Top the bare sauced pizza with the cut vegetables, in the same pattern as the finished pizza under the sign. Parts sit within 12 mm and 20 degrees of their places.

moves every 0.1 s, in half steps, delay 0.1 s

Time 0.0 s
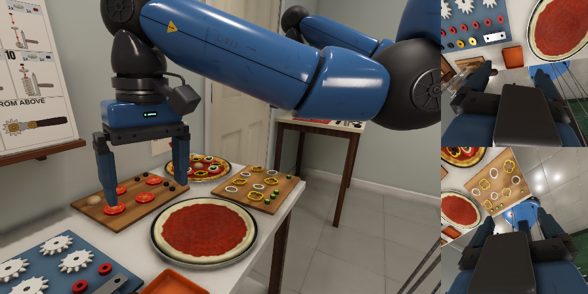C518 R548525434500600500580500560094e617490401 L472542330500600500580500560094e549502319

hold
L494500501
L484498503
L475498502
L470500502
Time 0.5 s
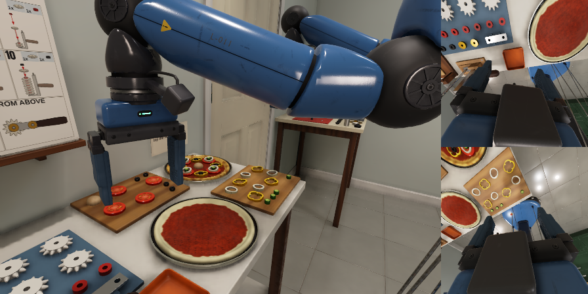C518 R549525434500600500580500560094e617490401 L470542331500600500580500560094e548501319

L471500504
L479500502
L487498501
hold
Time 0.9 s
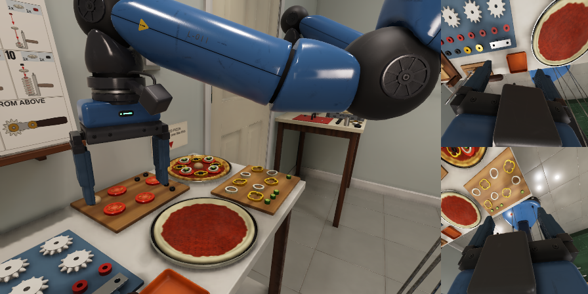C518 R548525434500600500580500560094e617490401 L464542331500600500580500560094e542499320

hold
hold
hold
B501501500
B505507500
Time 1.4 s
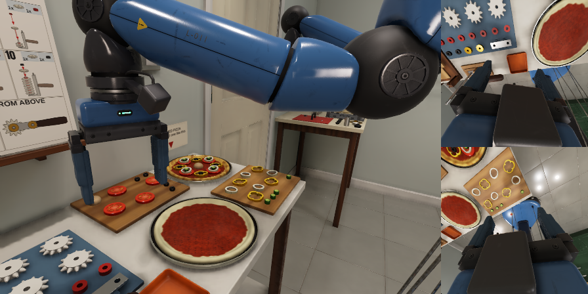C518 R548525434500600500580500560094e617490401 L464542331500600500580500560094e542499320

B512517501
B519527502
B524535503
B528539503
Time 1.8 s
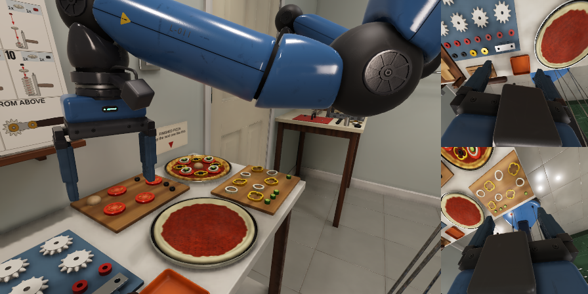C518 R542524434499600500580501560094e609490401 L457541330499600500580501560094e534499320

B528539503
B526536503
B520529502
B514520501
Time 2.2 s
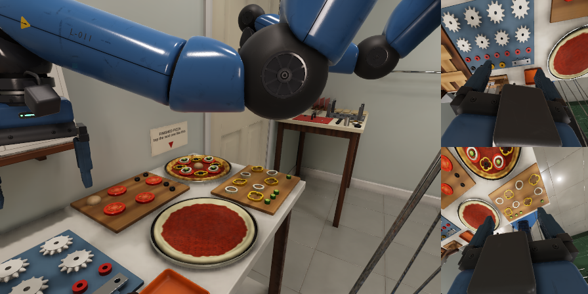C518 R516525433501600500580500561094e587490401 L433543328501600500579500561094e513499318

B506509500
hold
hold
hold
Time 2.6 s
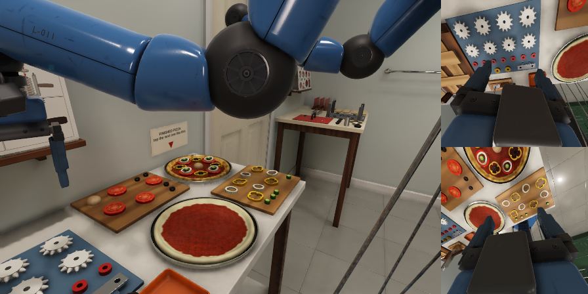C518 R511525432500600500580500561094e580490400 L428543328500600500579500561094e506499318

hold
hold
hold
hold
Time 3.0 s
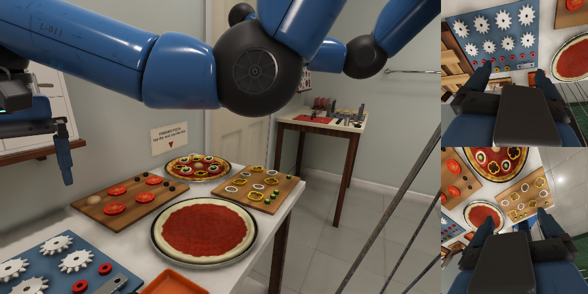C518 R511525432500600500580500561094e581490400 L429542328500600500579500561094e506499318

hold
hold
R503502501 L502500499
R500512500e500512500 L500512500e500512500
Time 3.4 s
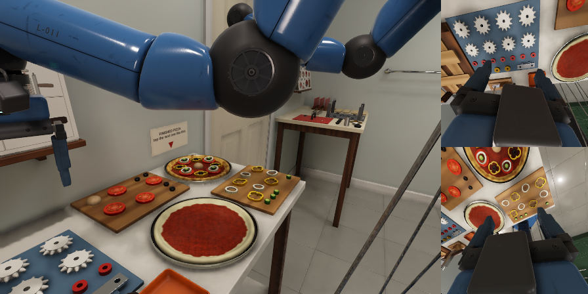C518 R511525432500600500580500561094e580490400 L428542328500600500579500561094e506499318

R497528499e500530500 L498530501e500530500
R497542499e500542500 L498544501e500542500
R500550500e502544499 L500550500e502544499
R500550500e502542499 L502548499e502542499
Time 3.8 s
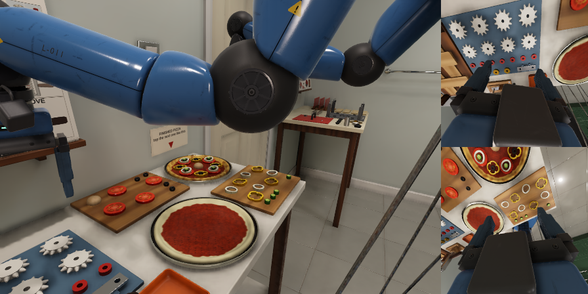C518 R511531432500600500580500561094e581496400 L428548328500600500579500561094e506504318

R502542499e500540500 L502540499e500540500
R502536499e500540500 L502538499e500540500
R500538500e500540500 L500538500e500540500
R500538500e500540500 L500540500e500540500
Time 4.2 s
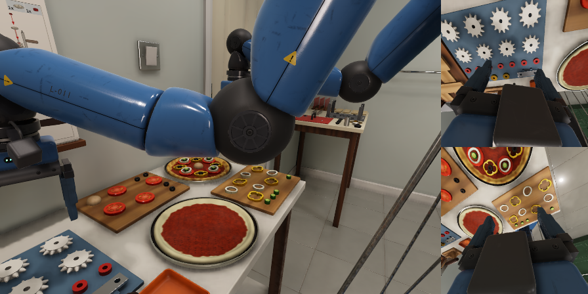C518 R511541432500600500580500561094e581505400 L428558328500600500579500561094e506514318

R500532500e498538501 L500532500e498540501
R500518500e496530502 L500518500e498532501
L500504500
hold
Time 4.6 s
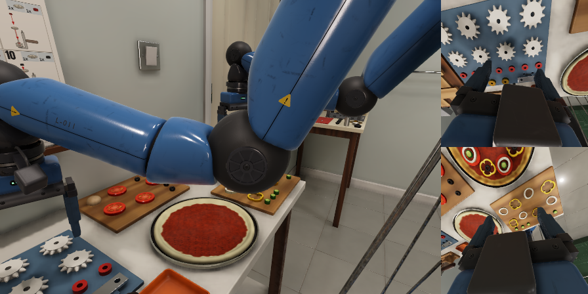C518 R511548432500600500580500561094e580513400 L428565328500600500579500561094e506522318

hold
R502502499
hold
R507502506 L498502512507500506500
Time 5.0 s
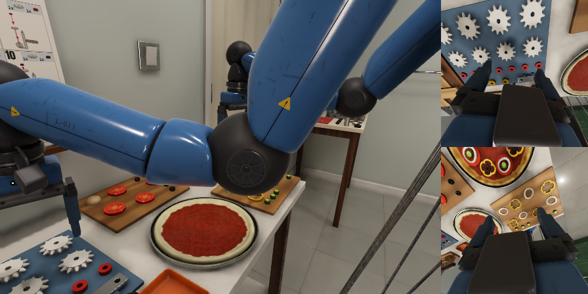C518 R511548432500600500580500561094e580513400 L428565328500600500579500561094e506522318

R520502517501502502500 L496502532519498514500
R537502532503504503500 L500502556529496522500
R553502547505506502500 L502500582539496531500
R566504559505510502500 L507498599543496536500
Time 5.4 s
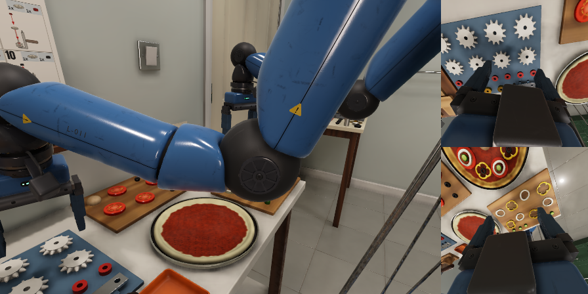C518 R515549436499600501580500559094e584515401 L428566335490599513578500562094e511524317

R574506566506510504500 L511498608543494536500
R575508570506510504500 L515498611537494530467
R575508568506510504500 L515500611527494523500
R575506568506508504500 L514502609518494516500
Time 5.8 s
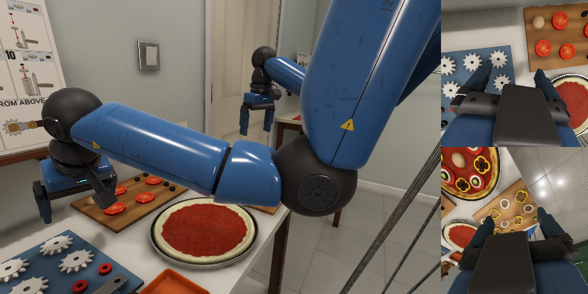C518 R531550450496600505585500553094e594519403 L430566358465585540576500565094e527528317

R575506568507508501500 L511504608509494507500
R575508568507510501500 L506508606498494496500
R575508568508510503500 L496512604489494489500
R575510568508510503500 L488518599481494482500
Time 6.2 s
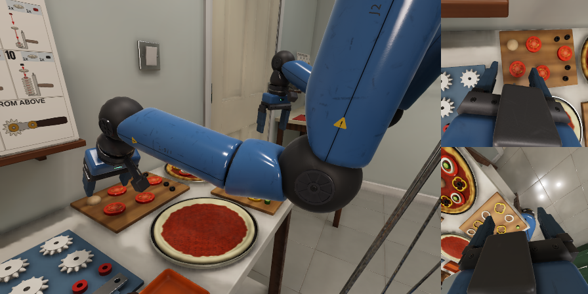C518 R548551466494599510588500547094e602522405 L432567382459580543572500569061e527528321

R575510568507510501500 L482524590474494474500
R574510566505510502500 L479528574470496469500
R570512563505508502500 L479528552472496471500
R568512562507508501500 L484528533476498473500
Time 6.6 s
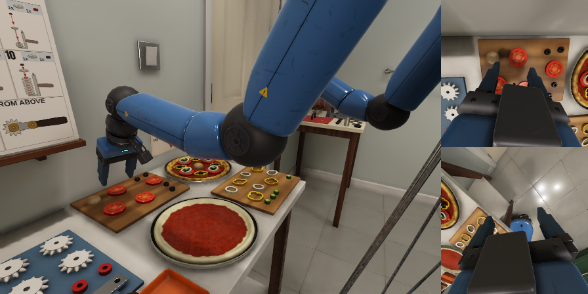C518 R565554481493599515591501540094e609522408 L428572402473593526569500572061e508519339

R567512561507510501500 L492526517480498478500
R565514555507508501500 L498520505487498486500
R554514546507506501500 L500510500495500493500
R541514535505506502500
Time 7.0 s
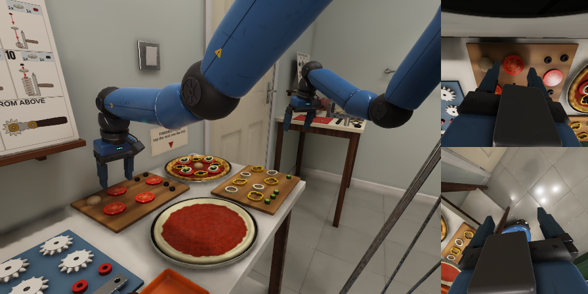C518 R580557495492598520594500535094e613522412 L425578407488599511568500573061e494506351

R525514524
R514512513502502499500
R506508504502502499500
hold
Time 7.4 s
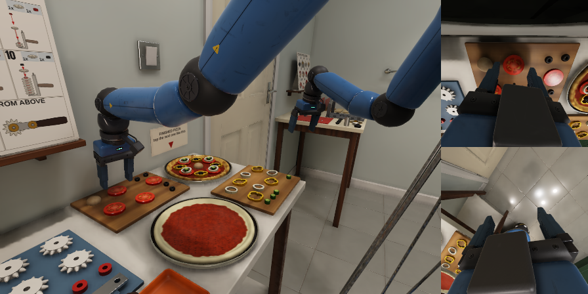C518 R586560501492597523595500532094e615521414 L425578407489599510568500573061e493505352

hold
hold
hold
L500514500
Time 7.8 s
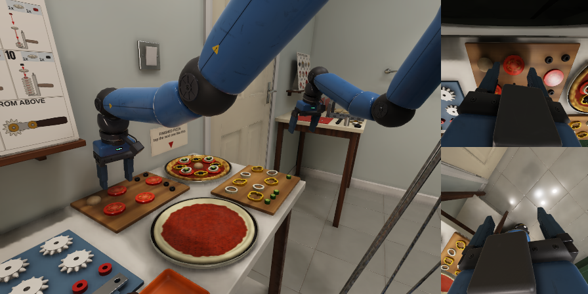C518 R586561501492597523595500531094e616522413 L425578407489599510568500573061e493505352

L498528501
L496528502
L496522502
L498514501
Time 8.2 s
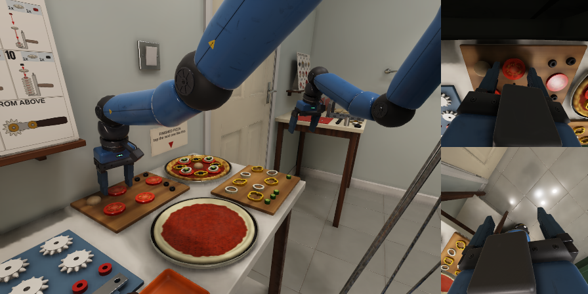C518 R586561501492597523595500531094e616522413 L425584407489599510568500573061e492503353

hold
hold
L502498499498500501486
L502500499
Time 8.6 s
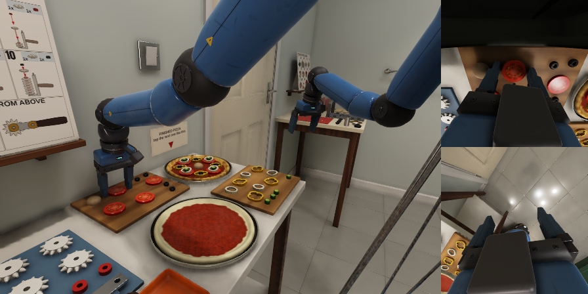C518 R586561501492597523595500531094e616522413 L425585407489599510568500573061e491502354

hold
hold
hold
hold
L500498500502500499496
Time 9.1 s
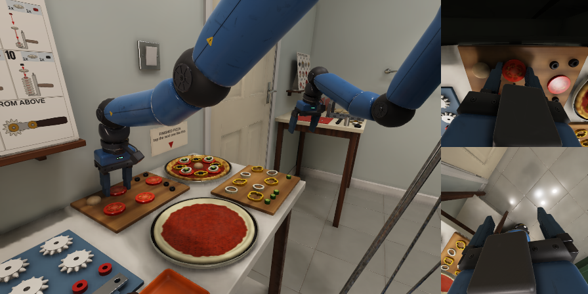C518 R586561501492597523595500531094e616522413 L425585407489599510568501573050e491502354

hold
hold
L500482500
L505466496
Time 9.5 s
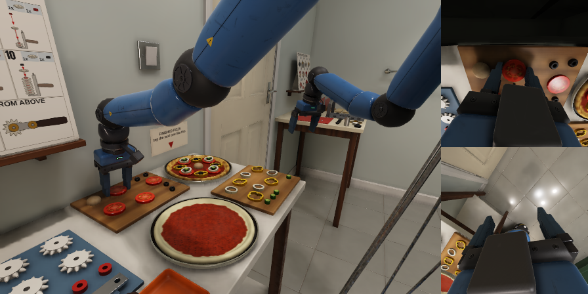C518 R586561501492597523595500531094e616522413 L425584407489599510568500573050e491502354

L524462485
L547462473
L569470464
L585480455
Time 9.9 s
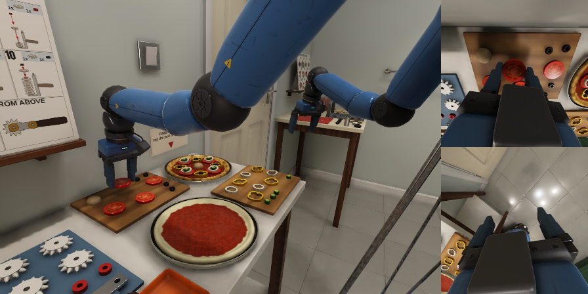C518 R586561501492597523595500531094e616522413 L432576403489599511568500573050e499511348

L593490452
L595498453
L595504453
L596506450
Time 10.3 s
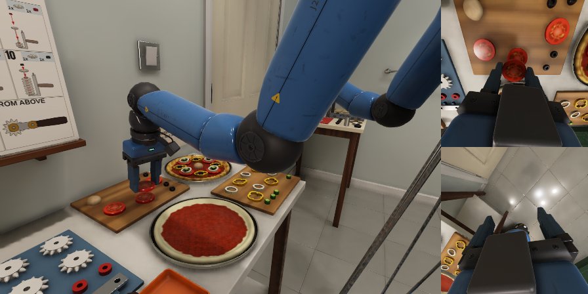C518 R586561501492597523595500531094e616522413 L452574393488599511568500573050e516523335

L593512452
L588518456
L568530467
L541542478
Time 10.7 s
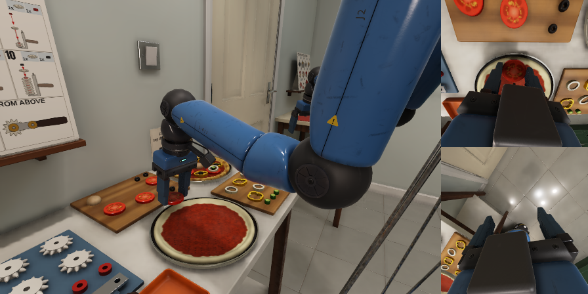C518 R586560501492597523595500531094e616522413 L472577383489599510568500573050e533528322

L519542490
L507534497500500500514
L502520499500500500506
L500506500
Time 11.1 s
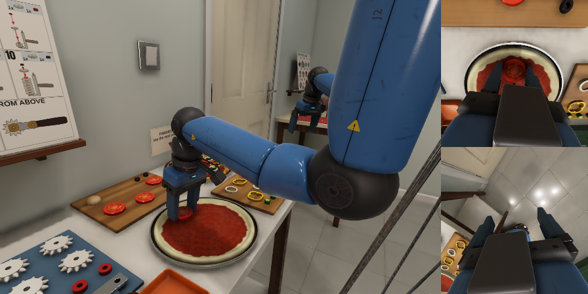C518 R586561501492597523595500531094e616522413 L476585381489599510568500573050e538529317

hold
hold
hold
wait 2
L500482500
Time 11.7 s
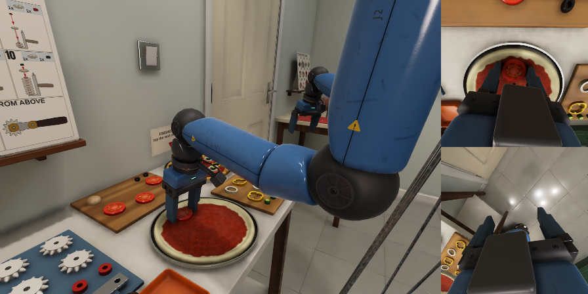C518 R586561501492597523595500531094e616522413 L476586381489599510568500573056e538529317

L497462503500500500505
L484450524
L470450547500502500500
L455462569500506500500
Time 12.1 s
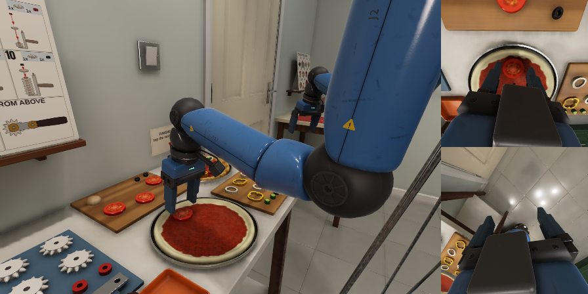C518 R586560501492597523595500531094e616522413 L474579383489599511568500573056e536529319

L446478584497506499500
L442490590499504498500
L441496590500504500500
L444500587501506502500
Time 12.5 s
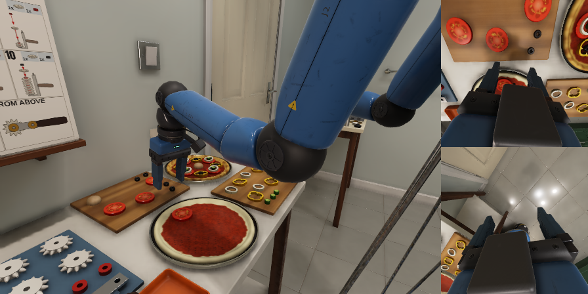C518 R586561501492597523595500531094e616522413 L463573401490599510571500571061e522524335

L448506581
L455512569503504501500
L464516554
L475520534500502500500
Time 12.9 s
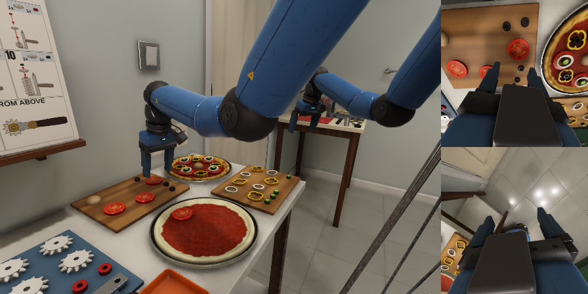C518 R586561501492597523595500531094e616522413 L451575419490599511573500568061e509514352

L484518520
L493512509
hold
hold
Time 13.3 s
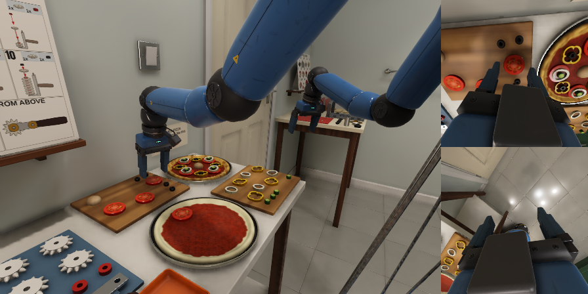C518 R586561501492597523595500531094e616522413 L447578424490599510574500568061e504508358

hold
L499514498
L498528501
L496528502
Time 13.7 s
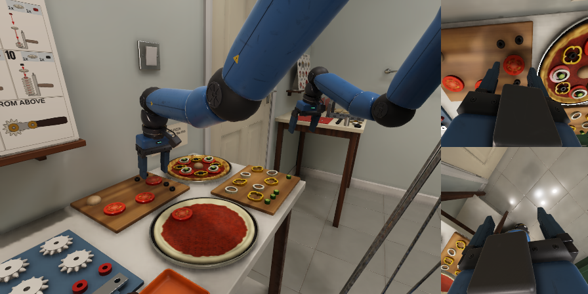C518 R586561501492597523595500531094e616522413 L447580424490599510574500568061e504508358

L496522502
L498514501
hold
hold
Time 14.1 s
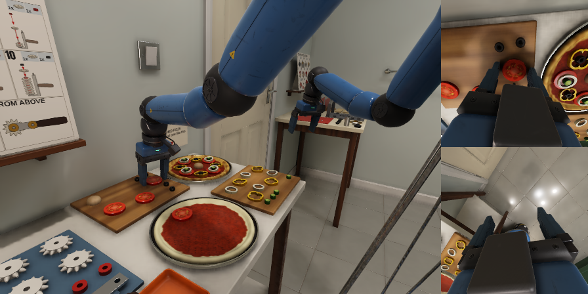C518 R586561501492597523595500531094e616522413 L447585425490599510574500568061e503507359

L502498499501500502486
hold
hold
hold
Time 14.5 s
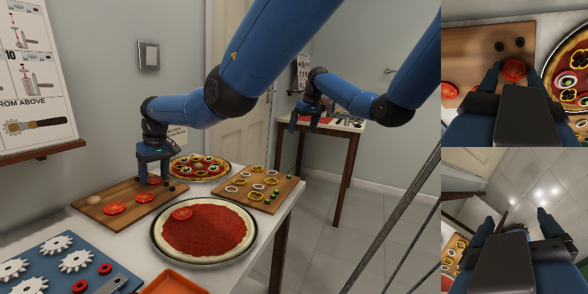C518 R586561501492597523595500531094e616522413 L447585425489599511574501568061e503507359

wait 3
L500500500500500500496
hold
hold
L500484500
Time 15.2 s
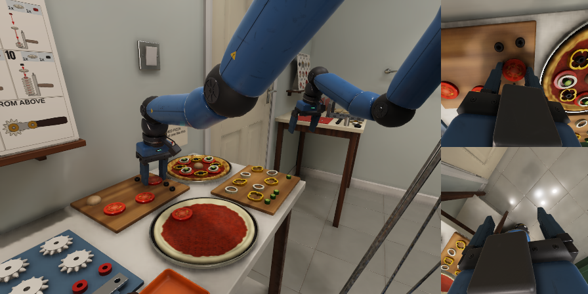C518 R586561501492597523595500531094e616522413 L447585425489599511574501568050e503507359

L503466497500504500500
L523460482499518498500
L548462464499532498500
L568470451500540500500
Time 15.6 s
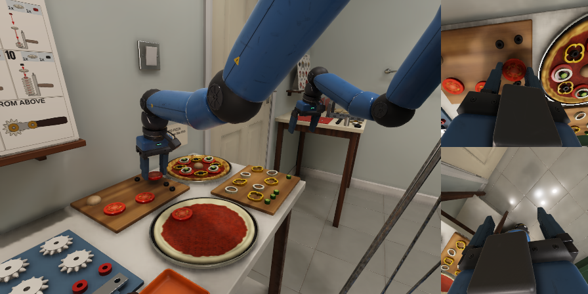C518 R586561501492597523595500531094e616522413 L449579423490599511578500563050e506510356

L580482442500546500500
L584492438499548498500
L585496440499550498500
L583500441499550498500
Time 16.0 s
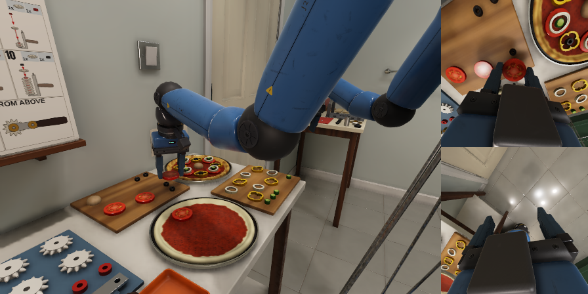C518 R586560501492597523595500531094e616522413 L465574411494599514594500534050e519522341

L585504440499548498500
L585508440500548500500
L585510440500548500500
L580514442499548498500
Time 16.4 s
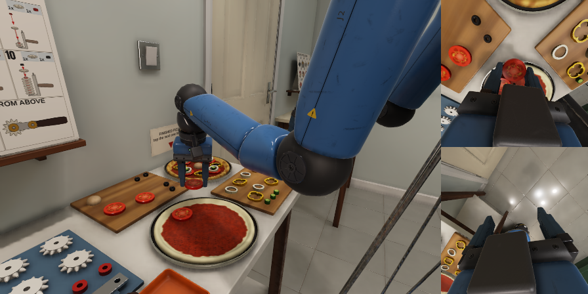C518 R586561501492597523595500531094e616522413 L484575398500599515600501497050e532528326

L571522448499544498500
L550534464500532500500
L528542479500520500500
L511538491499510498500
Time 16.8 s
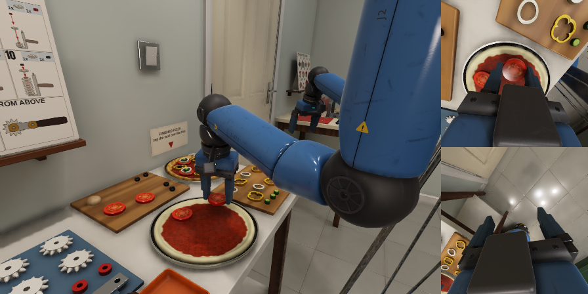C518 R586560501492597523595500531094e616522413 L499579387505599514594501465050e541529313

L503528497500502500515
L500514500500500500506
hold
hold
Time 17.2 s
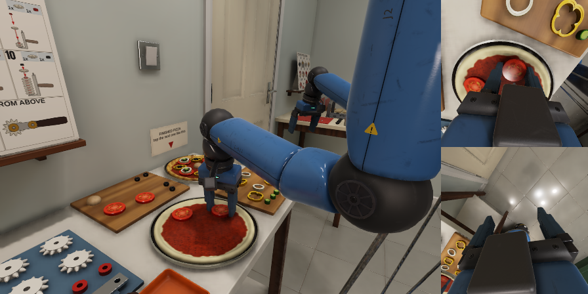C518 R586561501492597523595500531094e616522413 L501586386506599514592500461050e542529312

hold
hold
hold
hold
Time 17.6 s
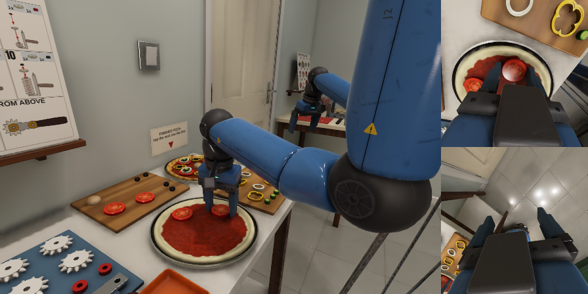C518 R586561501492597523595500531094e616522413 L501586386506599514592500461056e542529312

L500482500
L494462501498500501505
L465454504496498502500
L432456509494496502500
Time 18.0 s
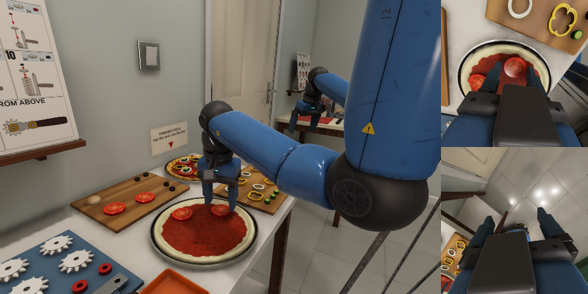C518 R586560501492597523595500531094e616522413 L499580386505599513592500461057e542529312

L409466517493496503500
L399480523493494503500
L394488526493494503500
L394494526491496504500
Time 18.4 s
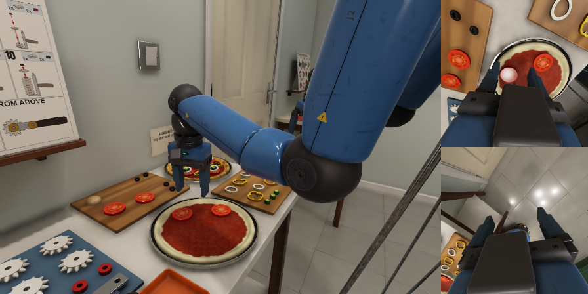C518 R586561501492597523595500531094e616522413 L479574390503600508594500465061e532528325

L398500526493496503500
L404504525493496503500
L417510520493496505500
L435516517495496504500
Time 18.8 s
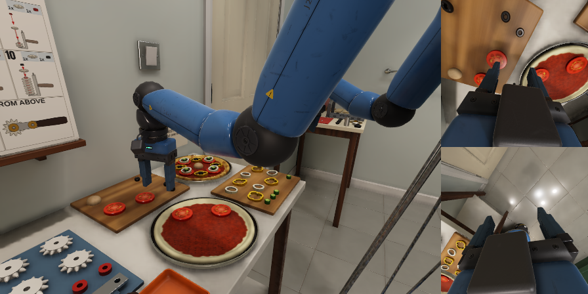C518 R586561501492597523595500531094e616522413 L456575396501600502595499468061e515522338

L459520511
L476518506
L492510501499500503500
L498502501
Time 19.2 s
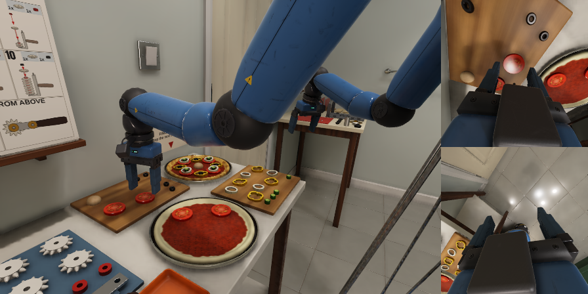C518 R586561501492597523595500531094e616522413 L448579398500600500595500469061e507517344

hold
hold
L500514500
L500528500
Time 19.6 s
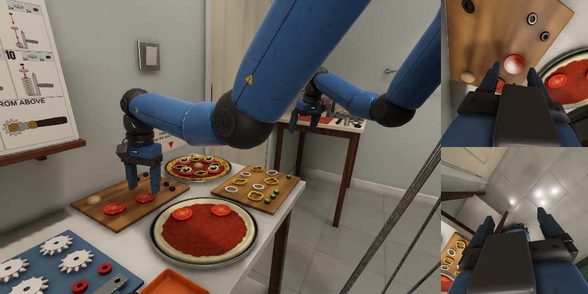C518 R586561501492597523595500531094e616522413 L448579398499600500595500469061e507517344

L500530500
L502524499
L502512499
hold
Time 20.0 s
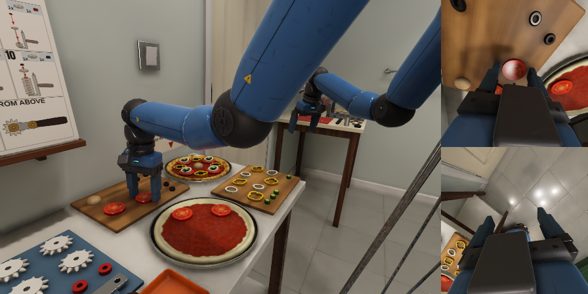C518 R586561501492597523595500531094e616522413 L448585398500600500595500469061e507516345

hold
L499500498500500500486
hold
hold
hold
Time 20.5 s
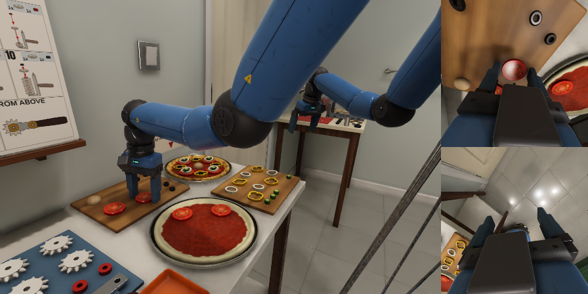C518 R586561501492597523595500531094e616522413 L448585398500600500595500469055e507516345

hold
hold
L502500499500500500496
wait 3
L500482500
L503466497
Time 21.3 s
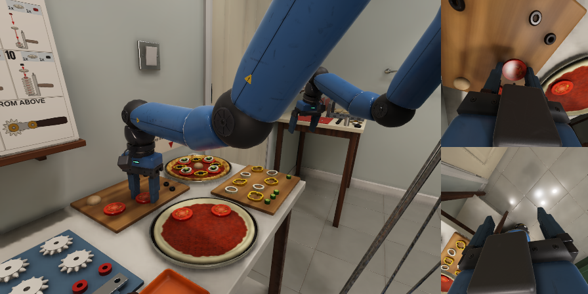C518 R586561501492597523595500531094e616522413 L448585398500600500595500469050e507517344

L517458480
L534458457
L549470436
L559482425
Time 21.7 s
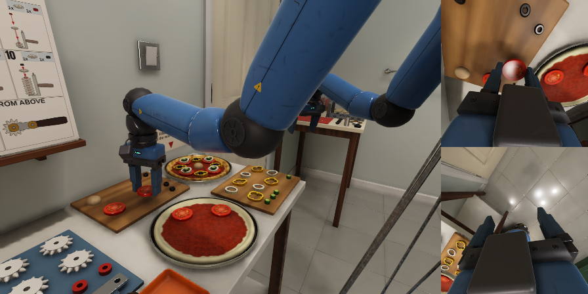C518 R586561501492597523595500531094e616522413 L452577393499600500595501469050e512520340

L564492421
L565500418
L565506418
L564508421499500498500
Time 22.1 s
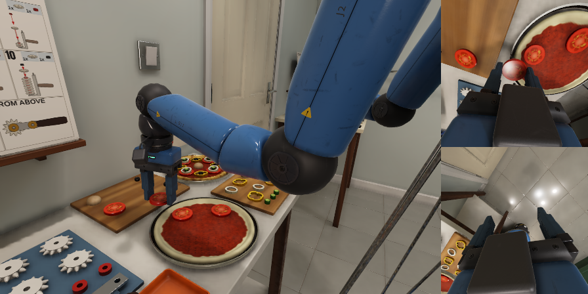C518 R586561501492597523595500531094e616522413 L465575376499600500595501469050e527527325

L560514427
L554522433
L539534453
L520542474
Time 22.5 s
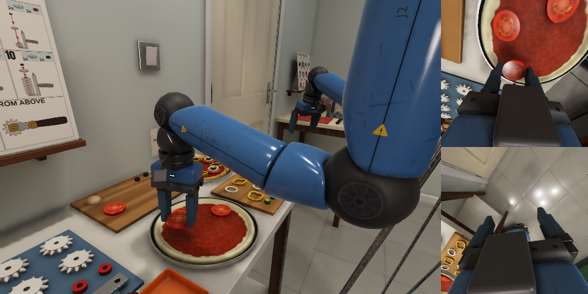C518 R586560501492597523595500531094e616522413 L479578360500600500595500469050e543529312

L506538489
L501530497500500500514
L500516500500500500506
hold
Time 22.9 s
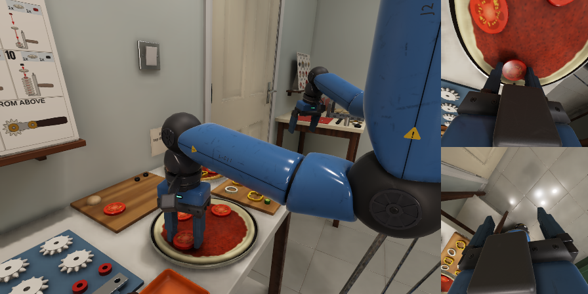C518 R586561501492597523595500531094e616522413 L481586356500600500595500469050e546529310

hold
hold
hold
hold
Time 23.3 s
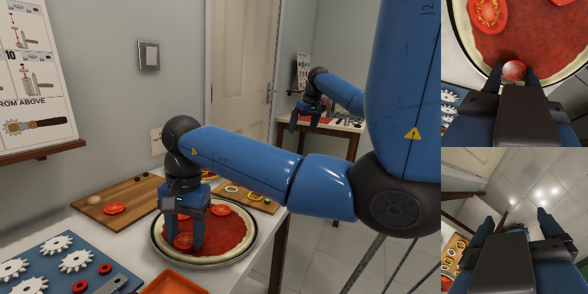C518 R586561501492597523595500531094e616522413 L481586356500600500595500469051e546529310

hold
hold
hold
L500480500
L497462503502496499505
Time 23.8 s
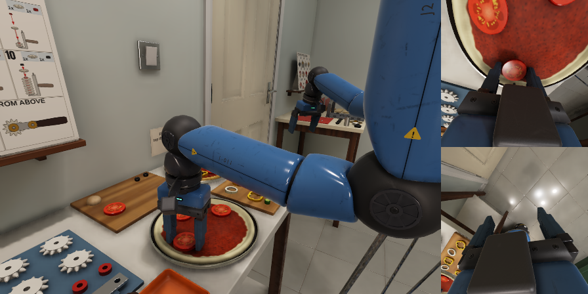C518 R586561501492597523595500531094e616522413 L482586356500600500595500469056e546529310

L476450515508482499500
L449446528516468497500
L424458541520458496500
L408476550523454497500
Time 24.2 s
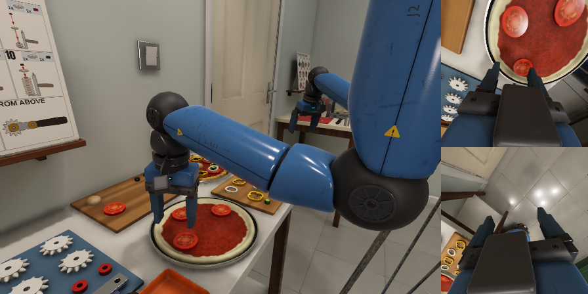C518 R587560501492597523595500531094e616522413 L474575361500600509599501486061e542529313

L401486553526452500500
L401494553525452502500
L403500554524454505500
L409504552523454508500
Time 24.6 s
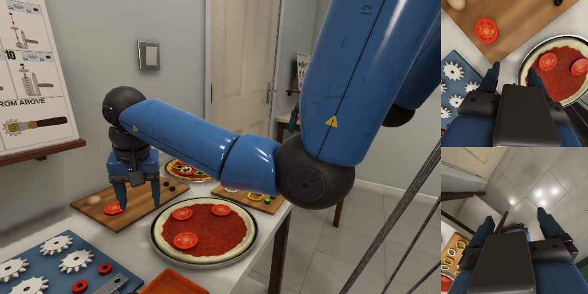C518 R586561501492597523595500531094e616522413 L452573372494596526597500523061e527528320

L421510544519460509500
L437516536517468508500
L458518524512478508500
L476518515507486506500
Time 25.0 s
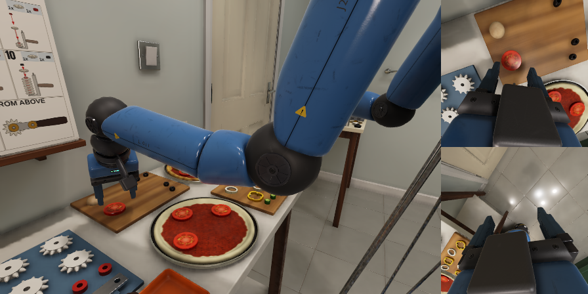C518 R586561501492597523595500531094e616522413 L435575382481591536587499549061e519526325

L492512508503492503500
hold
hold
L500500500
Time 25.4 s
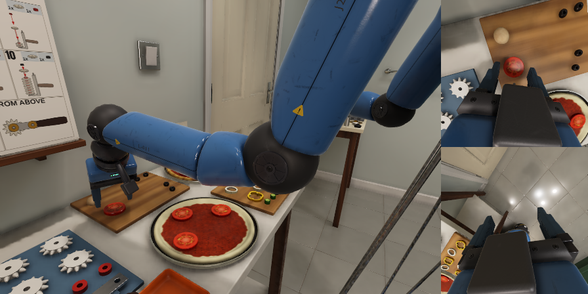C518 R586561501492597523595500531094e616522413 L433577383477590537584499554061e518525325

L498502501
L496514506
L494526511
L495528513
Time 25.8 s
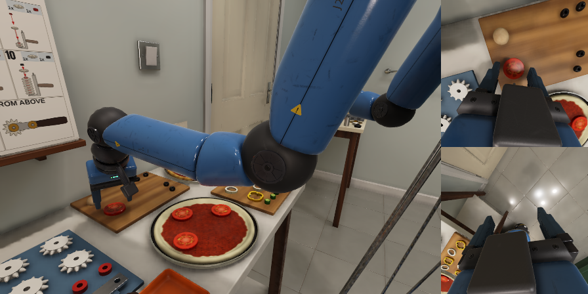C518 R586561501492597523595500531094e616522413 L433580384477590537585500553061e517525326

L494524511
hold
L500502500
hold
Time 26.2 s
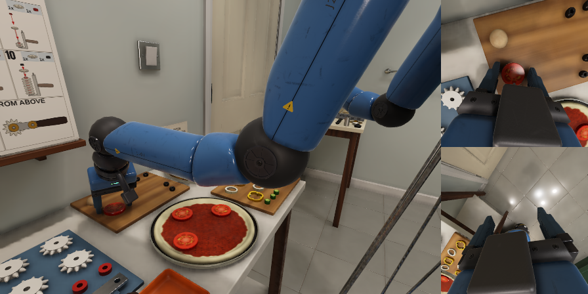C518 R586561501492597523595500531094e616522413 L432584386477590537585500553061e515524327

L502500499501500502486
L500500500
hold
hold
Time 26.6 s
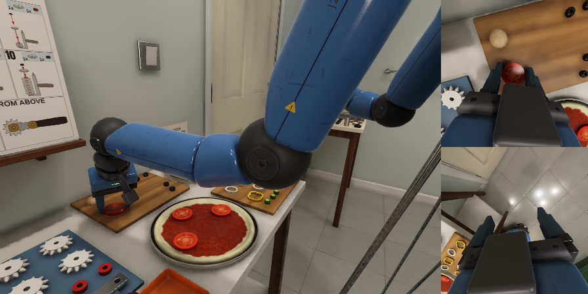C518 R586561501492597523595500531094e616522413 L432584386476590537585500553050e516525327

hold
hold
L500484500500500500496
L505466496
L527460486
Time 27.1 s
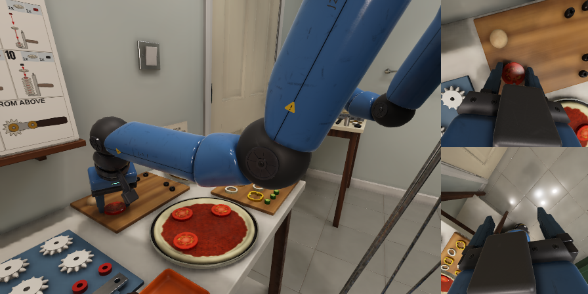C518 R586561501492597523595500531094e616522413 L432583386476590537585500553050e516525327

L554464475
L576472470
L589482469
L596490470499500498500
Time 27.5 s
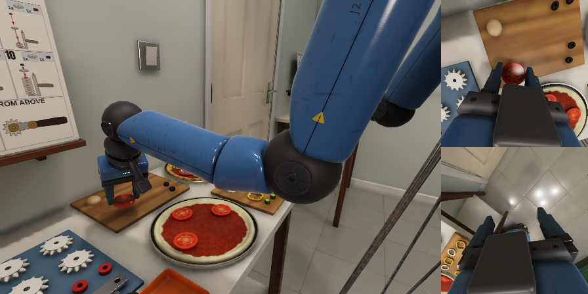C518 R586561501492597523595500531094e616522413 L442575381476590537585500553050e526528321

L599494471
L597498472
L597500472
L597502472
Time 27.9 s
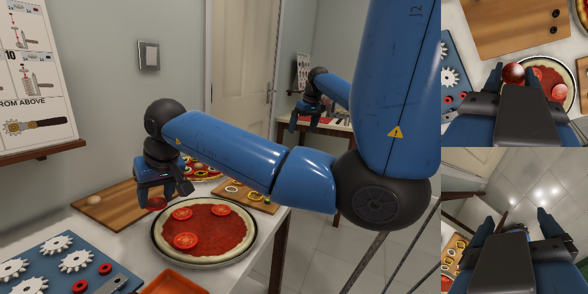C518 R586561501492597523595500531094e616522413 L464573375477590536584500554050e545529311

L598504474
L598506474
L596510475
L589516475
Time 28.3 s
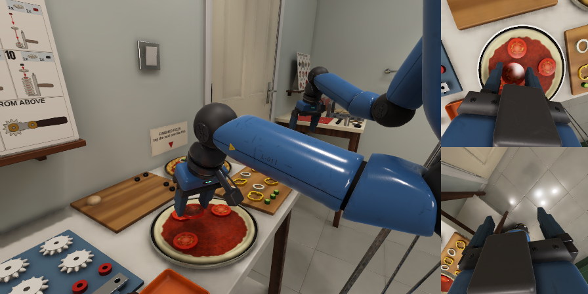C518 R586561501492597523595500531094e616522413 L486574369477590536584500554050e561526297

L582520478
L558530484
L533540490
L514538496
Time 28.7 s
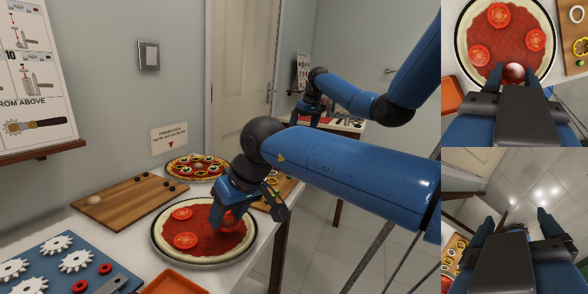C518 R586560501492597523595500531094e616522413 L503579364477590537584500553050e568519282

L503528501500500500514
L500514500500500500506
L500504500
hold
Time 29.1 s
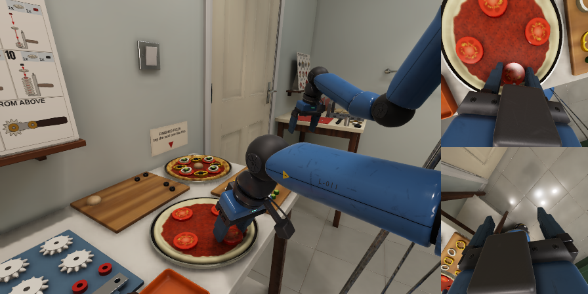C518 R586561501492597523595500531094e616522413 L505585363477590537585500553055e568519280

hold
hold
hold
hold
L500482500
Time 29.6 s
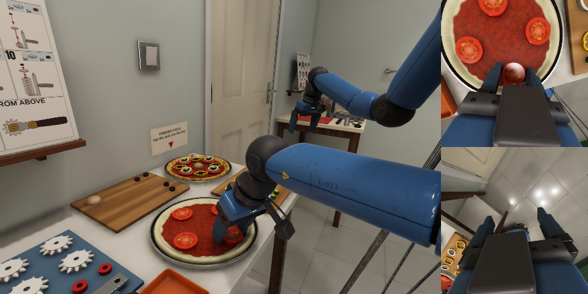C518 R586561501492597523595500531094e616522413 L505585363477590537585500553056e568519281

L496464502500500500472
L481454517
L463452535
L445464556
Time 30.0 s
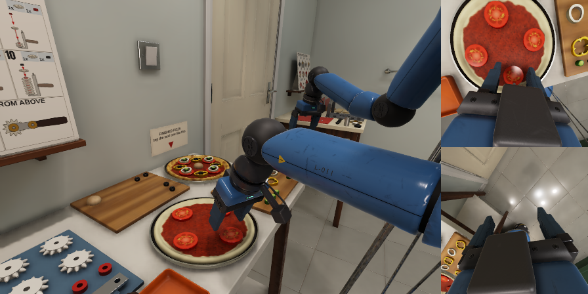C518 R587560501492597523595500531094e616522413 L502577366477590537584500554056e567520282

L432480570
L426488577
L428490576
L430492575
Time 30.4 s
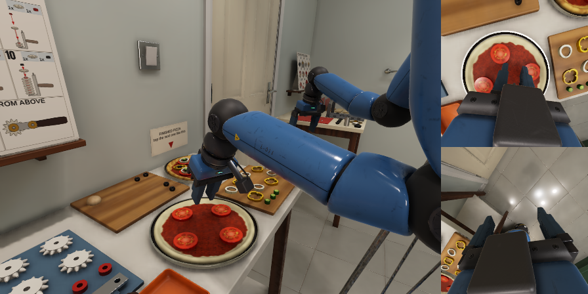C518 R586561501492597523595500531094e616522413 L487573382477590537585500553028e555527298

L430494575
L428496576
L428498576
L430500575
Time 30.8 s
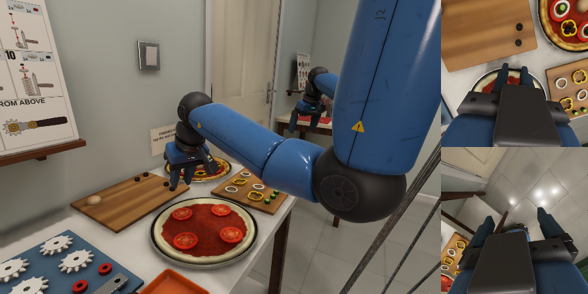C518 R586560501492597523595500531094e616522413 L470572399477590537585500553028e539529316

L431500577
L431502577
L430504575
L433506572
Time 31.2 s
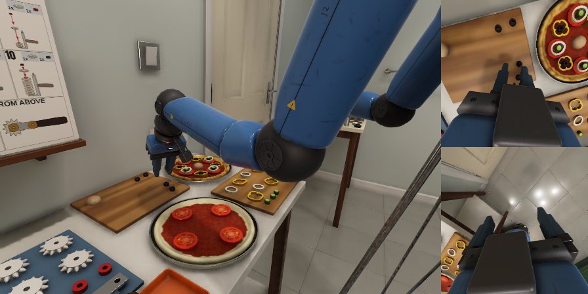C518 R586561501492597523595500531094e616522413 L455573416477590536585500553028e523525333

L438508568
L446512558
L457512547
L472514531
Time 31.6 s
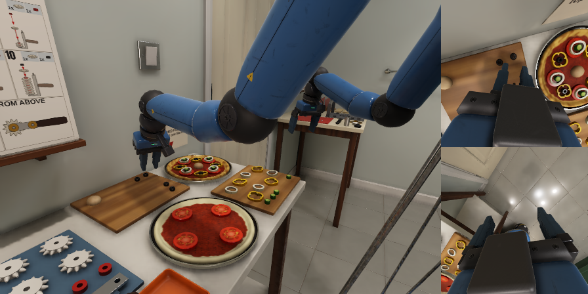C518 R586561501492597523595500531094e616522413 L441575431477590536585500553028e509516349

L484514520
L493508509
hold
hold
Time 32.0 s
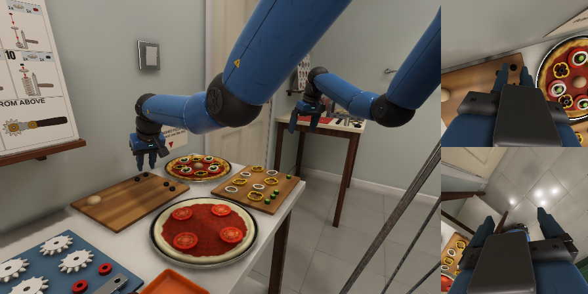C518 R586561501492597523595500531094e616522413 L438577435477590537585500553028e504510355

hold
hold
L495514504
L493528509
L492530512
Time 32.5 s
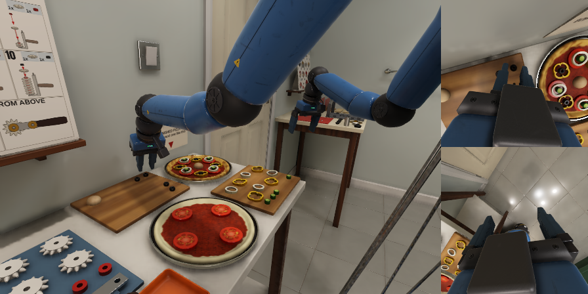C518 R586561501492597523595500531094e616522413 L438579435477590537585500553028e504510355

L494524511
L498512505
hold
hold
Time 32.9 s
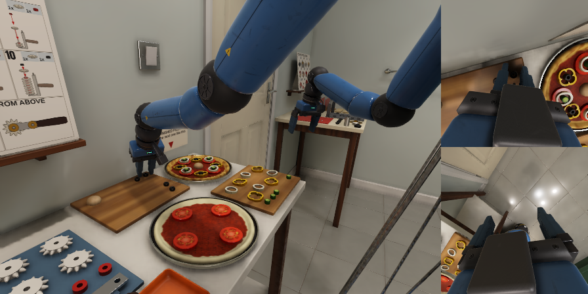C518 R586561501492597523595500531094e616522413 L436584437477590537585500553028e500505359

L499498498500500500486
L500500500
hold
hold
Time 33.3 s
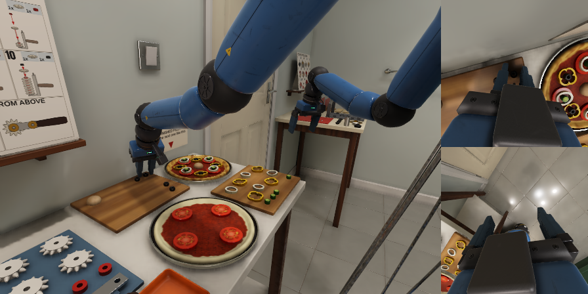C518 R586560501492597523595500531094e616522413 L436584437477590537585500553022e500505359

hold
hold
L499498498500500500496
hold
L500500500
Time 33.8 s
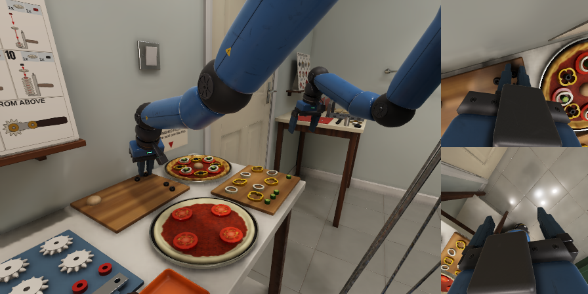C518 R586561501492597523595500531094e616522413 L436584437477590537585500553016e500505359

hold
hold
L502482499
L505466496
L521462478
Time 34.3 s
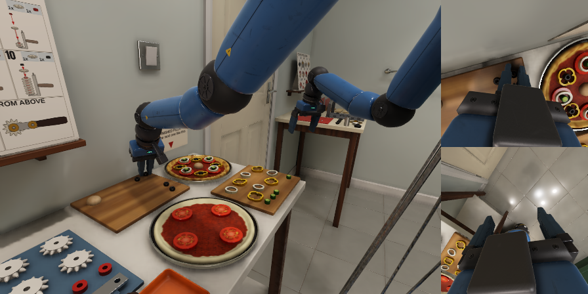C518 R586561501492597523595500531094e616522413 L436582437477590537585500553016e501506359

L540464457
L557472441
L569482432
L575490427
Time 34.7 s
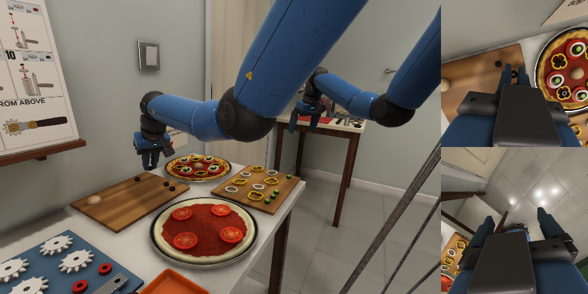C518 R586561501492597523595500531094e616522413 L444575429477590537584500554016e511517347

L577496426
L575500427
L576502429
L578506428
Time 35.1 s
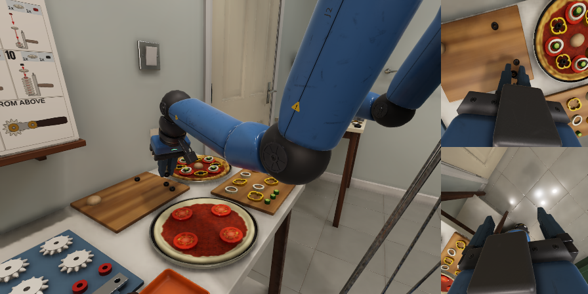C518 R586561501492597523595500531094e616522413 L461573412477590537584500554016e527526330

L576510429
L574514429
L570520433
L551530452
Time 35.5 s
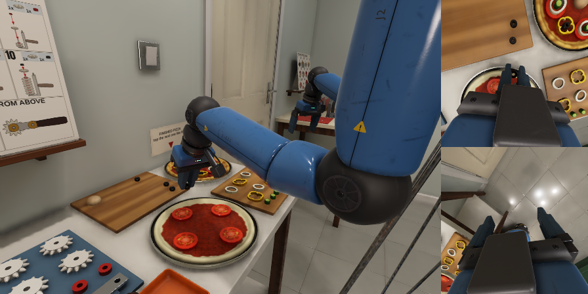C518 R586561501492597523595500531094e616522413 L478575397477590537584500554016e542529313

L531540471
L515542485
L505534496500500500515
L500518500500500500506
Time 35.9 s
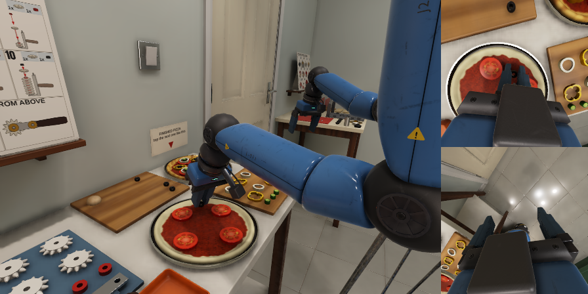C518 R586560501492597523595500531094e616522413 L486583389477590537585500553016e548529304

L500506500
hold
hold
hold
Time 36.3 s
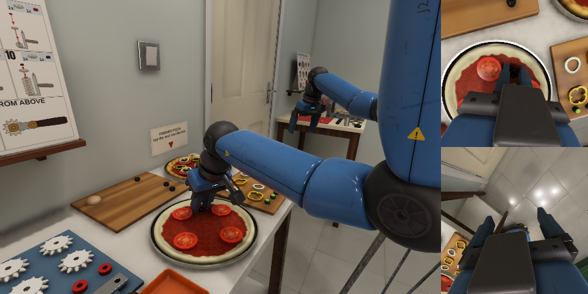C518 R586561501492597523595500531094e616522413 L486585389477590537585500553022e548528304

L500482500
L498464501500500500505
L489452509491504495500
L475448524483508490500
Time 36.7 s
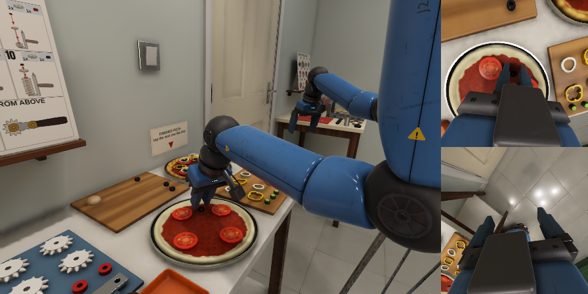C518 R586561501492597523595500531094e616522413 L486581389477590537585500553022e548528304

L456462545475512487500
L440484563471512484500
L435498567471512484500
L440506563472512486500
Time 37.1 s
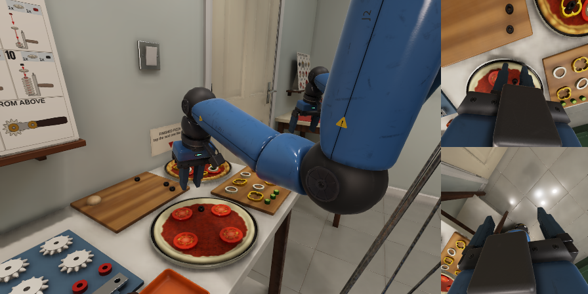C518 R587560501492597523595500531094e616522413 L477574398488597522588500547027e533528323

L452510551476510489500
L464514537482508493500
L479518522487506495500
L489518511492504497500
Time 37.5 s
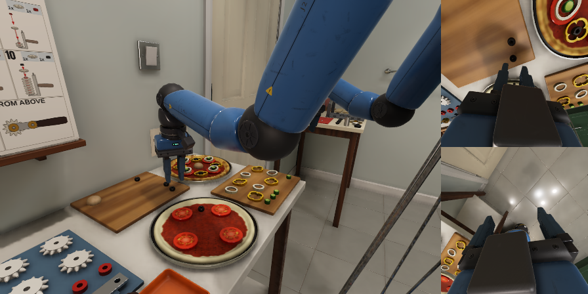C518 R586561501492597523595500531094e616522413 L466576410498600504592500539027e516520345

L495512504496502500500
hold
hold
hold
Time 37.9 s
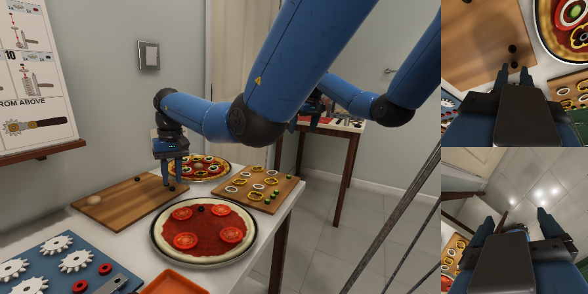C518 R586561501492597523595500531094e616522413 L464579411500600500593500538027e514517349

hold
L500514500
L500528500
L500528500
L500522500
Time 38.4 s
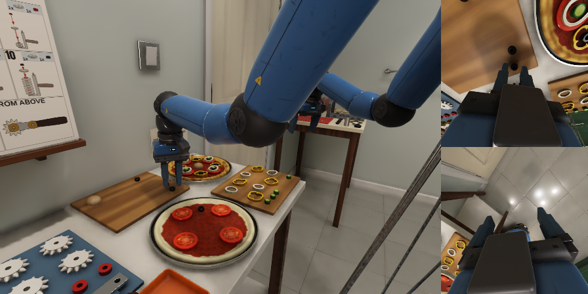C518 R586561501492597523595500531094e616522413 L464582411500600500593500538027e514517349

L500512500
hold
hold
L502500499500500500486
hold
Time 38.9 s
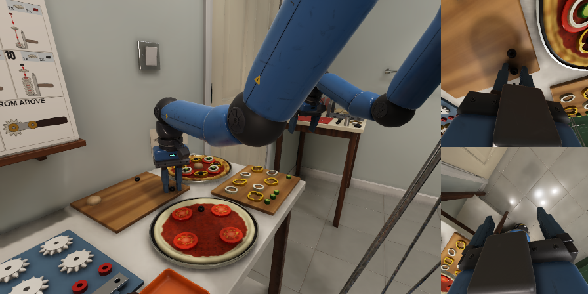C518 R586561501492597523595500531094e616522413 L464585411500600500593500538027e513517349

L500500500
hold
hold
hold
L500482500500500500497
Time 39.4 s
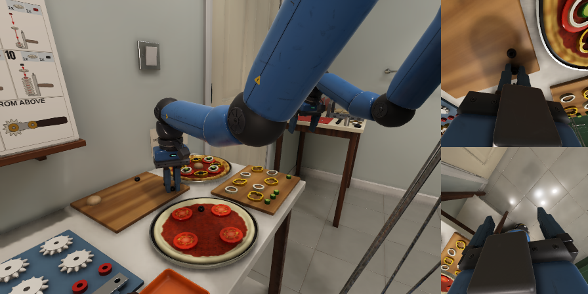C518 R586561501492597523595500531094e616522413 L464585411500600500593500538016e513517349

L503464497500500500497
L524458479500500500497
L548460460500500500497
L565470444500500500497
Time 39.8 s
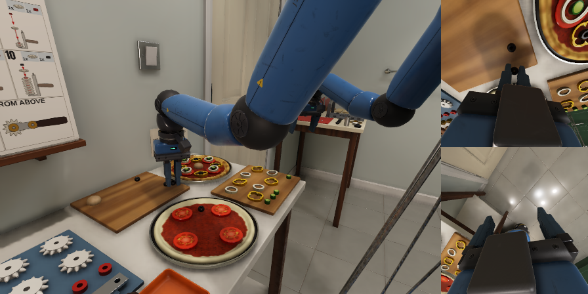C518 R586561501492597523595500531094e616522413 L466579410500600500593500538016e516519346

L576484433500500500497
L579494430499500498497
L581498429499500498497
L581504431499500498497
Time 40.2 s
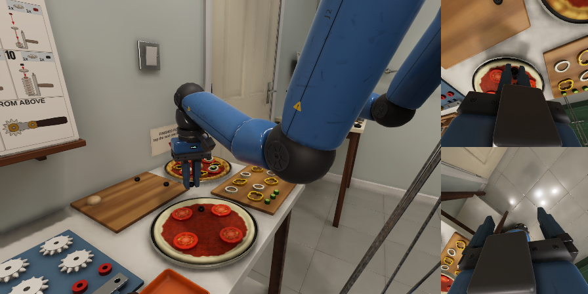C518 R586561501492597523595500531094e616522413 L482575396499600500593500538016e528526331

L580510431499500498497
L576516433499500498497
L567522439500500500497
L549532457500500500497
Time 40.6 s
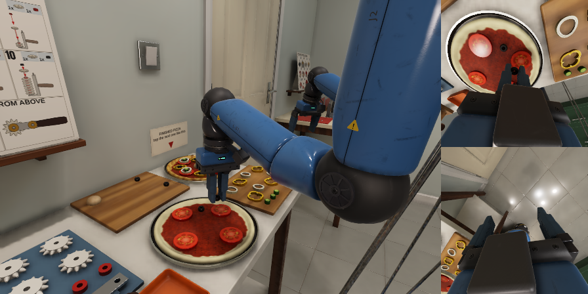C518 R586561501492597523595500531094e616522413 L500576381500600500593500538016e541529313

L528542475
L512540488499500498497
L503530497500500500514
L500516500500500500506
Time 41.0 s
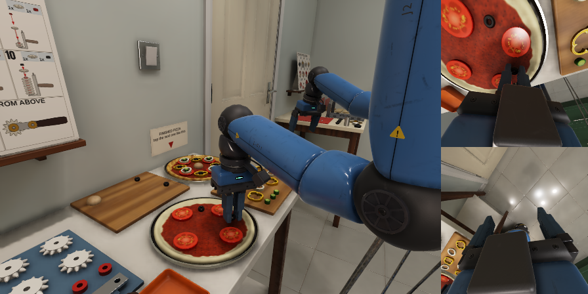C518 R586560501492597523595500531094e616522413 L507584374500600500593500538016e546529305

hold
hold
hold
hold
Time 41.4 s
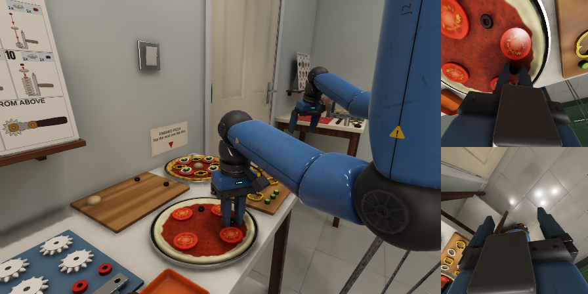C518 R586561501492597523595500531094e616522413 L507587374500600500593500538022e546529305

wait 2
L500482500
L495462504500500500505
L473454524
L450456545
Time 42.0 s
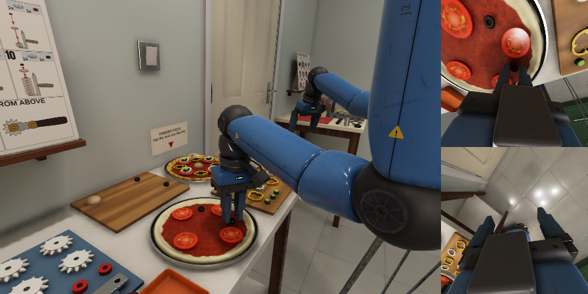C518 R586561501492597523595500531094e616522413 L507582375500600500593500538022e546529305

L433466561
L424478571
L420486573
L422490572
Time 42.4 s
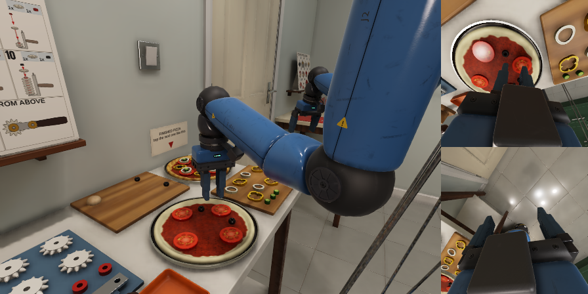C518 R586561501492597523595500531094e616522413 L493575387500600500593500538027e536529321

L422494572
L421498570
L423502570
L427506568
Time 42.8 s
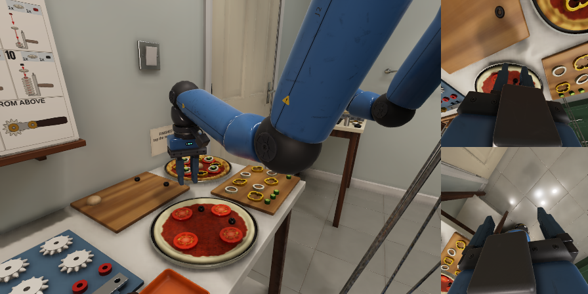C518 R586560501492597523595500531094e616522413 L475574404501600500593500538027e522523340

L437510557
L450514545
L468518531
L483518516
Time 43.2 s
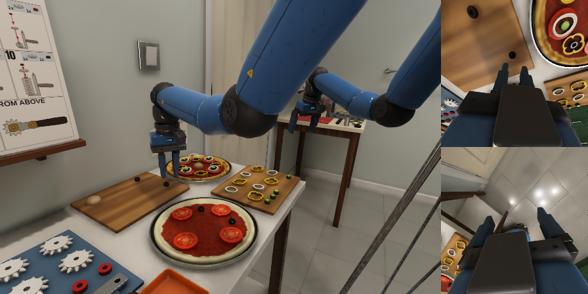C518 R586561501492597523595500531094e616522413 L461576416501600500593500538027e510513354

L494512507
hold
hold
hold
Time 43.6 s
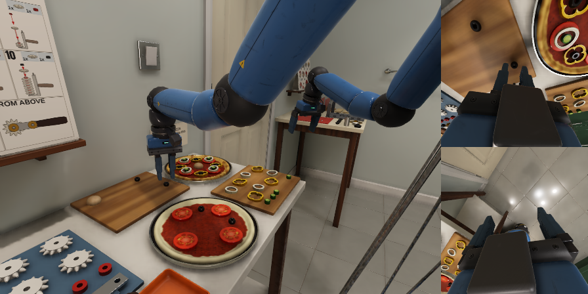C518 R586561501492597523595500531094e616522413 L458579419500600500593500538027e507511357

L500514500
L499528498
L499528498
L500522500
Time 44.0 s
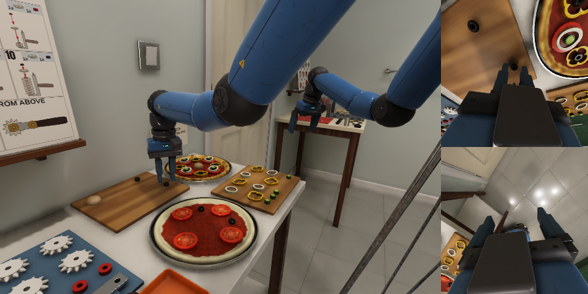C518 R586561501492597523595500531094e616522413 L458582419500600500593500538027e507510357

L502512499
L502504499
hold
L500498500500500500486
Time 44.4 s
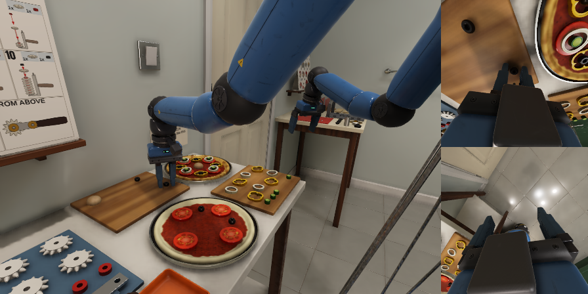C518 R586561501492597523595500531094e616522413 L458585419500600500593500538027e507510357

hold
hold
hold
hold
hold
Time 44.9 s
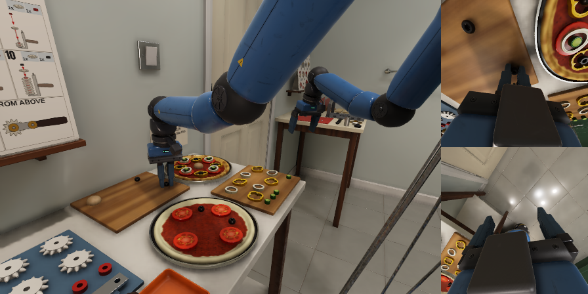C518 R586561501492597523595500531094e616522413 L458585419500600500593500538017e507510357

hold
L500500500500500500496
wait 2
L500484500
L502466495
L510458472
L518458445
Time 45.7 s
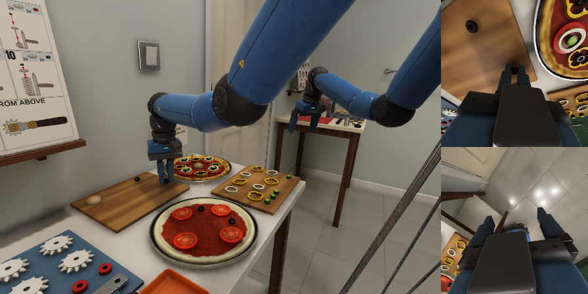C518 R586561501492597523595500531094e616522413 L458582418500600500593500538017e507511356

L525470422
L530484407
L532494402
L532498402
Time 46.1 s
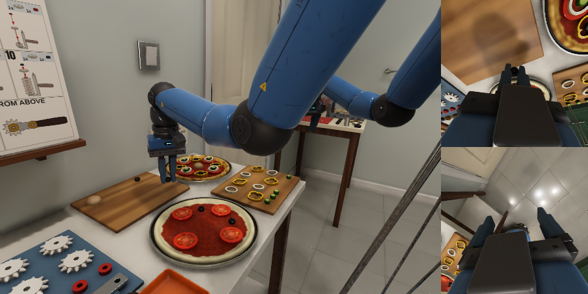C518 R586561501492597523595500531094e616522413 L463575403500600501593500538017e516521342

L530504402
L531510404
L530516407
L528522417
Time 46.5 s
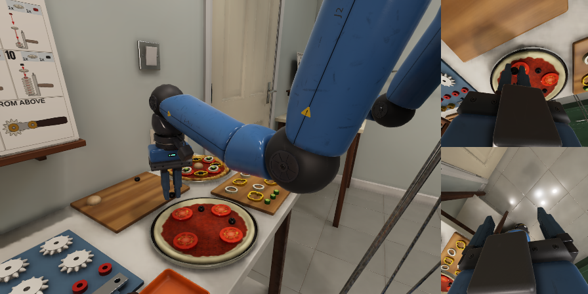C518 R586561501492597523595500531094e616522413 L470575381500600501593500538017e528527326

L519534442
L510542467
L503538488
L503530497500500500515
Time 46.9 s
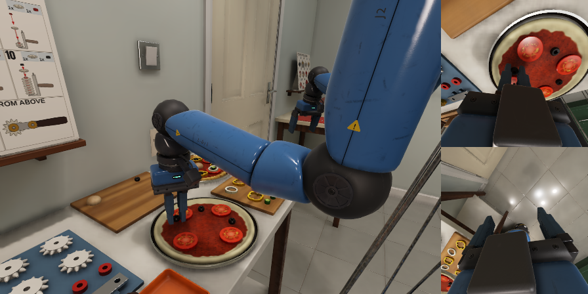C518 R587560501492597523595500531094e616522413 L475582368500600500593500538017e536529317

L500516500501500502506
hold
hold
L500500500
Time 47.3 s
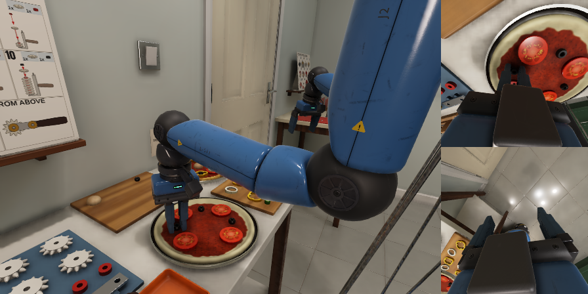C518 R586561501492597523595500531094e616522413 L475586367500600500593500538023e537529317

hold
hold
hold
hold
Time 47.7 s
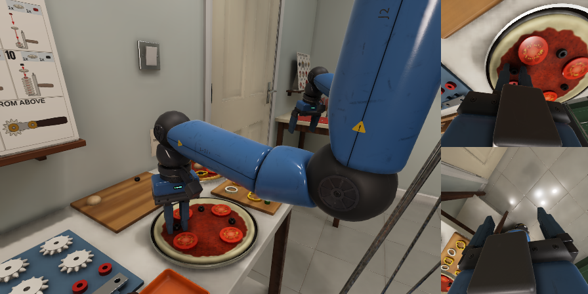C518 R586561501492597523595500531094e616522413 L475587367500600500593500538023e537529317

L500482500
L497464503500498500505
L487454521503494501500
L472452542505490502500
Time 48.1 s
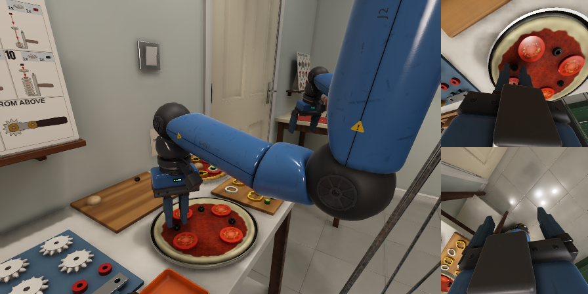C518 R586560501492597523595500531094e616522413 L474581368499600501592500539023e537529317

L457462562508486503500
L446476577510484504500
L442484583511482506500
L441488586511482506500
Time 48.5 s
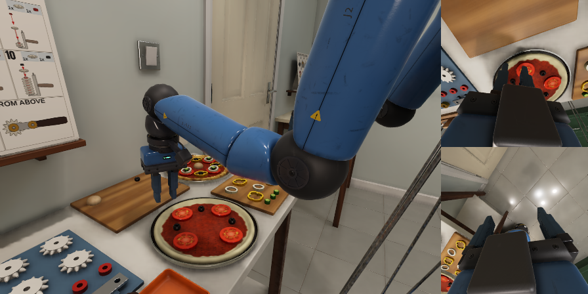C518 R586561501492597523595500531094e616522413 L464574383496600507587500549028e528527325

L441492586511482506500
L441496586509484507500
L440500584510484509500
L440502584510482509500
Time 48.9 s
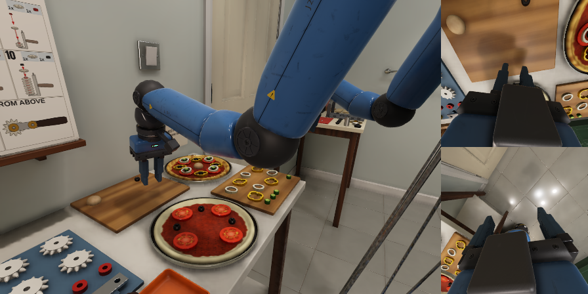C518 R586560501492597523595500531094e616522413 L451573403490599513580500560028e516522338

L442504579510482509500
L447508575510484509500
L457512562508488508500
L464514548507490506500
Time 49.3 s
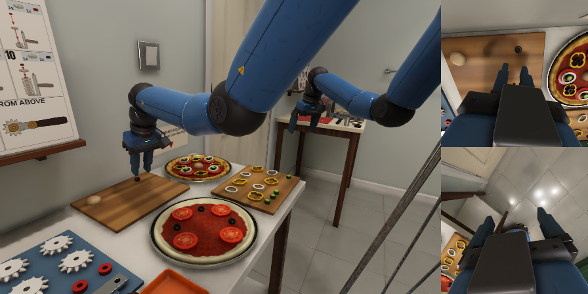C518 R586561501492597523595500531094e616522413 L438574420482597518572500570028e505513350

L474516531504492505500
L486516517503496503500
L494510507
L498502501501498502500
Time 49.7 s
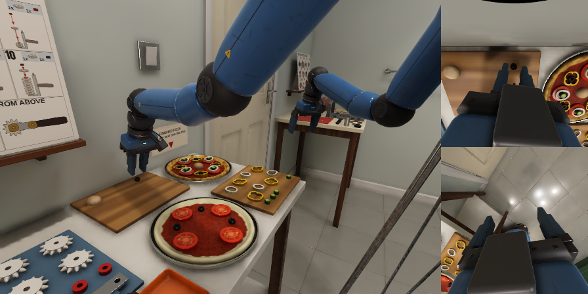C518 R586561501492597523595500531094e616522413 L433578426479596520568500573028e500506357

hold
hold
L497514503
L494526507
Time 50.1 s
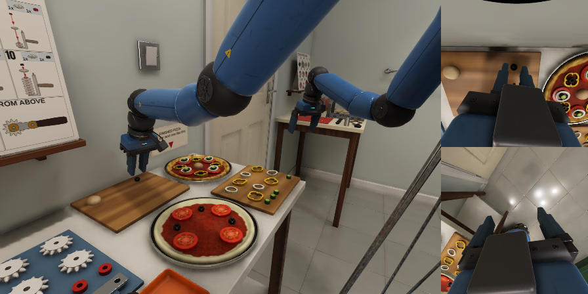C518 R586561501492597523595500531094e616522413 L433578426478595520568500574028e500506357

L494528507
L493524505
hold
L500502500
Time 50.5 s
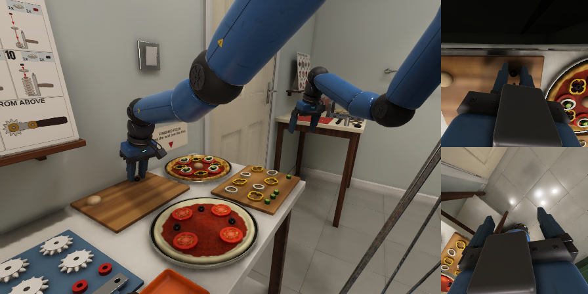C518 R586561501492597523595500531094e616522413 L432584428478596520568500574028e497502361

hold
L502498499500502500486
L500498500
L500500500500500500500
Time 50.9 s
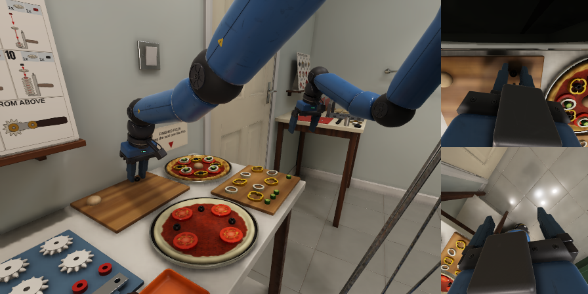C518 R586561501492597523595500531094e616522413 L432584428478595520568500573028e497502361

hold
hold
hold
hold
L500500500500500500496
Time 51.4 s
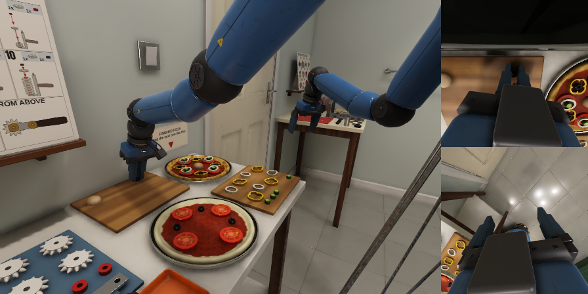C518 R586561501492597523595500531094e616522413 L432584428478596520568500573017e497502361

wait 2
L500482500
L503466497
L518464477500496500500
L536468457500492500500
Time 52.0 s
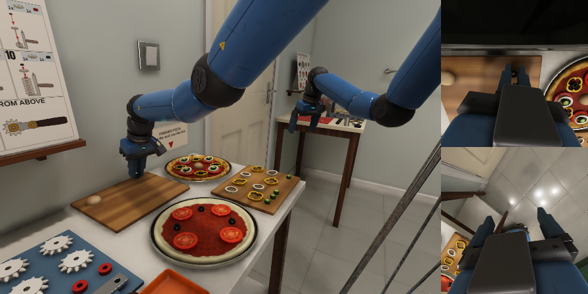C518 R586561501492597523595500531094e616522413 L432581428478595520568500573017e498504359

L551476441500488500500
L561482428500486500500
L566490420500486500500
L567494417499486498500
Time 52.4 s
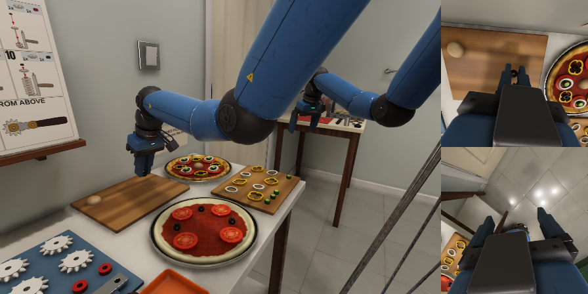C518 R586561501492597523595500531094e616522413 L443575415476595519562500579017e511518346

L570496418499486498500
L570498418500486500500
L569500416498486501500
L567502417497486499500
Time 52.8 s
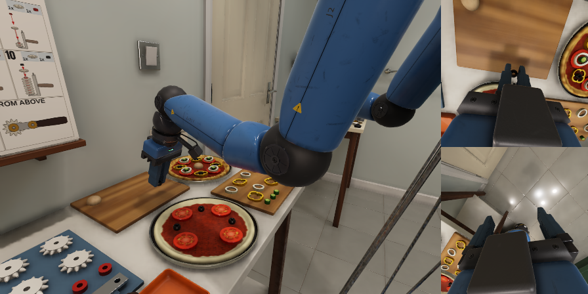C518 R586561501492597523595500531094e616522413 L458573397475595517553499585017e527527329

L567504417499486498500
L567506417500486500500
L567508417500486500500
L568508419499486498500
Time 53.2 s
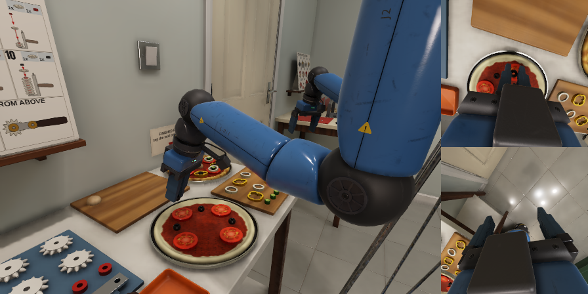C518 R586561501492597523595500531094e616522413 L473574379473595513544500590017e542529312

L567512422499486498500
L563516423498488501500
L550526439498490501500
L533536460500492500500
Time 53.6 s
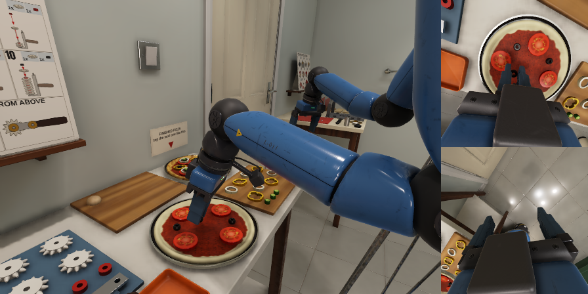C518 R586561501492597523595500531094e616522413 L488576361472595510534500594017e557526295

L517538480
L506534493500498500515
L500522500500498500506
L498508501500500500500
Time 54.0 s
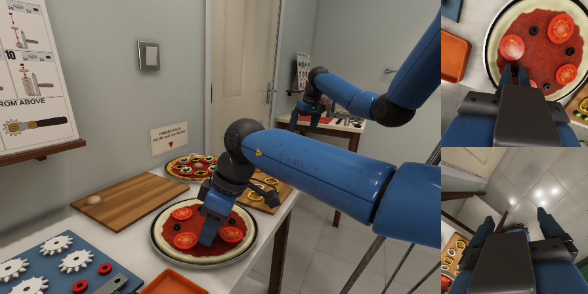C518 R586560501492597523595500531094e616522413 L493584356472595509531500595017e562524290

hold
hold
hold
hold
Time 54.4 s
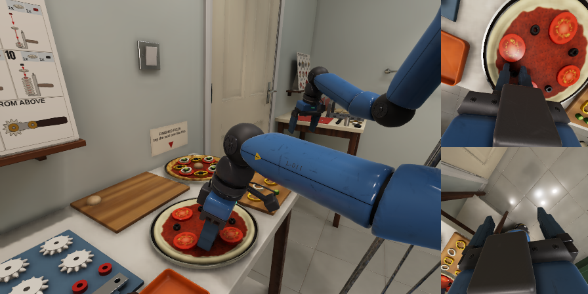C518 R586561501492597523595500531094e616522413 L492585356472595509531500595023e561524290

hold
L500482500
L496464502500498500522
L479454513501492502500
L455452528502484506500
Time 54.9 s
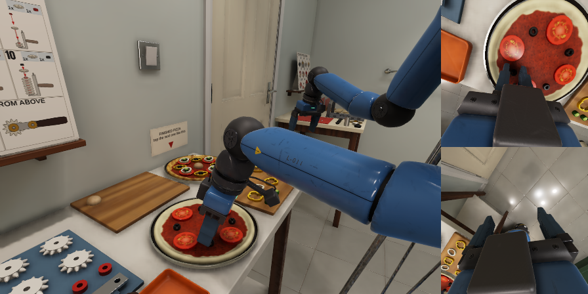C518 R586561501492597523595500531094e616522413 L492581356471595509530500595023e561524290

L433464542501476508500
L417478550502474510500
L409488552500474511500
L408490550500474511500
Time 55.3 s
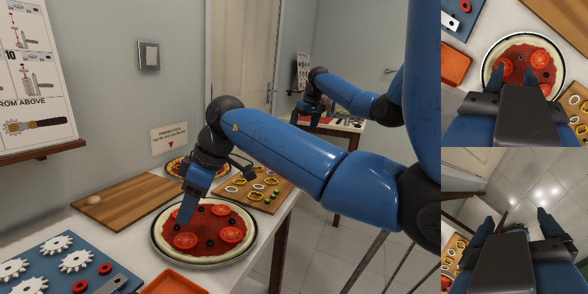C518 R586560501492597523595500531094e616522413 L478574364465593505514500599045e552528302

L408492550500472511500
L410494549500472511500
L410496549500474511500
L407498548498474512500
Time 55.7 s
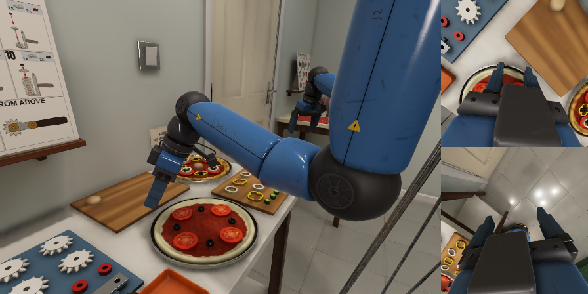C518 R586560501492597523595500531094e616522413 L458572375457590497493500600045e536529319

L407500546498474512500
L408502545498474510500
L413506541498476510500
L419508539498476510500
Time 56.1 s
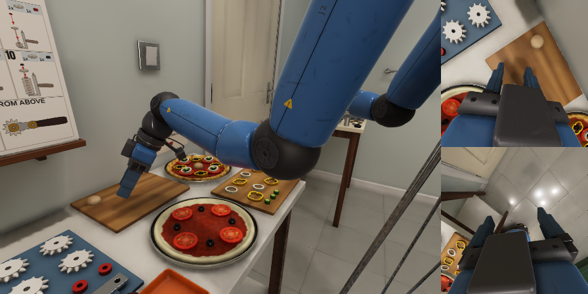C518 R586561501492597523595500531094e616522413 L437572386452587486472501596045e520524336

L430512530499480509500
L442512522499484507500
L459516511500488504500
L476514504499494503500
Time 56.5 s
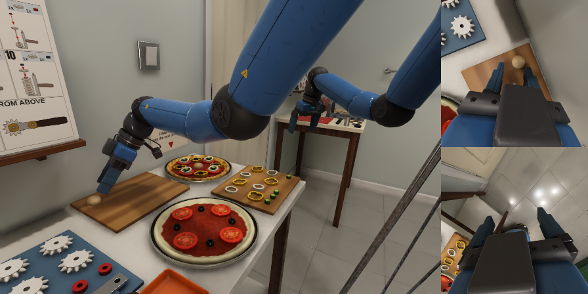C518 R586561501492597523595500531094e616522413 L420575393450583476457500590045e505513350

L491510499
hold
L502500499
hold
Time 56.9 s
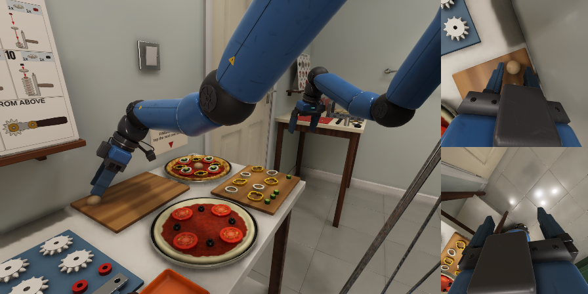C518 R586561501492597523595500531094e616522413 L417577393450582474455500589045e501509354

L499502498500498500500
L494508496
L489514494
L486520493
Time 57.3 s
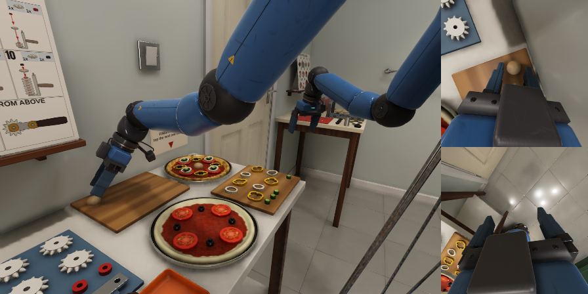C518 R586561501492597523595500531094e616522413 L417578393450582474454500589045e501509354

L486524493
L488520492
L491512495
L495506498
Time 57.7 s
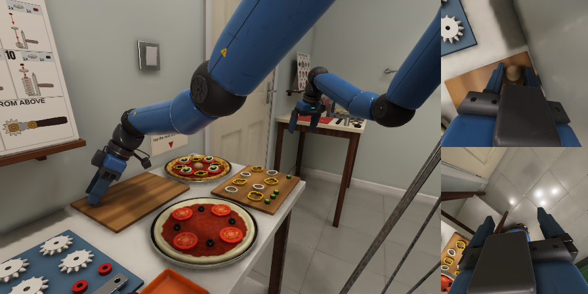C518 R586561501492597523595500531094e616522413 L414583391450582474454501589045e497506355

hold
hold
L502500499502500499497
L502500499502500499496
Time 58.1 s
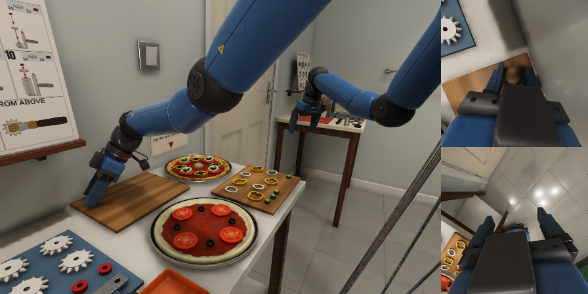C518 R586561501492597523595500531094e616522413 L413583391450582474454500589045e496505356

hold
L500498500500500500497
hold
L500500500500500500497
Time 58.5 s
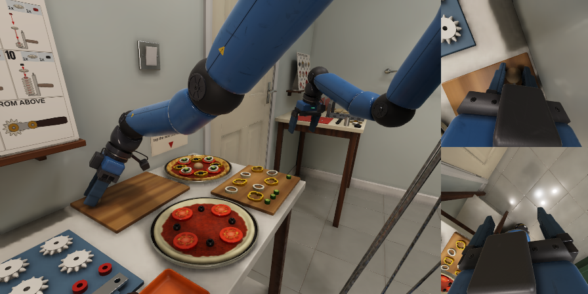C518 R586561501492597523595500531094e616522413 L413583391450583474454500589037e497505355

hold
L500500500500500500497
hold
hold
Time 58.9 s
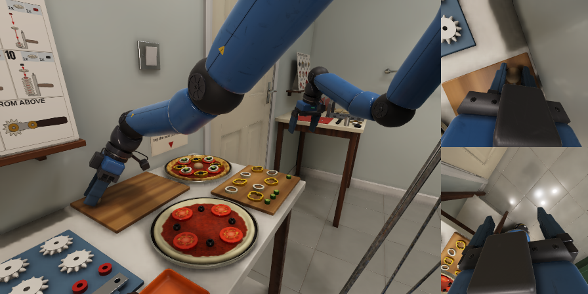C518 R586561501492597523595500531094e616522413 L413583391450583474454500589033e496505355

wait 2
L500482500
L504466500500502500500
L530464498498508501500
L557468495498514501500
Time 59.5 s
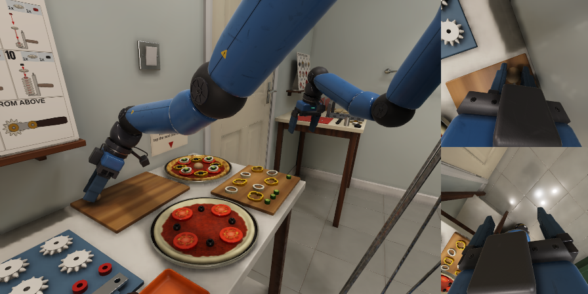C518 R586561501492597523595500531094e616522413 L413580391450583475454500589033e498508354

L578474489500518500500
L592480481500520500500
L598488474500522500500
L599494471500522500500
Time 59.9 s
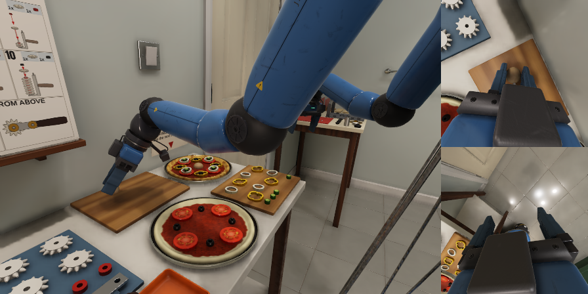C518 R586561501492597523595500531094e616522413 L429574389447583481466500594033e515521342

L599498471498522501500
L599500471498522501500
L598502469500522500500
L598504469500522500500
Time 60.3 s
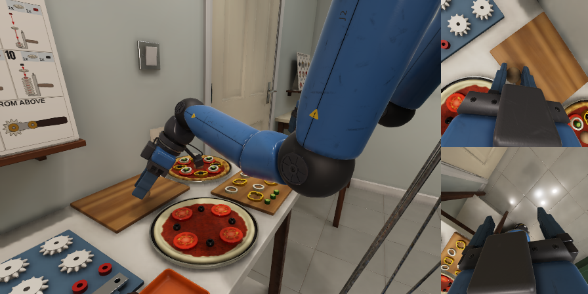C518 R586561501492597523595500531094e616522413 L451572383444582491483500599033e533528325

L598508469500522500500
L597510467500522500500
L593514469499520498500
L586520472499520498500
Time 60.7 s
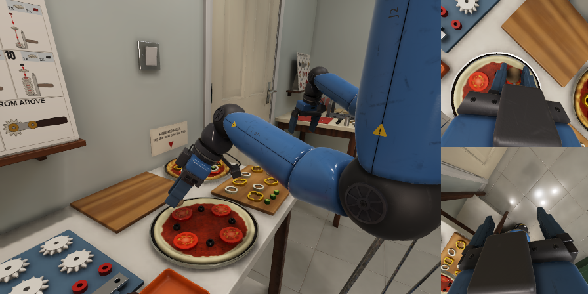C518 R586561501492597523595500531094e616522413 L473574376443582501500500600033e545529306

L565530479500516500500
L541542485500512500500
L521542493
L507532497499502498506
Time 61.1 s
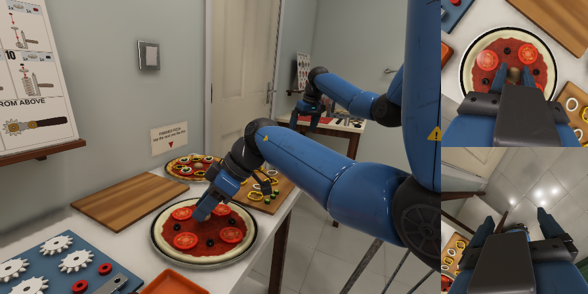C518 R586560501492597523595500531094e616522413 L488580372443582507513500599033e549527293

L500518500
hold
hold
hold
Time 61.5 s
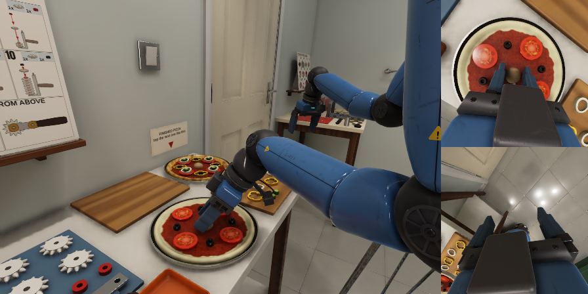C518 R586561501492597523595500531094e616522413 L488584371444583508514500599039e549527293

hold
L500484500
L505466502500502500481
L530458509498510490500
L555456518496518480500
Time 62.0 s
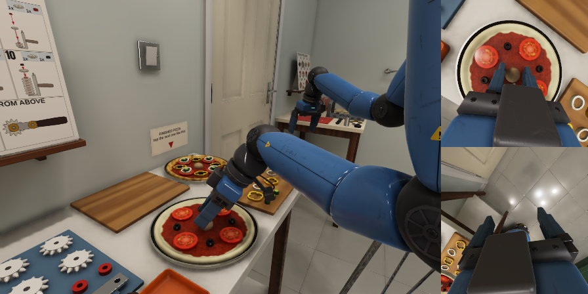C518 R586561501492597523595500531094e616522413 L489581372444583508514500599039e549526292

L577466533495524472500
L589480547490528467500
L593490556488530466500
L592498559488530466500
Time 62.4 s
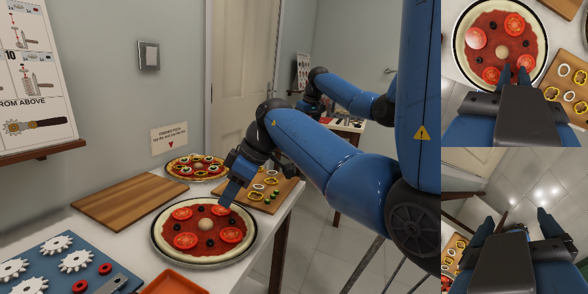C518 R586560501492597523595500531094e616522413 L505573378463592512531500595020e546527294

L588504558486530467500
L581508552486528471500
L568514543485524476500
L553518534487518479500
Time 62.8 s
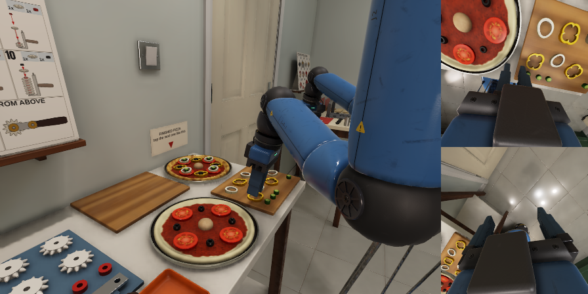C518 R586561501492597523595500531094e616522413 L524574391487599507551500586020e542529308

L535520522491514484500
L518520512494510492500
L509512505498504494500
hold
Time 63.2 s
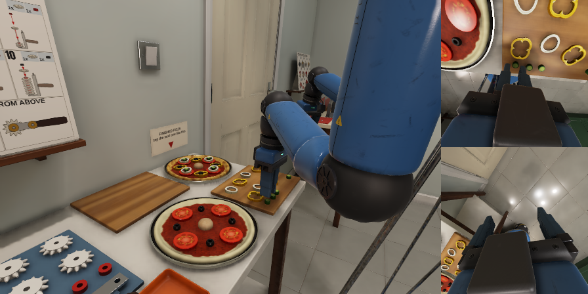C518 R586561501492597523595500531094e616522413 L532579396499600500561500579020e541529317

L500500500500500500500
hold
L500502500
L500514500
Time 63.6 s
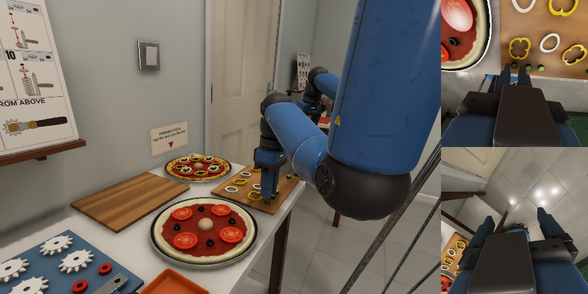C518 R586561501492597523595500531094e616522413 L532579396500600500561500579020e541529317

L497526499
L497528499
L500524500
L500514500
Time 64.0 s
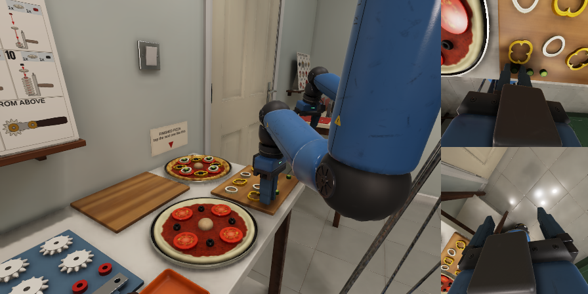C518 R586561501492597523595500531094e616522413 L532584396500600500561500579020e541529317

hold
hold
L502498499500500500492
hold
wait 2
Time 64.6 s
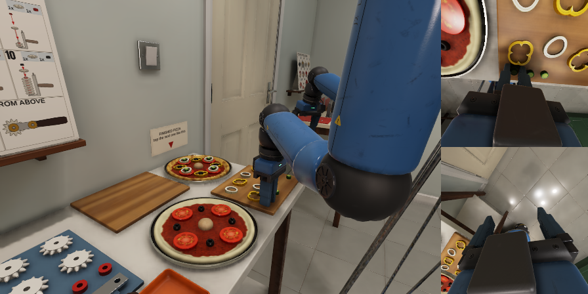C518 R586561501492597523595500531094e616522413 L532585396500600500561500579020e541529317

hold
hold
L500500500500500500496
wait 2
L500484500
L497468497
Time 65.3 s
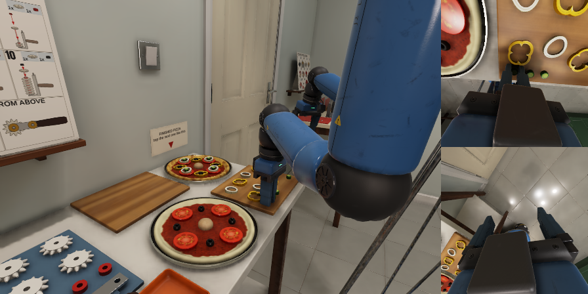C518 R586561501492597523595500531094e616522413 L532585396500600500561500579015e541529317

L478460483
L457460466
L440470452
L427482442
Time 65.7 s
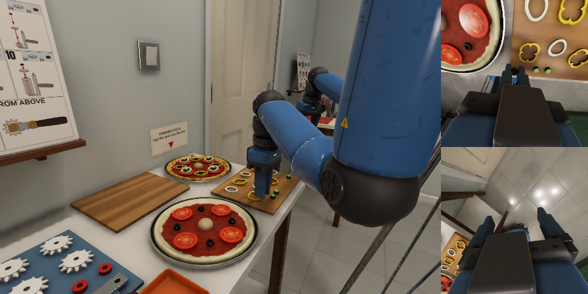C518 R586561501492597523595500531094e616522413 L526576391500600500561500579015e541529314

L422490440
L421494438
L421498438
L422500440
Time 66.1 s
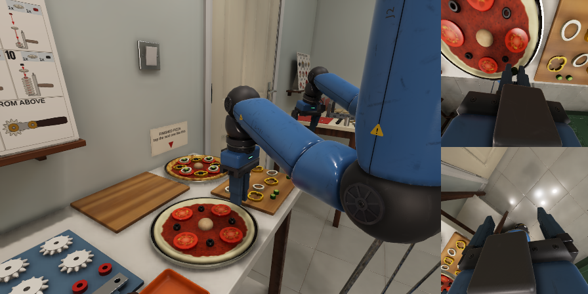C518 R586561501492597523595500531094e616522413 L509574377501600500561499579015e544529308

L422504440
L421508438
L425512441
L432518448
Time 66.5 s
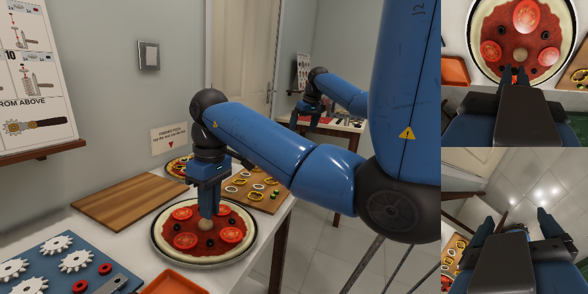C518 R586561501492597523595500531094e616522413 L491575364501600501561499579015e547529307

L450528460
L468534475
L485532489
L495526498501500502515
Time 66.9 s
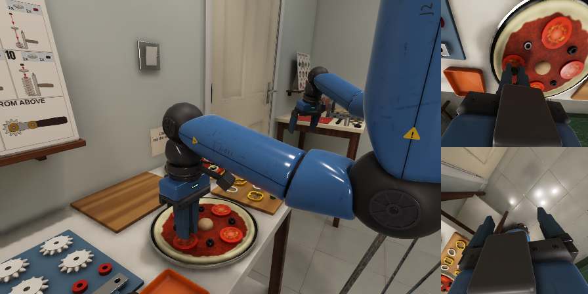C518 R586561501492597523595500531094e616522413 L482582356500600500561500579015e546529309

L500514500501500502506
L500504500500500500500
L500500500
hold
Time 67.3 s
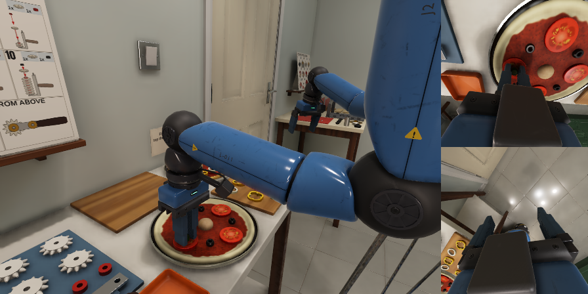C518 R586561501492597523595500531094e616522413 L482584356500600500561500579024e547529309

hold
hold
hold
L500482500
L504466505500504500500
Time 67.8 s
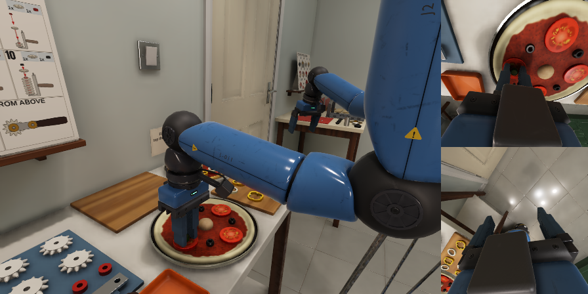C518 R586561501492597523595500531094e616522413 L482584356500600500561500579021e547529309

L526460521500516500500
L550464542500528500500
L567472554500534500500
L576482561499536498500
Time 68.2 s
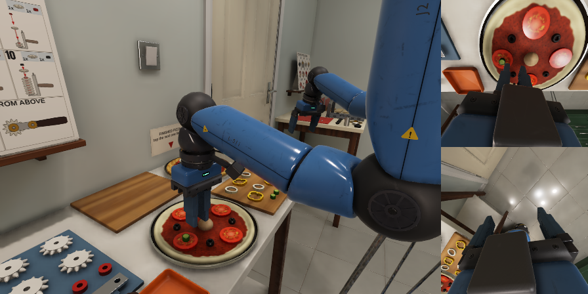C518 R586561501492597523595500531094e616522413 L489576363499600500572500569021e547529308

L579490564499536498500
L578494565500536500500
L577496563502536499500
L577498563501536497500
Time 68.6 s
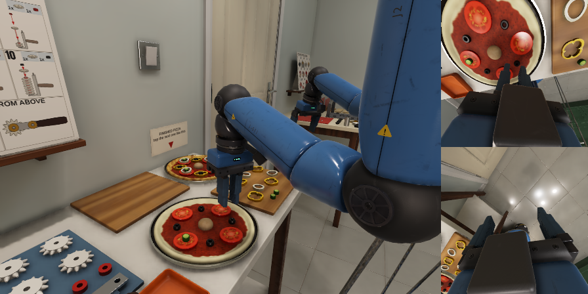C518 R586561501492597523595500531094e616522413 L506573377499600500589501547021e545529308

L578502565501536497500
L579504564501538497500
L577506563499536498500
L572510561500534500500
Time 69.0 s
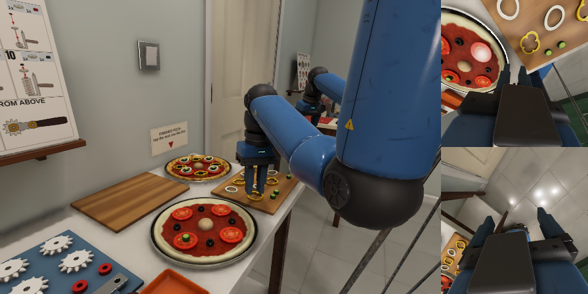C518 R586561501492597523595500531094e616522413 L524574391500600500598500520021e541529313

L561514552502530499500
L550516542501524497500
L533518527499518498500
L520516516502512499500
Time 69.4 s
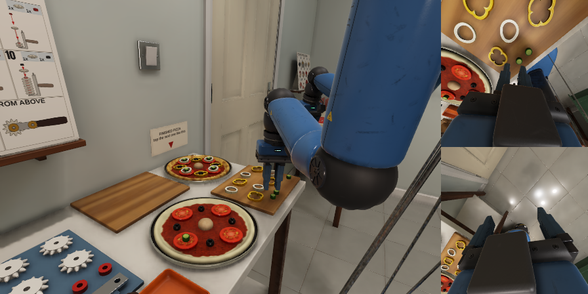C518 R586561501492597523595500531094e616522413 L536577402500600500600500499021e541529322

L509510505502506499500
hold
L500500500
hold
L500502500
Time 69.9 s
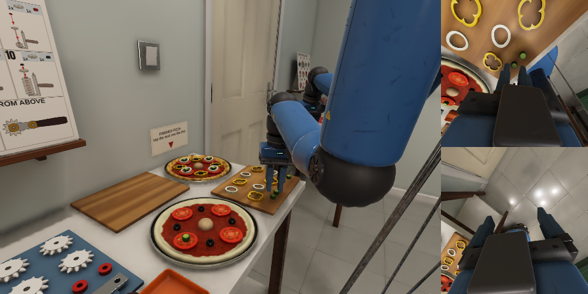C518 R586561501492597523595500531094e616522413 L538579403500600500600500495021e541529323

L498514501
L498526501
L500528500
L500524500
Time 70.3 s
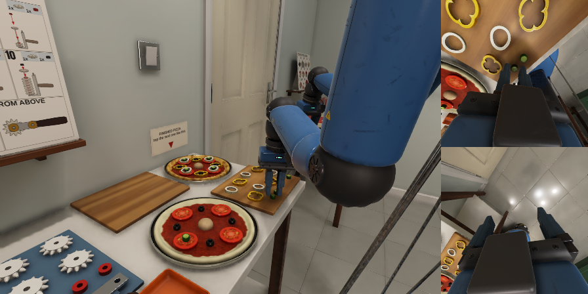C518 R586561501492597523595500531094e616522413 L538583403500600500600500495021e541529323

L500512500
hold
L500500500
L500500500500500500491
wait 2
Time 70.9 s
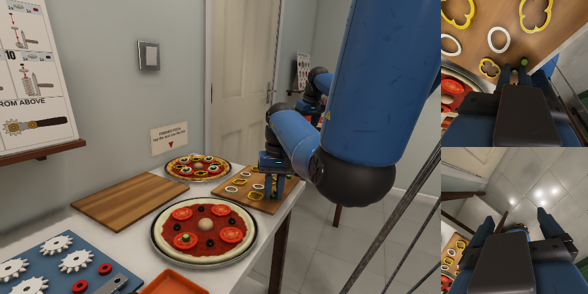C518 R586561501492597523595500531094e616522413 L538586403500600500600500495021e541529323

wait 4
L502500499500500500496
hold
hold
hold
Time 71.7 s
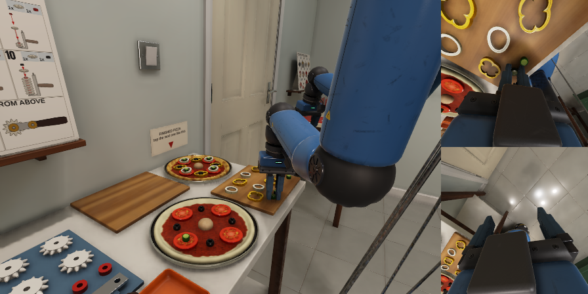C518 R586561501492597523595500531094e616522413 L538586403500600500600500495015e541529323

L500484500
L497468497
L482458479500498500500
L469458459500496500500
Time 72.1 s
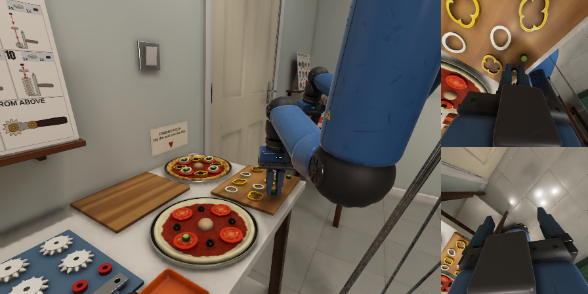C518 R586561501492597523595500531094e616522413 L537581402500600500600500495015e541529323

L455468441500496500500
L445482426498496501500
L440492421498496501500
L440496421498496501500
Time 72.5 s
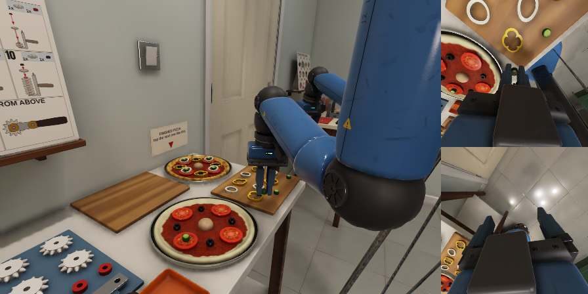C518 R586561501492597523595500531094e616522413 L526575388500600500600500498015e541529313

L439502422500496500500
L439506424501496502500
L443512427499496503500
L450518432499496503500
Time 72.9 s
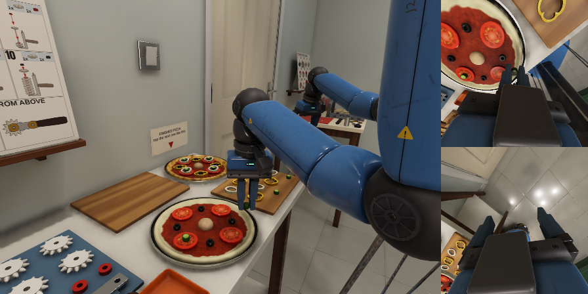C518 R586561501492597523595500531094e616522413 L513575371501600501600499501015e547528301

L462530451499496503500
L477536471
L489534485
L496526495500500500514
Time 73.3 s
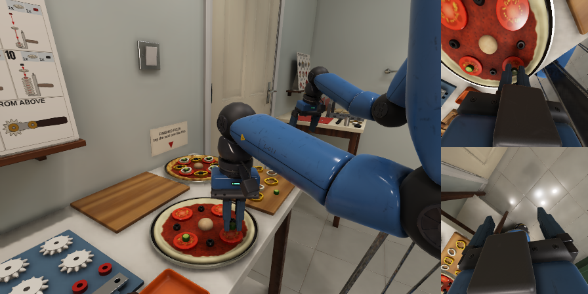C518 R586560501492597523595500531094e616522413 L506582362500600500600500504015e553527297

L498514501500500500506
L500504500
hold
hold
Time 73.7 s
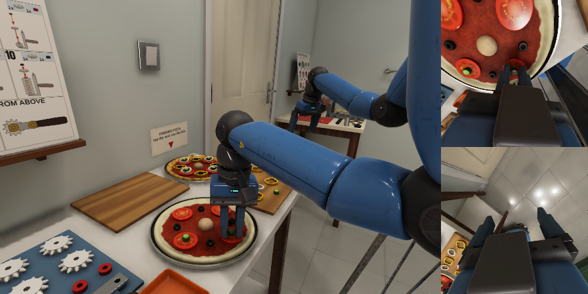C518 R586561501492597523595500531094e616522413 L506585362500600500600500504021e553527297

hold
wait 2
L500484500
L502468506500500500505
L519460524
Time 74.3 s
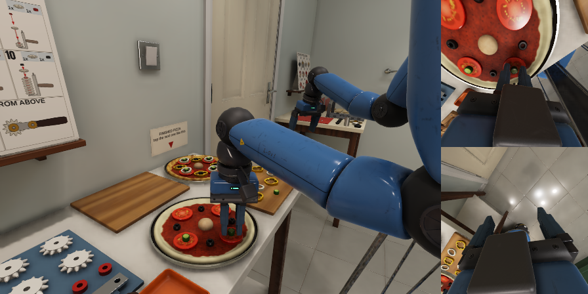C518 R586561501492597523595500531094e616522413 L506582362500600500600500504021e553527297

L537460547
L550470566
L557480578
L560488581
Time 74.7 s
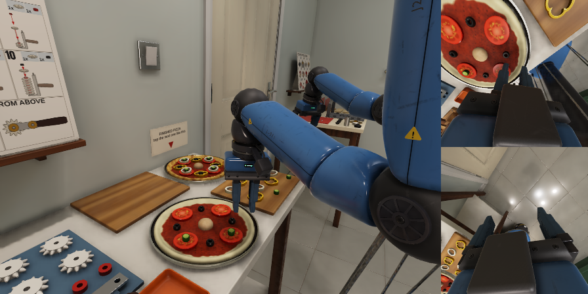C518 R586560501492597523595500531094e616522413 L515575373499600500600501504026e548528300

L560494581
L560498581
L560502581
L559506577
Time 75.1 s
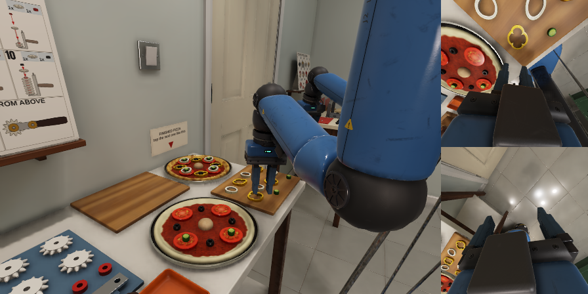C518 R586561501492597523595500531094e616522413 L528573391499600500600501504026e542529312

L555510572
L546514561
L536516548
L523518529
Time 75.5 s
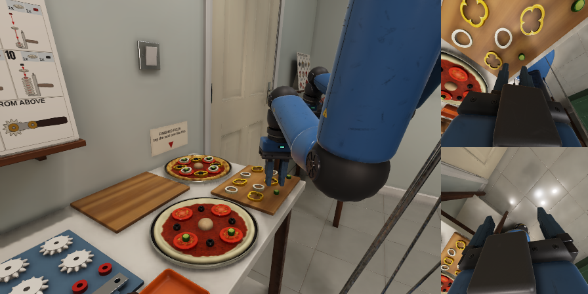C518 R586561501492597523595500531094e616522413 L539576406499600500600501504026e541528326

L512516517
L505510507
hold
hold
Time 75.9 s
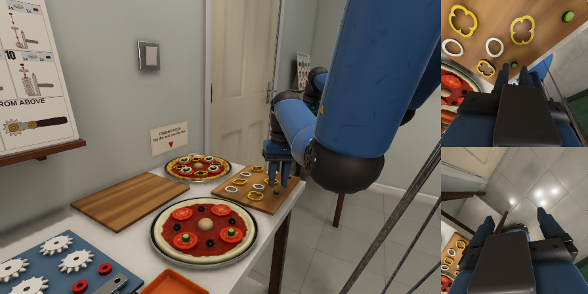C518 R586561501492597523595500531094e616522413 L542579410500600500600500504026e541528330

L500514500
L500528500
L500528500
L500522500
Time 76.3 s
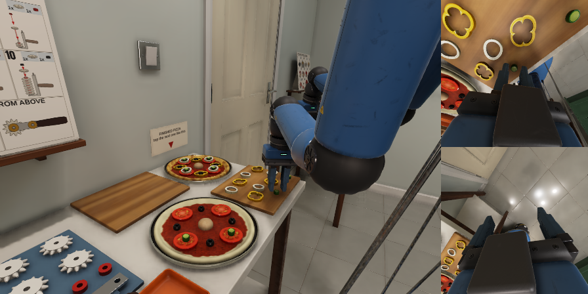C518 R586561501492597523595500531094e616522413 L542583410500600500600500504026e541528330

L500514500
hold
hold
L500498500500500500486
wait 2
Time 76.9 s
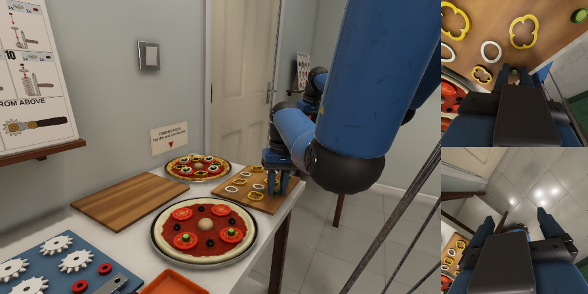C518 R586561501492597523595500531094e616522413 L542585410500600500600500504026e541528330

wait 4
L500500500500500500496
hold
hold
L500482500
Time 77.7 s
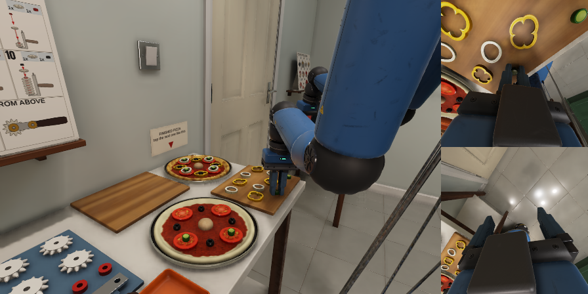C518 R586561501492597523595500531094e616522413 L542585410500600500600500504015e541528330

L497464497
L473456483500498500500
L445458467500496500500
L424470454500494500500
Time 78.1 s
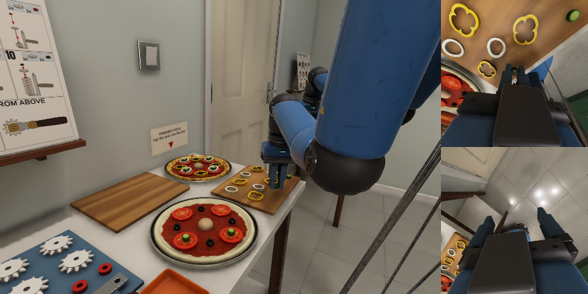C518 R586561501492597523595500531094e616522413 L539579408500600500600500504015e541528329

L413484448498494501500
L407494446498494501500
L407500446
L411508449499496503500
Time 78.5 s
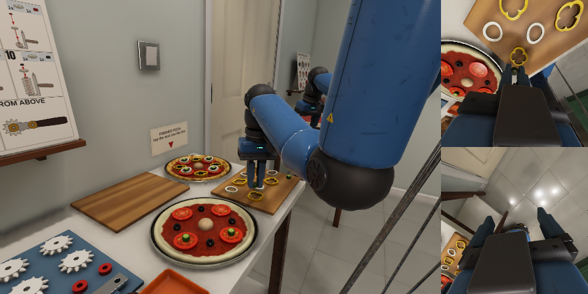C518 R586560501492597523595500531094e616522413 L521574397501600500600499509015e539529321

L419518452499494503500
L436530462
L457538475500496500500
L479536487
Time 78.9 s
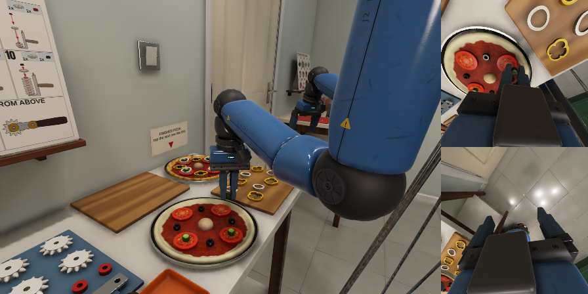C518 R586561501492597523595500531094e616522413 L503578387500600500599500512015e540529317

L494530496501500502515
L500516500499500503506
hold
L500500500
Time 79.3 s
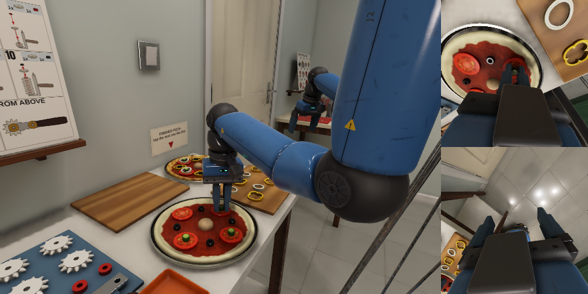C518 R586561501492597523595500531094e616522413 L501584386500600500599500513015e540529316

hold
hold
hold
hold
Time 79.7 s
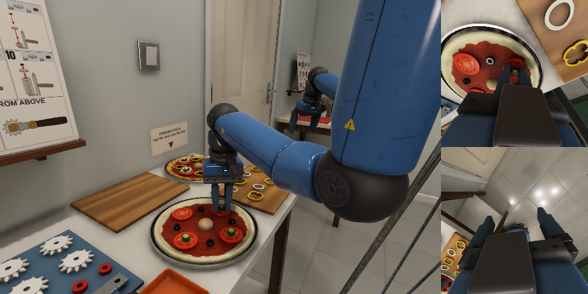C518 R586561501492597523595500531094e616522413 L500585386500600500599500513021e540529316

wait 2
L500482500
L506464504502500499505
L528460525
L553464547
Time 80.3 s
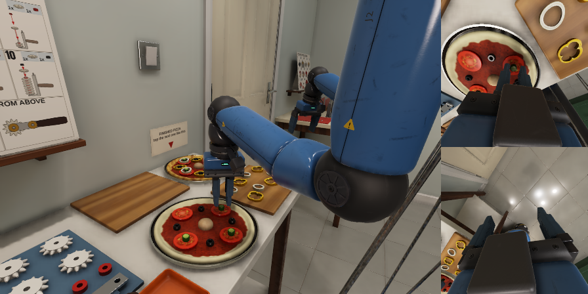C518 R586561501492597523595500531094e616522413 L502579387500600501599500513021e540529316

L569472560
L576482567
L580490570
L580492570
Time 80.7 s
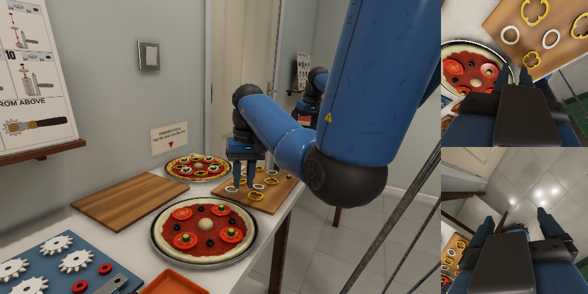C518 R586561501492597523595500531094e616522413 L517574400499600500599500513026e538529323

L580494570
L580498570
L582502570
L580504570
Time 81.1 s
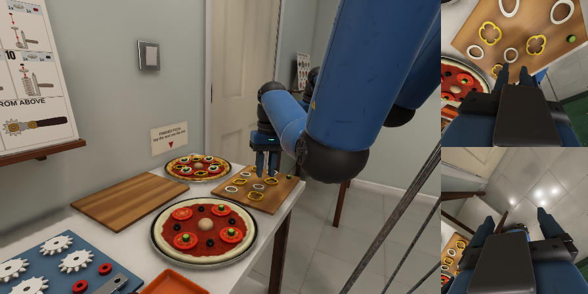C518 R586560501492597523595500531094e616522413 L535573416500600500599500513026e540526335

L577506569
L573508565
L562512554
L549514544
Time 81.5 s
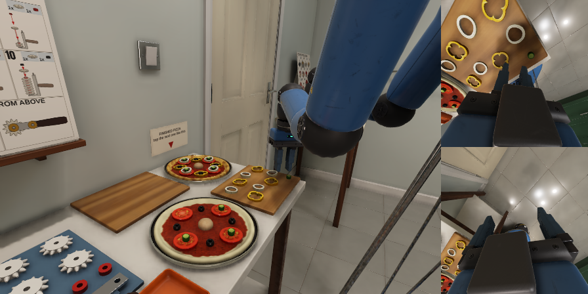C518 R586561501492597523595500531094e616522413 L552575431500600500599500513026e544522350

L532516530
L518516516
L507510506
L501502502
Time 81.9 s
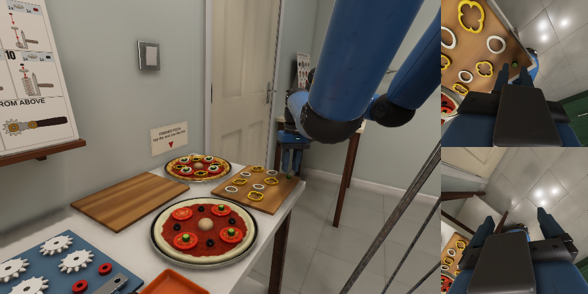C518 R586561501492597523595500531094e616522413 L558579437500600500599500513026e547518357

hold
hold
L500516500
L500530500
L500530500
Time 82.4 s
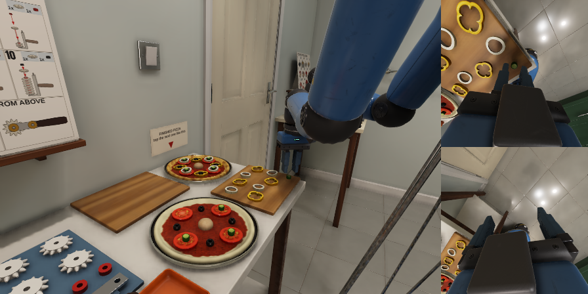C518 R586561501492597523595500531094e616522413 L558580437500600500599500513026e547518357

L500522500
L500512500
hold
hold
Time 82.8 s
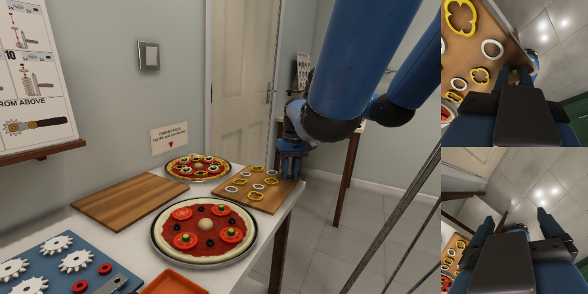C518 R586561501492597523595500531094e616522413 L558585437500600500599500513026e547517358

L499500498498500501486
hold
hold
hold
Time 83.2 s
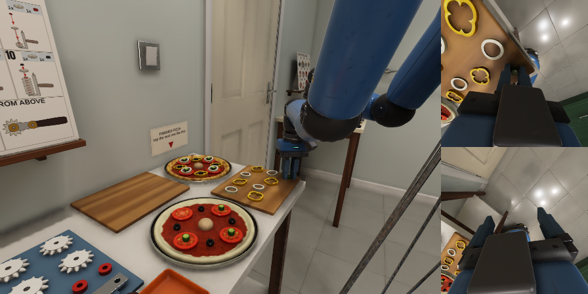C518 R586561501492597523595500531094e616522413 L558586437500600500599500513015e548517358

hold
hold
L500480500
L497462497
L472460479
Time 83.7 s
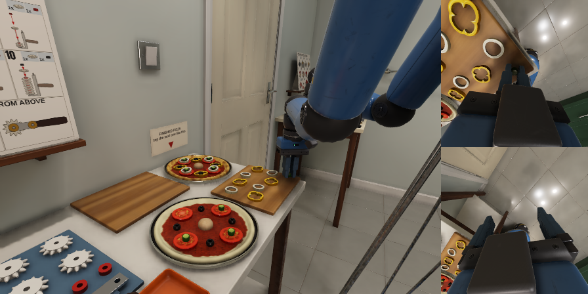C518 R586561501492597523595500531094e616522413 L558582437500600500599500513015e548517358

L442466460500498500500
L423476446
L411486438500498500500
L408492437
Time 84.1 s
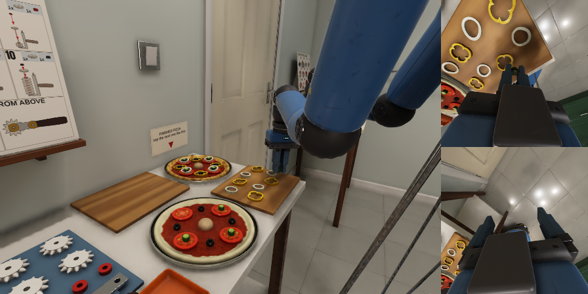C518 R586561501492597523595500531094e616522413 L545576428500600501599500514015e543522349

L411494438498496501500
L411496438
L409498439498498501500
L408498437498496501500
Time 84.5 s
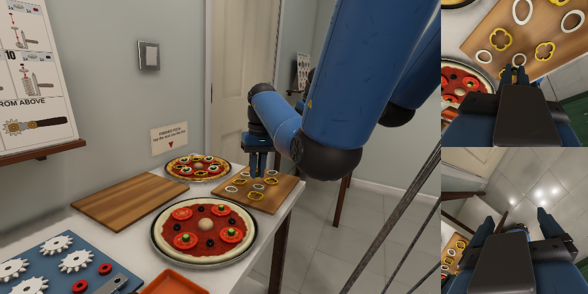C518 R586561501492597523595500531094e616522413 L524575414501600500599499516015e538526337

L408500437
L410502436501498502500
L411504438501498502500
L409506439499496503500
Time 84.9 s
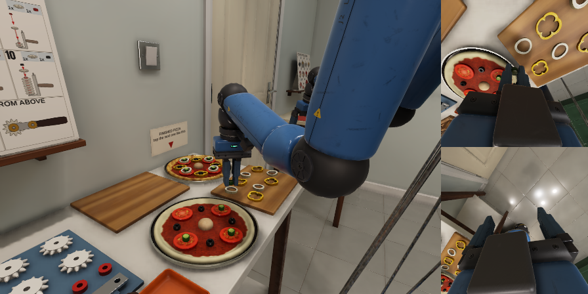C518 R586561501492597523595500531094e616522413 L504575400501600501598499518015e536528328

L409508439
L411512440498498501500
L417516444
L433524455501498502500
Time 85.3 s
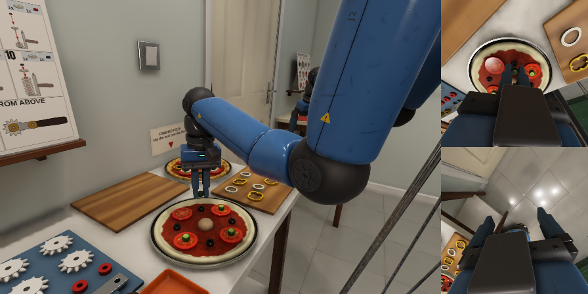C518 R586561501492597523595500531094e616522413 L485577386501600500598499520015e534528324

L452530468
L476532484498498501500
L494528496498498501514
L500518500501500502506
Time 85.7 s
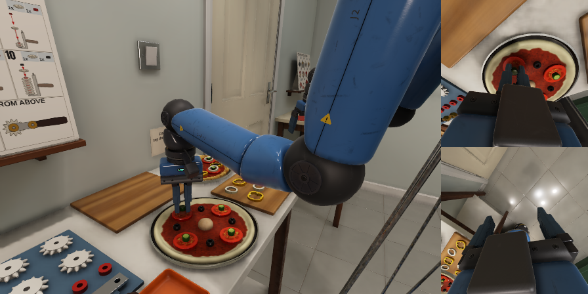C518 R586560501492597523595500531094e616522413 L476583381500600500598500522015e532528323

L500506500
L499500498500500500500
hold
L500500500
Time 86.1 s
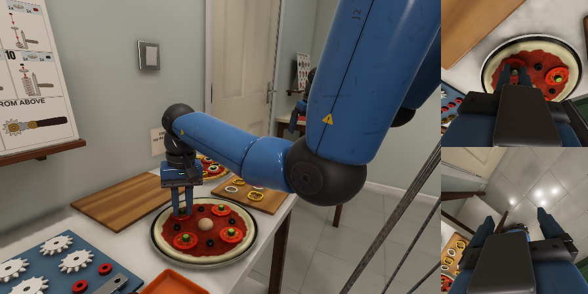C518 R586561501492597523595500531094e616522413 L476585380500600500598500521021e532528323

hold
hold
L500484500
L503466503500500500524
L523462523
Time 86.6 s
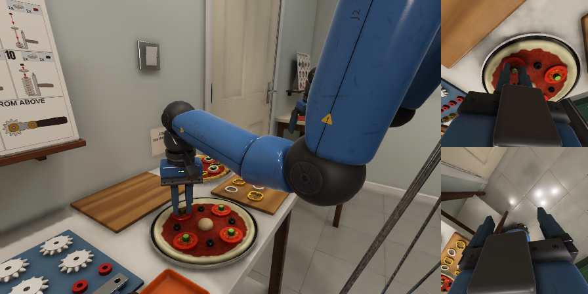C518 R586561501492597523595500531094e616522413 L476582381500600500598500521021e532528323

L547466543
L563472556
L570480563
L575488568
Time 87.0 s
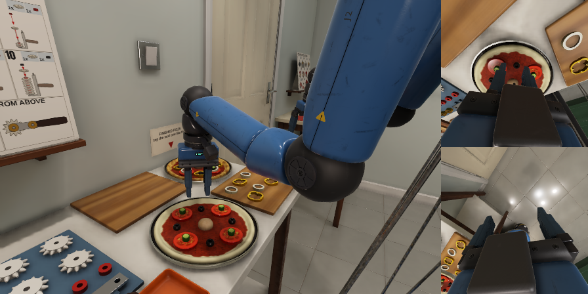C518 R586561501492597523595500531094e616522413 L487575391499600500598501521043e533528325

L575492568
L574494566
L576496566
L575498568
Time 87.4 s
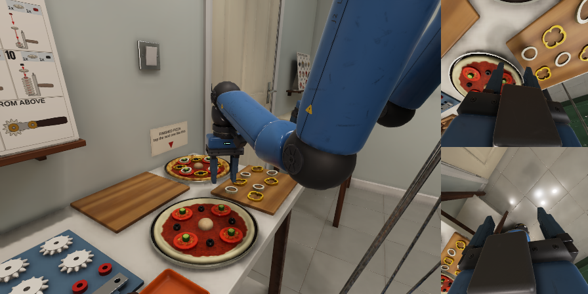C518 R586561501492597523595500531094e616522413 L504574406499600500598501521045e533527332

L575498568
L575500568
L575502568
L575502568
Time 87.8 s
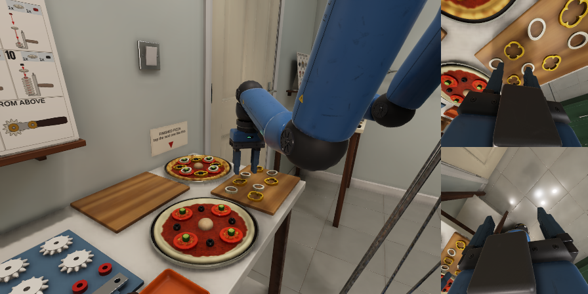C518 R586561501492597523595500531094e616522413 L521574421499600500598501521045e535524342

L574504566
L570508563
L564510560
L554510551
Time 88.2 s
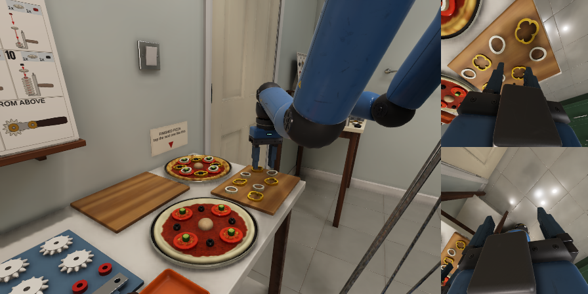C518 R586561501492597523595500531094e616522413 L537575436500600500598501521045e539519355

L545512540
L531514526
L515514515
L507508506
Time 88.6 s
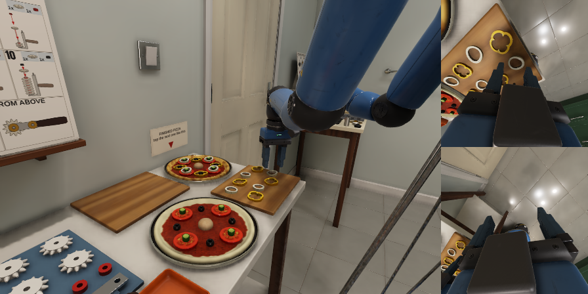C518 R586561501492597523595500531094e616522413 L545578444500600500598500521045e543514364

hold
hold
hold
hold
L498514501
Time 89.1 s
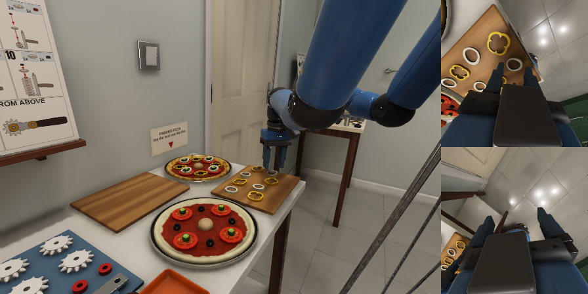C518 R586561501492597523595500531094e616522413 L546579444500600500598500521045e543513365

L498528501
L500530500
L500524500
L500512500
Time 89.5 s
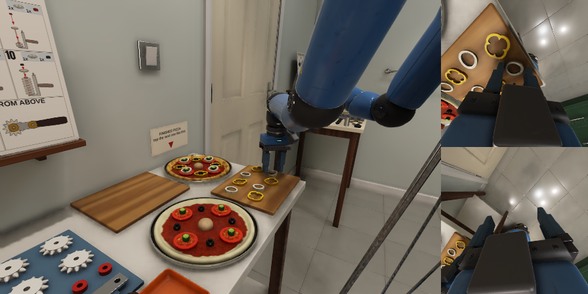C518 R586561501492597523595500531094e616522413 L546584444500600500598500521045e543513366

hold
hold
L500500500500500500491
hold
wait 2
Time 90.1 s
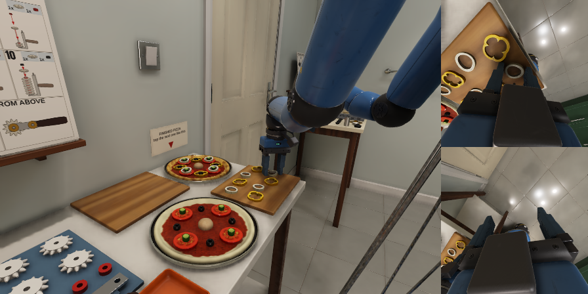C518 R586561501492597523595500531094e616522413 L546586445500600500598500521045e543512366

hold
hold
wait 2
L500482500
L498466494
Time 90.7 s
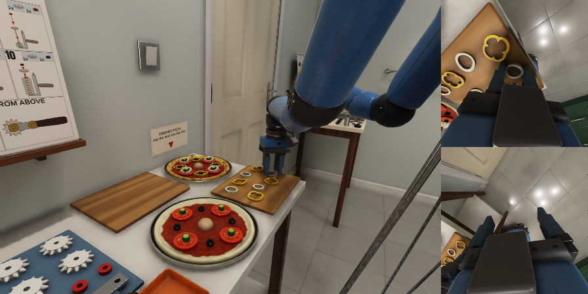C518 R586561501492597523595500531094e616522413 L546585445500600500598500521039e543512366

L483460475500492500500
L465462454500482500500
L451472436500478500500
L441484423498476501500
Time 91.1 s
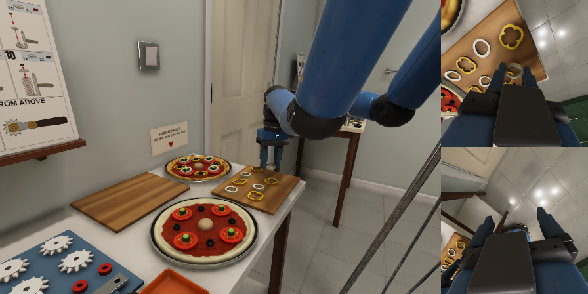C518 R586561501492597523595500531094e616522413 L540576438500600501595500530039e542517359

L437490418498474501500
L437494418498472501500
L437498418498474501500
L437500418498474501500
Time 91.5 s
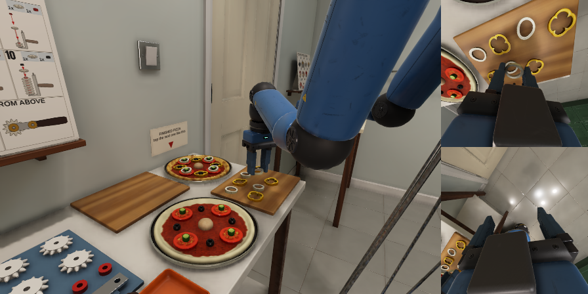C518 R586561501492597523595500531094e616522413 L527574420500600500588500548039e538524343

L437502418500474500500
L438504420500474500500
L438508420498474501500
L441510423498476501500
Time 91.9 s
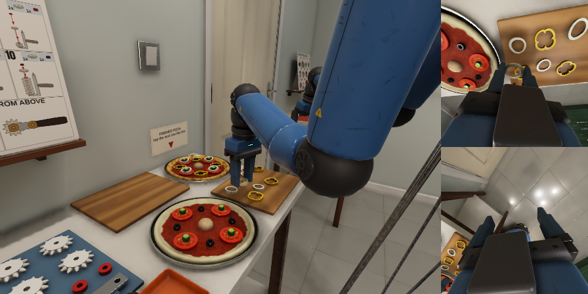C518 R586561501492597523595500531094e616522413 L513575402500600501576499565039e537528328

L448514433498478501500
L456518443498480501500
L469526459500484500500
L481532476501490502500
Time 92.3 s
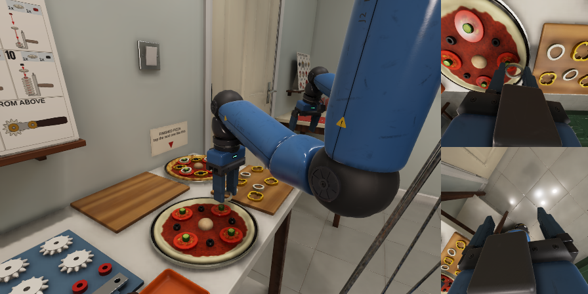C518 R586561501492597523595500531094e616522413 L502578388501600500565500576039e539529318

L491530489
L498524496500500500514
L500512500500500500506
hold
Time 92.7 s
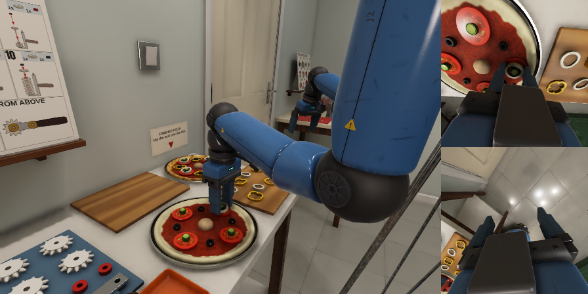C518 R586561501492597523595500531094e616522413 L501585386500600500563500578039e540529316

L500500500
hold
hold
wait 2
L501484502
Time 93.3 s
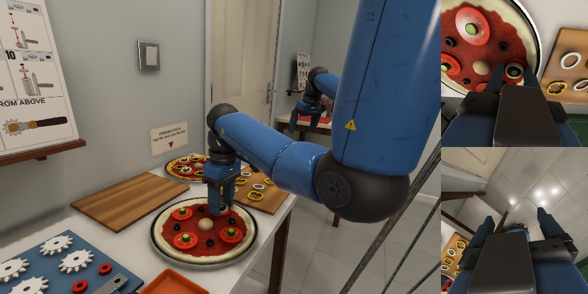C518 R586561501492597523595500531094e616522413 L500585386500600500562500578045e540529316

L502466506500502500500
L512460528500516500500
L522460552500530500500
L529468574500540500500
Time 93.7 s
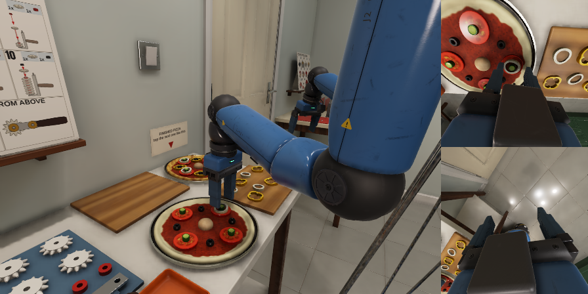C518 R586560501492597523595500531094e616522413 L502579388500600500566500575045e539529318

L535480587499544498500
L535488592499544498500
L537494591500542500500
L537498593500542500500
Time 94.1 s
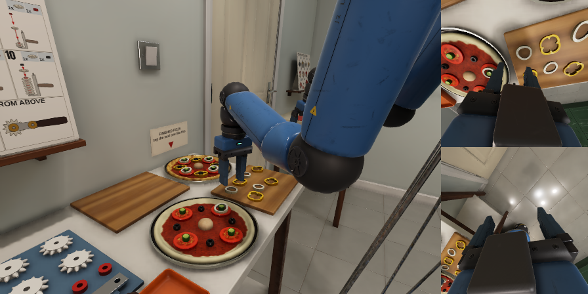C518 R586561501492597523595500531094e616522413 L509574407500600500587500550045e535527332

L537500591500544500500
L535504587502542499500
L532508580502538499500
L526512567502532499500
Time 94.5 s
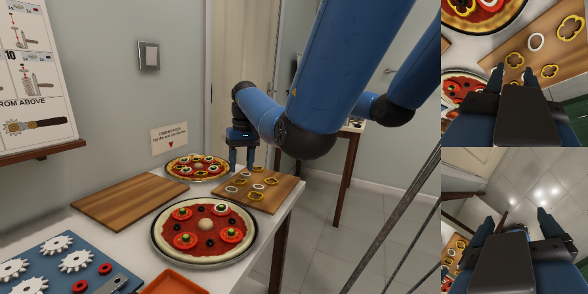C518 R586561501492597523595500531094e616522413 L517574427500600499598500519045e534521350

L520514552502526499500
L514516533502518499500
L507516517502512499500
L502510506
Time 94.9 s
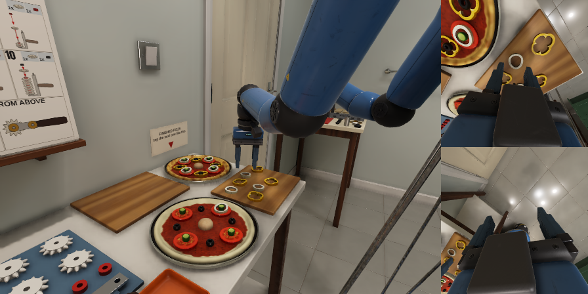C518 R586561501492597523595500531094e616522413 L522578439500600500600500498045e534516360

L501502502
hold
hold
L500514500
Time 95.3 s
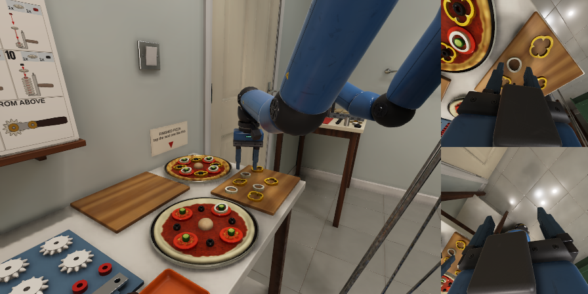C518 R586561501492597523595500531094e616522413 L522579440500600500600500496045e534515361

L500528500
L500530500
L499524498
L501514497
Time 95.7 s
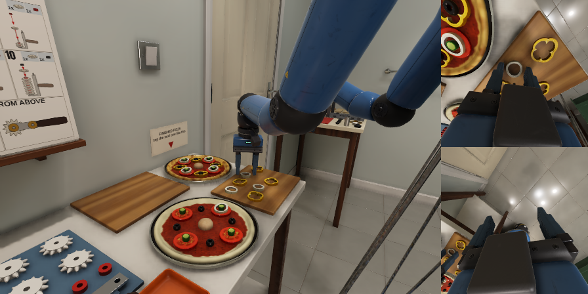C518 R586561501492597523595500531094e616522413 L522584440500600500600500496045e534515362

hold
hold
L500498500500502500487
hold
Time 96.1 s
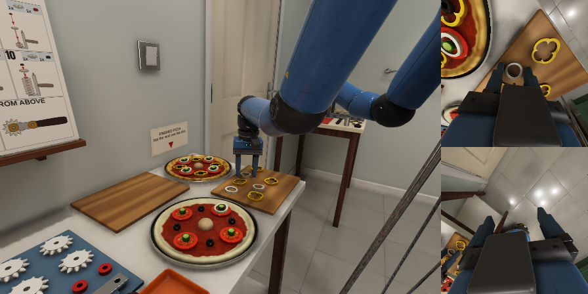C518 R586561501492597523595500531094e616522413 L522586440500600500600500495045e534515362

hold
hold
hold
hold
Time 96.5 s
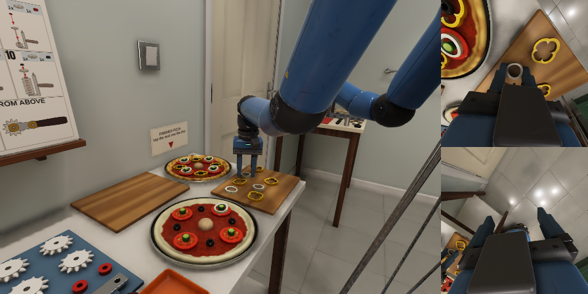C518 R586561501492597523595500531094e616522413 L522585440500600500600500495036e534515362

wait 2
L500482500
L498464496500496500500
L486460473498474501500
L475466447498452501500
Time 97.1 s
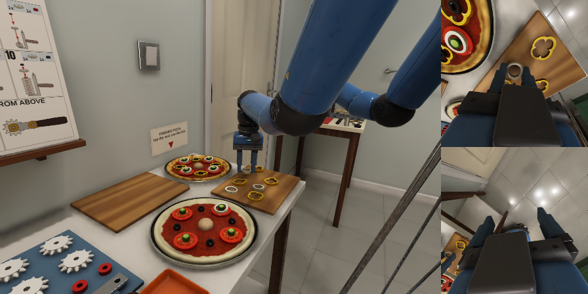C518 R586561501492597523595500531094e616522413 L521580439500600500600500499036e534516361

L469476433500442500500
L465486428500438500500
L463492424500438500500
L463494424498438501500
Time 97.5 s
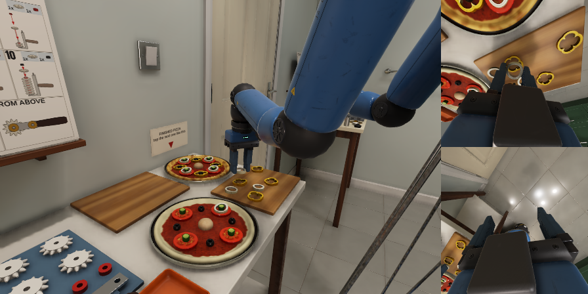C518 R586560501492597523595500531094e616522413 L514575424500600501591500542036e533522348

L464496426498438501500
L465496428498440501500
L464498426500440500500
L464498426500440500500
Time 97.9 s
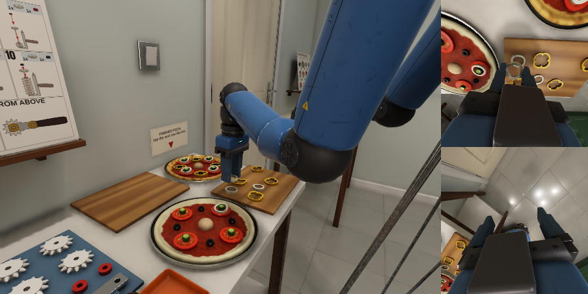C518 R586561501492597523595500531094e616522413 L506574408500600500561500579036e534526335

L464500426500440500500
L464500426498438501500
L466502425498440501500
L466502425500440500500
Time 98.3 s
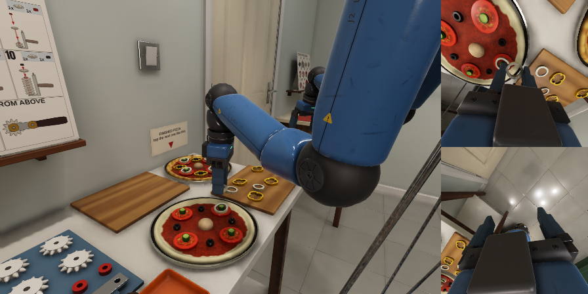C518 R586560501492597523595500531094e616522413 L498574391500600500518500598036e536529323

L465504428500440500500
L465504428498440501500
L464506426498440501500
L464508426500440500500
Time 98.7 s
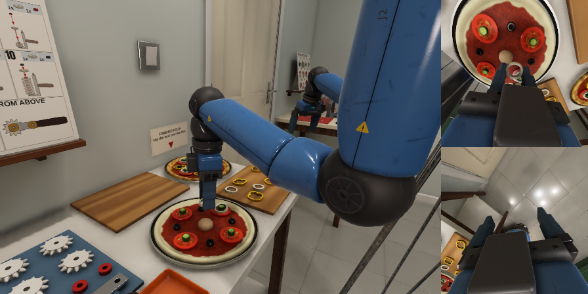C518 R586561501492597523595500531094e616522413 L491575375500600500471500596036e540529314

L465512428500440500500
L467514433498442501500
L474522450498454501500
L483532466498468501500
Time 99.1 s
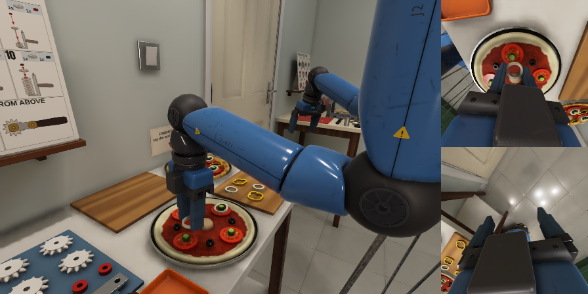C518 R586560501492597523595500531094e616522413 L483578359500600501432500573036e545529310

L492532482498482501500
L498524494500494500514
L500512500501500502506
hold
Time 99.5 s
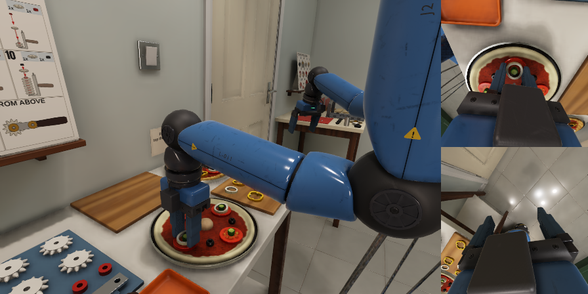C518 R586561501492597523595500531094e616522413 L482584356500600500424500565036e547529310

L501500502
hold
L500500500
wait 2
L500482500
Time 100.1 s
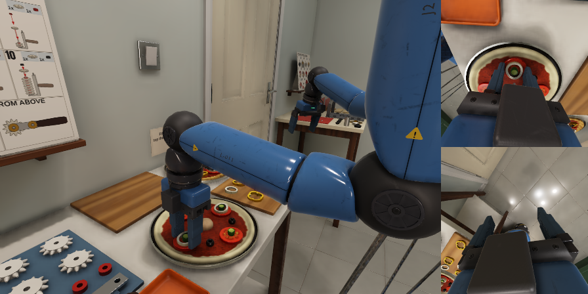C518 R586561501492597523595500531094e616522413 L482585356500600500424500565042e547529309

L502466506500502500505
L515460531500508500500
L527460558499512498500
L535470578499516498500
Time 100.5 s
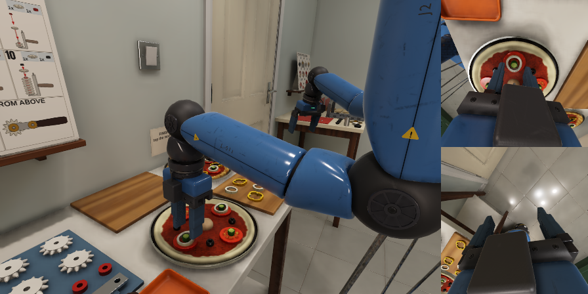C518 R586560501492597523595500531094e616522413 L483579359499600500426499567042e546529310

L542482589500518500500
L545490592500518500500
L544494594502516499500
L544498594502516499500
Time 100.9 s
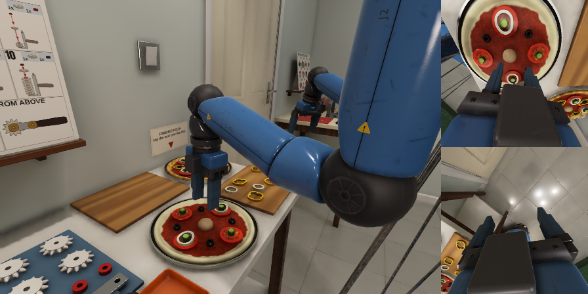C518 R586561501492597523595500531094e616522413 L492574378499600499435500576047e540529315

L545500592501518497500
L543504590501518497500
L540510585500516500500
L534514570500512500500
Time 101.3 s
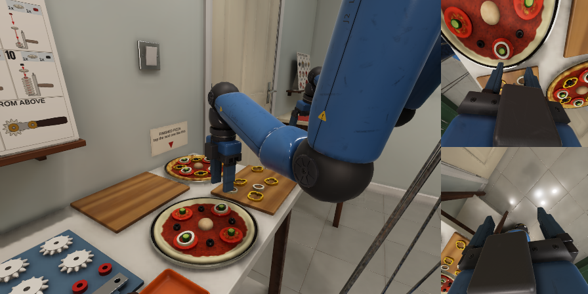C518 R586560501492597523595500531094e616522413 L502574398500600500446500584047e535528327

L526516556502510499500
L516518537502508499500
L510516519502506499500
L505510507
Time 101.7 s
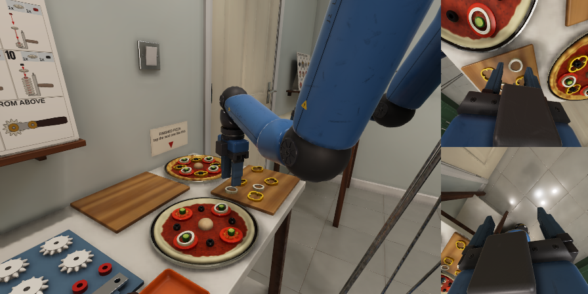C518 R586561501492597523595500531094e616522413 L508578411500600499453500588047e534526336

L501504502
hold
hold
hold
hold
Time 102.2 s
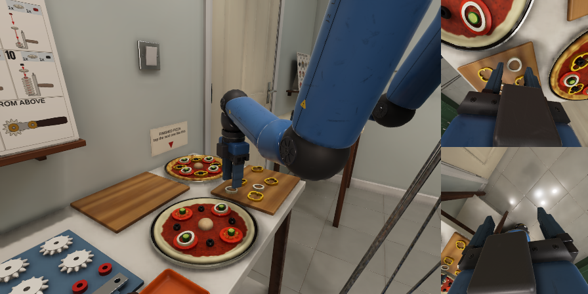C518 R586561501492597523595500531094e616522413 L508579412500600500454500589047e534526337

L500512500
L498526501
L497528499
L499524498
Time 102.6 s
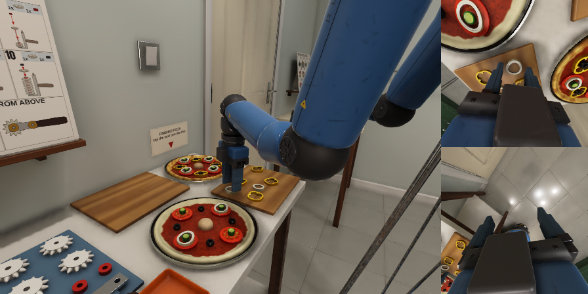C518 R586561501492597523595500531094e616522413 L508583412500600500454500589047e534526337

L500514500
hold
hold
L501500497500500500486
hold
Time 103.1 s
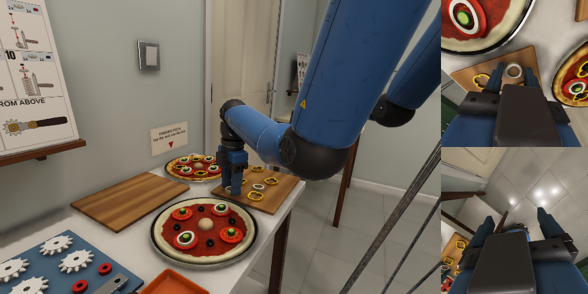C518 R586561501492597523595500531094e616522413 L508585412500600500454500589047e534526337

hold
hold
hold
hold
L500482500500500500496
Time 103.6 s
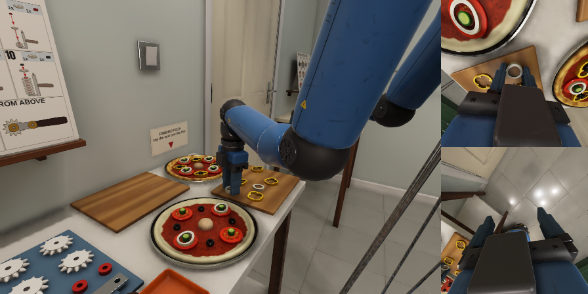C518 R586561501492597523595500531094e616522413 L508585412500600500454500589036e534526336

L499464498500504500500
L500462489500524500500
L499468477500546500500
L498476464500554500500
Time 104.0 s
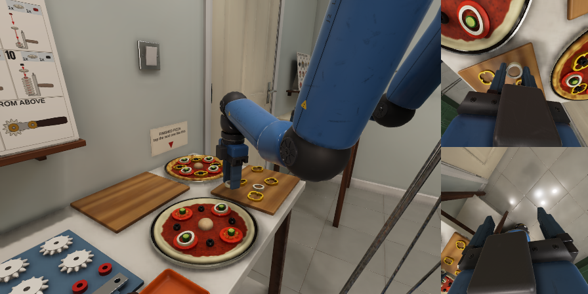C518 R586561501492597523595500531094e616522413 L508580411500600500462500592035e534526335

L497484458498558501500
L498490455498560501500
L498492455500558500500
L498494455500558500500
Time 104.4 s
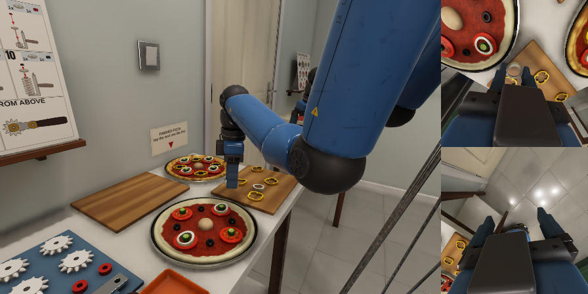C518 R586561501492597523595500531094e616522413 L508575402500600500505500600035e536528328

L498496455498560501500
L498496453498560501500
L498498453500558500500
L498500455500558500500
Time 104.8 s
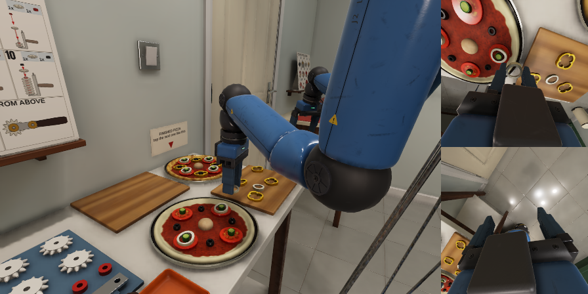C518 R586561501492597523595500531094e616522413 L507574392500600500549500587035e539529320

L498500455500558500500
L498500455498560501500
L498502453498560501500
L498504453500558500500
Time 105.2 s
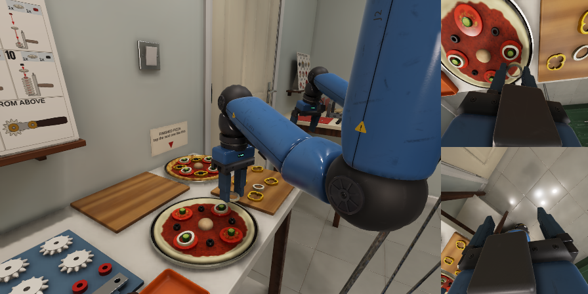C518 R586561501492597523595500531094e616522413 L507574382500600500583500556035e542529312

L498504455500558500500
L498506455500560500500
L498508455498560501500
L497510458498558501500
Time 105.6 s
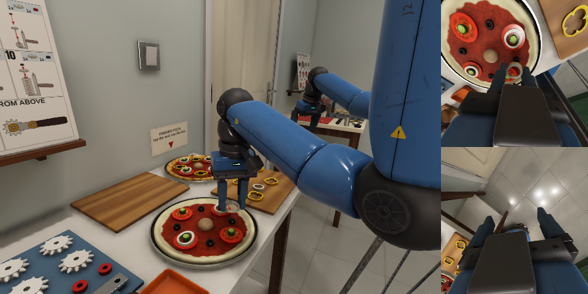C518 R586561501492597523595500531094e616522413 L506575372500600501599500514035e547529304

L498514460500558500500
L499524468500550500500
L499532477500540500500
L499530487500524500500
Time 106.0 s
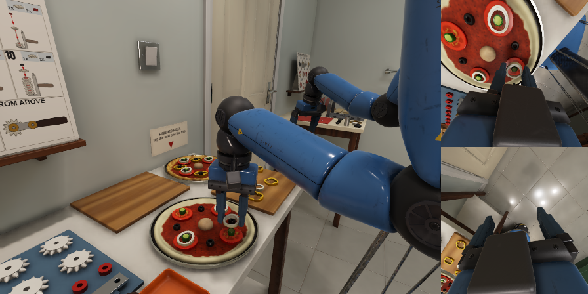C518 R586561501492597523595500531094e616522413 L506579363500600500596500472035e552527298

L501524497501508502514
L500514500501500502506
hold
hold
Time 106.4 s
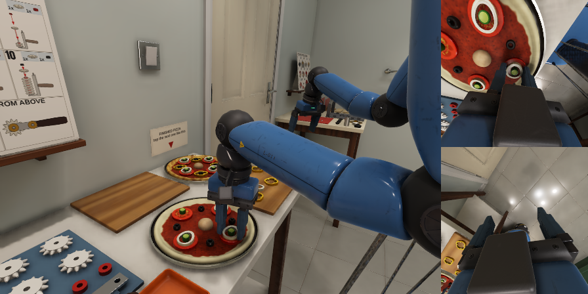C518 R586561501492597523595500531094e616522413 L506584362500600500592500461035e553527297

hold
hold
hold
hold
L501482502
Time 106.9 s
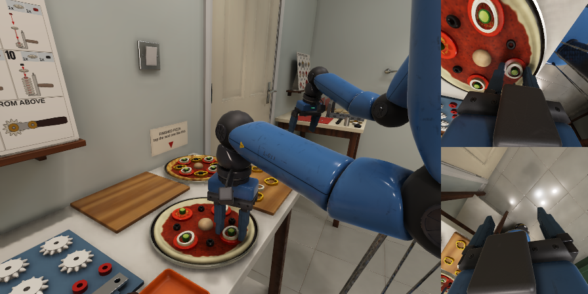C518 R586561501492597523595500531094e616522413 L506585361500600500592500462041e553527297

L502466506500502500506
L513460529500504500500
L524462557500506500500
L532470575499506498500
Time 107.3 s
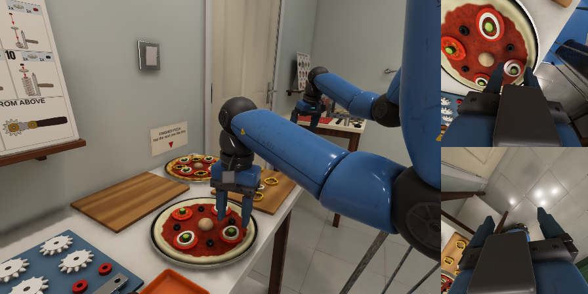C518 R586560501492597523595500531094e616522413 L508577366499600501592501460047e551527298

L538480588499508498500
L540488594500508500500
L540494594500508500500
L542498593499508498500
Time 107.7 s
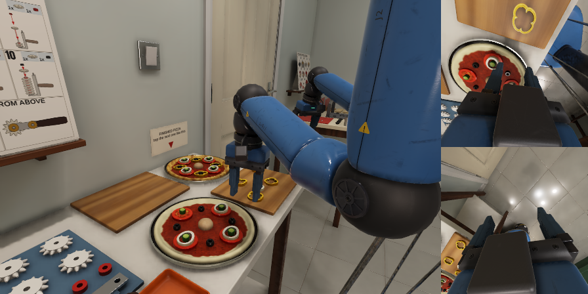C518 R586561501492597523595500531094e616522413 L516574386499600500589501455047e543529309

L541502591501508497500
L538506588502508499500
L535508583500508500500
L530512570502506499500
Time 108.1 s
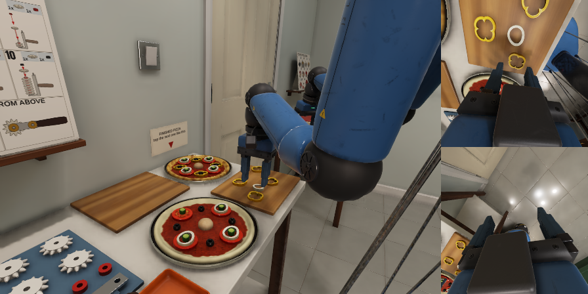C518 R586561501492597523595500531094e616522413 L525574406500600499586500449047e539528326

L523516555502504499500
L516518537502504499500
L508516518
L502510506
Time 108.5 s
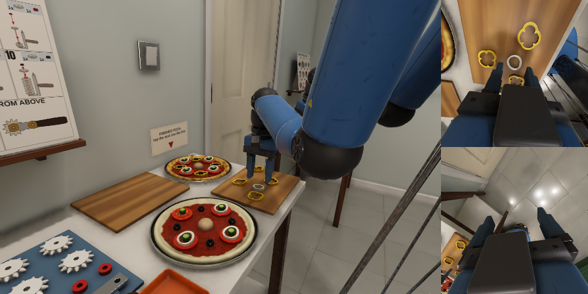C518 R586561501492597523595500531094e616522413 L529578417500600500584500446047e539526337

hold
hold
L500500500
hold
L500508500
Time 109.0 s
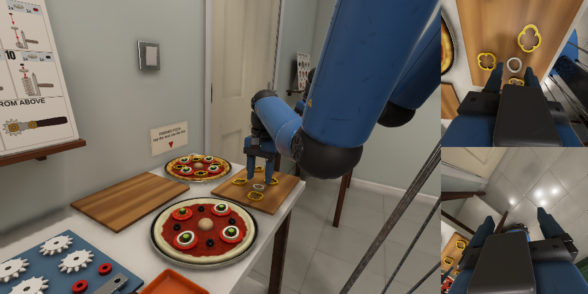C518 R586561501492597523595500531094e616522413 L529579417500600500584500446047e539526338

L500520500
L500528500
L500528500
L500518500
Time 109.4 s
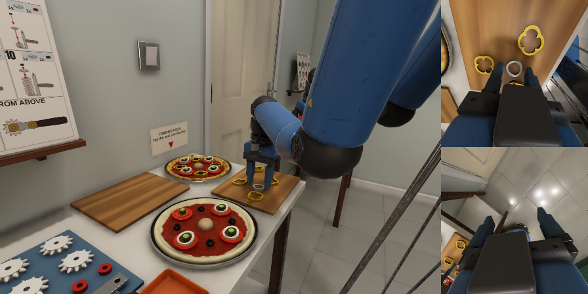C518 R586561501492597523595500531094e616522413 L529584417500600500584500446047e539526338

hold
hold
L500500500500500500486
hold
hold
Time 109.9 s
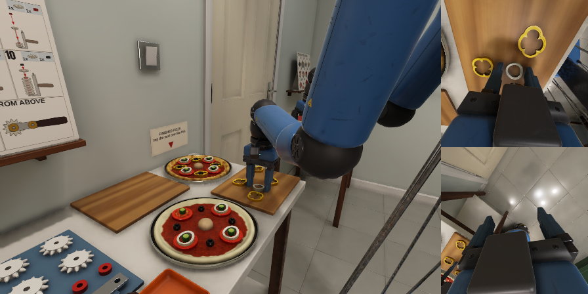C518 R586561501492597523595500531094e616522413 L529586417500600500584500446047e539526338

hold
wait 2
L501500497500500500497
L501500497500500500497
L500498500500500500497
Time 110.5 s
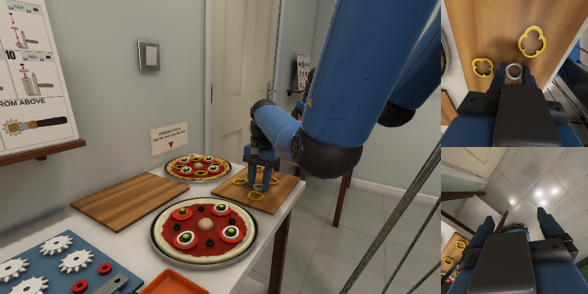C518 R586561501492597523595500531094e616522413 L529586417500600500584500446036e539526338

L500498500500500500497
L500500500500500500497
L500498500500500500497
L500482500500494500500
L497468497500486500500
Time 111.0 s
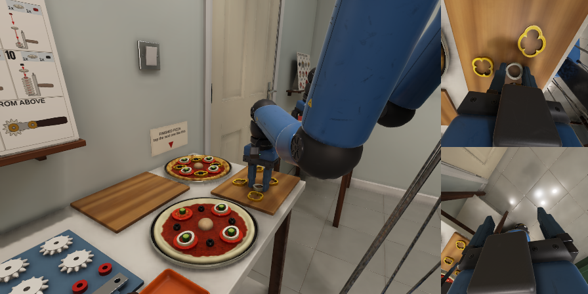C518 R586561501492597523595500531094e616522413 L529585417500600500585500447036e539526338

L482466488500468500500
L469472478500448500500
L463480474500440500500
L460486472500438500500
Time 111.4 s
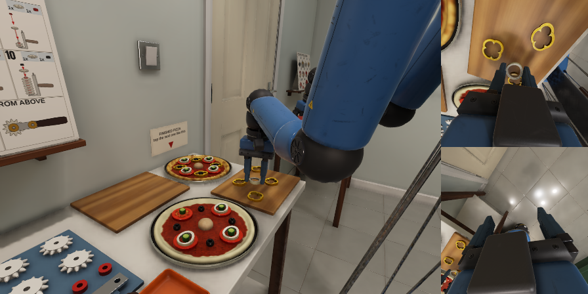C518 R586561501492597523595500531094e616522413 L525578414500600501597500474036e538526336

L460488472498438501500
L460492472498440501500
L460494472500440500500
L460494472500440500500
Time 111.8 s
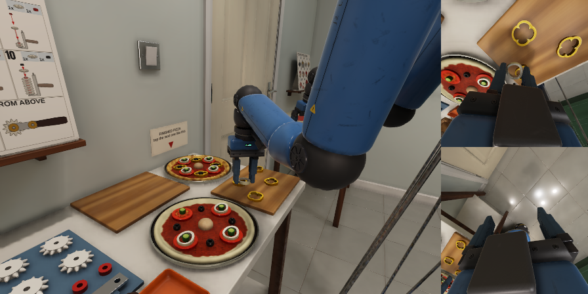C518 R586561501492597523595500531094e616522413 L516576408500600500598500521036e537527332

L459494470500440500500
L457496470500438500500
L458498472500438500500
L460498472498440501500
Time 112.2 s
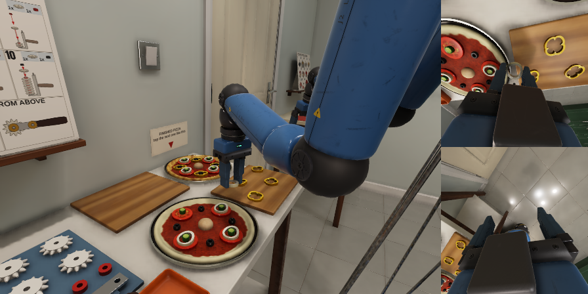C518 R586561501492597523595500531094e616522413 L506575401500600500577499564036e536528328

L460498472498440501500
L457500470500440500500
L457500470500440500500
L460500472500440500500
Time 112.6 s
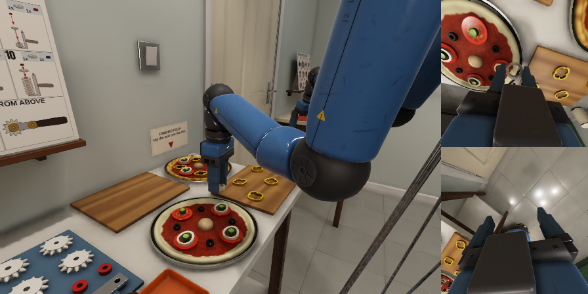C518 R586561501492597523595500531094e616522413 L497575395501600500539500592036e535528326

L460502472499438503500
L458504472499438503500
L460506472500440500500
L460506472500440500500
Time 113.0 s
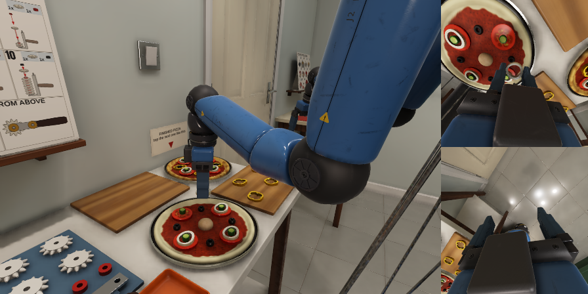C518 R586561501492597523595500531094e616522413 L487575388500600500492500600036e534528324

L460508472500440500500
L460512473500440500500
L466522477500446500500
L478530483499456503500
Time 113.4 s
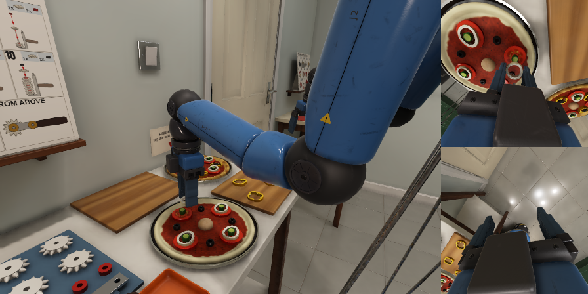C518 R586561501492597523595500531094e616522413 L479578382501600500448500585036e532528324

L488530492499476503500
L497526497500494500506
hold
L502502499
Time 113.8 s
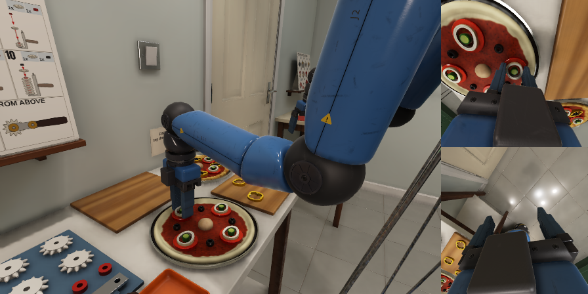C518 R586561501492597523595500531094e616522413 L476584381500600500435500576036e532528323

hold
L500500500
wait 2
L501482502
L505464507500500500514
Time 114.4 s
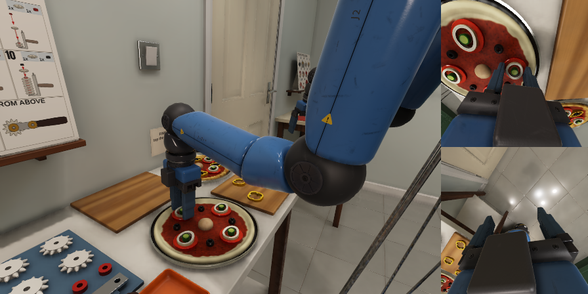C518 R586561501492597523595500531094e616522413 L476584381500600500436500577042e532528323

L526460530
L547466558500498500500
L560474574
L567484580
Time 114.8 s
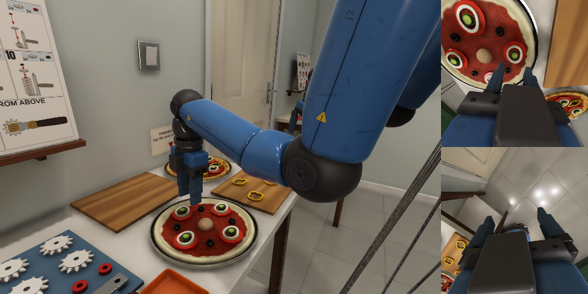C518 R586560501492597523595500531094e616522413 L482577387500600500435500576050e532528326

L568490584
L568492584500498500500
L568494584
L568496584
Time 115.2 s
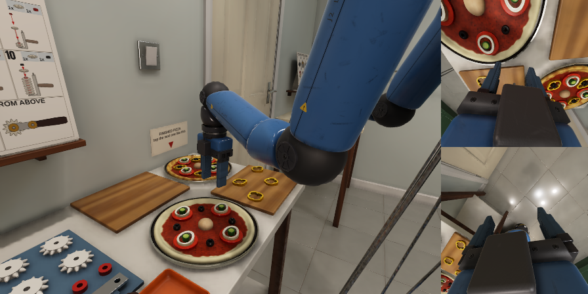C518 R586561501492597523595500531094e616522413 L497574406499600499434500575056e531526335

L569498586
L569500586502498499500
L568502584
L568504582
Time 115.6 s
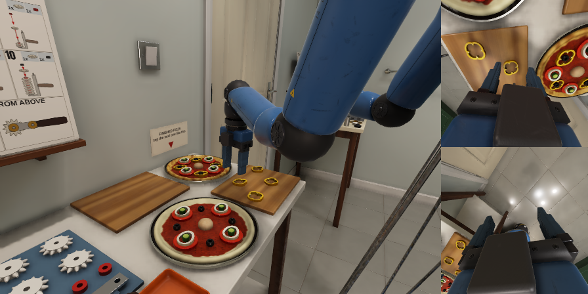C518 R586561501492597523595500531094e616522413 L512574425499600500434500575056e532522348

L565506581
L561508578
L552510567502498499500
L542514552
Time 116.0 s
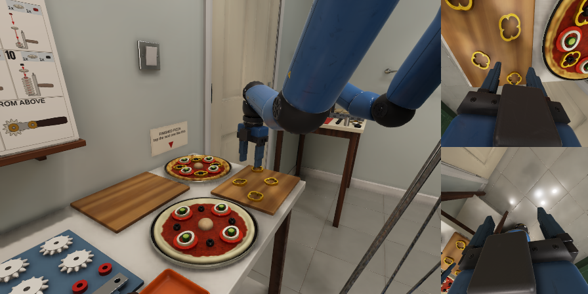C518 R586561501492597523595500531094e616522413 L527575443499600500434500575056e536514364

L528516536
L515516520
L506510508
hold
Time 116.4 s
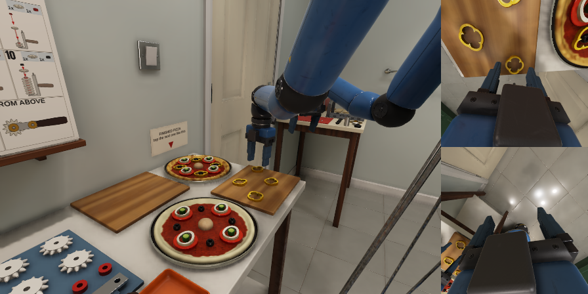C518 R586561501492597523595500531094e616522413 L534579452499600500433500574056e538507373

L500498500
hold
L500502500
L498514501
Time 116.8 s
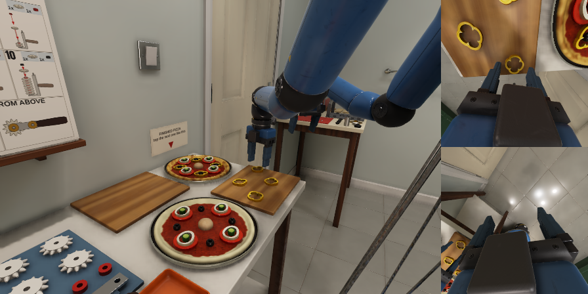C518 R586561501492597523595500531094e616522413 L534579452500600500433500574056e538506373

L497526499
L497528497
L499524498
L500512500
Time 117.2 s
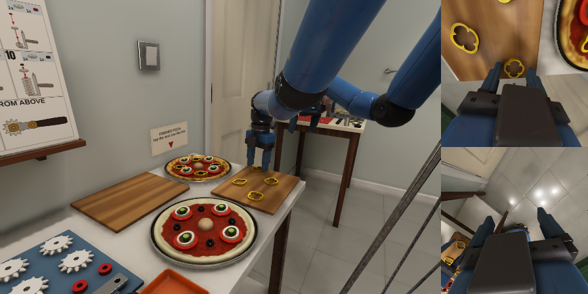C518 R586561501492597523595500531094e616522413 L534584452500600500433500574056e538505375

hold
hold
L500500500499500498486
hold
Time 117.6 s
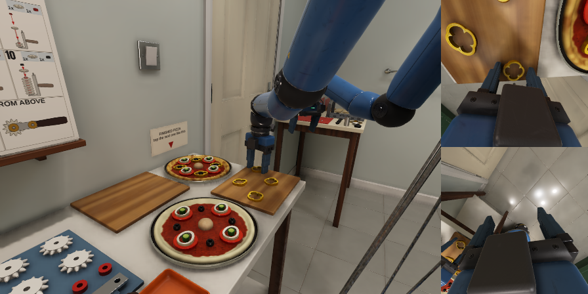C518 R586561501492597523595500531094e616522413 L534585452500600500433500574056e538505375

L500498500500500500500
hold
hold
hold
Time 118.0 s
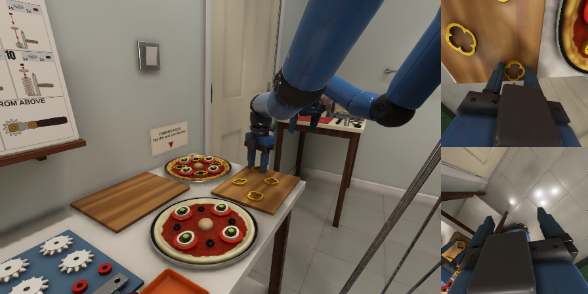C518 R586561501492597523595500531094e616522413 L534585452500600500433500574045e538505375

hold
L500500500
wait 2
L500482500
L496464495
L481460471500508500500
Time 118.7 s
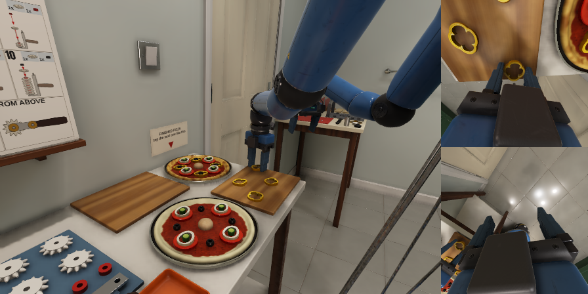C518 R586561501492597523595500531094e616522413 L533583452500600500433500574045e538505375

L462464442500516500500
L447474422498518501500
L440484415498520501500
L436492412498520501500
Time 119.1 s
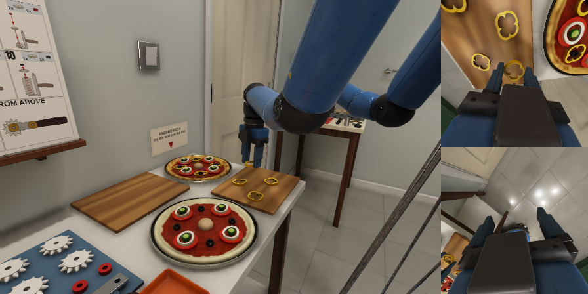C518 R586561501492597523595500531094e616522413 L525575439500600501442499581045e536515362

L436496410498520501500
L437498409498522501500
L437502409498522501500
L437504409498520501500
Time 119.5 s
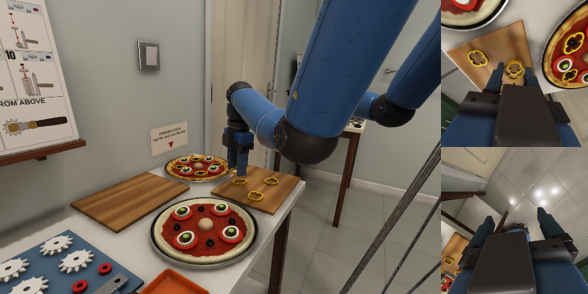C518 R586561501492597523595500531094e616522413 L511574420500600501456499590045e533523345

L436506412498520501500
L437508414498520501500
L440512415500520500500
L447516421500520500500
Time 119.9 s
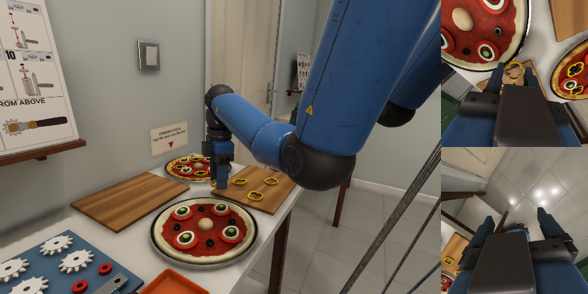C518 R586561501492597523595500531094e616522413 L497576400500600500470500595045e533527331

L454520433498516501500
L468530455498510501500
L484538477498508501500
L493536490
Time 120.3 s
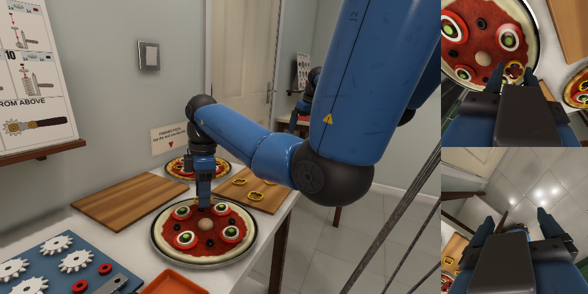C518 R586560501492597523595500531094e616522413 L488581388500600500480500598045e534528323

L498526496500500500514
L500514500500500500506
hold
hold
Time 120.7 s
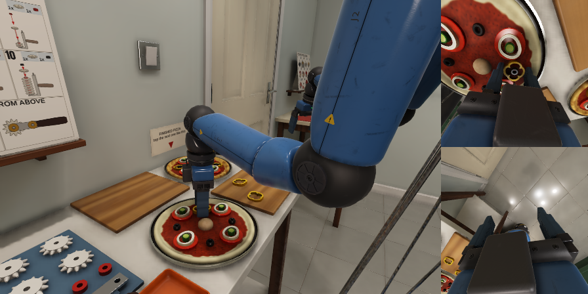C518 R586561501492597523595500531094e616522413 L488586387500600499482501598045e535529323

hold
hold
hold
hold
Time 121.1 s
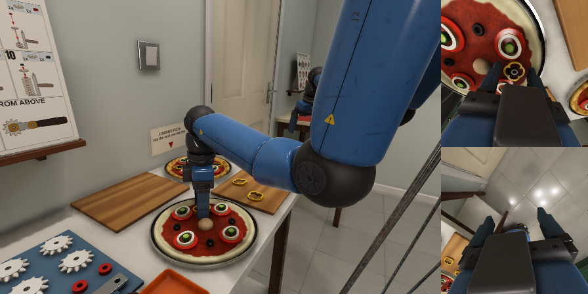C518 R586561501492597523595500531094e616522413 L488586387500600499482501598059e535529323

hold
hold
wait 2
L500482500
L503464503500500500505
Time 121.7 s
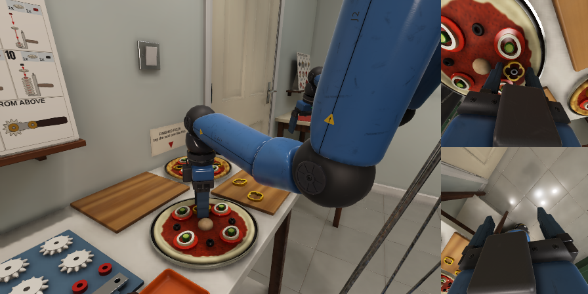C518 R586561501492597523595500531094e616522413 L488586387500600499482501598051e535529323

L515454520500498500500
L530450539500496500500
L545460559500494500500
L555476574500492500500
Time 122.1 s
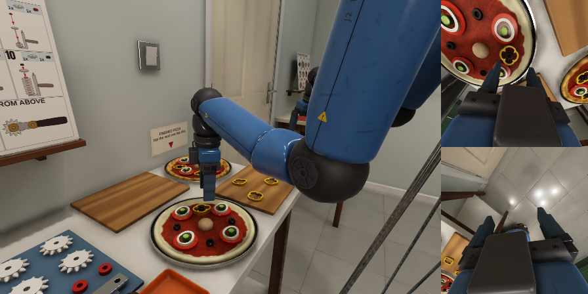C518 R586560501492597523595500531094e616522413 L492576393500600500480500598056e534528325

L560488581500494500500
L560496581500494500500
L557502578502494499500
L553506573502494499500
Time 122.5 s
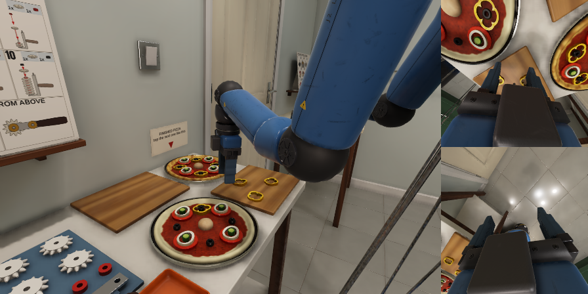C518 R586561501492597523595500531094e616522413 L506574411499600499475500597056e533526335

L546512561501494497500
L536518548501496497500
L522520532500498500500
L513518516500498500500
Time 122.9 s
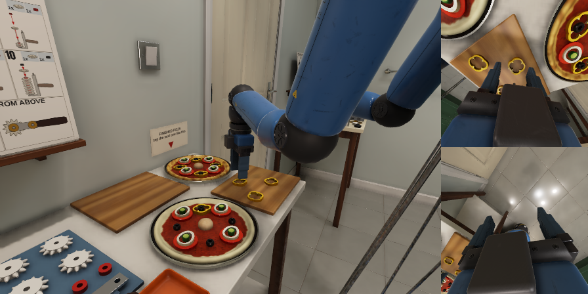C518 R586561501492597523595500531094e616522413 L515577424500600499471501596056e533523346

L504510505502498499500
L501502502
hold
hold
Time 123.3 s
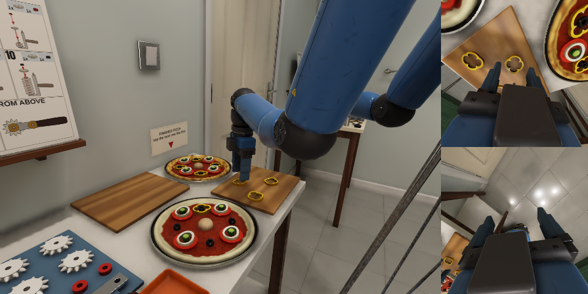C518 R586561501492597523595500531094e616522413 L516579425500600500470500595056e534522348

L500514500
L497528499
L497530499
L500524500
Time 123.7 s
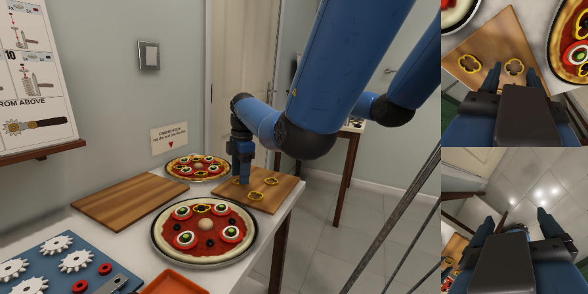C518 R586561501492597523595500531094e616522413 L515583425500600500470500595056e533522347

L500512500
hold
hold
L500500500500500500486
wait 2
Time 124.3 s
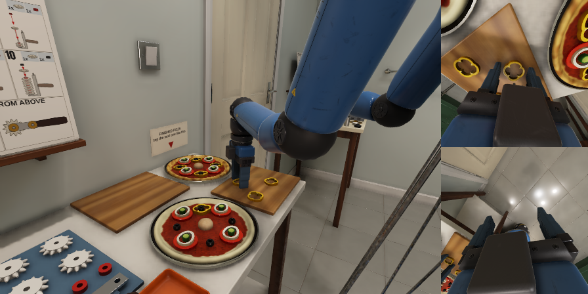C518 R586561501492597523595500531094e616522413 L515586425500600500470500595056e533522348

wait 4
L502500499500500500496
hold
hold
L499482498
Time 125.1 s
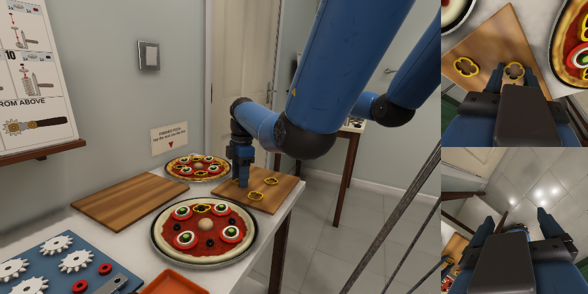C518 R586561501492597523595500531094e616522413 L516586425500600500470500595045e533522348

L498466494
L490460472500502500500
L483462444
L477472421500502500500
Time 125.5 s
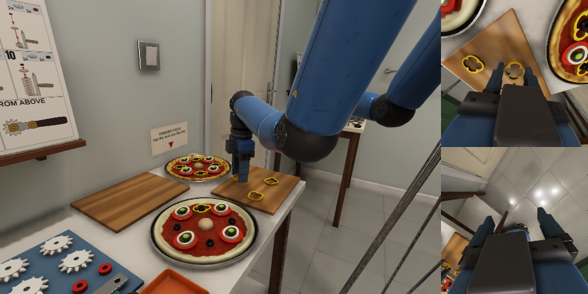C518 R586561501492597523595500531094e616522413 L515579423500600500471500596045e534523345

L473484405498504501500
L471492401498504501500
L471494401
L469498402498502501500
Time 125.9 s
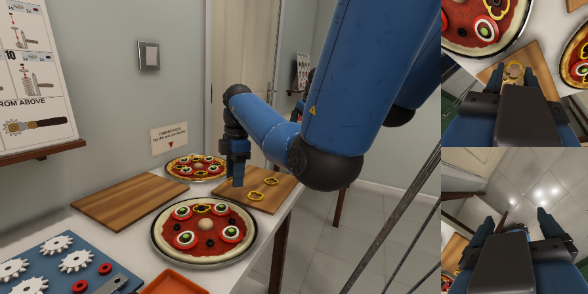C518 R586560501492597523595500531094e616522413 L509575403500600501473499596045e536528329

L469500402498504501500
L470504400498504501500
L470506400498504501500
L472510403
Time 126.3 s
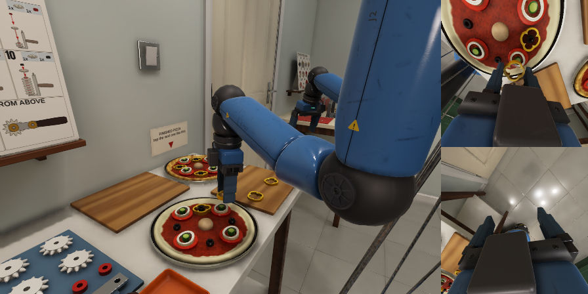C518 R586561501492597523595500531094e616522413 L502575382500600500476500597045e542529313

L472512408500504500500
L476516417
L479522431498502501500
L485532454
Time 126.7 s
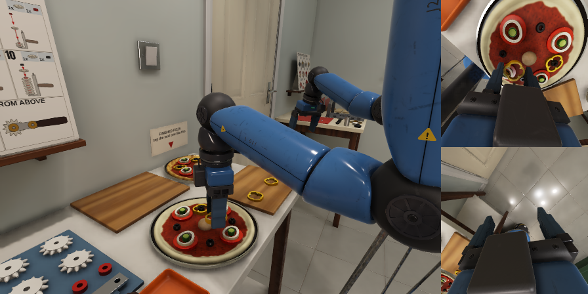C518 R586560501492597523595500531094e616522413 L497577361501600501478499598045e551528303

L492540477
L498536490
L499524498501500502514
L500512500500500500506
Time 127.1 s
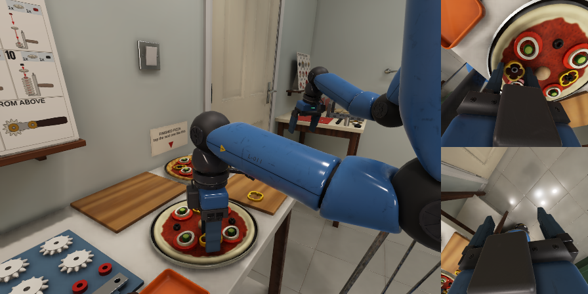C518 R586561501492597523595500531094e616522413 L495585355500600500479500598045e554528302

hold
hold
hold
hold
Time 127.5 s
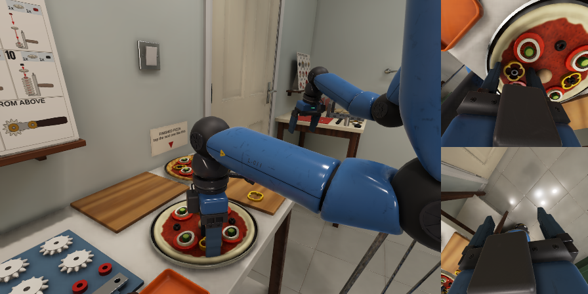C518 R586561501492597523595500531094e616522413 L494586355500600500479500598055e554528302

hold
hold
L500482500
L503464503501502502508
L516454523500504504500
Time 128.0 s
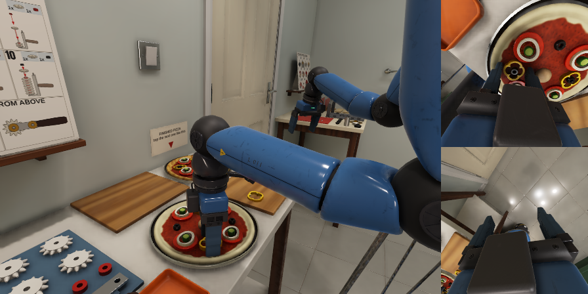C518 R586561501492597523595500531094e616522413 L495585355500600500479500598051e554528302

L531452548499506507500
L544464568497508508500
L556478581497508508500
L558486586499508509500
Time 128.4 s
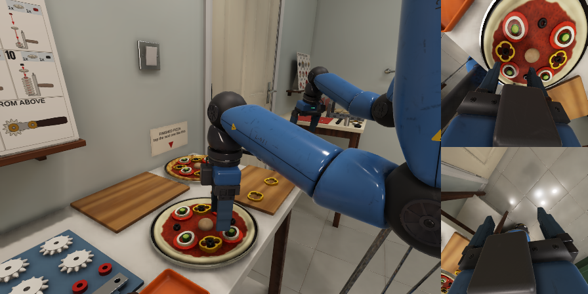C518 R586560501492597523595500531094e616522413 L501575364495600499483500599059e550528301

L559490588499508509500
L559494588499508509500
L560496590499510509500
L560496590501510508500
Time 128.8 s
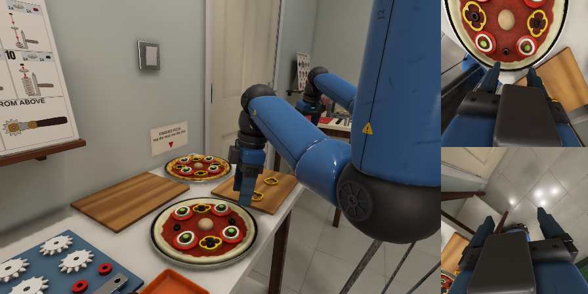C518 R586561501492597523595500531094e616522413 L514573384487599498489501599059e542529309

L560498590501508508500
L559502588499508509500
L557504589499510509500
L555506588501510508500
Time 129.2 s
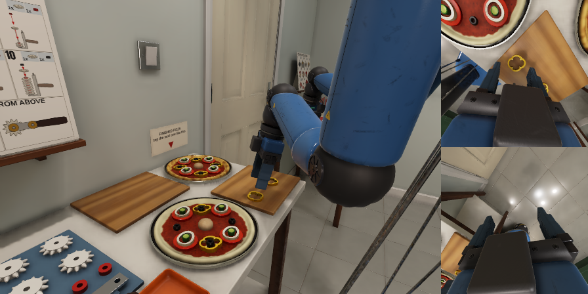C518 R586561501492597523595500531094e616522413 L527573404479598498496501600059e541528326

L552508582501508508500
L545510570501506508500
L532512556502506506500
L520516537502506504500
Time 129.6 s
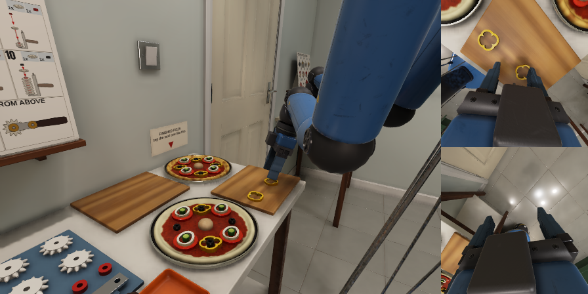C518 R586561501492597523595500531094e616522413 L539575422472596500502501600059e545524343

L509516522
L502508510
L501502502
hold
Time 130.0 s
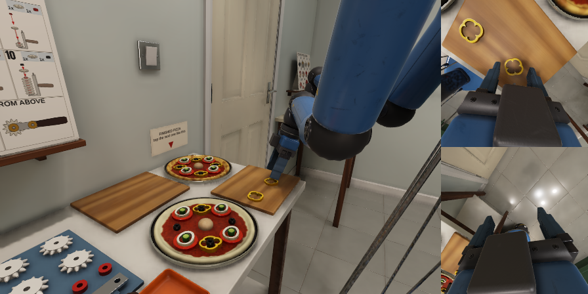C518 R586561501492597523595500531094e616522413 L541578428470596501504501600059e547522348

hold
L496514500
L489528500
L489528500
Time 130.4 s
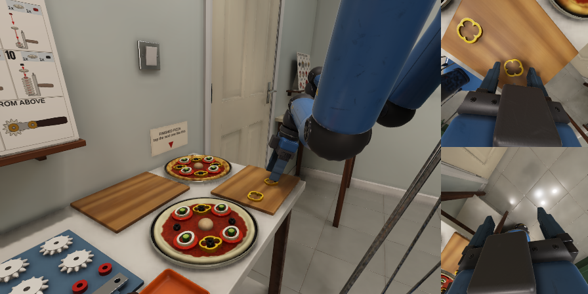C518 R586561501492597523595500531094e616522413 L541580428471596501505500600059e547522348

L491524499
L496514500
hold
hold
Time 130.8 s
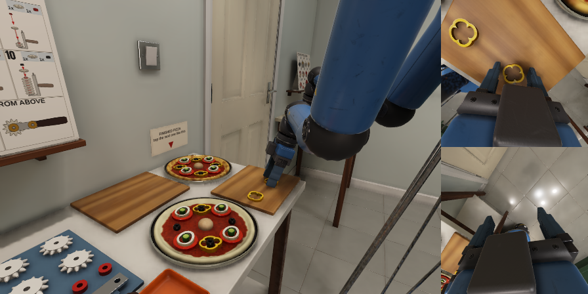C518 R586561501492597523595500531094e616522413 L539585428471596501504500600059e546522348

L500498500501500502486
hold
hold
hold
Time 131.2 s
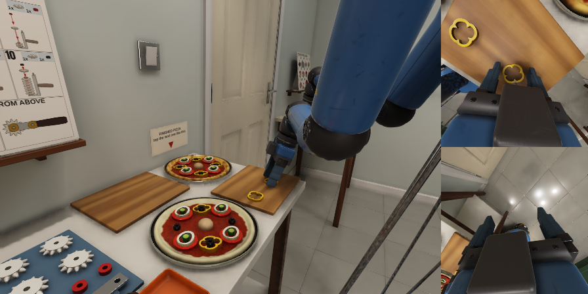C518 R586561501492597523595500531094e616522413 L539584428470595501504500600059e546522348

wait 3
L500500500500500500496
hold
hold
L500482500
L498464494500504500500
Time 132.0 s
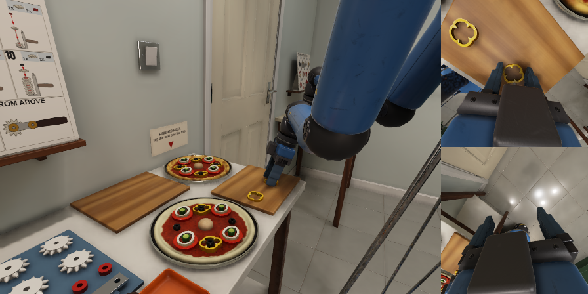C518 R586561501492597523595500531094e616522413 L539584428470595501504500600048e546522348

L486458471500516500500
L472462445500528500500
L461472428500534500500
L451484421500536500500
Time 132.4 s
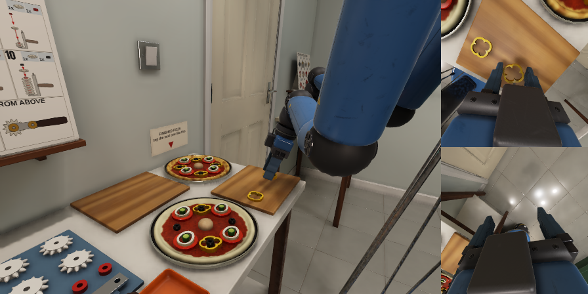C518 R586561501492597523595500531094e616522413 L535575420471596506520499598048e544525339

L446492419498538501500
L447496421498538501500
L447500422498538501500
L447504422501538502500
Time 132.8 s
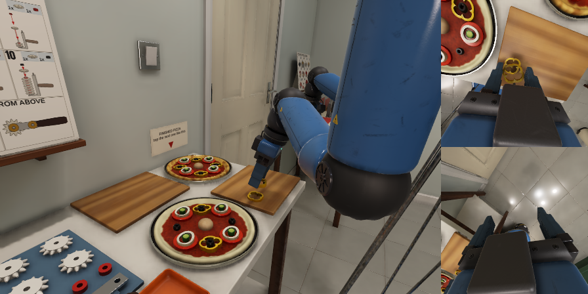C518 R586561501492597523595500531094e616522413 L523573402475596514547500588048e541529317

L447506421501538502500
L447510422501536502500
L450514428500534500500
L456520436498532501500
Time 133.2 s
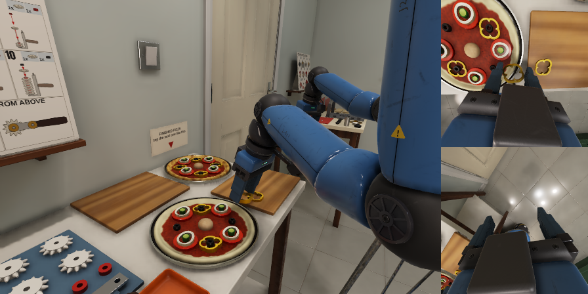C518 R586560501492597523595500531094e616522413 L512575384480596521570499571048e545528298

L470532456499524503500
L484540477499516503500
L493536490
L498528496500502500514
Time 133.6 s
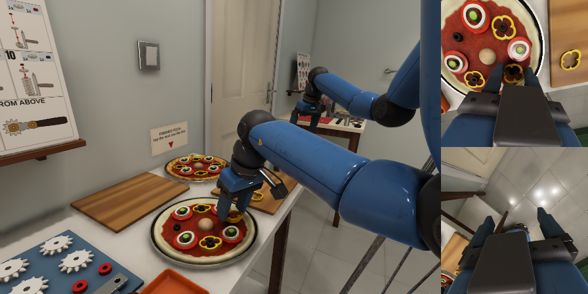C518 R586561501492597523595500531094e616522413 L506582376483596524581500558048e553526291

L499514498500500500506
hold
L500500500
hold
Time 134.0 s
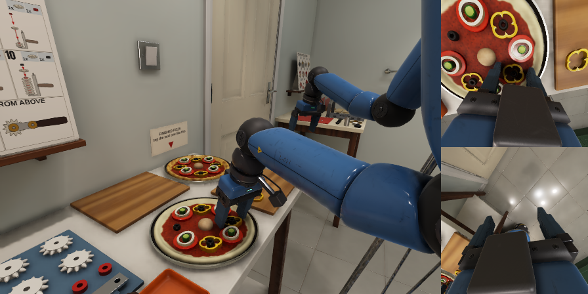C518 R586561501492597523595500531094e616522413 L506585376483596524581500558058e553526291

hold
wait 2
L500482500
L503464503500498500503
L518452512500486500500
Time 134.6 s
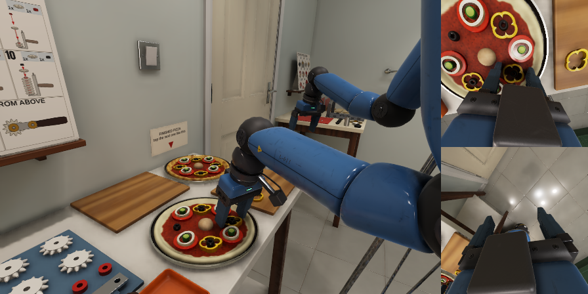C518 R586561501492597523595500531094e616522413 L506584376483596524581500558054e553526291

L532446525500472500500
L546458548500460500500
L556478570500454500500
L554494577499456498500
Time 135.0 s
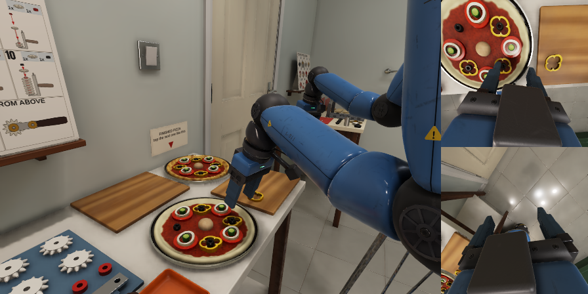C518 R586560501492597523595500531094e616522413 L512573382478595520568500573057e547527294

L549504575499458498500
L538512564500464500500
L527518549502472499500
L515520531502480499500
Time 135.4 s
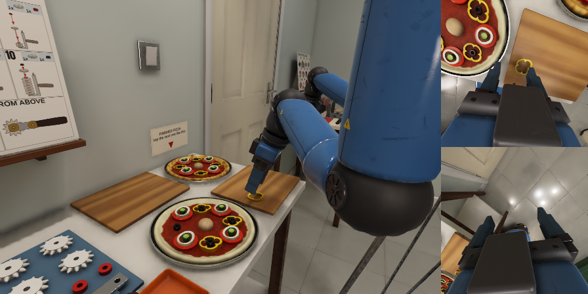C518 R586561501492597523595500531094e616522413 L523574398472595512542501591057e541529312

L504520516502486499500
L501512506501492497500
L498504501499498498500
hold
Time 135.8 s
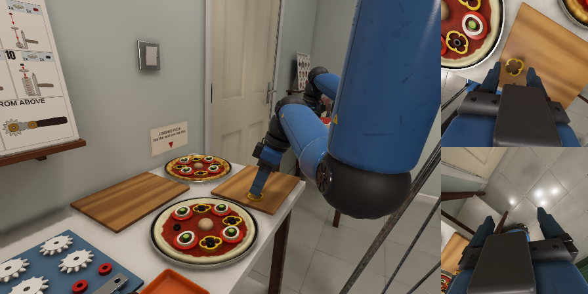C518 R586561501492597523595500531094e616522413 L525578403472596509530500595057e541529318

hold
L497512503
L493526505
L491528504
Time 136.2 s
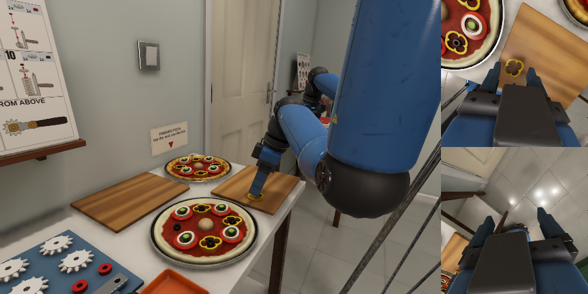C518 R586561501492597523595500531094e616522413 L525579403472596509531500595057e541529318

L492524501
L496514500
hold
hold
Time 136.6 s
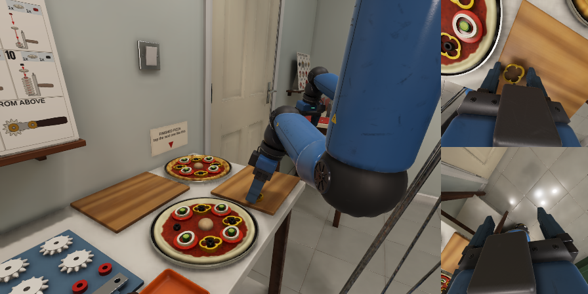C518 R586561501492597523595500531094e616522413 L523584404472596509531500595057e541529319

L500498500500500500486
hold
hold
hold
hold
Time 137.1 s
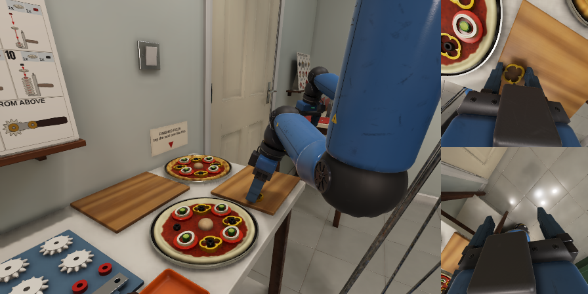C518 R586561501492597523595500531094e616522413 L523584404472596509531500595046e541529319

hold
L500500500500500500496
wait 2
L502482499500504500500
L498464494500512500500
L475462478500530500500
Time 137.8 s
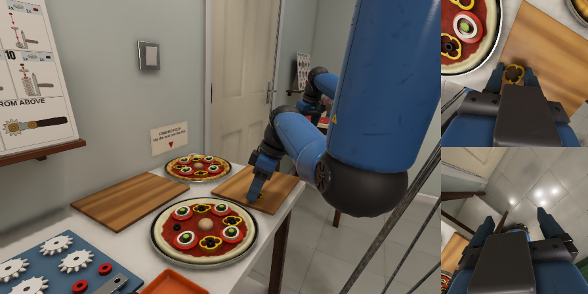C518 R586561501492597523595500531094e616522413 L523583404472596509532500595046e541529318

L452468459500548500500
L436476451501558502500
L431484449501562502500
L429490450500562500500
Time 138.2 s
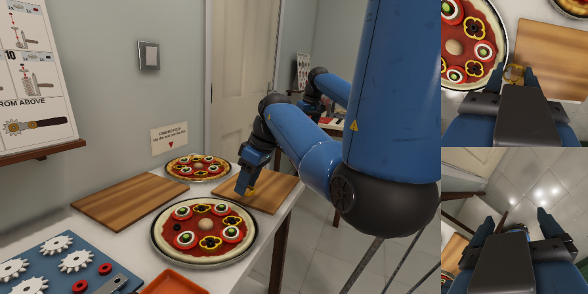C518 R586561501492597523595500531094e616522413 L514575396477596518561500579046e542529308

L429494452499560503500
L429498452499560503500
L428502453499562503500
L427506451499562503500
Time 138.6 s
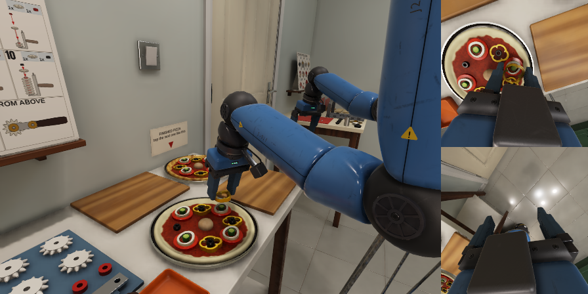C518 R586561501492597523595500531094e616522413 L498574385488595527590499543046e548528303

L429508450498562501500
L432512453498560501500
L439520459498554501500
L457532470498542501500
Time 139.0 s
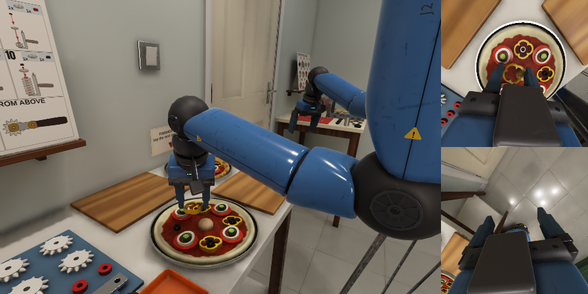C518 R586560501492597523595500531094e616522413 L482576374501595530600500497046e546529310

L478538483498528501500
L492534492
L498526496500504500514
L500514500500500500506
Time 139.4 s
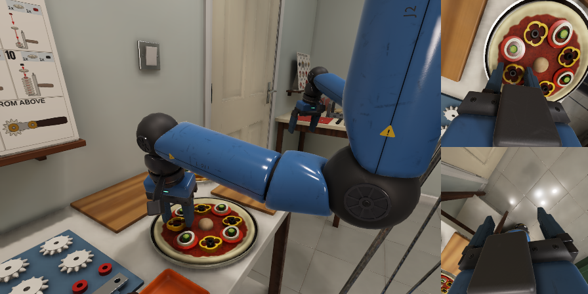C518 R586561501492597523595500531094e616522413 L476583370508596528597500475046e541529314

L500504500
hold
hold
hold
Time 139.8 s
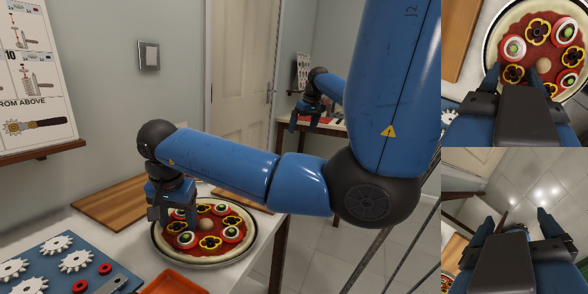C518 R586561501492597523595500531094e616522413 L476585370508596528597500475056e541529314

hold
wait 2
L500486500
L498468501
L494450501
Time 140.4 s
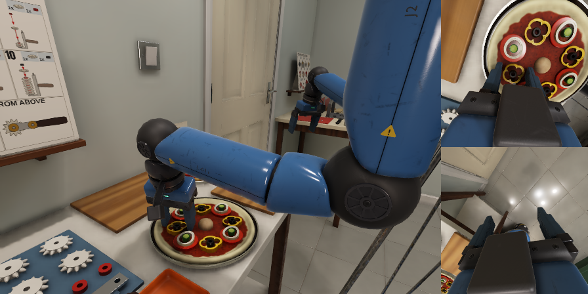C518 R586561501492597523595500531094e616522413 L476584370508596528597500475052e541529314

L484438498500502500540
L458440498500500500540
L434450498500500500540
L425466497500500500533
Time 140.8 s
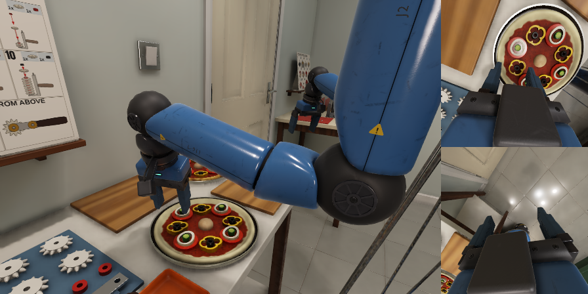C518 R587560501492597523595500531094e616522413 L471572369507596529597500475061e536529316

L425482497
L436492497
L448494496
L464494498
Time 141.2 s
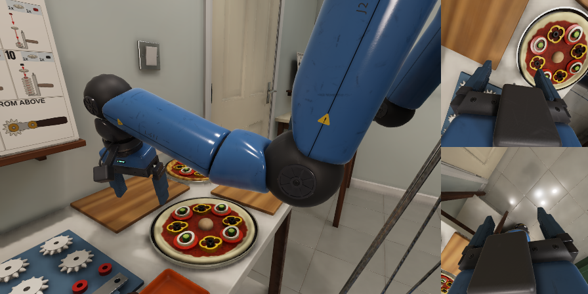C518 R586561501492597523595500531094e616522413 L455567369508595529597500475094e523527321

L478494499
L488496498
L496498500
hold
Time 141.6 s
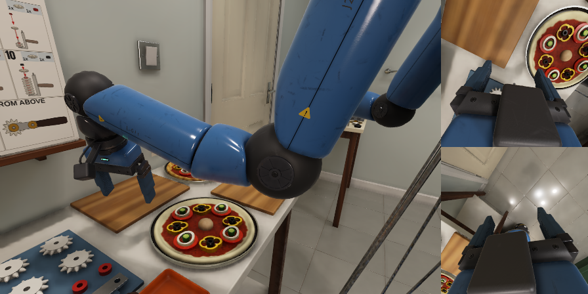C518 R586561501492597523595500531094e616522413 L449566368508596529597500475094e518526323

hold
hold
hold
hold
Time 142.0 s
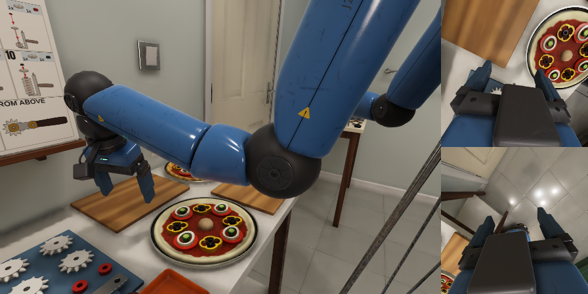C518 R586561501492597523595500531094e616522413 L449566368507596529597500475094e518526323

hold
hold
hold
hold
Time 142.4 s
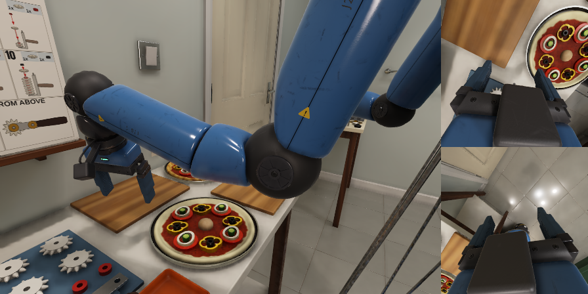C518 R586561501492597523595500531094e616522413 L449566368507596529597500475094e518526323

done
